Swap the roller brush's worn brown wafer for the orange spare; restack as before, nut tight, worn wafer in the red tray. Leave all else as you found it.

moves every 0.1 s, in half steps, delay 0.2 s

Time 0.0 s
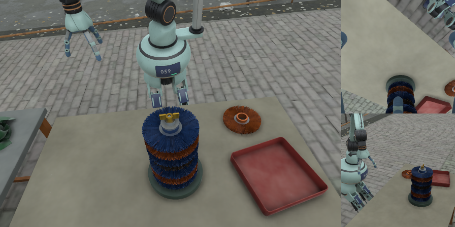C545 R411602442500600500598500519142t500418647i571541647m429541647e470510499

hold
Rt500498499i502501499m498501499
Rt500490495i509505495m491505495
Rt500481488i518510489m482510489
Rt500476483i521512484m479512484
Rt500481485i517510486m483510486
Rt500490491
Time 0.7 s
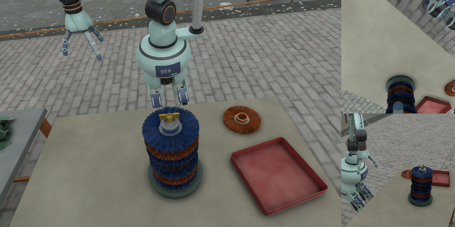C545 R411602442500600500598500519142t500400636i586549638m414549638e470510499

hold
Rt500500499
hold
B501502500
B504508500
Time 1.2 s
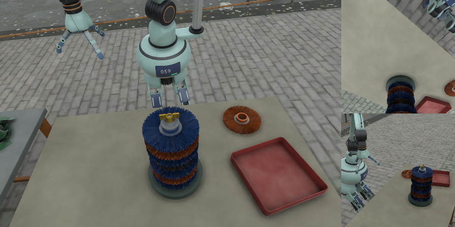C545 R411602442500600500598500519142t500391627i595555629m405555629e470510499

B508516500
B512523500
B516528500
B518531500
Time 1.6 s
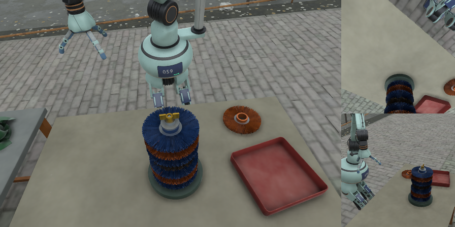C545 R417602440500600500598500519142t500391627i595555629m405555629e476510497

B517532500
B516532500
B515529500
B513524500
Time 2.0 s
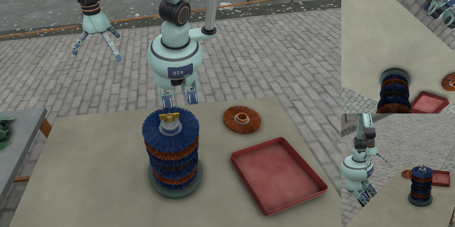C545 R430602436500600500598500519142t500391627i595555629m405555629e488510493

B510517500
B506510500
hold
hold
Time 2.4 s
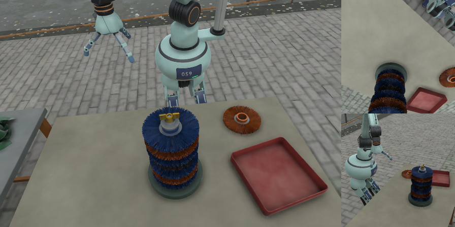C545 R441602432500600501598500519142t500391627i595555629m405555629e500510489

hold
hold
hold
hold
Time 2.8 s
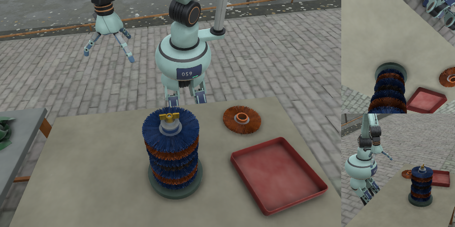C545 R441602433500600500598500519142t500391627i595555629m405555629e500510489

hold
R509486489500502500500t500503502i497499502m503499502
R519472474500504500500t500504503i495497504m505497504
R527474460500504500500i496498502m504498502
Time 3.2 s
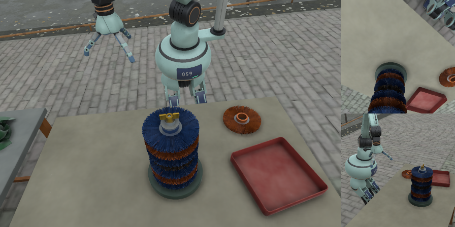C545 R442601432500600500598500518142t500392627i595555629m405555629e501510489

R531484453500504500500t500507505i492495506m508495506
R526492462500504500500t500504504i497498502m503498502
R517496475498506499500t500506504i491495506m509495506
R512498484498506499500t500502502i497498501m503498501
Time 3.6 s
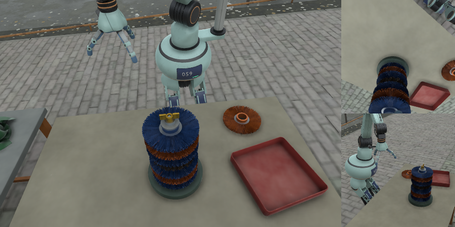C545 R447596423499600501599501515142t500398633i588551635m412551635e501510488

R512498484500506500500t500503502i496498503m504498503
R514498480500506500500t500513507i484491508m516491508
R515498478500506500500t500508506i498499502m502499502
R516500477500506500500t500501502i499499502m501499502
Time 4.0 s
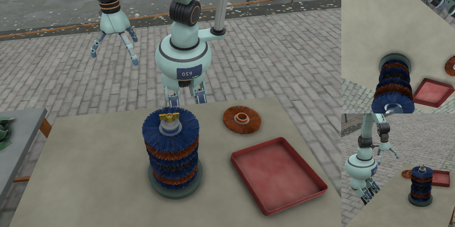C545 R450596419499600500599501510142t500404636i581547639m419547639e501511486

R517500475498508499500t500502503i503501500m497501500
R517500473498508499500t500501502i499499502m501499502
R521500471500506500500t500505504i496498503m504498503
R524500465500506500500t500505503i495498503m505498503
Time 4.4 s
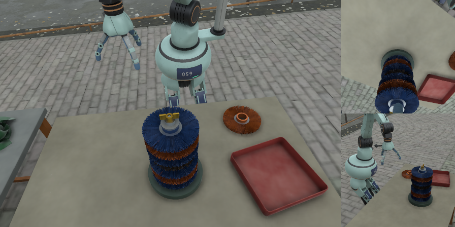C545 R454596414500600500600500505142t500409641i579545641m421545641e501512484

R526500462500506500500t500505503i495497503m505497503
R527502460501506498500t500504502i496497503m504497503
R527502460499506497500t500508503i492495503m508495503
R527502460498506499500t500505501i492495503m508495503
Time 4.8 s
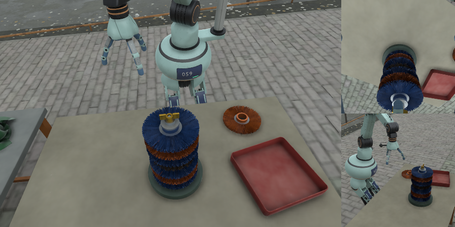C545 R459596406500600501600500500142t500414645i574543645m426543645e501513479

R527500460500506500500t500514504i480489506m520489506
R527500460500508500500t500504500i495498500m505498500
R527502460498508499500t500506500i499500499m501500499
R527500460498506499500t500504498i503502497m497502497
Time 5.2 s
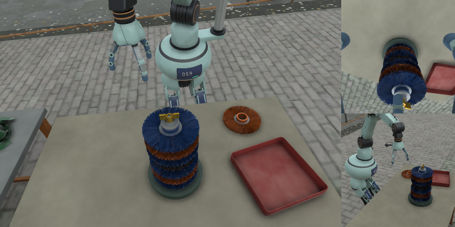C545 R464596398500600501600500496128t500425648i561535649m439535649e501515476

R527500460500506500500t500506499i500500498m500500498
R529502461500506500500t500502499i498498499m502498499
R527502460500506500500t500503500i496498500m504498500
R527500460498506499500t500503500i496497500m504497500
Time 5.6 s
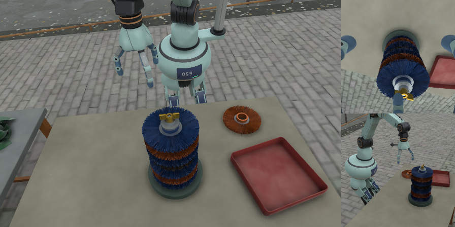C545 R471596388500600501600500490124t500431646i561535647m439535647e501519468

R526502462498508499500t500509500i491495500m509495500
R524502465500508500500t500506501i490494501m510494501
R520502468500506500500t500515501i479488500m521488500
R518502471500506500500t500504500i496498500m504498500
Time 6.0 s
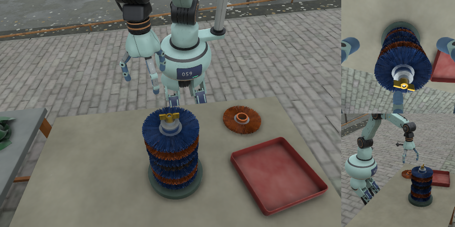C545 R477597380500600500599500485107t500438647i553531647m447531647e501523462

R517502473498506499500t500505499i497498499m503498499
R517502478498506499500t500503499
R516502479500506500500t500501500i489494499m511494499
R514502480500506500500t500512500i474485495m526485495
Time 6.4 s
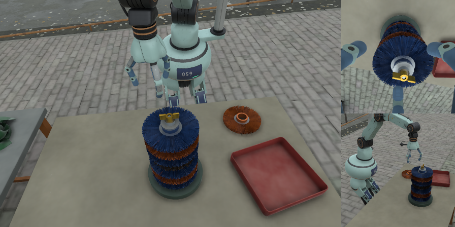C545 R481597374500600500598500480090t500445646i545526646m455526647e502527458

R511502481500508500500t500504500i495497500m505498500
R512502484500508500500t500505500
R514504480t500502500i510506502m490506502
R523510467498504499500t500503500
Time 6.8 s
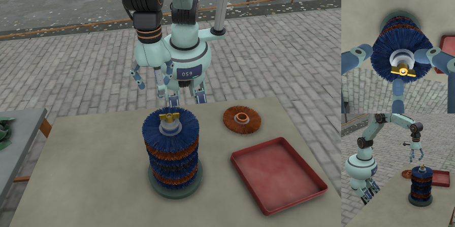C545 R483597370500600500597500476064t500452647i531518645m469518645e502529455

R530516455t500505500i499499500m501499500
R529524457500504500500t500505500
R522528469500504500500t500507499i490494498m510494498
R511520485t500502500i498499500m502499500
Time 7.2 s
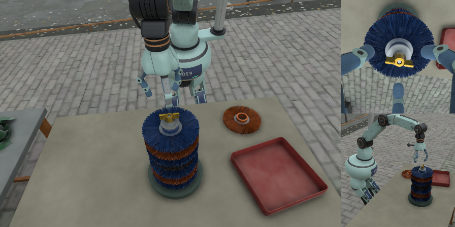C545 R489601362500600500596500472070t500457647i537521646m463522646e503537447

Rt500509498i489494498m511494498
Rt500499500i503502501m497502501
hold
hold
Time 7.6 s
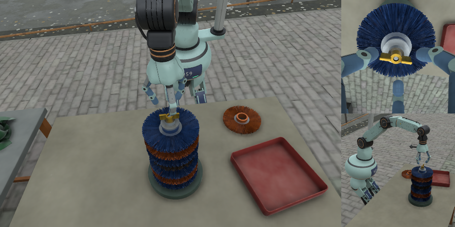C545 R490603360500600500596500471054t500464645i529517645m471517645e504538446

R499500502500504500500t500498501
R498502512500514500500
R497506526500524500500
R497508533500530500500
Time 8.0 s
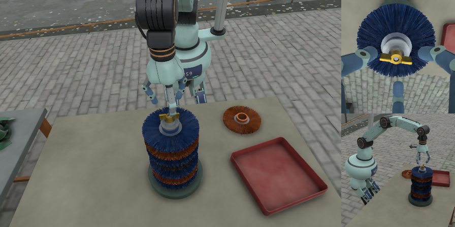C545 R490604361500600500594500467065t500459647i535520646m465521646e504537447

R497508533500532500500
R496510532500534500500
R497512530500532500500
R497518526500524500500
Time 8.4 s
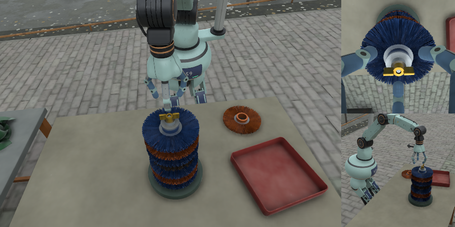C545 R489605367500600500586500449065t500459647i535520646m465521646e504532452

R498526520502518501500
R499536511
R496536500
R480522479
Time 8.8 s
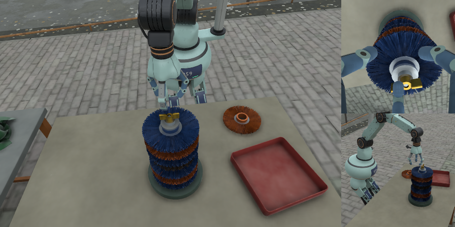C545 R489611372499600500576500435065t500459647i535520646m465521646e505528456

R468508463
R482504446
R513504441501500498500m496500501
R543502460m496501501
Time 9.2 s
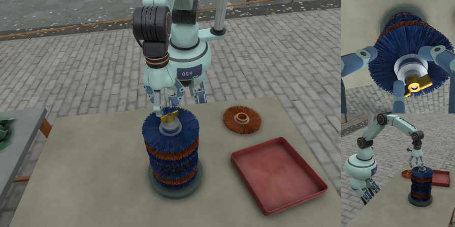C545 R485614366499600500576500435064t500459647i535520646m467519646e502535449

R555500488m497502501
R537498503m499503500
Rm501504500
hold
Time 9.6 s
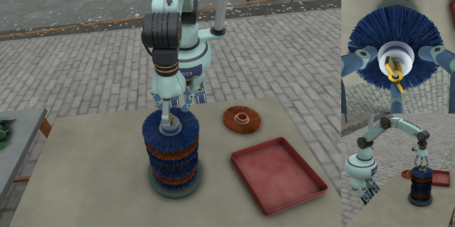C545 R493614360500600500576500434066t500459647i535520646m462518647e505539446

R501500498m503503500
R505500503
R523500516m504502499
R537498532
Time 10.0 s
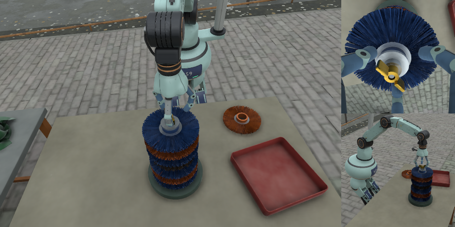C545 R494614361500600500576500435067t500459647i535520646m462521647e506538446

R522498551m505502499
R492498560m505501499
R458500545m506499499
R439500523m505496500
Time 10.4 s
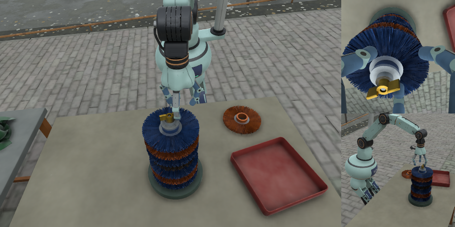C545 R497614370500600500576500435068t500459647i535520646m463525647e508529454

R440500489m504496500
R448500462m500493500
R473504441m495494501
R503506433m492497501
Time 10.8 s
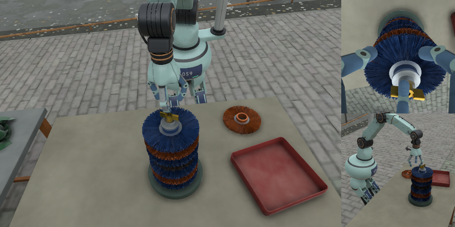C545 R486613370500600499576499435062t500459647i535520646m474524645e503531453

R537506447m491498502
R560502472m492498501
R562498508m494500501
R554500535
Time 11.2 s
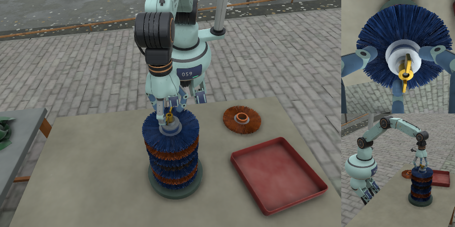C545 R491614359500600500576500435064t500459647i535520646m465516647e504540445

R527500554m499502500
R497500563
R466498552m505500500
R443498532m508499499
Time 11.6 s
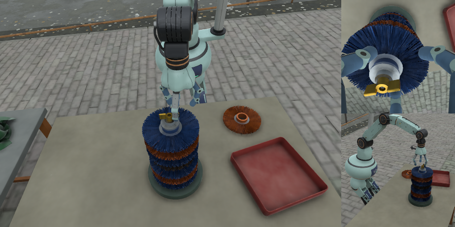C545 R498614367500600500576500435070t500459647i535520646m457520647e508533451

R435500498m505496499
R440502468
R465504444m498496500
R493506434m495497501
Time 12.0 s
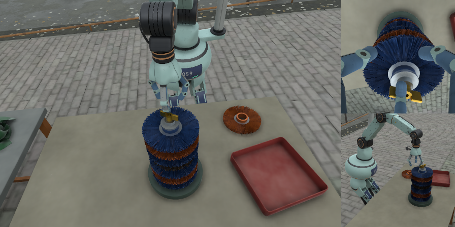C545 R486613371500600499576499435063t500459647i535520646m470522646e504530454

R530506443m494498501
R553502463
R561498498m497502501
R556498527m498503501
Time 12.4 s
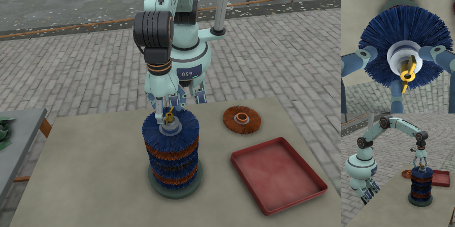C545 R491613359500600500576500435064t500459647i535520646m464516646e504540445

R535500552
R506500563m502502500
R473498556m505501499
R449500538m507500499
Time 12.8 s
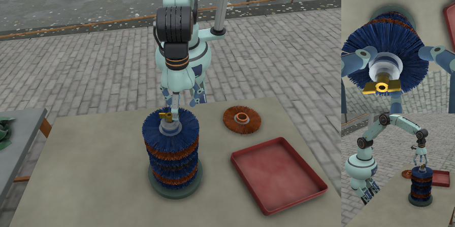C545 R498613367500600500576500435069t500459647i535520646m459520647e508533450

R437500506
R436500475m502495500
R457502450m499495500
R484506436m495496501
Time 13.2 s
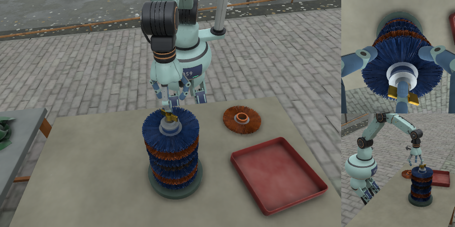C545 R487612371500600499576499436063t500459647i535520646m471525646e504529454

R521506438m494497501
R548504456m493497501
R562500487m495500500
R560500520m496502500
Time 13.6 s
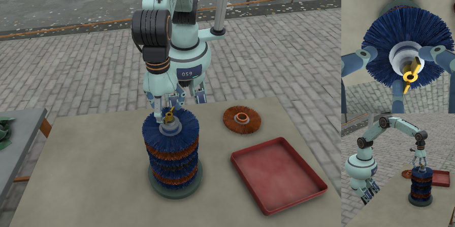C545 R489613360500600500576500435064t500459647i535520646m466517646e504539445

R541500546m498503500
R514498561
R483498559m503501500
R454500545m507500500
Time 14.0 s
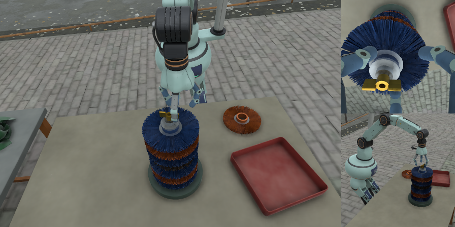C545 R498613366500600500576500435069t500459647i535520646m458519647e508534449

R438500516m507498500
R435500484m503494500
R450502454m501495500
R475506438m497496500
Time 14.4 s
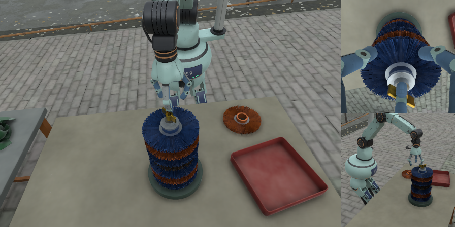C545 R488612372500600499576499436064t500459647i535520646m470525646e504529455

R514508443m495496500
R540502463m496498500
R532498484m497500500
R512498495
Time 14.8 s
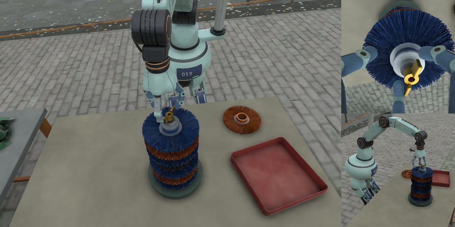C545 R488613362500600500576500435064t500459647i535520646m466519646e503537447

hold
hold
hold
R498502495500510500500t500506500i495497500m505498500
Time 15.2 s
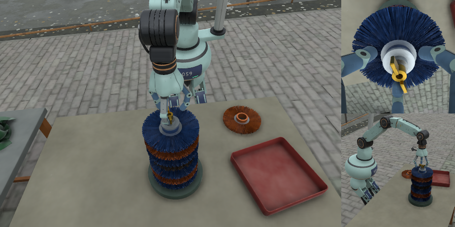C545 R490613360500600500576500435065t500459647i535520646m465520646e504539446

R497504489500518500500t500512500i490494500m510495500
R496504486500514500500t500512500i490494500m510495500
R498504487t500513500i490494500m510494500
R499502490t500513500i490494500m510494500
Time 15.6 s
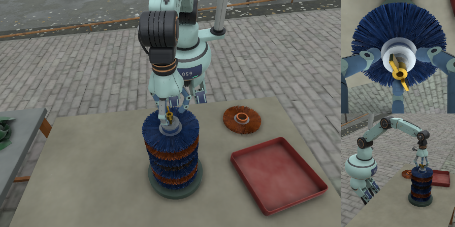C545 R490613359500600500570500429051t500467647i529517647m470517646e504540445

R498502492t500513500i490494500m510494500
R497502494t500512500i490494500m510494500
R498502495t500506500i493496500m509495500
Rt500501500i500500499m504498500
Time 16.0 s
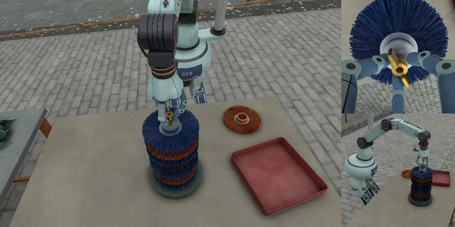C545 R489614357500600500569500428021t500484647i517509647m483510647e503543442

Rt500503499i497499499m503499500
Rt500509496i489495495m508496496
Rt500514493i483491492m513493492
Rt500515492i481490490m515492490
Rt500516492i480489489m517491490
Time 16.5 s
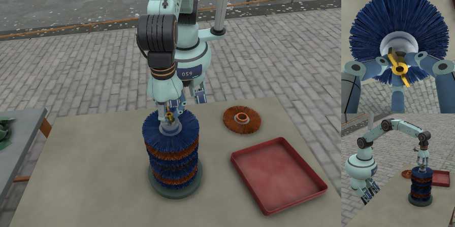C545 R489614357500600500570500428016t500486647i517509647m486507647e503543442

R501500498500498500500t500517491i478488487m518491489
R501500498500484500500
R501500498500470500500
R501498498500464500500
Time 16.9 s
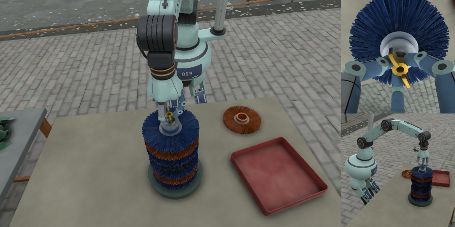C545 R489614357500600500571500429015t500486647i516508647m487507646e503543442

R501496498497464501500
R501492498497466501500
R500484500500470500500
R493478501500478500500t500514494i481490490m515493492
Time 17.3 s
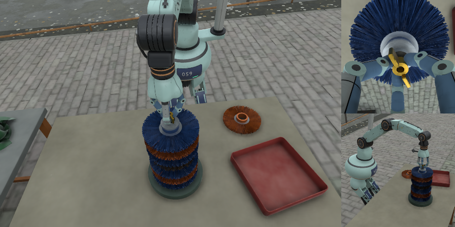C545 R489613356500600499588500453015t500487647i516509647m487507646e503543442

R480480503500484500500t500511495i484491492m513495494
R452492507500488500500
R425510511500490500500t500512494i483489490m514494492
R407528514500486500500t500513493i481488489m516492491
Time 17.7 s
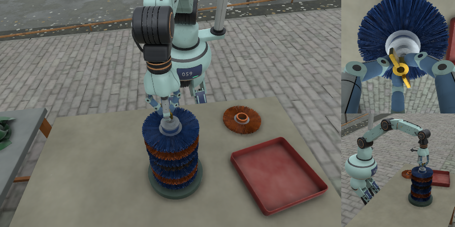C545 R485610357500600500594500465016t500487647i516509647m486508646e501543443

R402540516500482500500t500515492i479487487m518491489
R400546515500482500500i478487487m518491489
R402550516499486502500
R409556515499486502500
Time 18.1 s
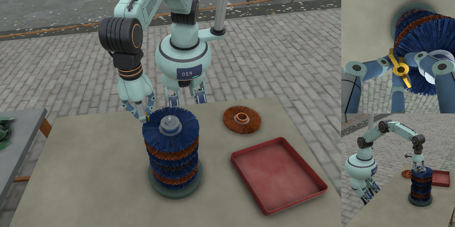C545 R464618360501600500597499477015t500487647i517509647m487507646e491546442

R417566513500486500500
R425578511500486500500
R436586507499484502500
R452596507499484502500
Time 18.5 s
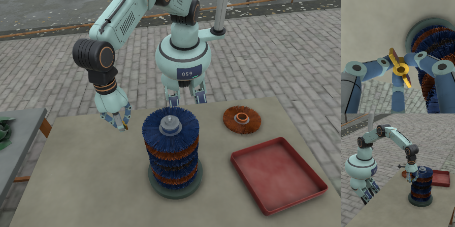C545 R447630363501600500599499486015t500487647i517509647m487507646e484551441

R467602506499486502500
R480606503499486502500
R490610501499486502500
R497610501500486500500
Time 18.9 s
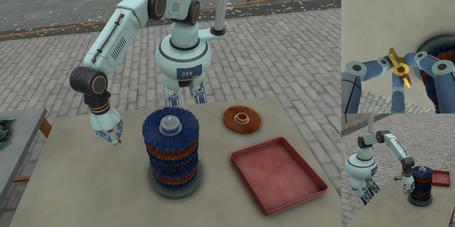C545 R437654365500600500600500499015t500487647i517509647m487507646e476564438

R500610500500486500500
R501610498499488502500
R501606498499488502500
R500590500500488500500
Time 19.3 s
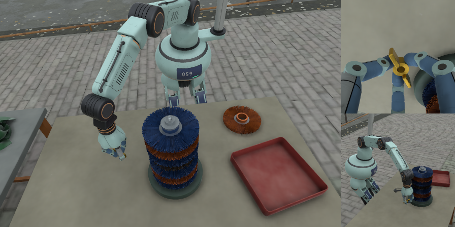C545 R437678365500600500600500509015t500487647i517509647m487507646e474577434

R500568500500492500500
R500550500
R500532500t501511495i483491491m514494493
R500516500t500504499i494497498m505498498
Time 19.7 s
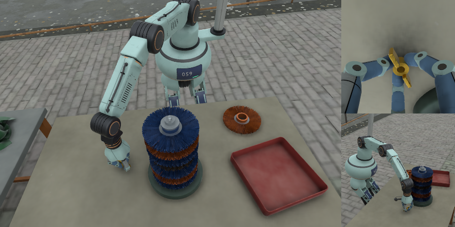C545 R437693365500600501599500515015t500487647i517509647m487507646e473588432

R500504500t500499500i501500500m499500500
R500502500t500497500i503502500m497501500
Rt500495499i505503500m496502499
Rt500481499i514509499m486509499
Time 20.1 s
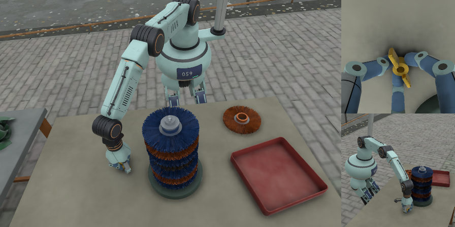C545 R437695365500600500599500515019t500485647i518509647m485508647e473591432

R502500501t500478499i516510500m486509500
Rt500480499i515510500m491506501
Rt500492500i510506500
R500496500t500502500i506504499
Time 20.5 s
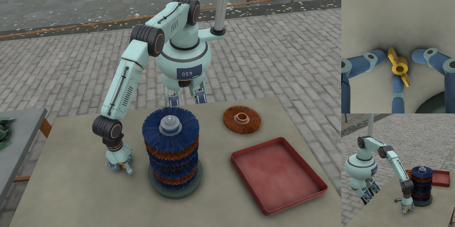C545 R437696365500600500599500515049t500467646i529517646m473516646e473591432

R500478500500498500500t500506501i501501500
R500452500t500499500i499499500m501499499
R500424500500496500500t500503499i490494499m507495497
R499404502500496500500t500500501i497498500m498501500
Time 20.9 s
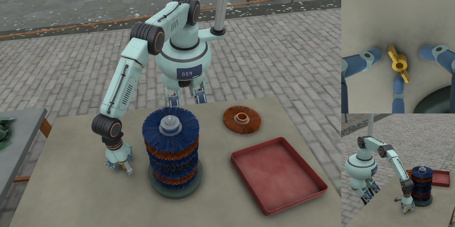C545 R437691365500600500599500516056t500466646i536521646m472516647e473587432

R500396500500496500500t500501501i497498501
R500394500500494500500i501501501m497502501
R500394500m499501500
R502394501501496498500t500499500m498501500
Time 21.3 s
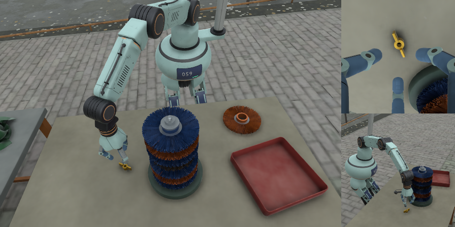C545 R437669365500600499598500520053t500466647i531518647m472516646e475571435

R510396499501494498500i500499500
R520398497500494500500t500498500i501500500m497502500
R532398495502496501500
R542404494502496501500t500498500m497501500
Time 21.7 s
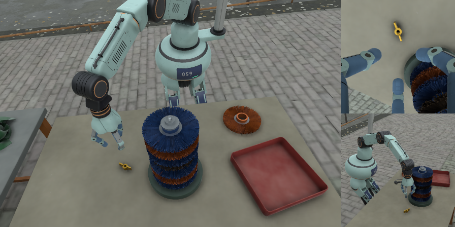C545 R439646364500600499597500523055t500465647i532518647m470517646e478559439

R553412491501494498500m498501500
R565418491501494498500t500498500i501501500m498501500
R576426488500496500500
R583434487500496500500t500498500i502501500m499501500
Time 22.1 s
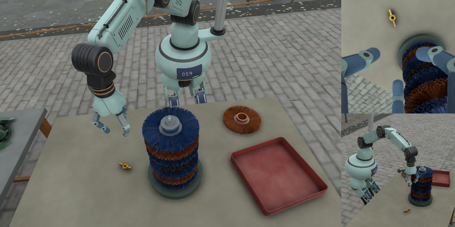C545 R448628363500600500596500526058t500463647i532518647m468519646e483552441

R585440488501494498500m499501500
R586444486501494498500t500497500i502501500m498501500
R588450486500494500500i502501500m498501500
R591454485500494500500
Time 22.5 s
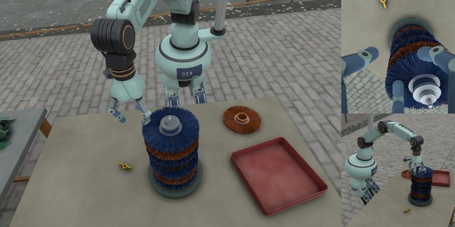C545 R469613360500600500595500530062t500461647i534519647m466520646e494544443

R583472487501494498500
R569492488501496498500
R545516493
R524528498500498500500
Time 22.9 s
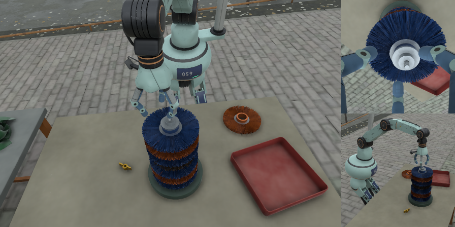C545 R486606357500600500594500534065t500459647i535520647m465520646e502543443

R507522499
R501508498
hold
hold
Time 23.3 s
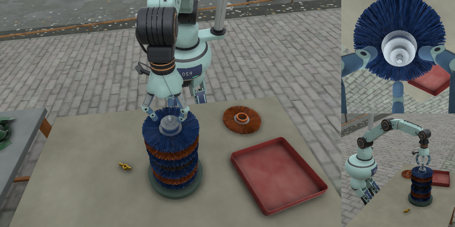C545 R489610356500600500594500535065t500459647i535520647m465520646e503543442

R503528499
R504556500t500501500i499500500m501500500
R503562499t500505499i494497499m505497499
R501552498t500505500i496498500m504498500
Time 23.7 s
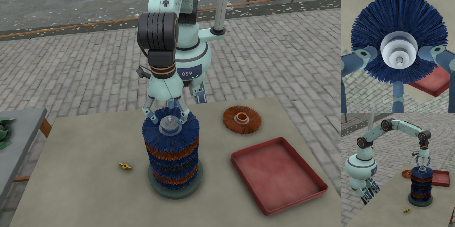C545 R490616356500600500594500535065t500459647i535520647m465520646e503544442

R501532498t500512500i490494500m510494500
R500512500t500503500i499499500m501499500
R500502500t500504499i494496499m506497499
Rt500507497i488493496m509495497
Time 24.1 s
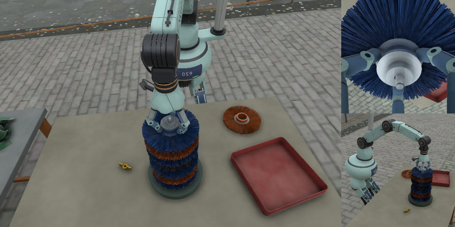C545 R490624356500600500594500535050t500467647i530518647m472516646e504545441

Rt500512496i483490494m514492495
Ri485491494
hold
hold
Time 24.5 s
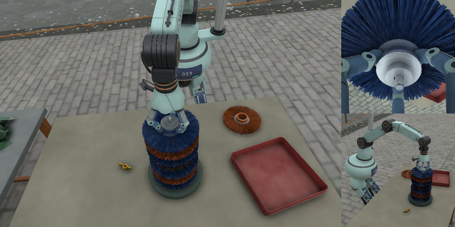C545 R490624356500600500594500535047t500468646i528517646m474515645e504545441

R498482499
R498462499
R498438499
R500418500
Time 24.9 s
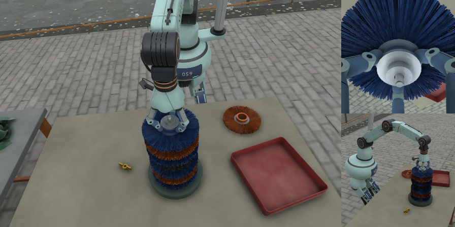C545 R490622356500600500594500535047t500468646i528517646m474515645e503545441

R496410507
R490412517
R478438536
R468470553
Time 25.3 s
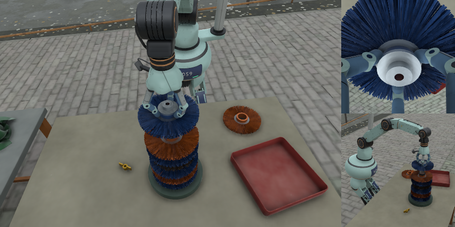C545 R489605357500600500594500535047t500468646i528517646m474515645e503542443

R456498569
R448518583
R444528590
R444526588i486490494
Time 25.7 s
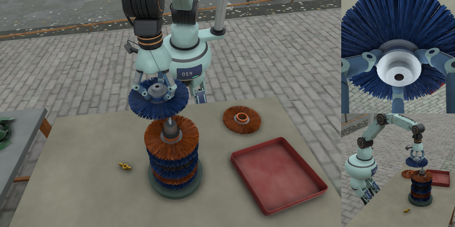C545 R480601372500600500594500535047t500468646i528517646m474515645e501528456

R445526586
R446528587
R447534585
R451542578
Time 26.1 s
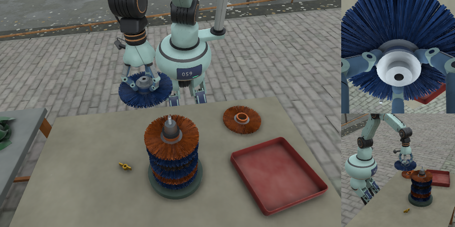C545 R470607389500600499594500535047t500468646i528516646m474515645e500521466

R462562559
R474582538
R487596518
R497602505
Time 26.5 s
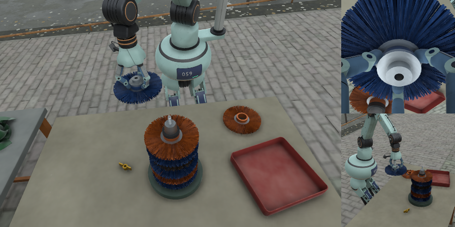C545 R460621404500600500594500535047t500468646i528516646m474515645e497518472

R500604500
R500606500
R500606500
R500606500
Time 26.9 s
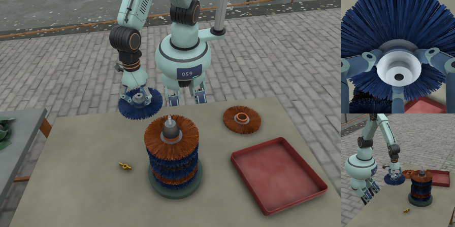C545 R459642405500600500594500535047t500468646i528516646m474515645e494523465

R500606500
R500604500
R500604500
R500602500
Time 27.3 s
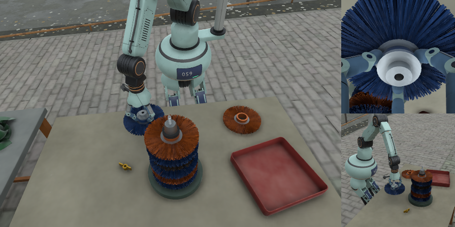C545 R459665405500600500594500535047t500468646i528516646m474515645e489534454

R500588500
R500572500
R500550500
R502532501t500507497i490492496m509495496
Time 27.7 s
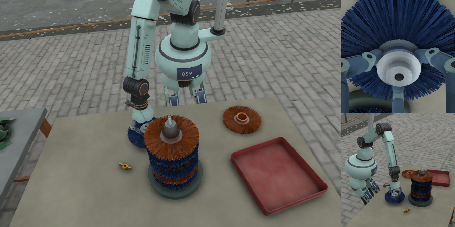C545 R459688405500600500594500535047t500468646i528516646m474515645e483550442

Rt500503499i496497499m503498499
Rt500499500i501501500m499501500
Rt500497500i502502500m497502500
R500496500t500495500i504503500m496503500
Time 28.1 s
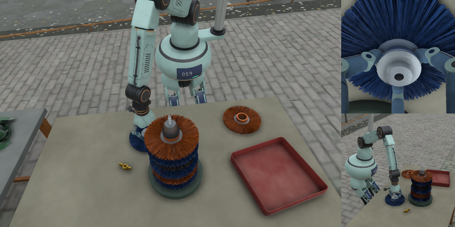C545 R459692405500600500594500535049t500467646i529516646m473515645e483553440

Rt500493500i506504500m492505500
Rm494504501
Ri503502500
Rm498501501
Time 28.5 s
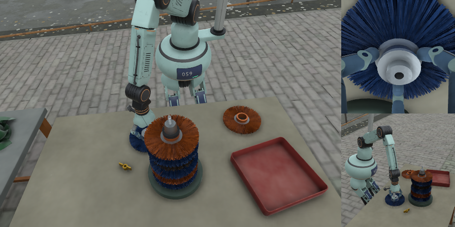C545 R459692405500600500594500535063t500460646i534520646m466519646e483553441

R500496500
R500474500
R500448500
R500418500
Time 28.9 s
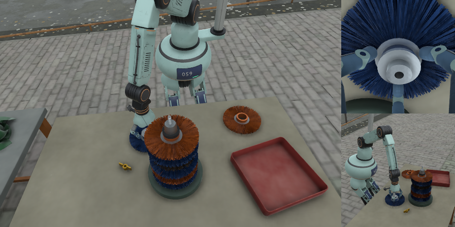C545 R459690405500600500594500535066t500459646i535521646m465520647e483551441

R500398500
R501388498
R506388494
R511390485
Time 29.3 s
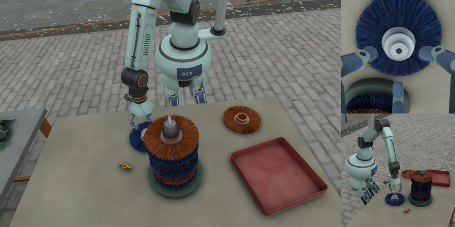C545 R460669405500600500594500535066t500459646i535521646m465520647e487537451

R515392474
R522398464
R528402454
R535410446
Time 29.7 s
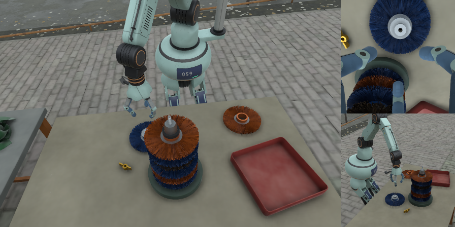C545 R463646400500600500594500535066t500459646i535521646m465520647e494527459

R540416438
R544426431
R546430427
R547432425
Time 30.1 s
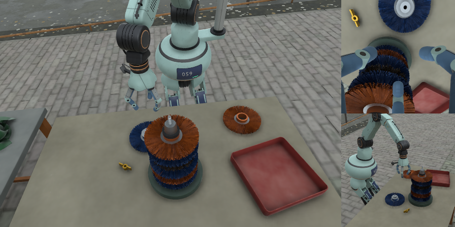C545 R470629389500600500594500535066t500459646i535521646m465520647e498525461

R547432425
R550436423
R550442423
R545460429
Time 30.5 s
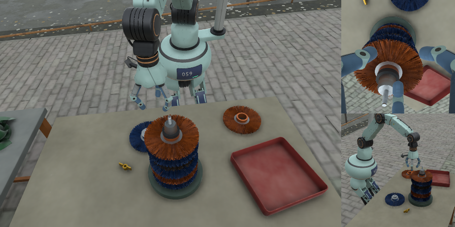C545 R481612370499600500594500535066t500459646i535521646m465520647e502531453

R537482438
R526510457
R513528477
R505522491
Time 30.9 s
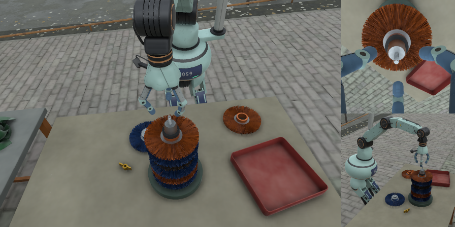C545 R489607358500600500594500535066t500459646i535521646m465520647e503540445

hold
hold
hold
R499526502
R498552503
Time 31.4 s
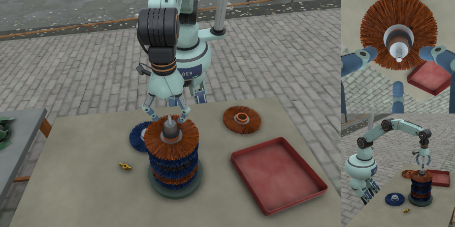C545 R490610356500600500594500535066t500459646i535521646m465520647e503543442

R498578503
R499588502m501500500
R501578503t500503500i495497500m505497499
R500554500t500504501i497498501m504498500
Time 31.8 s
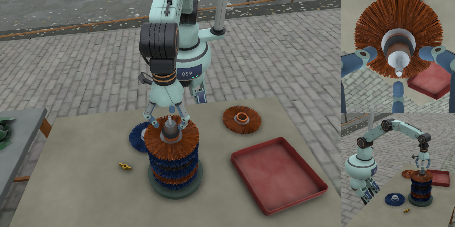C545 R490623357500600500594500535066t500459646i535521646m465520647e503545441

R500528500t500511500i490494500m510494500
R500510500t500511500i491494500m509495500
Rt500503499i495497499m504498499
Rt500505498i491495497m509495497
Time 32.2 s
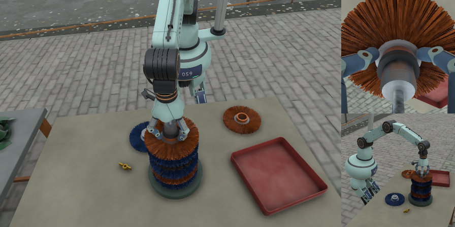C545 R490633357500600500594500535056t500464647i531518647m469518646e503547440

Rt500510496i485491494m515491494
Rt500512496i484491493m516491493
R500496500m516491494
R499482497i485492494
R500464496m515492494
R500442496
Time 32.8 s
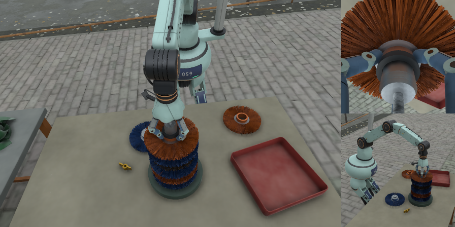C545 R490633357500600500594500535047t500468646i527515646m473515646e503547440

R499424497
R497412501
R494408506
R485418522
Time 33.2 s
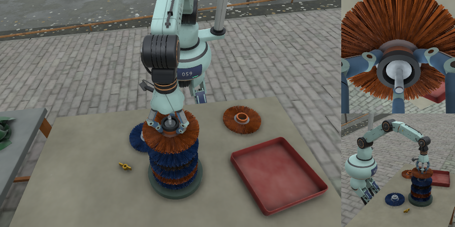C545 R490622356500600500594500535047t500468646i528515646m473516646e503545441

R475436541
R461462565
R449484582
R444504588
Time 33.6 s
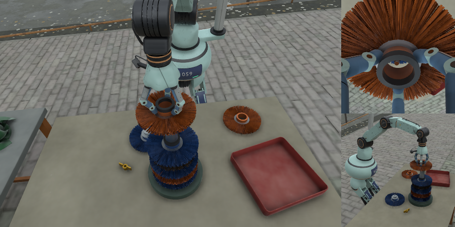C545 R486605362500600500594500535047t500468646i528515646m473516646e502534450

R444518588
R444530588
R446536584
R450548580i484492494m514490494
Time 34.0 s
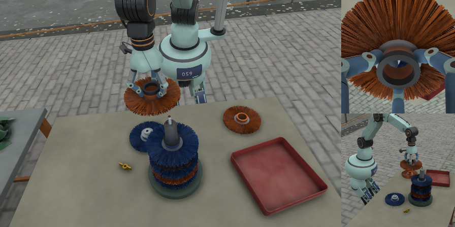C545 R475606379500600499594500535047t500468646i528515646m473516646e501525461

R455560571
R461574561
R468586549
R478596531
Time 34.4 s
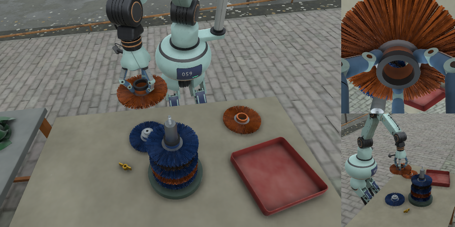C545 R465616396500600499594500535047t500468646i527516646m473515646e499519469

R486602520
R494604510
R498604503
R500606500
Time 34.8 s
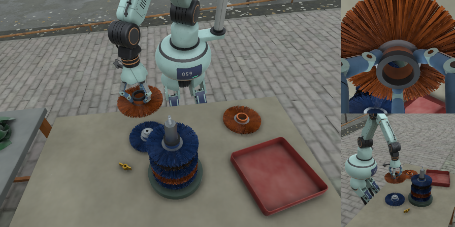C545 R460637404500600500594500535047t500468646i527516646m473515646e494522465

R500606500
R500604500
R500602500
R500588500
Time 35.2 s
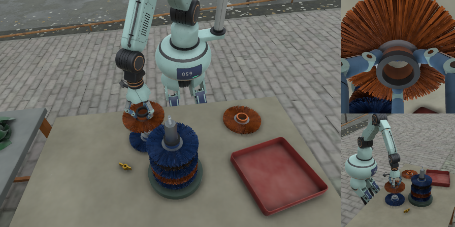C545 R459663405500600500594500535047t500468646i527516646m473515646e488536452

R500570500
R500550500
R500532500t500508498i488494496m512494496
R500514500t500503499i496498499m504498499
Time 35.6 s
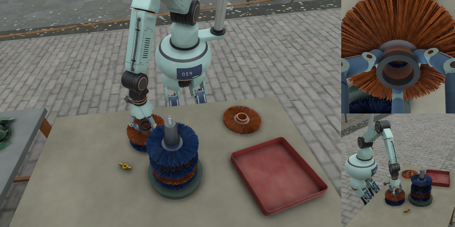C545 R459680405500600500594500535047t500468646i527516646m473515646e485544446

Rt500499500i501500500m499500500
Rt500497500i503502500m497501500
R500500500t500495500i504502500m496502500
R500498500t500492500i508504500m493505500
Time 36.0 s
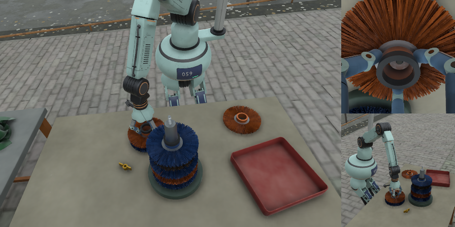C545 R459684405500600500594500535051t500466646i529516646m471516646e484547444

Ri508505500m494504500
Ri505503500m496503500
Rt500499501
R500496500t500498501i502501501m498501501
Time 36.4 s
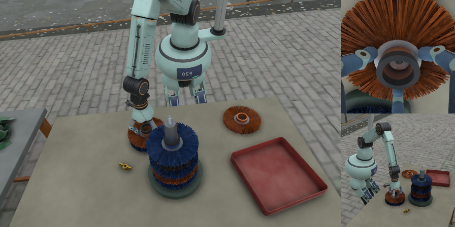C545 R459684405500600500594500535066t500459646i536520646m465520646e484547444

R502478501497498505500
R502452501494496510500t500495500i504503500m496503500
R503426502493494517500t500496500i503502500
R503408502491492520500t500495500i504502500m495503500
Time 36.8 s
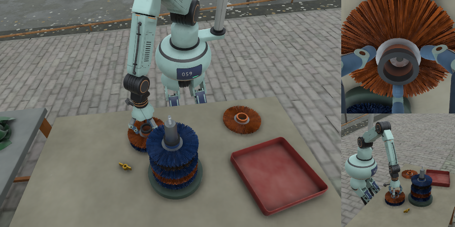C545 R459679405496600498593504537071t500457647i538522647m463521647e486542446

R502398501490490522500t500496500i504502500m496502500
R501400503490492522500t500495500i505503500m495503500
R503400502490492522500t500494500i505503500m495503500
R507402499492492523500t500495500i505503500m495503500
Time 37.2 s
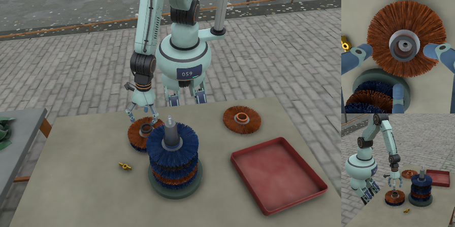C545 R459660405483598491589519541080t500452647i542524647m458524647e493531455

R518414489492492523500t500494500i505503500m495503500
R531430478490490522500t500495500i505503500m495503500
R545448466490490522500t500494500i506503500m494503500
R559466457490492522500t500495500i505503500m495503500
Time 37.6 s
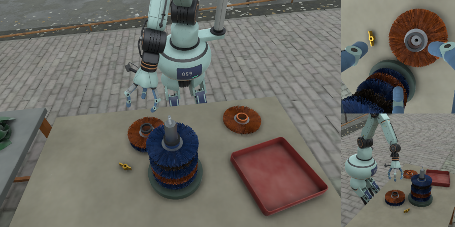C545 R462640403468593482582537544094t500445647i547527647m453527647e502519469

R572476446490492522500t500494500i506503500m494503500
R577482440490492522500i504502500
R581484438489492524500t500494500i505503500m495503500
R580486440489490524500
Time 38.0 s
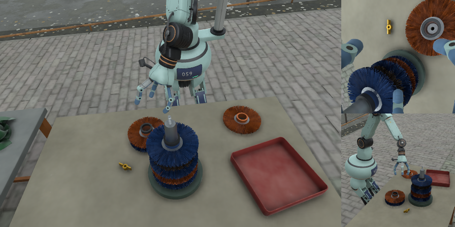C545 R477632391453584471570555546110t500437647i554531647m445531647e512518470

R583484439488490521500t500493500i506504500m494504500
R580484440488492521500t500496500i504502500m496502500
R575486444490492522500t500493500i506504500m494504500
R572488446490490522500t500496500i504502500m496502500
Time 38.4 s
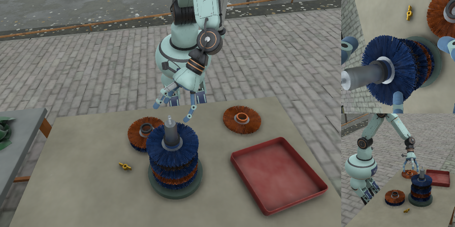C545 R494628378442572462556569545123t500430647i560535647m440535647e521522463

R555492455489490519500t500493500i506504500m494504500
R537498463489492519500t500496500i503502500m497502500
R520508461490492517500t500495500i504502500m496502500
R512516454494494515500t500496500i504502500m496502500
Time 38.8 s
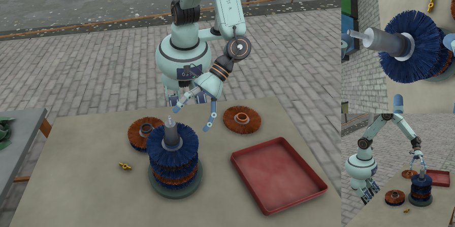C545 R506626367435559453542580543138t500423647i566538647m434538647e529529457

R496524459496496511500
R484526468494496510500
R487516483
hold
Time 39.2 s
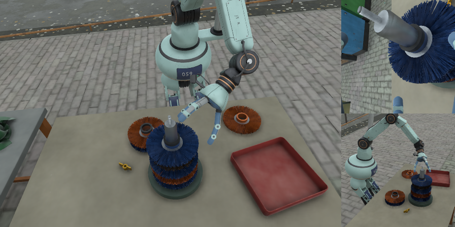C545 R506630359431552449533585541142t500419647i570541647m430541647e531535451

R500500500500498500500
hold
R497500498
R481500485
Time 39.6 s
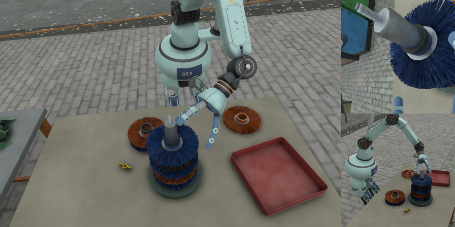C545 R505631358431550447531586541142t500419647i570541647m430541647e531537449

R465502469
R454508460
R452512459
R464522470
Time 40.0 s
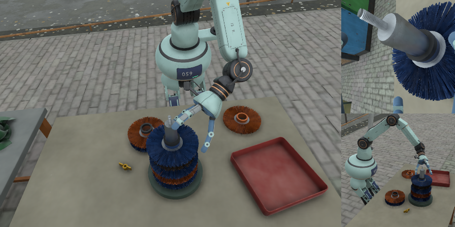C545 R499632352431550447531586541142t500419647i570541647m430541647e528540446

R481530485t500506500i495497500m505497500
R494524494t500512500i490494500m510494500
hold
R502502501t500509499i498499499
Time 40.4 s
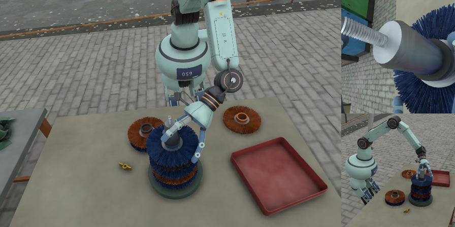C545 R494637348431550447531586541139t500422647i567539647m433539647e526544443

Rt500506500i503502500m497502500
R502502501t500505499m497503500
Rt500500501i496499501m503499501
R500502500t500496501i490495502m510495502
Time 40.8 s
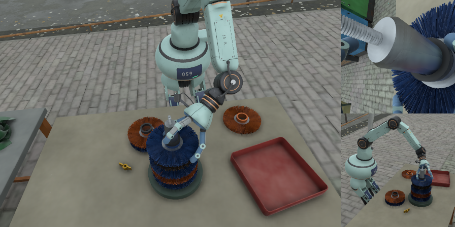C545 R494637348431550447531586541129t500435647i567538646m434538646e526545442

Rt500500501i485492502m515492502
Rt500505501i483491502m517491502
Rt500506501
Ri484493503
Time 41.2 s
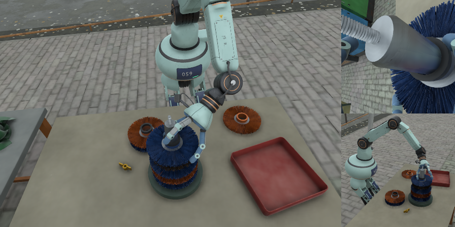C545 R494638348431550447531586541124t500434648i564535647m437534647e526545442

hold
R500490500
R501474503
R502452504
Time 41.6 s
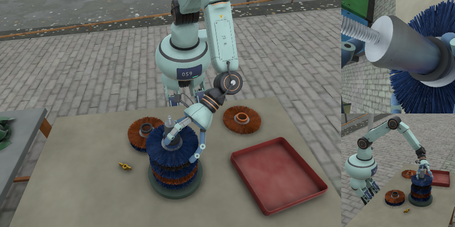C545 R494637348431550447531586541120t500438649i564533647m437531647e526544442

R502430504
R502416501
R500408500
R499406502
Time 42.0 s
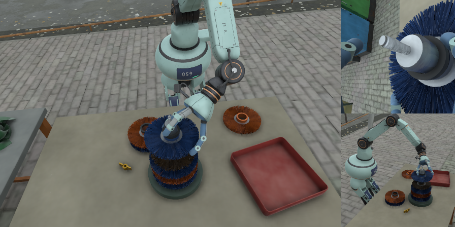C545 R494626348431550447531586541119t500439649i563532647m437531647e525539446

R498400503
R494406510
R484424523
R472454542
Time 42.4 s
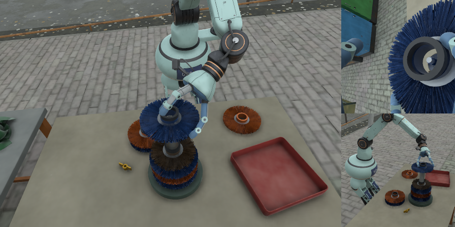C545 R494603349431550447531586541119t500439649i563532647m437531647e523528457

R457486563
R446510580501500498500
R442524587
R440530590
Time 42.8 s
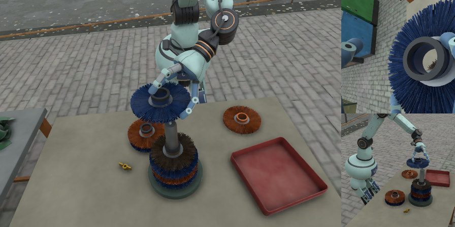C545 R485598362432550447531586541119t500439649i563532647m437531647e519519468

R442532591
R442532591503502499500
R441534588
R446546580
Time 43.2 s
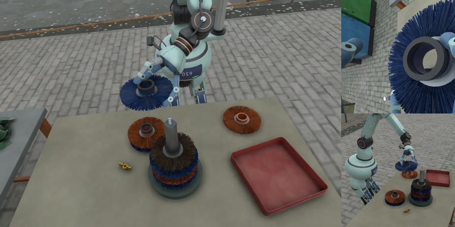C545 R472605382432551447532585541119t500439649i563532647m437531647e515513479

R460564562
R473584540
R486600517
R497610505
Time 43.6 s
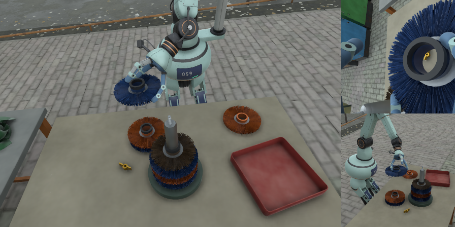C545 R463618396432551447532585541119t500439649i563532647m437531647e512514477

R500612500503500499500
R501610498
R500612500
R502608501
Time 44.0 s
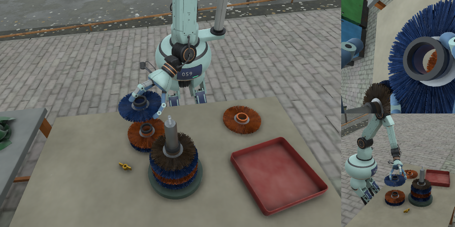C545 R463643396432552448533584542119t500439649i563532647m437531647e510527457

R502600501501500498500
R502582501
R502556501
R502530501t500499500i486496502m514496502
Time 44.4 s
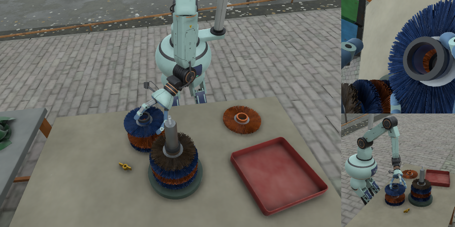C545 R463664396433553448533584542119t500439649i563532647m437531647e509545441

Rt500492500i494500502m506500502
Rt500485499i503506501m496506501
R498494499t500483498i507508499m493508500
R498492499t500488498i507507499m493508499
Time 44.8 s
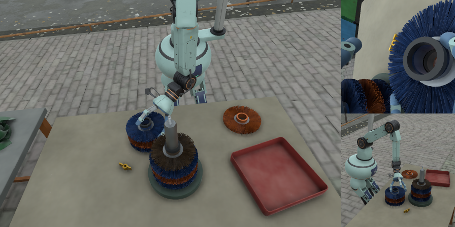C545 R463668396433553448533584542127t500431649i564535648m435533647e509548438

R500492500i504504499m496505499
R499490502i501501500m500502500
R499484502
R500478500m501500500
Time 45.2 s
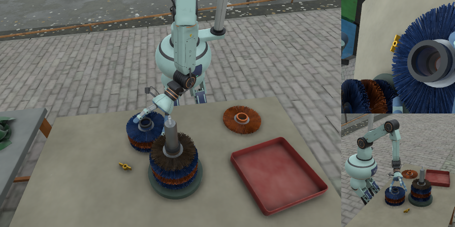C545 R463666396433553448534584543142t500419647i571541647m429541646e509546439

R501474498
R500478500
R500488500
hold
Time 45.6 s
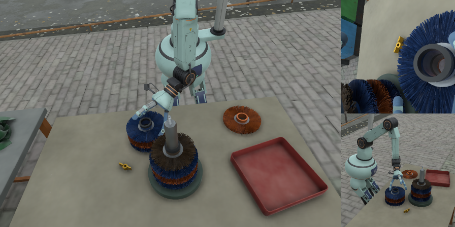C545 R463661396433553448533584543142t500419647i570541647m430540647e509542443

hold
R500474500
R502446501t500501500m501499500
R509422496499500502500t500505501i495497502m506497502
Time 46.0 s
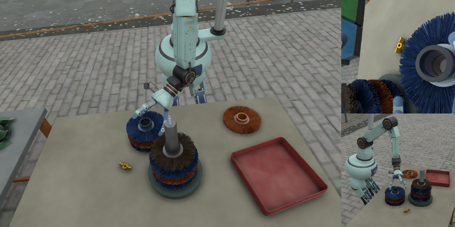C545 R463659396433553448533584543142t500419647i570541647m430540647e510540444

R520412488t500503500i497498500m502499500
R543426474t500503501i496497502m504498502
R567448459t500501500i499499499m500500499
R582470448499500502500t500502501i498499501m503498501
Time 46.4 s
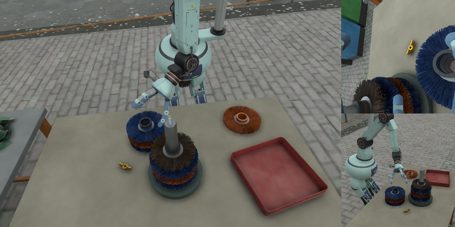C545 R466644395432552448533584542138t500423647i567539648m433538647e512530454

R593484442t500501499i499500498m500500498
R596490440499500502500t500502500i499499500m502499500
R596490440t500501499i499500499m500500499
R596490440t500503501i498499501m503498501
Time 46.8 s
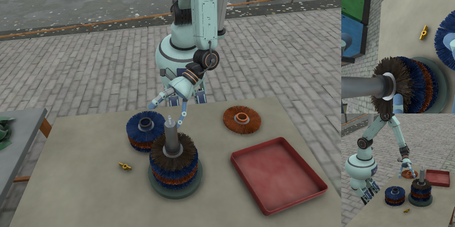C545 R487637381432551448532585542134t500425647i565537647m435537647e523529456

R592494439499500502500t500501499i499500499m500500499
R566504441t500503501i497498501m504498501
R537516443t500499499i502501499m499501499
R508524449i501500499
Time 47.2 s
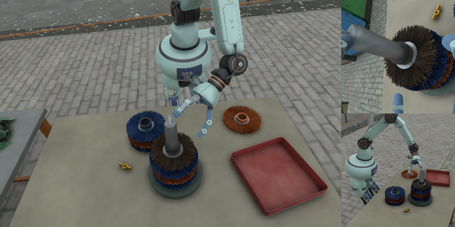C545 R505636368431550448531586542129t500427647i563537647m437536647e532536451

R488528464m498501499
R486518480
hold
hold
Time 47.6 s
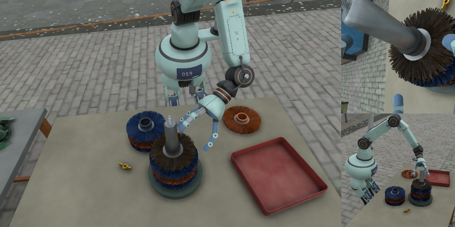C545 R505641360431550448531586542131t500426646i564537647m436537646e532542445

R500500500
R498500496
R482502483
R465504469
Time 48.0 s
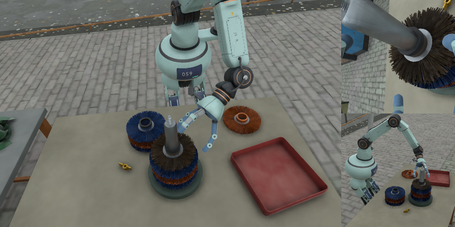C545 R505641360431550448531586541132t500426646i564537646m436537646e532542445

R452508459
R450514458499500502500
R465526469
R482530483t500507500i494497500m506497500
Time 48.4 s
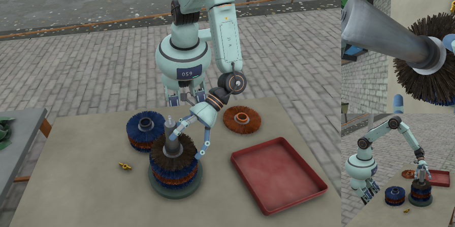C545 R495643352431550448531586541132t500426646i564537646m436537646e528547441

R494520494t500513500i489494500m511494500
R500510500t500512500i489494500m511494500
Rt500508500i494497500m506497500
R500502500t500504500i500501500m499501500
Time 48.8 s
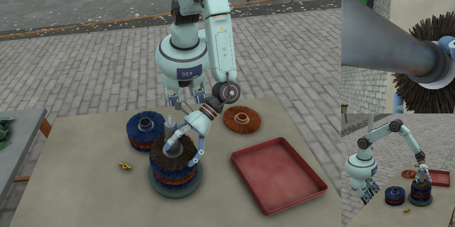C545 R493648350431549448530586541116t500435647i558533646m442533646e527550438

R500502500t500503500
Rt500505500
Rt500496500i493498501m507497501
Rt500499501i488494502m512494502
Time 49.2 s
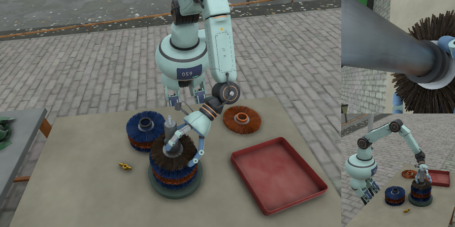C545 R493648350431549448530586541113t500442646i559533646m441533646e527551438

Rt500502501i483491501m517491501
Rt500506501i483492501m517492501
Ri483493501
hold
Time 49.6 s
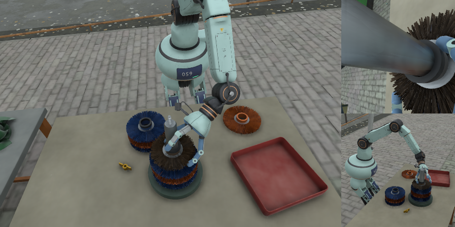C545 R493648350431550448530586541107t500443648i557530646m443529647e527551438

hold
R502484501
R502464501
R501440503
R501424503
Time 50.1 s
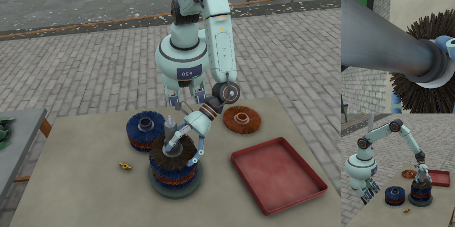C545 R493646350431549448530586541105t500445648i557529647m444528647e526548440

R502414501
R500412500
R500410500
R500410500
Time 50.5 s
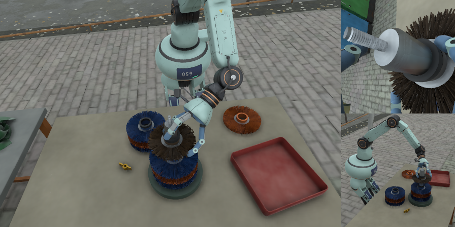C545 R494629350431549447530586541105t500445648i557529647m443528647e525538447

R502406501500498500500
R506404501500494500500
R521412500500492500500
R539428499503490499500
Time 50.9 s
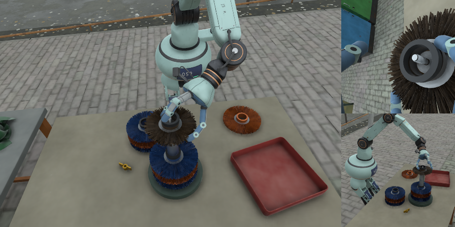C545 R494609350432550447530586542105t500445648i557528647m443527647e523529456

R561460498503488499500
R577492498500488500500
R587520496500486500500
R592542497500486500500
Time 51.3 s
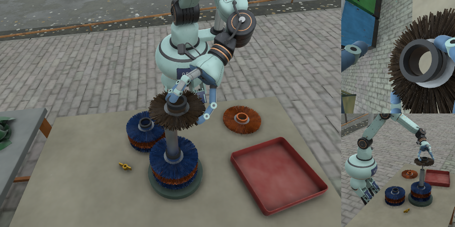C545 R502597350436551442527585545105t500445648i557528647m443527647e525525461

R592556497500488500500
R592560497501488498500
R592560497501488498500
R591560498500490500500
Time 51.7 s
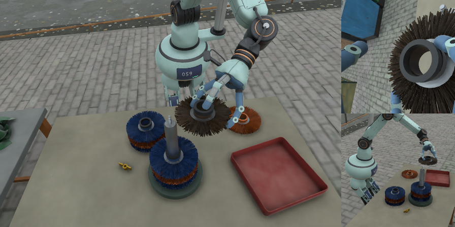C545 R524606349442550436522585547105t500445648i557528647m443527647e534530457

R589558497502490501500
R590558496503490499500
R589560497501490498500
R589560497500488500500
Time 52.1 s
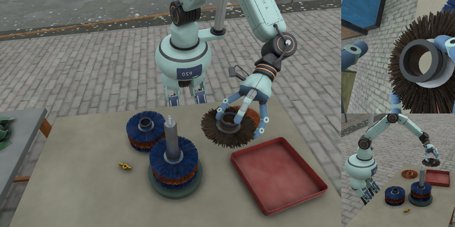C545 R544619348447551432519585549105t500445648i557528647m443527647e544539453

R589560497500488500500
R589560497501490498500
R586562498501488498500
R583566499501486498500
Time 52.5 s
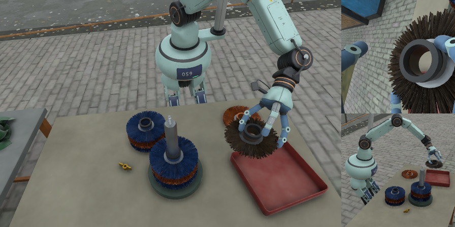C545 R563633347453552429515585551105t500445648i557528647m443527647e554551449

R577574498500486500500
R568580497500486500500
R556592499501488498500
R544596500501490498500
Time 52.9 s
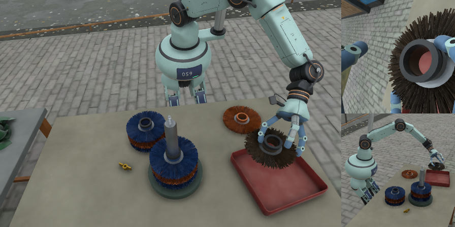C545 R581648346459552425511584553105t500445648i557528647m443527647e563565447

R530602501500490500500
R518604501500490500500
R509596500
R502584501
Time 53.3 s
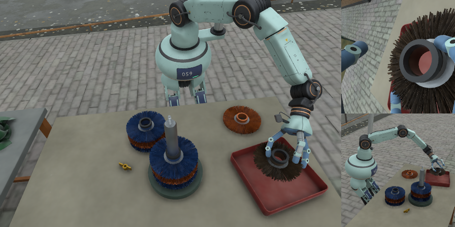C545 R590670346465553422507584554105t500445648i557528647m443527647e568582444

R501562503
R501538503i484495501m515495501
R500516500t500496500i490498501m510498501
Rt500487500i500504501m500504501
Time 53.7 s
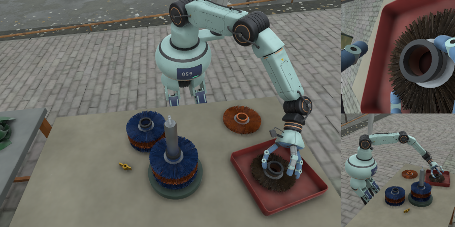C545 R591686346466553422507584554105t500445648i557528647m443527647e569594444

R498496499t500482499i507508500m493508500
R500494500t500485499i508509500m493508500
R500494500i506507499m494509499
R500492500i502503499
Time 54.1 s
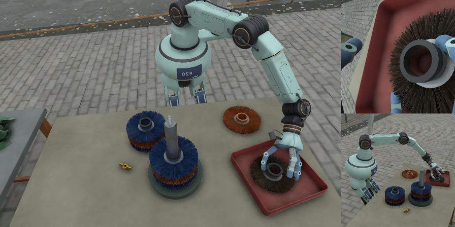C545 R590687346467553422507584554117t500434648i559531647m441530647e569595444

R500486500
R500480500m498504499
R500476500m500499500
R500474500m501498500
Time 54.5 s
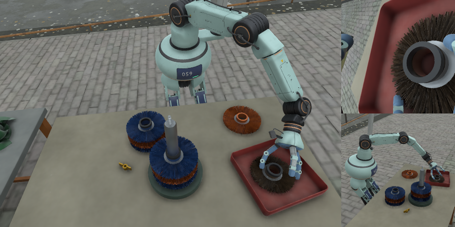C545 R590684346467553422507584554133t500426647i564537646m435539647e569592444

R500484500
R500494500
hold
hold
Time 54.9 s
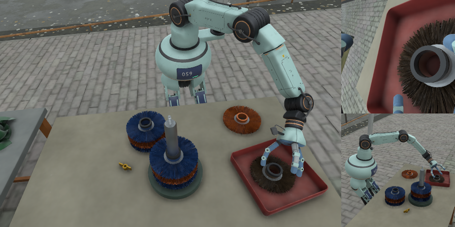C545 R590680346467553422507584554132t500426647i564537646m436537647e569588444

R496502502499500497500t500504500i497498500m503498500
R494504503498500496500i495496502m505497502
R494504503498500496500i496497500m504498500
R494506503498500496500t500508500i496497500m504498500
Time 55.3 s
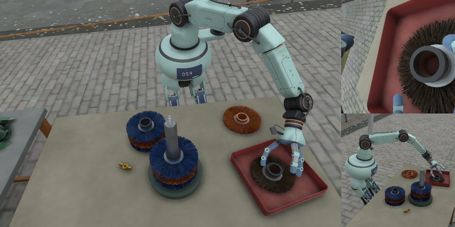C545 R590680347467553421508584553126t500429647i562536647m438536647e568588444

R494506503498500496500m502499499
R494506503498500496500t500507500i496498500m507496500
R494506503t500506500i496498500m503498500
R494504503498500496500t500507500i491495500m508495500
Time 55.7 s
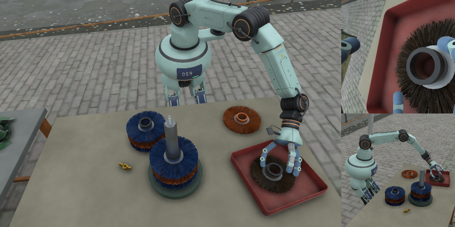C545 R588681347469552420510585552114t500437647i557533647m443533647e568587443

R493504505498500496500t500506500i496498500m503498500
R491504504498500496500t500506500i492496500m508495500
R492506502498500496500t500505500i496498500m504498500
R494506503498500496500t500506500i492495500m508495500
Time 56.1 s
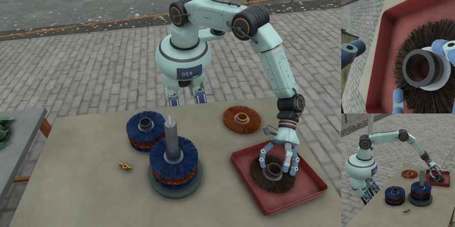C545 R587682348470551420512586550099t500444647i551529647m449529647e567586443

R494504503498500496500t500506500i496498500m504498500
R494504503498500496500t500506500i496498500m504498500
R494506503497500498500t500506500i496497500m504498500
R494506503497500498500t500509500i491494500m509495500
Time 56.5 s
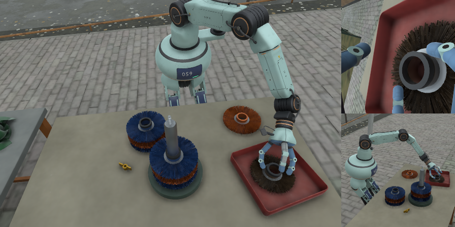C545 R586684349472551419515586549085t500451647i544526647m456526647e566585443

R495506502t500512500i490494500m510494500
Rt500512500i489494500m510494500
R500504500t500506500i489494500m511494500
Rt500505500i495497500m505497500
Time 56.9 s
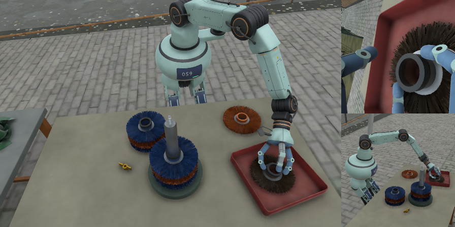C545 R585685349472550418516587547065t500462647i536521647m464521647e566585442

Rt500503499i496499499m504498499
Rt500506498i492497497m508497497
Rt500505498i491497497m509496497
hold
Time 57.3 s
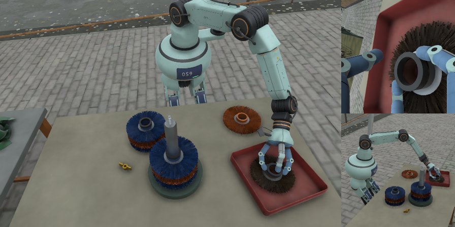C545 R585685349472550418516587547055t500469646i533517647m467517647e566586442

hold
Ri492498498
R500492500
R500474500
R499458506501502498500
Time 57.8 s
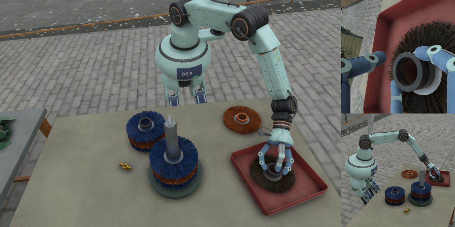C545 R585685349472550418515587547051t500472645i532516646m467516646e566585443

R494456522501504498500
R492464543500508500500
R488474569502514501500
R484484590502520501500
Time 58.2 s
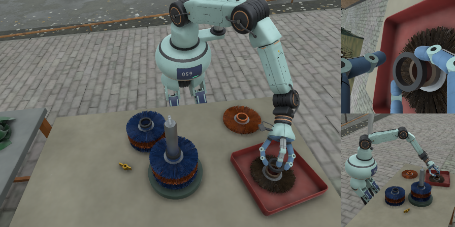C545 R584677353471550418517587547051t500472645i533515646m467516646e566576445

R482490600503524499500
R482494605503524499500
R481498607503524499500
R480500604502522501500
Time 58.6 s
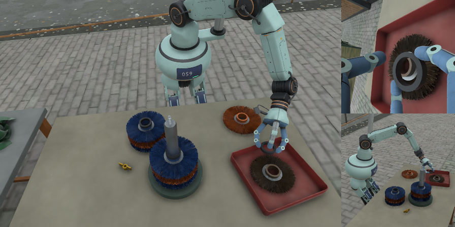C545 R580673372460551424524586545051t500472645i533515646m467516646e570567452

R480500604502520501500
R480502604503522499500
R481504607503526499500
R481506602503526499500
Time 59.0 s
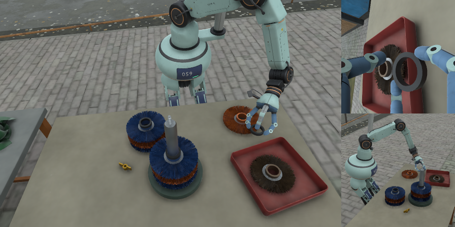C545 R576673395450552431531585542051t500472645i533515646m467516646e575561459

R482514598503524499500
R483522587502518501500
R490528563502512501500
R495528534500508500500
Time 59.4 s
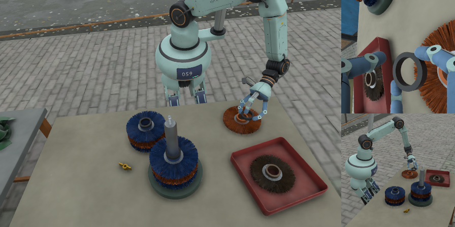C545 R571675417439553441539585537051t500472645i532515646m467516646e580561466

R497516514
hold
R500500500
hold
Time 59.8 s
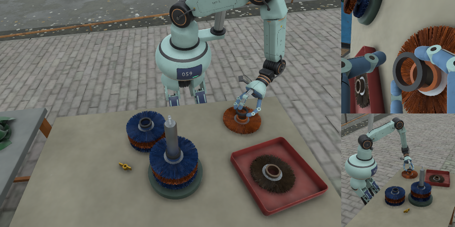C545 R570679423437553444540585535051t500472645i532515646m467516646e582563467

R503508499
R510522499
R512534500
R507534499
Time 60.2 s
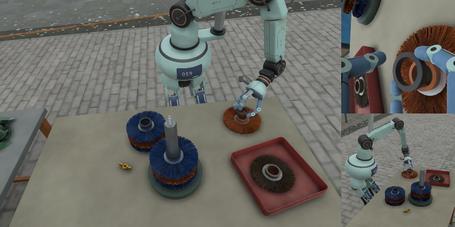C545 R571680423437553444540585535051t500472645i532515646m467516646e582564467

R503524499t500499500m508499498
R501512498t500495501i496501499m505501499
R498502499t500488501i502505500m498505500
R498496499t500484501i506507500m495507500
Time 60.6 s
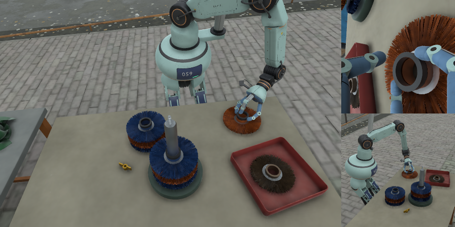C545 R572686423436553444540585535052t500471645i533516646m466516646e585571466

R501494498502500501500t500488501
R502494497t500490500i508506500m492506500
R503494495502500501500t500492500i507504500m493504500
R504494493501500503500t500492500i507504500m493504500
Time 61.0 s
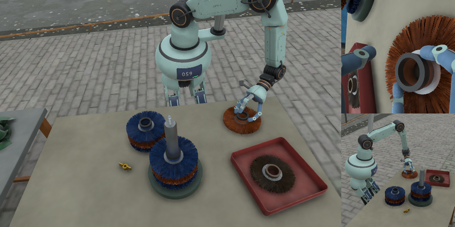C545 R572685423436553444540585536073t500455646i538522646m461523646e584570466

R504494493502500504500t500492500i507504500m493503500
R504496493t500494500m495503500
R505496491501500503500t500493500i507504500m493504500
R504494493501500503500
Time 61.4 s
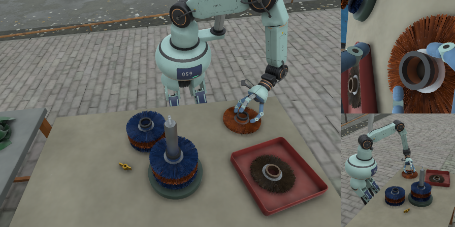C545 R573684421435553445538585537090t500447646i546527646m454526646e584570466

R504494493502500504500t500493500i507504500m493504500
R506494494
R506496494501500503500t500493500i506503500m494503500
R504494493501500503500
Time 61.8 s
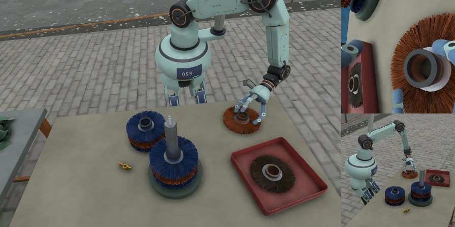C545 R574683420434552446536585538108t500438646i553531646m446531647e584570465

R504494493501500503500t500494500i505503500m495503500
R504494493501500503500t500495500i505503500m496503500
R504496493502500504500t500494500i506503500m495503500
R504496493t500495500i505503500m495503500
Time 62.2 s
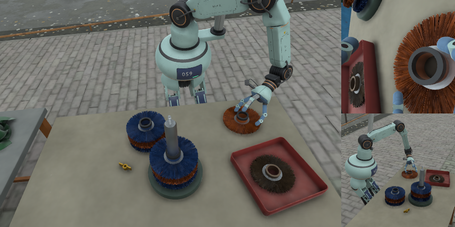C545 R575682418433551446534586538120t500432647i559534647m441534647e584570465

R504494493501500503500t500494500i505503500m494503500
R504494493501500503500t500495500i505503500m495503500
R506496494502500504500t500494500i505503500m495503500
R506496494t500495500i504503500m496503500
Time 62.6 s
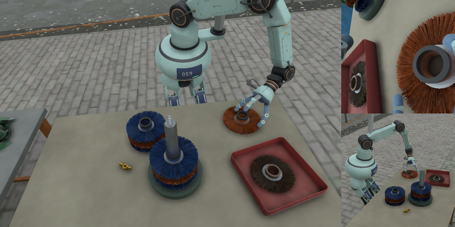C545 R575680417432550447533586539136t500424647i566538646m434538647e583570464

R504496493
hold
hold
hold
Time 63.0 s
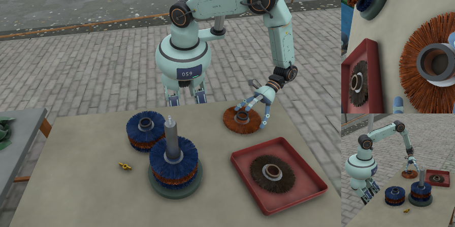C545 R576680415431550447532586540142t500419646i570541646m430541647e583571464

R500500500502500501500
hold
hold
R499512502
R499524502
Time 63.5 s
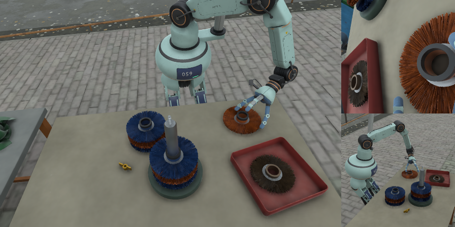C545 R576680415431550448531586541142t500419646i570541646m430541647e583571464

R500528500
R500524500t500506500i495496500m505497500
R500516500t500513500i489493500m510494500
Rt500512500i490494500m510494500
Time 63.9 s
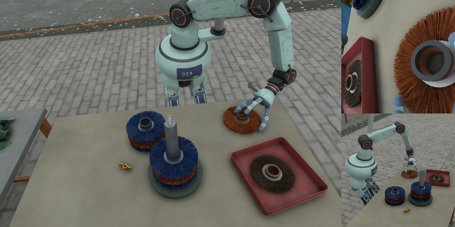C545 R576685416431550448531586541142t500420647i569540647m431540647e584575463

R500502500t500509500m497501500
R500502500t500506500i501501501
hold
R500502500t500498501i496498501m504499501
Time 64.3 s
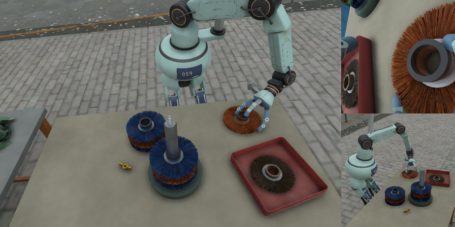C545 R576686415431550448531586541128t500433647i563536646m433538646e585576463

Rt500496501i490494501m509496502
Rt500500502i485491502m514493503
Rt500505501i483491502m516492503
Rt500506501m516493503
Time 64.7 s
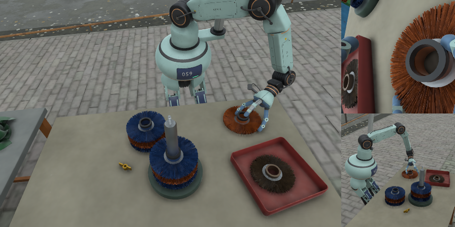C545 R576686415431550448531586541126t500433648i561534647m434536647e585576463

hold
R499498502
R499478502
R500454500
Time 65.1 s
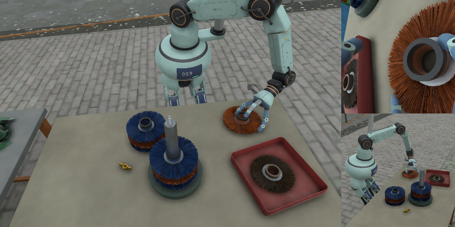C545 R576686416431550448531586541120t500438649i561531647m434533647e585576463

R499424497
R495406497
R487396490500500500500
R478398483
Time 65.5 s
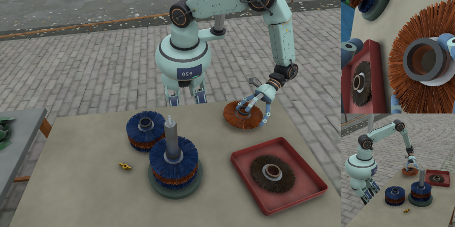C545 R576674415431550447531586541119t500439649i561531647m434533647e583568464

R466400474
R459406467
R452414459500500500500
R444422452
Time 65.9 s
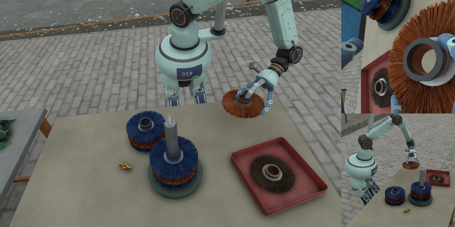C545 R570653411432550447532586541119t500439649i561531647m434533647e573550466

R437430448
R432438446502500501500
R430442445
R431442443
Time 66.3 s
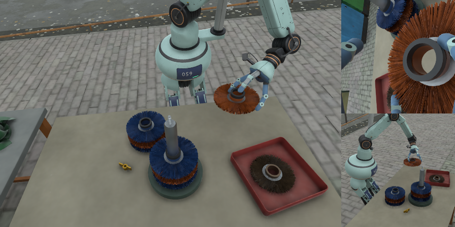C545 R556635399432551448532585542119t500439649i561531647m434533647e556534466

R431442443
R431442443500500500500
R430440442
R430440442
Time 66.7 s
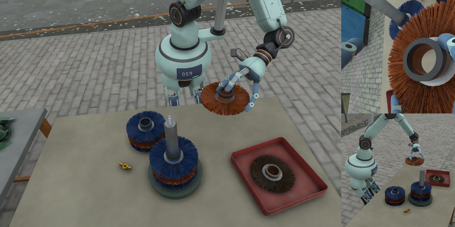C545 R541623387432552448532585542119t500439649i561531647m434533647e544528466

R430442445500500500500
R430442445
R433442444
R433444444
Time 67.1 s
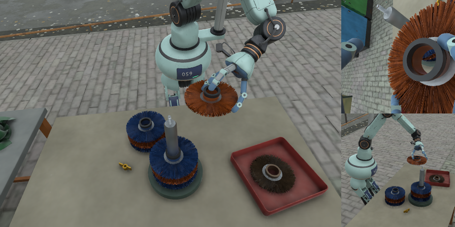C545 R525610374432552448533585542119t500439649i561531647m434533647e534523466

R430442442500500500500
R430444442
R430452442
R428462441500500500500
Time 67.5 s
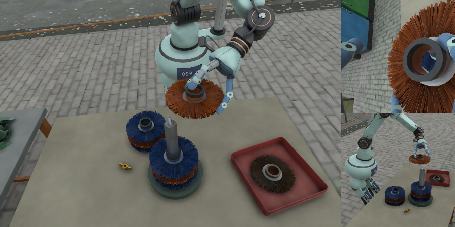C545 R510598361432553449533584543119t500439649i561531647m434533647e527522466

R437488448
R449512460
R471542474
R485562487
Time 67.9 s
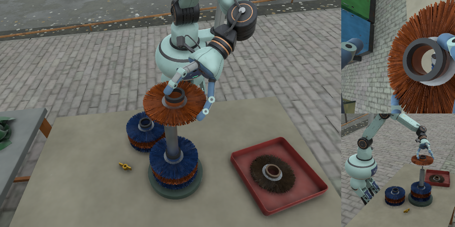C545 R496595350432553449533584543119t500439649i561530647m434533647e523525460

R494566494
R498552499
R502530501
hold
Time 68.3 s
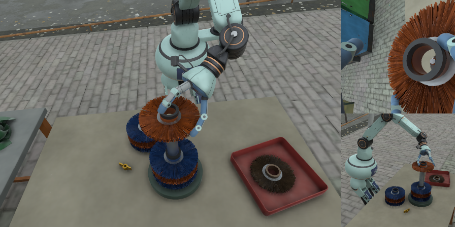C545 R494607348432553449533584543119t500439649i561530647m434533647e523530455

hold
hold
hold
hold
hold
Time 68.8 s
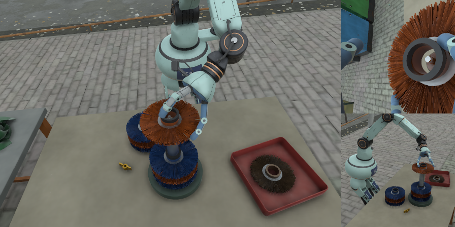C545 R494609348432553449533584543119t500439649i561530647m434533647e523530454

R498512503
R499528506
R500542504
R499548502
R500556500
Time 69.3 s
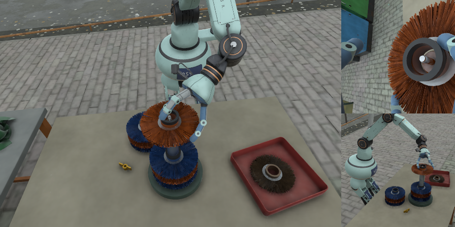C545 R494614349432553449533584542119t500439649i561530647m434533647e524532453

R500560500
R500570500
R500578500
R502584501
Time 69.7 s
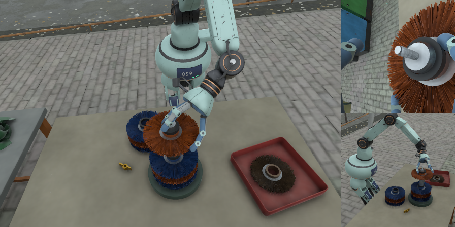C545 R494627349432553449533584543119t500439649i560530647m434533647e525538447

R502580501
R501564498
R501546498i485495501m515495503
R500524500t500495500i491499502m510498503
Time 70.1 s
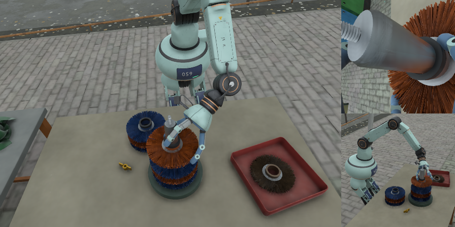C545 R494643349432553449533584543119t500439649i560530647m434533647e526545442

Rt500487499i502505501m502503501
R500496500t500482498i509509500m496506500
R500492500t500485498i509509499m495507499
R500492500m496506498
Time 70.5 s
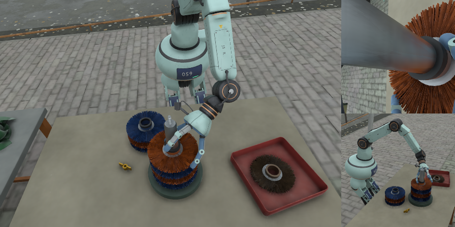C545 R494647349432553449533584543128t500430649i563534648m433535648e526549439

R500490500m499503499
R500486500i500501500m500501500
R500484500i499500500
hold
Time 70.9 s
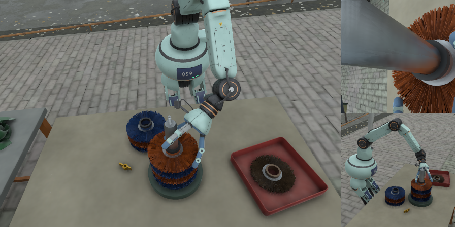C545 R494644349432553449533584543142t500418647i571541647m429541646e526548440

R500498500
hold
hold
R508486509
R520476521
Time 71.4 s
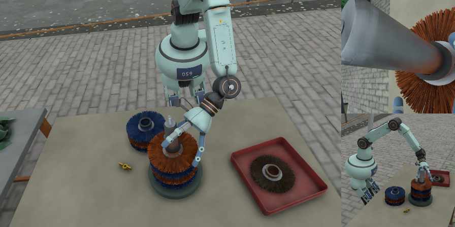C545 R494643349432553449533584543142t500418647i570541647m430541647e526547440

R541476537
R555482549
R551480547
R537474544
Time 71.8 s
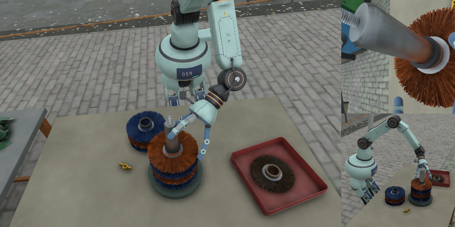C545 R500639355433553448533584543142t500418647i570541647m430541647e528543444

R512474548
R486480554
R453492559499500502500
R424506561
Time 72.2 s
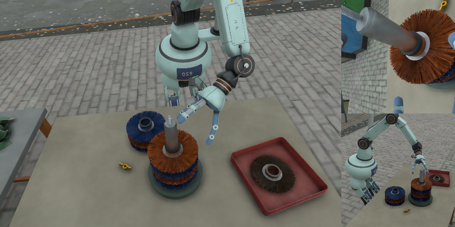C545 R505634367433553448533584543142t500418647i570541647m430541647e530534453

R411514560
R407516560499502502500
R407516560
R407518560499500502500
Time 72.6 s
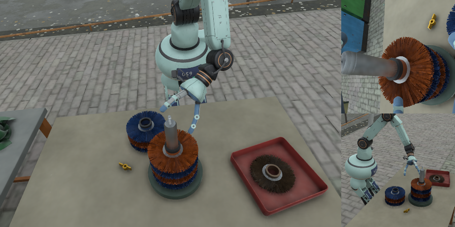C545 R487636380432551448532585542142t500418647i570541647m430541647e523528456

R410526557
R420536551499500502500
R440558537
R462576522499502502500
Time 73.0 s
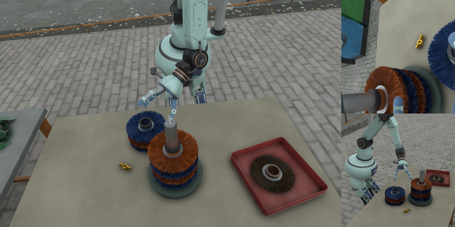C545 R468641392432551447531585541142t500418647i570541647m430541647e514528456

R482576511
R495560504
R499532502
R500510500
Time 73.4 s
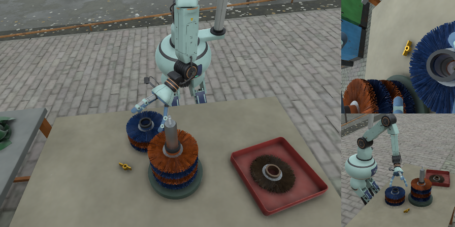C545 R463656396431550447531586541142t500418647i570541647m430541647e511539445

hold
hold
R502520501
R501540503
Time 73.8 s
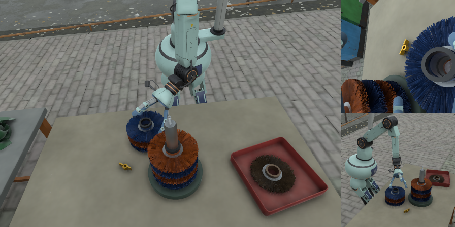C545 R463658396431550447531586541142t500418647i570541647m430541647e511540444

R499546502
R497540501t500505500i495497500m505497500
R500526500t500512500i490494500m510494500
R500510500i490494500m510494500
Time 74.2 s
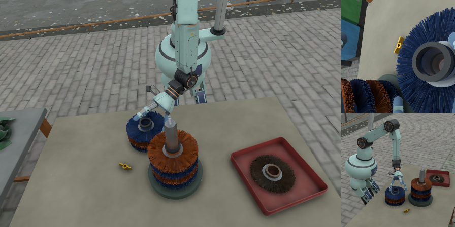C545 R463665396431550447531586541142t500419647i570541647m430541647e510546440

R500502500t500509500i497498500
Rt500506499i503502500m498502500
R500502500t500505500
Rt500505500
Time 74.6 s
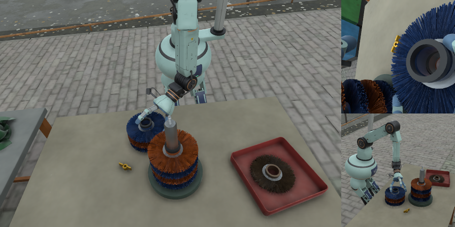C545 R463668396431550447531586540128t500433647i565537646m436536646e510550437

Rt500496501i492496502m508496502
Rt500499501i487492502m514492502
Rt500499499i491495500m509495500
Rt500500499i501501500m499502500
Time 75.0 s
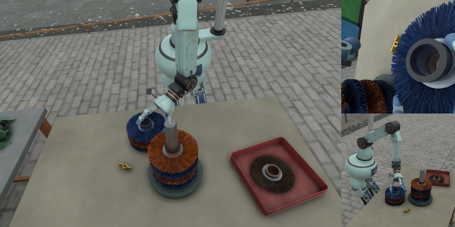C545 R463668396431550447531586541127t500434647i564537647m436537647e510550437

hold
Rt500500499
Rt500501500
Rt500502500
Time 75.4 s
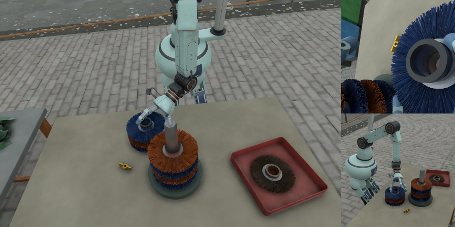C545 R463668396431550447531586540129t500433647i565537646m434537647e510550437

hold
hold
Rt500498500
Rt500499501i494497502m505497502
Rt500503502i489494503m511494503
Rt500508501i485491503m515492503
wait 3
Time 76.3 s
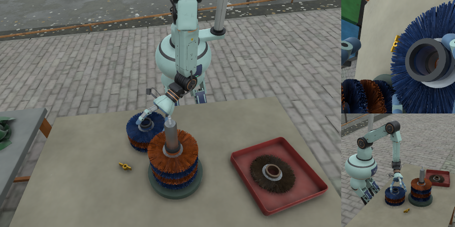C545 R463668396431550447531586541122t500437648i563535648m436534648e510550437

R502476501
R502450501
R499422502
R497402501
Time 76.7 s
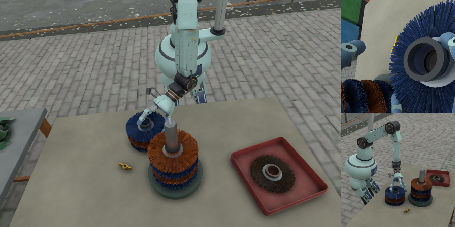C545 R463666396431550447531586541118t500442648i563533648m436533648e510548438

R499394502
R500394500
R501392498501500498500
R502392497
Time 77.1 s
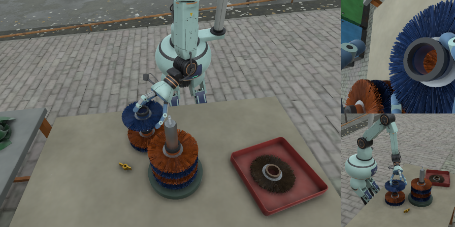C545 R463644396431550447531586541118t500442648i563532648m436533648e511527457

R507394488
R516398477502500501500
R526406462503500499500
R534416448
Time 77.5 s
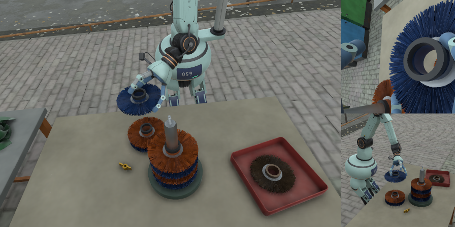C545 R464621394432551447532585541118t500442648i563532648m436533648e513515476

R543434432
R550448423
R553464418
R557474415501500498500
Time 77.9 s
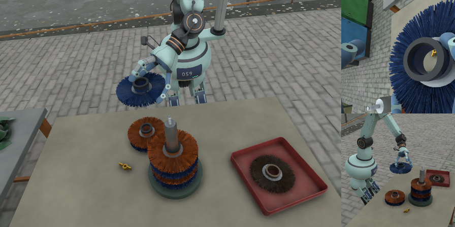C545 R472604382432552448533585542118t500442648i563532648m436533648e515514478

R559482412
R559488412
R554496416500498500500
R550504425
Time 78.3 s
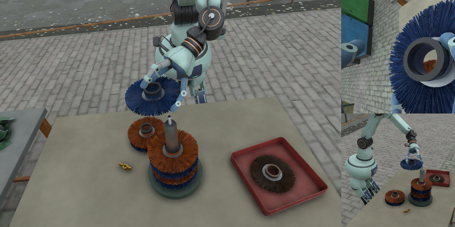C545 R483599365432553449534584542118t500442648i563532648m436533648e518518470

R534518448
R517532473
R506540490
R501542498
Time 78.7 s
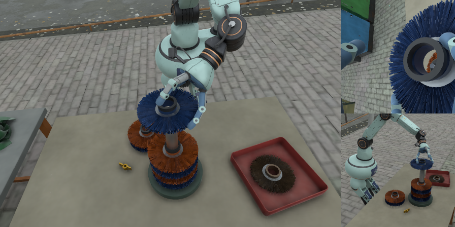C545 R493602349432553449534584543118t500442648i563532648m436533648e523528457

R500526500
R500510500
hold
hold
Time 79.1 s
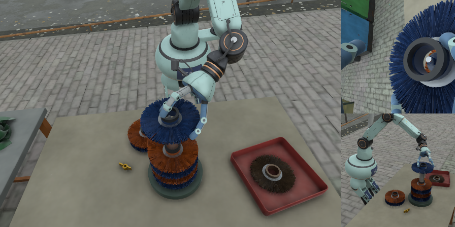C545 R494609348433553448533584542118t500442648i563532648m436533648e523530454

hold
hold
hold
R499512502
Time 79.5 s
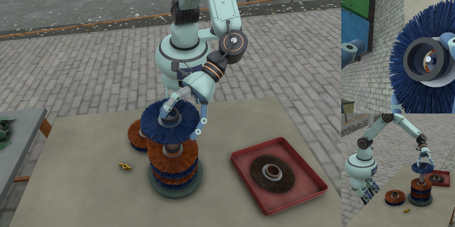C545 R494609348433553448533584542118t500442648i563532648m436533648e523530454

R498528503
R499542502
R500550500
R500556500
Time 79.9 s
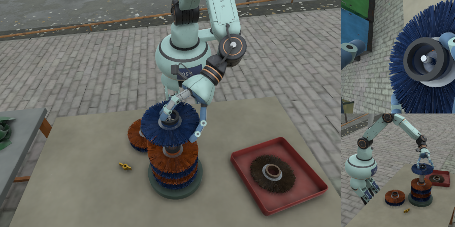C545 R494614348433553448533584542117t500442648i562532648m436532648e523532452

R500560500
R500568500
R502574501
R502560501
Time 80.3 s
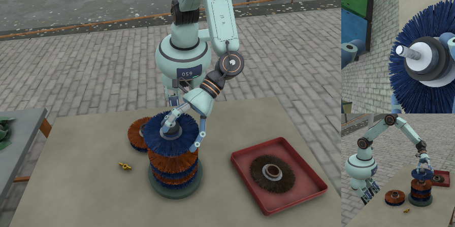C545 R494628348433553448533584542117t500442648i562532648m436532648e525538447

R500542500m514496502
R500522500t500494501i492499502m509499502
R498506499t500485501i501504501m500504501
R499496497t500483500i507508499m494507499
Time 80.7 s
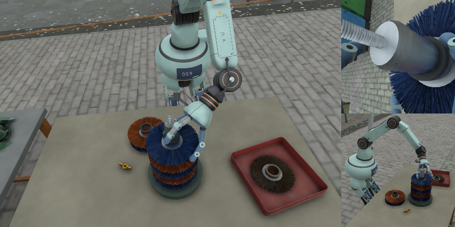C545 R494637348433553448533584542117t500442648i563532648m436532648e525543443

R500492500t500484498i507507499m494508499
R502492501i506505498
R500490500i502502499
R500488500m500500499
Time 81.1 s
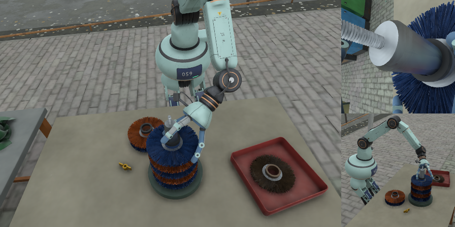C545 R494636348433553448533584542142t500421647i570540647m430541647e525543443

R500486500t500499500m501499500
R500490500
hold
hold
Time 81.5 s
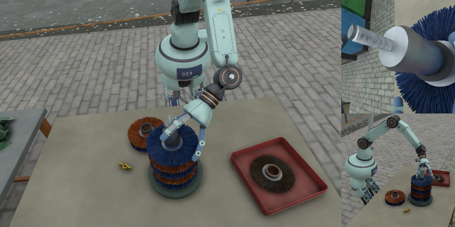C545 R494634348433553448533584543142t500419647i570541646m430540647e525542444

hold
R508486509
R521476519
R539476536
R551484547501502498500i499499500m501499500
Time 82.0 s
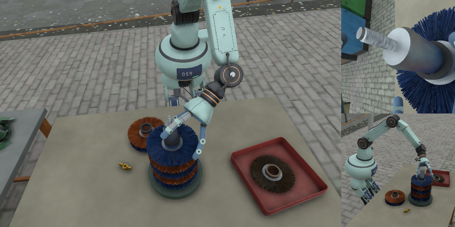C545 R496631350433553448533584542142t500419647i570541646m430540647e526539446

R548484545502504497500t500504501i494496502m506497502
R533482539501508494500t500504500i497498500m502499500
R508482546502512488500t500503501i496498502m504498502
R490484554502514485500t500502499i498499499m502499499
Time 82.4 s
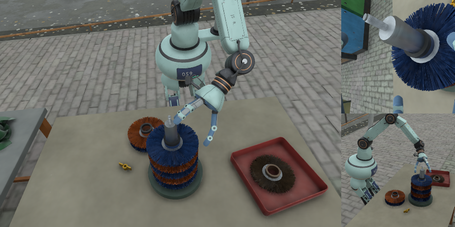C545 R505628358433554449535583542140t500421647i567539647m433539647e529535451

R478492552503516483500t500501500i498499500m502499500
R472500542504518481500t500504501i494496501m506497501
R465506533503520479500t500504499i498499499m502499499
R461508533504522477500t500504499i498499499m502499499
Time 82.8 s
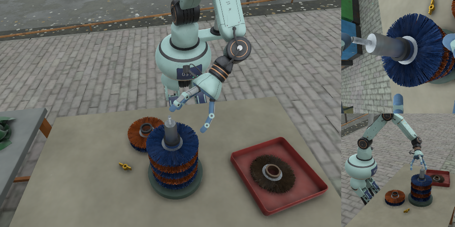C545 R501626370435563458551577538133t500424647i563537648m436537648e526527459

R455510539505524475500i499499499m501499499
R448514544503524474500t500508500i497498499m502498499
R437516547503524474500t500504500i496498500m503498500
R429520552503524474500t500509500i496498500m508495500
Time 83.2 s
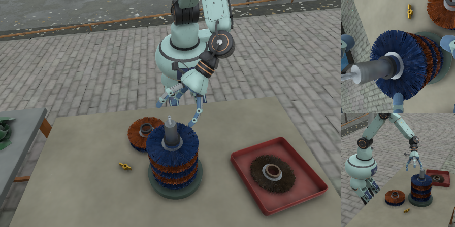C545 R492628379442576471570565529124t500430647i560535647m440535647e520523462

R429522552505522475500t500507500i496498500m504498500
R432524551505522475500t500507500i492495500m508496500
R439526546502524476500t500506500i496498500m504498500
R446530538502524476500t500506500i496498500m504498500
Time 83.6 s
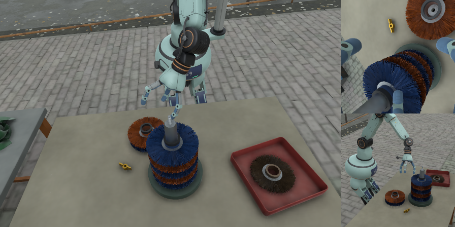C545 R477633391453586482585550517108t500439647i555532647m446531647e512520466

R454532533505524475500t500506500i496498500m504498500
R458536529505522475500t500506500i491495500m504498500
R461548528502522476500t500505500i496497500m504498500
R461564528502522476500t500506500i496497500m508495500
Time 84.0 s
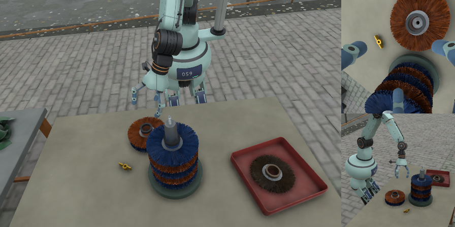C545 R467641399467594491594533502095t500446647i549528647m451529647e505521465

R466576524504522477500t500505500i496497500m504497500
R472584517504522477500t500506500i491495500m508495500
R483588509503524474500i496498500m504497500
R490588506502522476500t500505500i496498500m504498500
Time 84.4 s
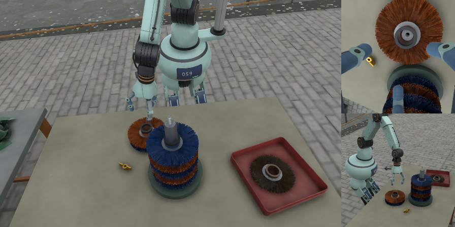C545 R461654404481598496598518488083t500452647i544525647m456525647e498526460

R495574502502518480500t500504500i496498500m504498500
R497556501502514485500t500501500i499499500m501500500
R500530500500508491500t500504499i494497499m506496499
Rt500501500i498499500m503498500
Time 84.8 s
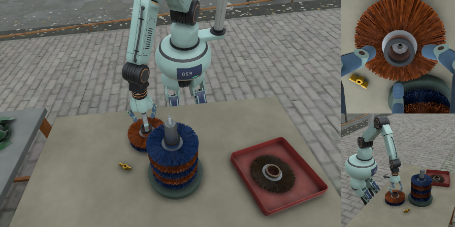C545 R459673405499600500596501472071t500458647i538522647m462522647e487539449

R502500501t500504499i495497499m505497499
Rt500500501i500500501m500500501
R500504500m499500500
R500520500i501501500m499501500
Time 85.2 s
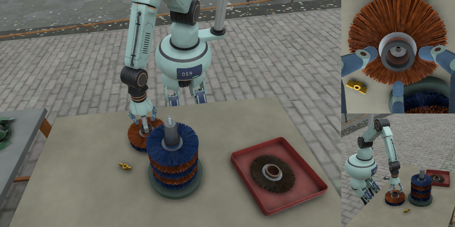C545 R459674405500600500596500471063t500460646i534520646m466520646e486540448

R500536500t500501500i498499500m502499500
R500542500t500505499i493496499m507496499
R500538500t500506500i496498500m504498500
R498522499t500510500i493496500m507496500
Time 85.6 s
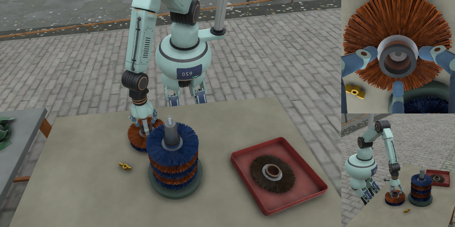C545 R459680405500600500596500471062t500461647i533519647m467519647e485545445

R500508500t500505499i495497499m505497499
Rt500504500i497498500m503498500
Rt500503499i498499499
Rt500509498i492495498m509495498
Rt500513496i485491495m515491495
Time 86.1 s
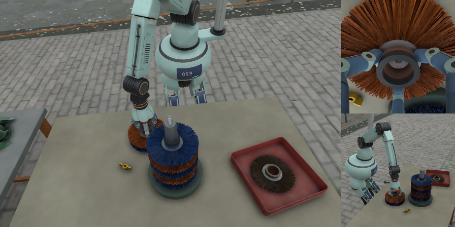C545 R459683405500600500596500471050t500467647i528517646m471517646e484547444

R500496500t500514495i483490493m517490493
R500476500t500514495
R500450500
R500422500
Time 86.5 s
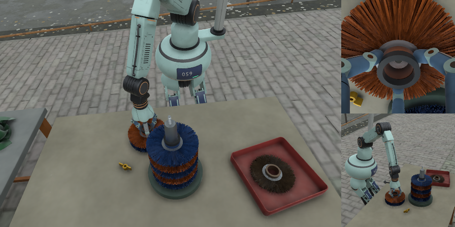C545 R459683405500600500596500471047t500469646i527516646m472516646e484547444

R500400500i485491494
R500392500
R500390500
R501390498
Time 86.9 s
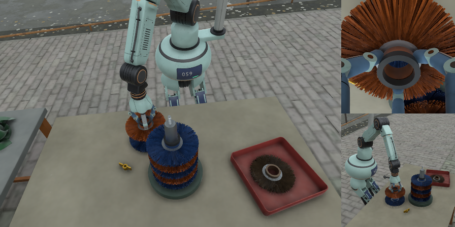C545 R459665405500600500596500471047t500469646i527516646m472516646e489533454

R504392498
R508394491
R513394482
R520398468
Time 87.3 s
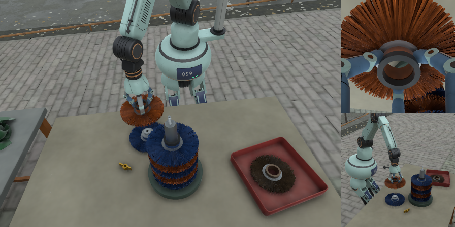C545 R460641404500600500596500471047t500469646i527516646m472516646e494523465

R527406456
R533416445
R540424438
R545434429
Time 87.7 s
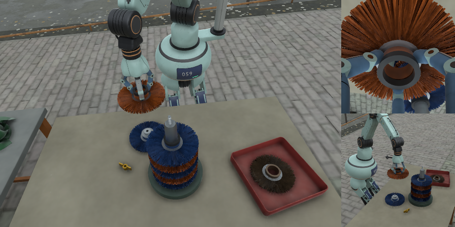C545 R465619397500600500596500471047t500469646i527516646m472516646e499520468

R548442424
R550448420
R552450419
R553458418
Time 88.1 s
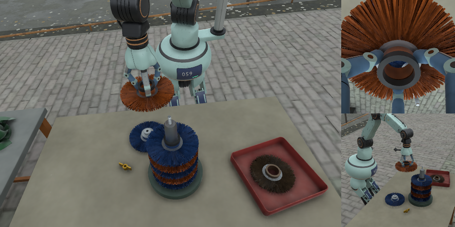C545 R473607383499600500596501471047t500469646i527516646m472516646e500523463

R552470417
R546496427
R535520442
R523546463
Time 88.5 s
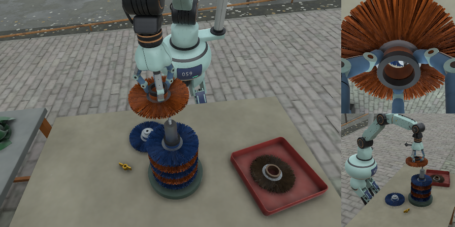C545 R486598363499600501596501471047t500469646i527516646m472516646e503538447

R512564479
R504562493
R501550498
R499528502
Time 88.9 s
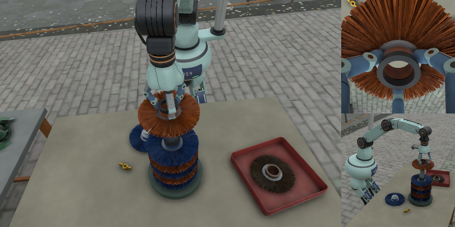C545 R490609356500600501596501471047t500469646i527516646m472516646e503544442

hold
hold
R500498500
R500502500
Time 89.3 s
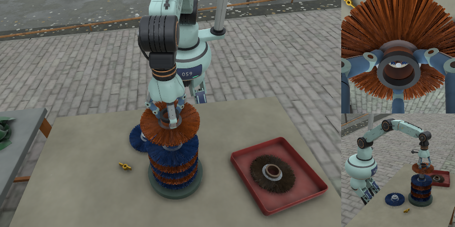C545 R490614356500600500596500471047t500469646i527516646m472516646e503544442

R499514502
R498528503
R499540502
R500550500
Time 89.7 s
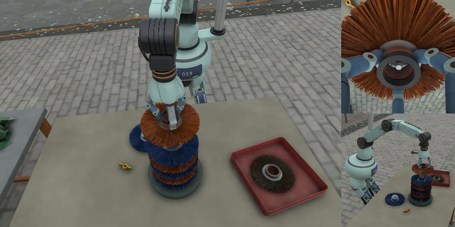C545 R490617356500600500596500471047t500469646i527516646m473516646e503544442

R501556498
R501556498
R501546498
R501536498t500510497i488493496m512492496
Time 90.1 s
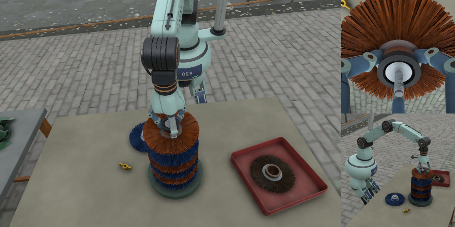C545 R490627357500600500596500471047t500469646i528516646m473516646e503545441

R501520498t500503499i496498499m504497499
Rt500499500i501501500m499501500
R501500498t500497500i502502500m497502500
Rt500496500i504503500m495503500
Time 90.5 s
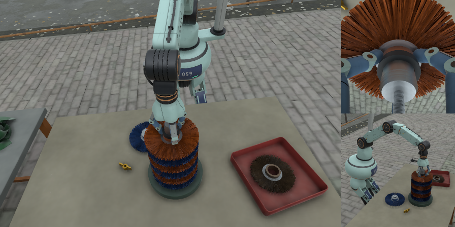C545 R490633356500600500596500471049t500468646i529516646m472516646e503547439

R500498500t500491500i507505500m492504500
Rt500493500i506504500m494503500
Ri503502500
Rt500499500
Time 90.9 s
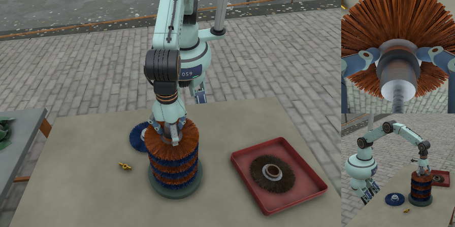C545 R490633356500600500596500471064t500460647i535520646m466520646e503547439

R500496500
R500476500
R500448500
R497420505
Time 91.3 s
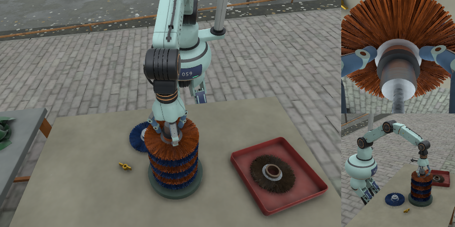C545 R490631356500600500596500471066t500459647i536521646m465521646e503547440

R491404511
R483412525
R475434541
R464472560
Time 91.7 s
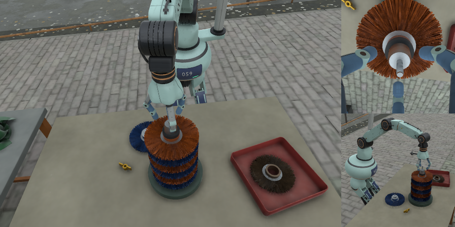C545 R488613359500600500596500471066t500459647i536521646m465521646e503540444

R452504572
R450532577
R448550581
R449560579
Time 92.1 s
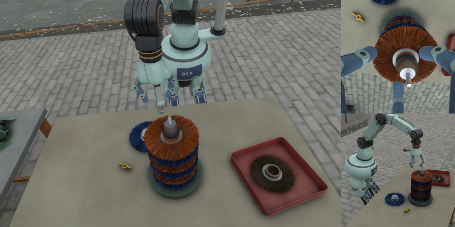C545 R480610371500600500596500471066t500459647i536521646m465521646e502531453

R450562577
R453568575
R456574569
R462582559
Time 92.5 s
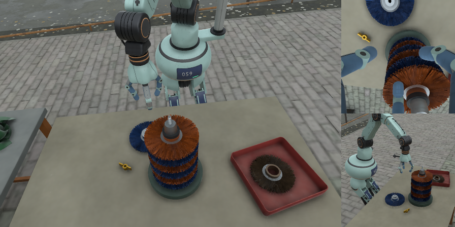C545 R469624389500600500596500471066t500459647i536521646m465521646e499524462

R467592550
R473600540
R481604530
R487608518
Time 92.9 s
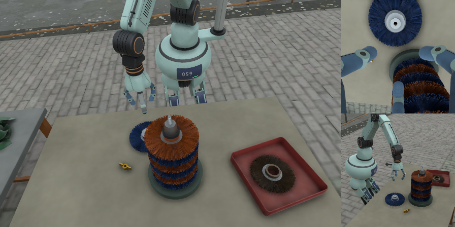C545 R462643401500600500596500471066t500459647i536521646m465521646e494525462

R493610508
R498610503
R499604502
R500584500
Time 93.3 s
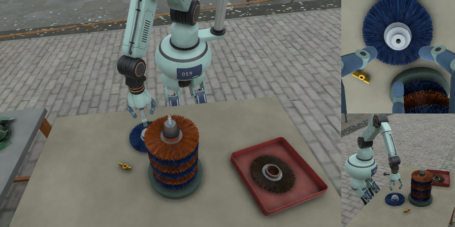C545 R459669405500600501596500471066t500459647i536521646m465521646e487538450

R500562500
R500532500
R500510500
hold
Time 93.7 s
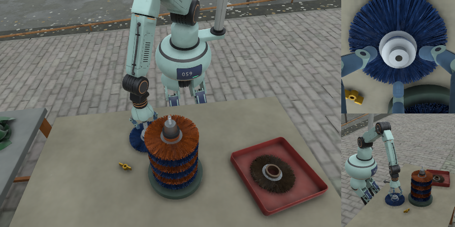C545 R459683405500600501596500471066t500459647i536521646m465521646e484546445

hold
R500516500
R501534503
R501540503t500504499i495497499m505497499
R499534502t500505500i496498500m503498500
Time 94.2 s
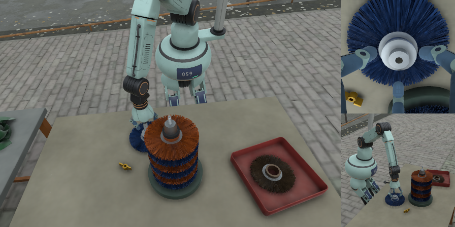C545 R459686405500600500596500471066t500459647i536521646m465521646e484549443

R500520500t500512500i490494500m510494500
R500508500t500511501i491495501m509494501
Rt500501500i498499500m501499500
Rt500503498i494496498m506497498
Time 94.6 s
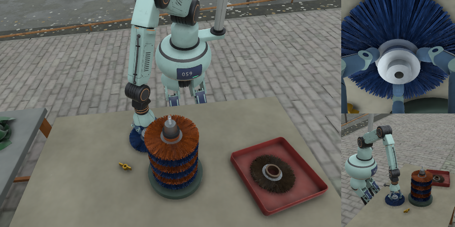C545 R459692405500600500596500471052t500467647i530517646m470517646e483553441

Rt500508496i488493494m512493494
Rt500510496i486492494m514492494
R500494500t500513496i483491494m516491494
R500476500i484491495
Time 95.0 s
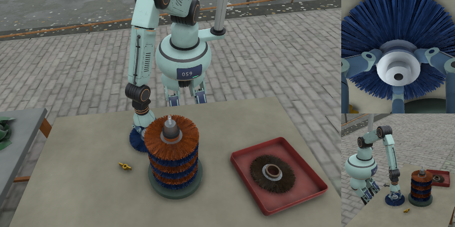C545 R459692405500600500596500471048t500468646i528516646m472516646e483553441

R500450500
R500422500
R500400500
R500392500
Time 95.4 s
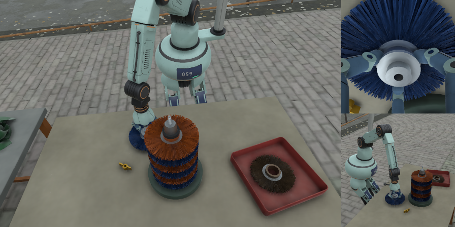C545 R459685405500600500596500471047t500469646i527516646m472516646e484546445

R499392502
R500392500
R500392500
R500392500
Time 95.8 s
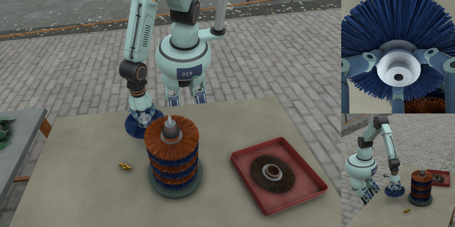C545 R459665405500600500596500471047t500469646i527516646m472516646e488535453

R500394500
R502392497
R508394491i485490493
R514398480
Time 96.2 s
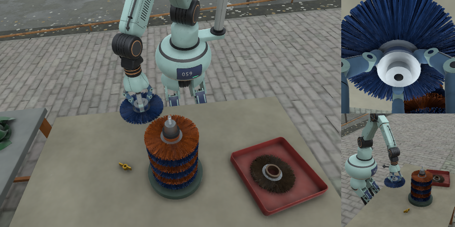C545 R459639405500600500596500471047t500469646i527516646m473516646e495522466

R520404468
R529412452
R538422441
R544438431
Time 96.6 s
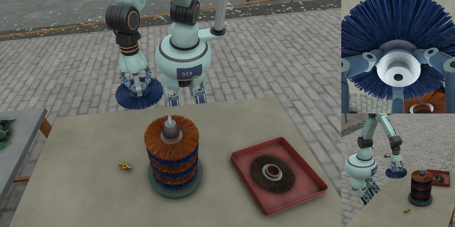C545 R463617400500600500596500471047t500468646i527515646m473516646e499518471

R549448422
R553460418
R555468414
R555476414
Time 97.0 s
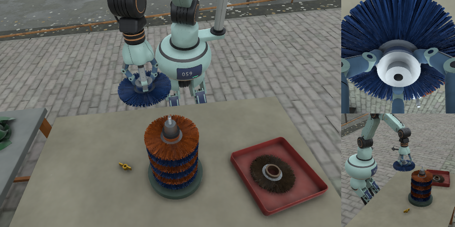C545 R472604384499600501596501471047t500468646i527515646m473516646e501523463

R555482414
R552496419
R545512429
R529532452
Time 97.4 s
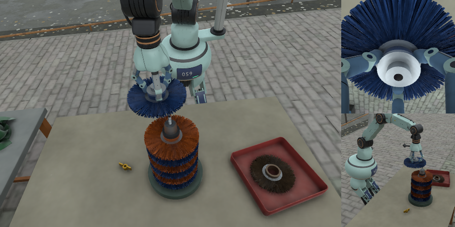C545 R484600366499600501596501471047t500468646i527515646m473516646e502535449

R514548476
R506550490
R501544498
R500526500
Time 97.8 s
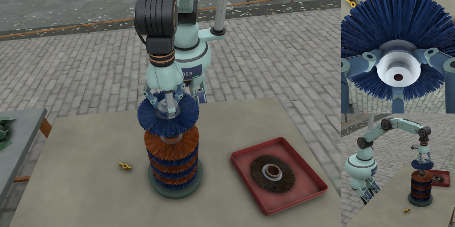C545 R490607357500600501596501471047t500468646i527515646m473516646e503542443

hold
hold
hold
R499498502i485490494m514491495
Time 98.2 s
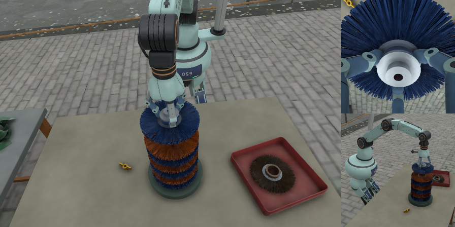C545 R490613356500600500596500471047t500468646i527515646m473516646e504543442

R499500502
R499510502
R499524502
R500530500
R501530498
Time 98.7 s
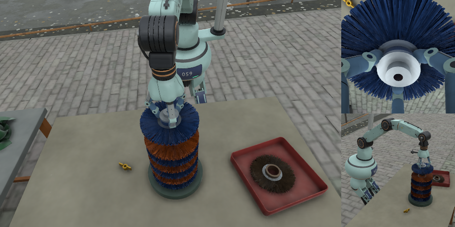C545 R490616357500600500596500471047t500468646i527515646m472515646e503543442

R501530498
R500528500t500510497i489492495m511493496
R500516500t500503499i496497499m504498499
Rt500499500i501501500m499501500
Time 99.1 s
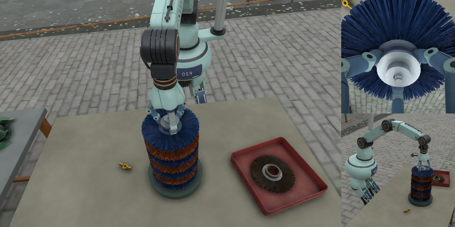C545 R490623357500600500596500471047t500468646i527515646m472515646e503545441

Rt500497500i502502500m497502500
R500498500t500495500i504503500m496502500
Rt500492500i507504500m493504500
Rt500494500m495503500
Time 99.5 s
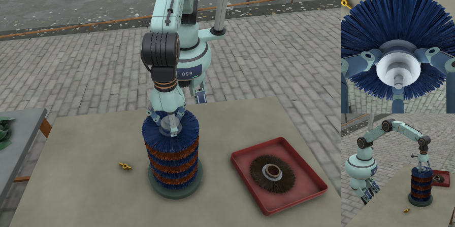C545 R490623357500600500596500471052t500466646i529517646m470517646e504545441

Ri504502500
hold
R500496500i499500500m501500500
R500476500500502500500t500504500i494497500m505497500
R497452501500506500500t500502501i498499501m501500501
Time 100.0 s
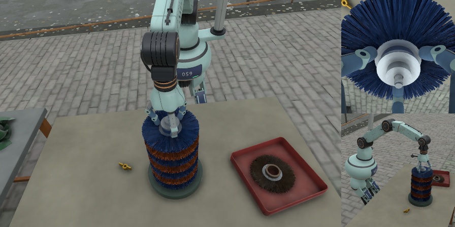C545 R490623357500600500596500471065t500459646i535520646m465520646e503544441

R486438504500510500500t500504499i495497499m505497499
R472440505500512500500t500500501i499500500m501500500
R448464507500516500500t500501500i500501500m500500501
R423496510500518500500t500499501i500500501m499501501
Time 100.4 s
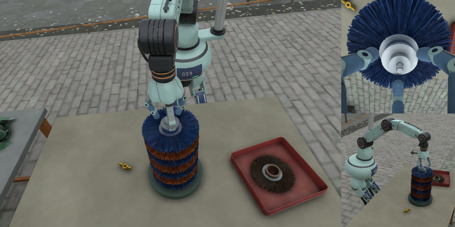C545 R488613357500600500594500466057t500463646i531518646m469518646e502543443

R408522512500518500500t500504499i495497499m505497499
R400534515500518500500t500503500i498499500m502498500
R394540516500516500500t500505499i495497499m506497499
R395540514500514500500t500503500i500500501m501500500
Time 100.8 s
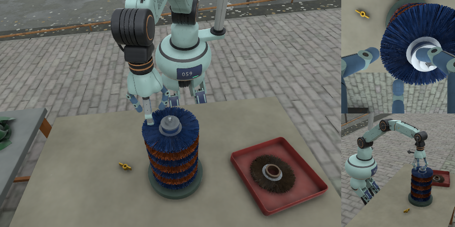C545 R471613359500600500589500454054t500464646i529517646m470517646e494544443

R398540514500516500500t500504499i495497499m505497499
R403548514500516500500t500501501i500500501m500500501
R420564512499516502500t500503500i496497499m504497499
R440582508499518502500t500499501i502501501m498501501
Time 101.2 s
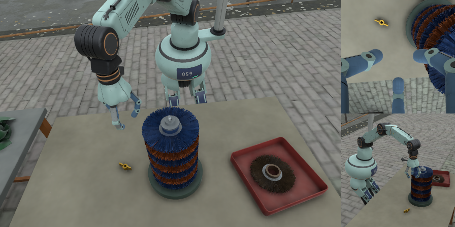C545 R451620362500600500583500445048t500468646i527516646m473516646e485549442

R468596505500518500500i502501500
R487606502500516500500t500499500
R497610501499516502500
R501612498499516502500
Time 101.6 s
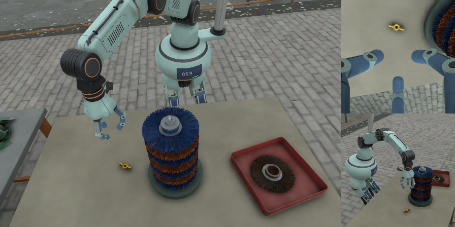C545 R438637365501600500575499434046t500468647i526515647m473515646e477558440

R500612500500516500500
R500612500500516500500
R500610500499516502500
R501606498499516502500
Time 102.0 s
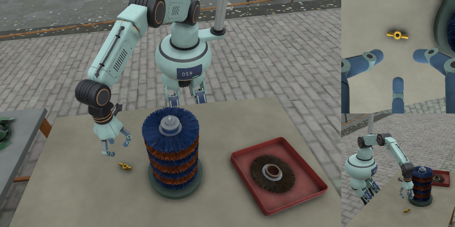C545 R437665365500600500566500425048t500468646i528516646m472516647e475571435

R501586498500512500500
R500562500500508500500
R500532500
hold
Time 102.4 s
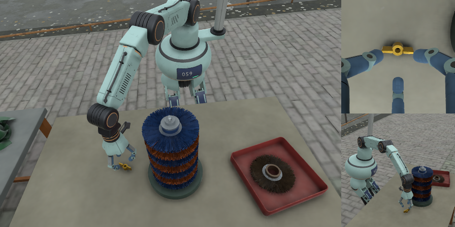C545 R437685365500600500558500419048t500468646i528516646m472516647e474583433

hold
hold
R497516501500502500500
R497532501m501499500
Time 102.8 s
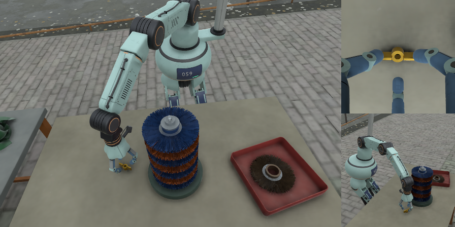C545 R437688365500600500557500418048t500468646i528516646m472516647e474584433

R498538499t500504499i495497499m506496498
R500532500t500504500i496498500m505497500
R500520500t500511500i490494500m510494500
R500508500t500511501i491495501m509495501
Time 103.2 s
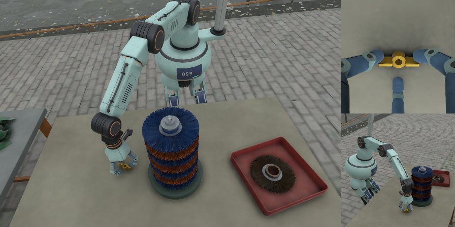C545 R437694365500600500556500417043t500470646i526515646m475514646e473590432

Rt500511500i490494500m510494500
R500504500t500508500i492496500m504498500
Rt500506497i492495496m508495496
Rt500510494i486493492m515492491
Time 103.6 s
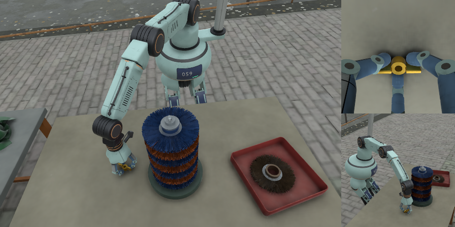C545 R437695365500600500556500417021t500482647i517509647m484509647e473591432

Rt500513492i482490488m520489487
Rt500512494i483492490m519490489
R501498503
R501476503500502500500i483494491m518490490
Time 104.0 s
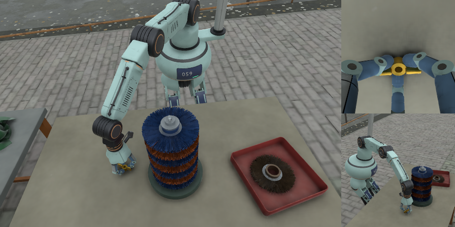C545 R437696364500600500556500417016t500485645i515507645m485508646e473591432

R500448500
R498416499500506500500
R500396500500508500500
R500388500500508500500
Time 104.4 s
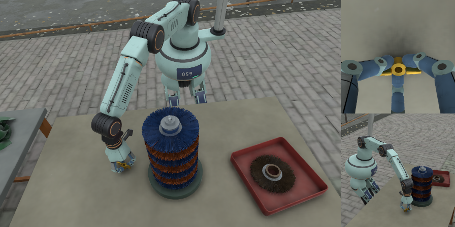C545 R437691365500600500556500417016t500485645i514507645m485508646e473586432

R502388501500508500500
R503388499501508498500
R504388500501508498500
R513390498500508500500
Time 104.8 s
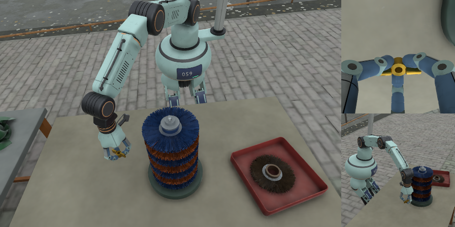C545 R437664365500600499550500413016t500485645i514507645m485508646e476567437

R524394498502508501500
R538396494502508501500
R550402494501508498500i483494491m519490489
R562410492501510498500
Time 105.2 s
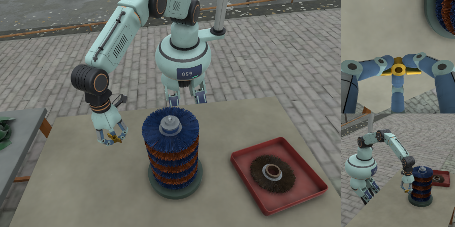C545 R441641364499600500544500410016t500485645i514507645m485508646e480555440

R572414490500510500500
R580424488500508500500
R587432489501508498500
R589436488501508498500
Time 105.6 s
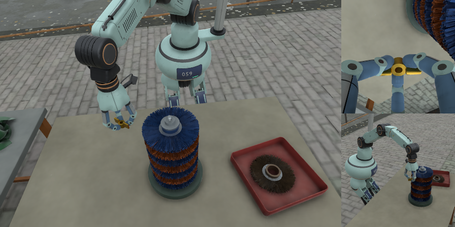C545 R453623362499600499539500408016t500485645i514508645m485508646e486548442

R592438488500508500500
R593444486500510500500
R592456488501512498500i482495491
R575482489501510498500
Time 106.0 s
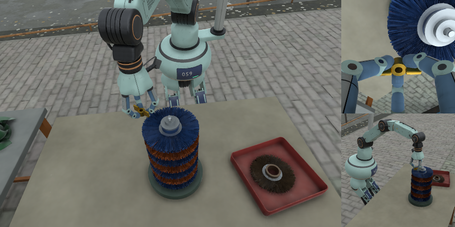C545 R475607359499600500532500405016t500485645i514508645m485508646e498542444

R552508493501506498500
R530530496501504498500
R513540498
R503528499
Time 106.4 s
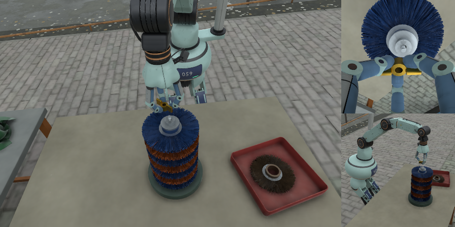C545 R488604357500600500526500403016t500485645i514509645m485508646e503542443

hold
hold
hold
R500502500
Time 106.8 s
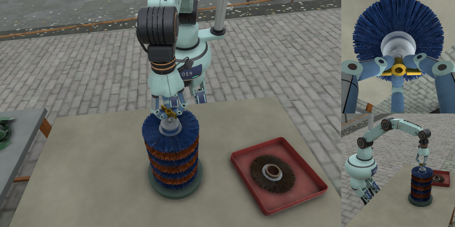C545 R490610357500600500525500403016t500485645i514509645m485508646e503542443

R500506500
R502506501
R502506501t499510495m520491488
R500506500
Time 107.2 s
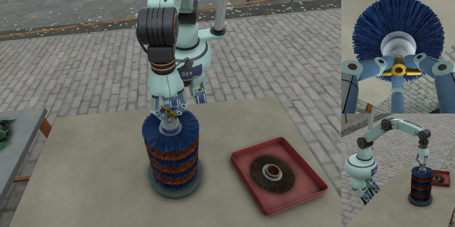C545 R490611357500600500525500403016t500485645i514509645m485508646e503542443

R500506500
R500504500
R500502500
hold
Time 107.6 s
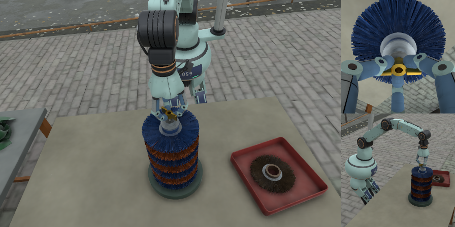C545 R490612357500600500525500403016t500485645i514509645m485508646e504542443

hold
R500504500
R500506500t499507497i487495494m516493492
R497504501t500502499i495498498m506498498
R495500502t500499500i501501500m499500500
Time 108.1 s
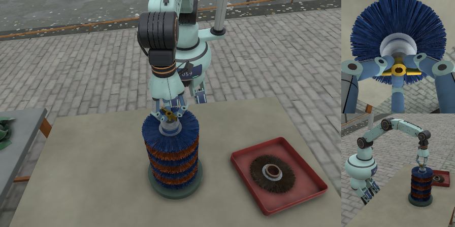C545 R490613357500600500525500403016t500485645i514509646m485508646e504542443

R492498502t500497500i502502500m497501500
R490498501t500495500i503503500m495502500
R487498502t500481501i514508500m485509500
R486498501t500472500i521512498m482511500
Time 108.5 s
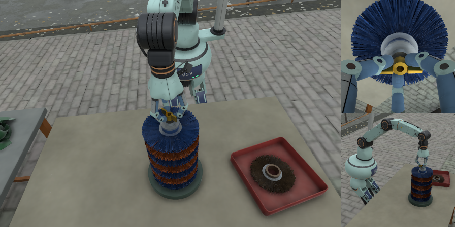C545 R489613357500600500525500403022t500483645i518510647m483509646e503542443

R486496501t500472499i521513498
R485496498t500490500i512507499
R478498478t500502500i502501500
R469500462t500506501i497498501
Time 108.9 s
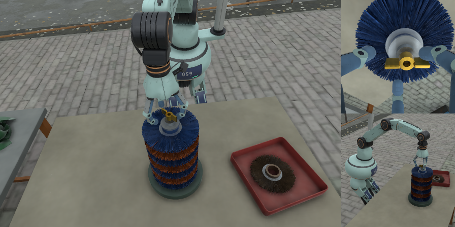C545 R486612357500600500525500403072t500453646i539523645m466519646e502543443

R452502475i494498501
R442502502i494499501
R451500534i493499500
R470500557i493498500
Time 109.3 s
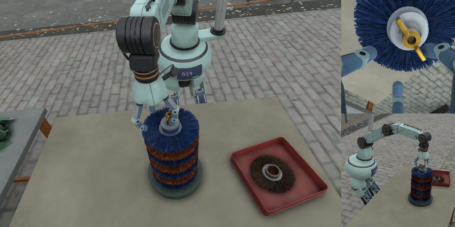C545 R477612353501600500525500403069t500459646i540522647m465520646e496551438

R501500563i493497500
R531500554i495495500
R554500531i498495500
R565504502i501496500
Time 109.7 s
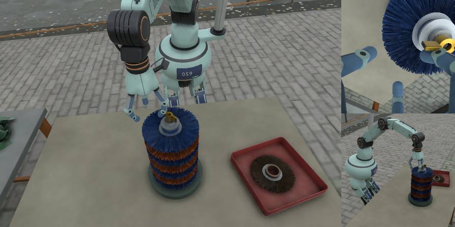C545 R476612365501600500525499403064t500459646i530524647m464520646e498536448

R551504471i505498500
R529504452i508499500
R513504461i508501500
Ri507503500
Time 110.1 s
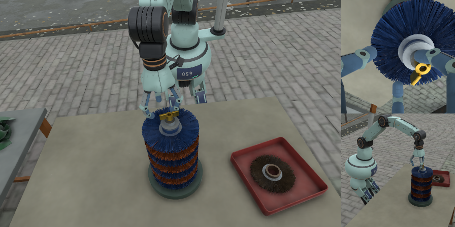C545 R485612361500600500525500403062t500459646i531517646m464520646e502539446

hold
Ri503504501
R498500495
R491500472i500503501
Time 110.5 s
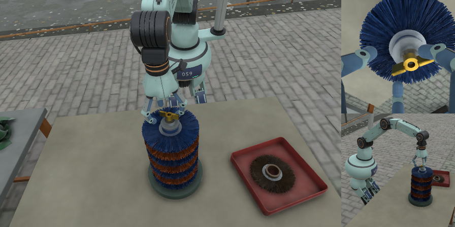C545 R486613359500600500525500403066t500459646i537518646m464520646e502541444

R480500454
R458504465i498504500
R441504490i496504500
R445500524
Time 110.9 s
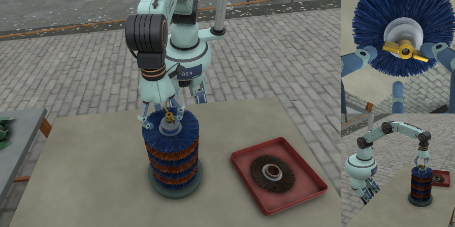C545 R481613353500600501525500403069t500459646i540521647m464520646e499551438

R459500548i494500499
R491498561i494498499
R519500559499500502500i495495499
R545500542i496496499
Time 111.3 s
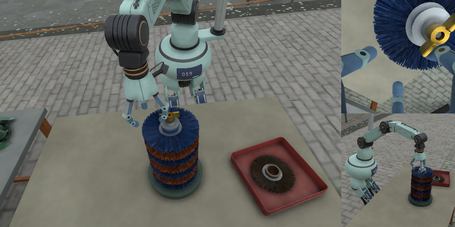C545 R473613361501600500525500403068t500459646i535526647m464520646e496541445

R564500518i501493500
R563502483
R548504456i506498501
R516504440i506500501
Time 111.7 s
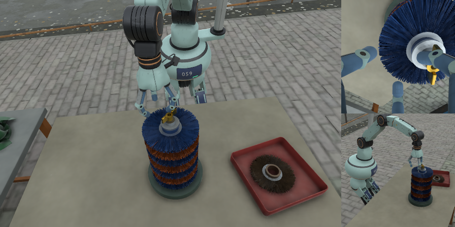C545 R484612365500600499525499403062t500459646i530519645m464520646e502535449

R487502438i506501501
R459502454i504503501
R441502478i502504500
R439500511i499503500
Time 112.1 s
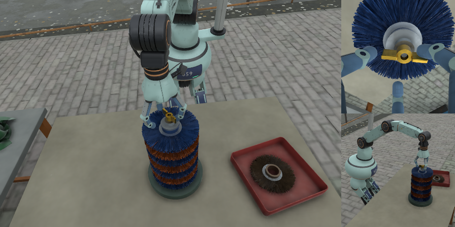C545 R483613353500600500526500403067t500459646i539517647m464520646e500549439

R449500538i496502500
R476498558i494500500
R506498563i494498500
R538500551i495496499
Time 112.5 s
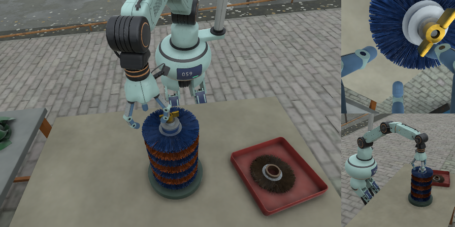C545 R473613359500600500525500403069t500459646i539525647m464520646e496543443

R557502530i498495500
R564502497
R556502465i504497500
R531504444i506498500
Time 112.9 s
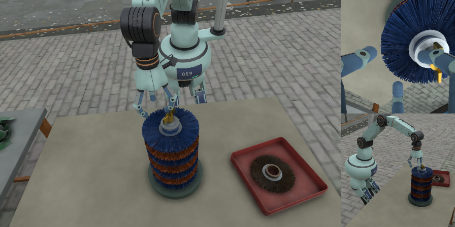C545 R483613366500600499525499403063t500459646i530520646m464520646e501535450

R501504436i506500500
R468502447i504502501
R445500467i502504501
R437500497i500503501
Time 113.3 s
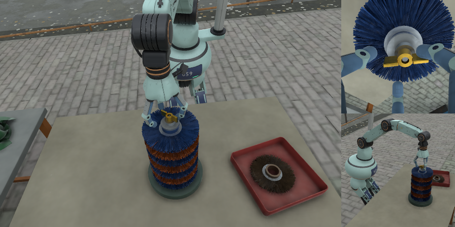C545 R484613354500600500526500403066t500459646i538516646m464520646e500547440

R444502526i497502500
R466500552i495502500
R491500564i494500499
R526498556i494497499
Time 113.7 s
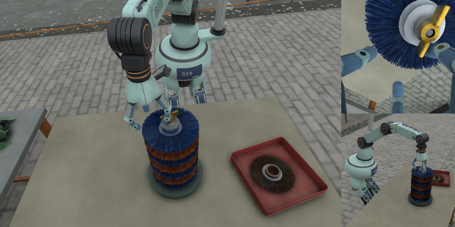C545 R473614358500600500525500403069t500459646i540524647m464520646e496545442

R549500539i496495499
R564502509
R562502480i503498501
R536504453i506498501
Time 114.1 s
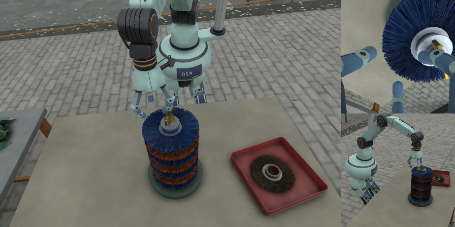C545 R481613366500600499525499403063t500459646i529521646m464520646e501534450

R508504445t500506500i498495501m505498500
R501504462t500512500i490494500m510495500
R508502486t500512500m510494500
R513502498t500512500i488497500m510494500
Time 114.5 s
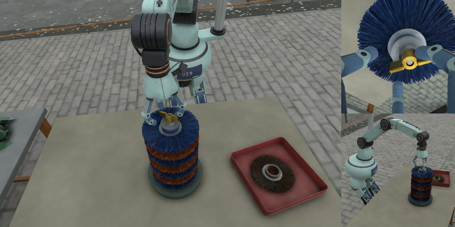C545 R486614357500600500525500403059t500462647i533515646m466519646e502541444

R512502500t500506500i500504500m510494500
R508502498t500499500m510494500
R508502498i504504500m510494500
R507502499m510494500
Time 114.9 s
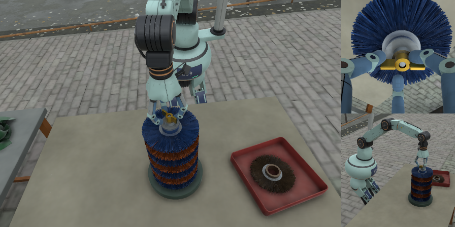C545 R489614357500600500525500403038t500472647i526514647m480511647e503543442

R507502499t500507498i493496498m504498498
Rt500518494i480489492m514492491
Rt500526489i470483484m524487481
Rt500522489i474485483m526486479
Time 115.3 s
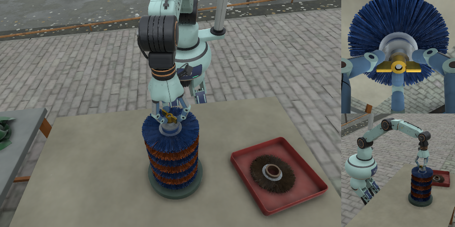C545 R490614357500600500525500403031t500473646i524514646m486507647e503543442

Rt500519491i476489486m528485479
Rt500515493i480492489m526487482
Rt500517491i477491487m528485479
Ri477491486
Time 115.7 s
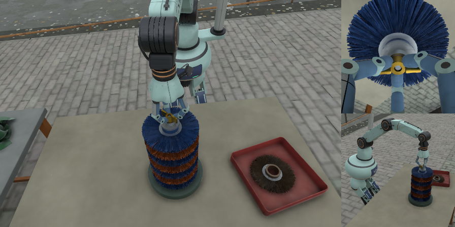C545 R490615357500600500525500403016t500483643i515506642m487506645e503543442

Rt500512494i483494491m523488485
Rt500510496i485496493m521490487
R500496500
Ri484496492
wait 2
R500498500500540500500
R500498500500578500500i483497492
R500498500501592498500
R500498500501590498500
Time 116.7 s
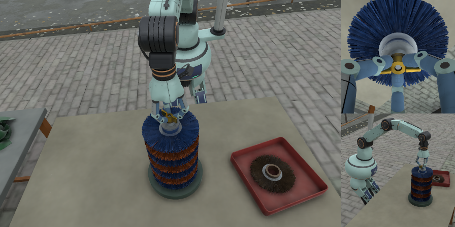C545 R490615357500600500514500401016t500483644i516506643m487507645e503543442

R500498500500578500500t500512493i478499489m522485483
R501498498500566500500t500514492i474500487m524482481
R501498498500558500500t500516491i470500484m525479478
R501498498500554500500m525478477
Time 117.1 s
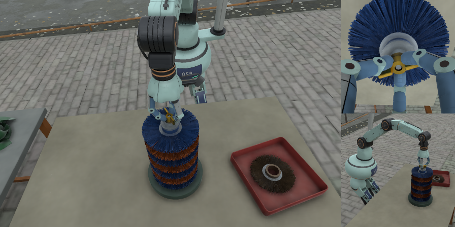C545 R490615357500600500447500415016t500484644i518502643m489510645e503543442

R499498497500542500500i470502485m525477477
R498498499500528500500
R498496499500520500500i471502485m525479478
R498498499500518500500
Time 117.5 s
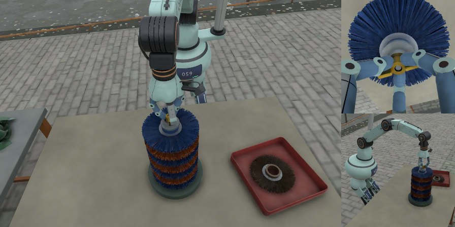C545 R490615357500600500422500438015t500484644i516503643m488509645e504543442

R498498499498520499500t500515492i471504485m525478478
R498496499498520499500
R498498499500520500500i470505485m524477478
R498498499500520500500
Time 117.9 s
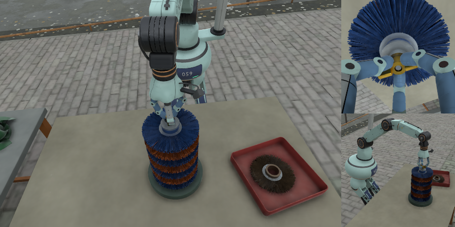C545 R490615357500600500414500449015t500484644i516503643m488509645e503543442

R498496499500520500500
R498498499500520500500t500514492i469507485m523476478
R498498499500520500500
R498498499498520499500
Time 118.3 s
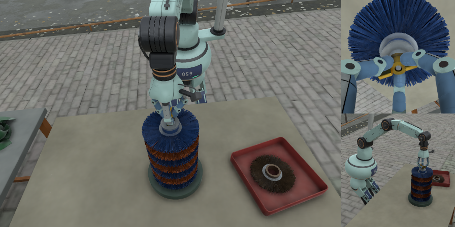C545 R490615357500600500408500461016t500485644i516503643m488509645e504543442

R498498499498522499500
R500500500500500500500i470508485m523474477
hold
hold
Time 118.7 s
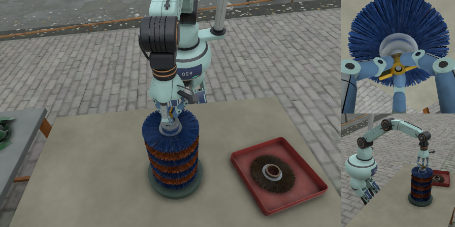C545 R490615357500600500404500472016t500485643i516502642m488510645e504543442

hold
hold
R500498500500486500500t500512493i473504486m524477478
R500498500500472500500t500506497i487503495m511490493
R500496500500466500500t500499500i501500500m500501500
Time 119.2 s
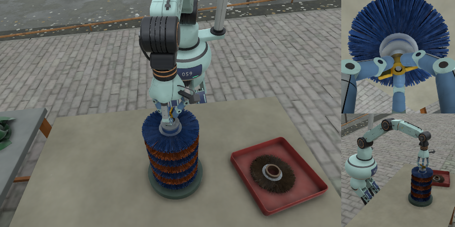C545 R490615357499600500406499466015t500485643i516503643m487509645e504543442

R499496502498464499500t500498500i503500500m499502500
R499494502498464499500t500496500i504501500m497503500
R500494500500466500500t500487502i511507502m487508500
R500494500500472500500t500483502i512510503m486507500
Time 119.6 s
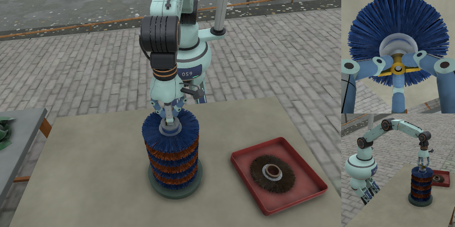C545 R490614357499600500418499442020t500483644i518505643m484510646e504542443

R500490500500480500500t500490502i506508502m492503500
R500474500500488500500t500494501i505506501m494502500
R501460503t500496501i504505501m496502500
R501452514
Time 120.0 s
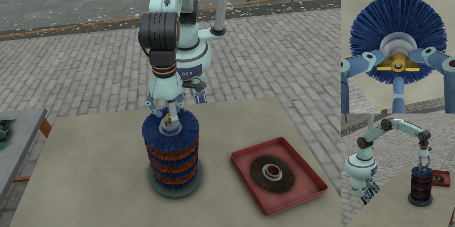C545 R490612357499600499430499429046t500468646i527513645m473516646e504542443

R502454529t500495501i505504501m495503501
R506466550t500496500
R509482569t500494500i505503500m495503500
R509490586
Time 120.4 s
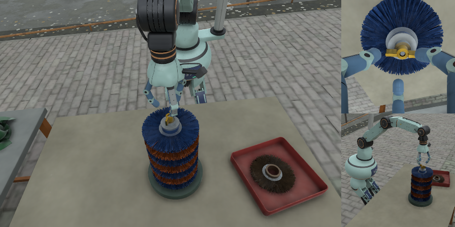C545 R491602361499600499431499427058t500463647i532518646m468519647e505535449

R509494594t500495500i505503500m496502500
R510496595m497502500
R511496591t500496500i503502500m496502500
R510496572t500498500
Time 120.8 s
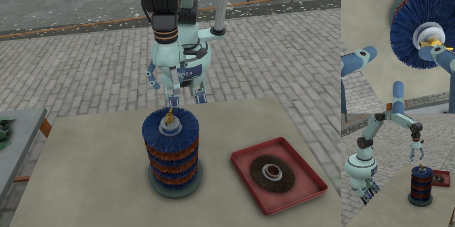C545 R492601377499600499431499427067t500458647i536521646m464521647e507523462

R506498550
R502500524
R501500507
hold
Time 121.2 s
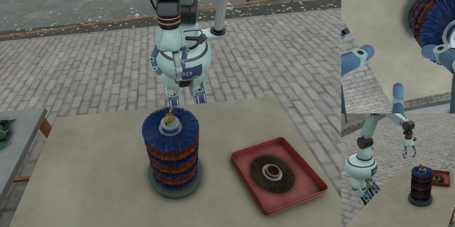C545 R494600394499600499431499427074t500455647i539522646m461523647e510514477

hold
hold
hold
hold
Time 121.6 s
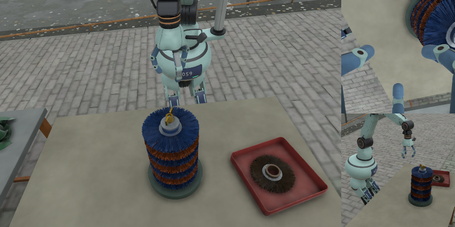C545 R494600394499600500431499427074t500455647i539522646m461523647e510514477

hold
hold
hold
hold
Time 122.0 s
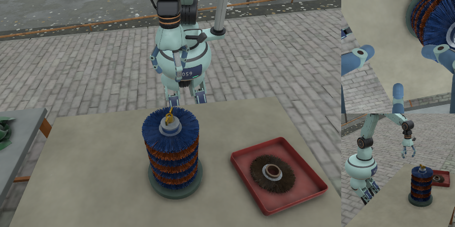C545 R494600394499600500431499427074t500455647i539522646m461523647e510514477

hold
hold
hold
hold
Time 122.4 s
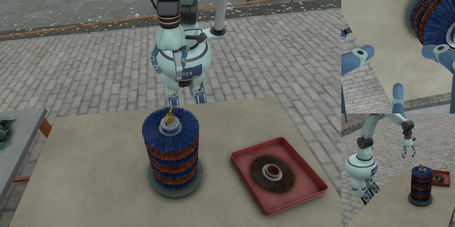C545 R494600394499600500431499427074t500455647i539522646m461523647e510514477

done
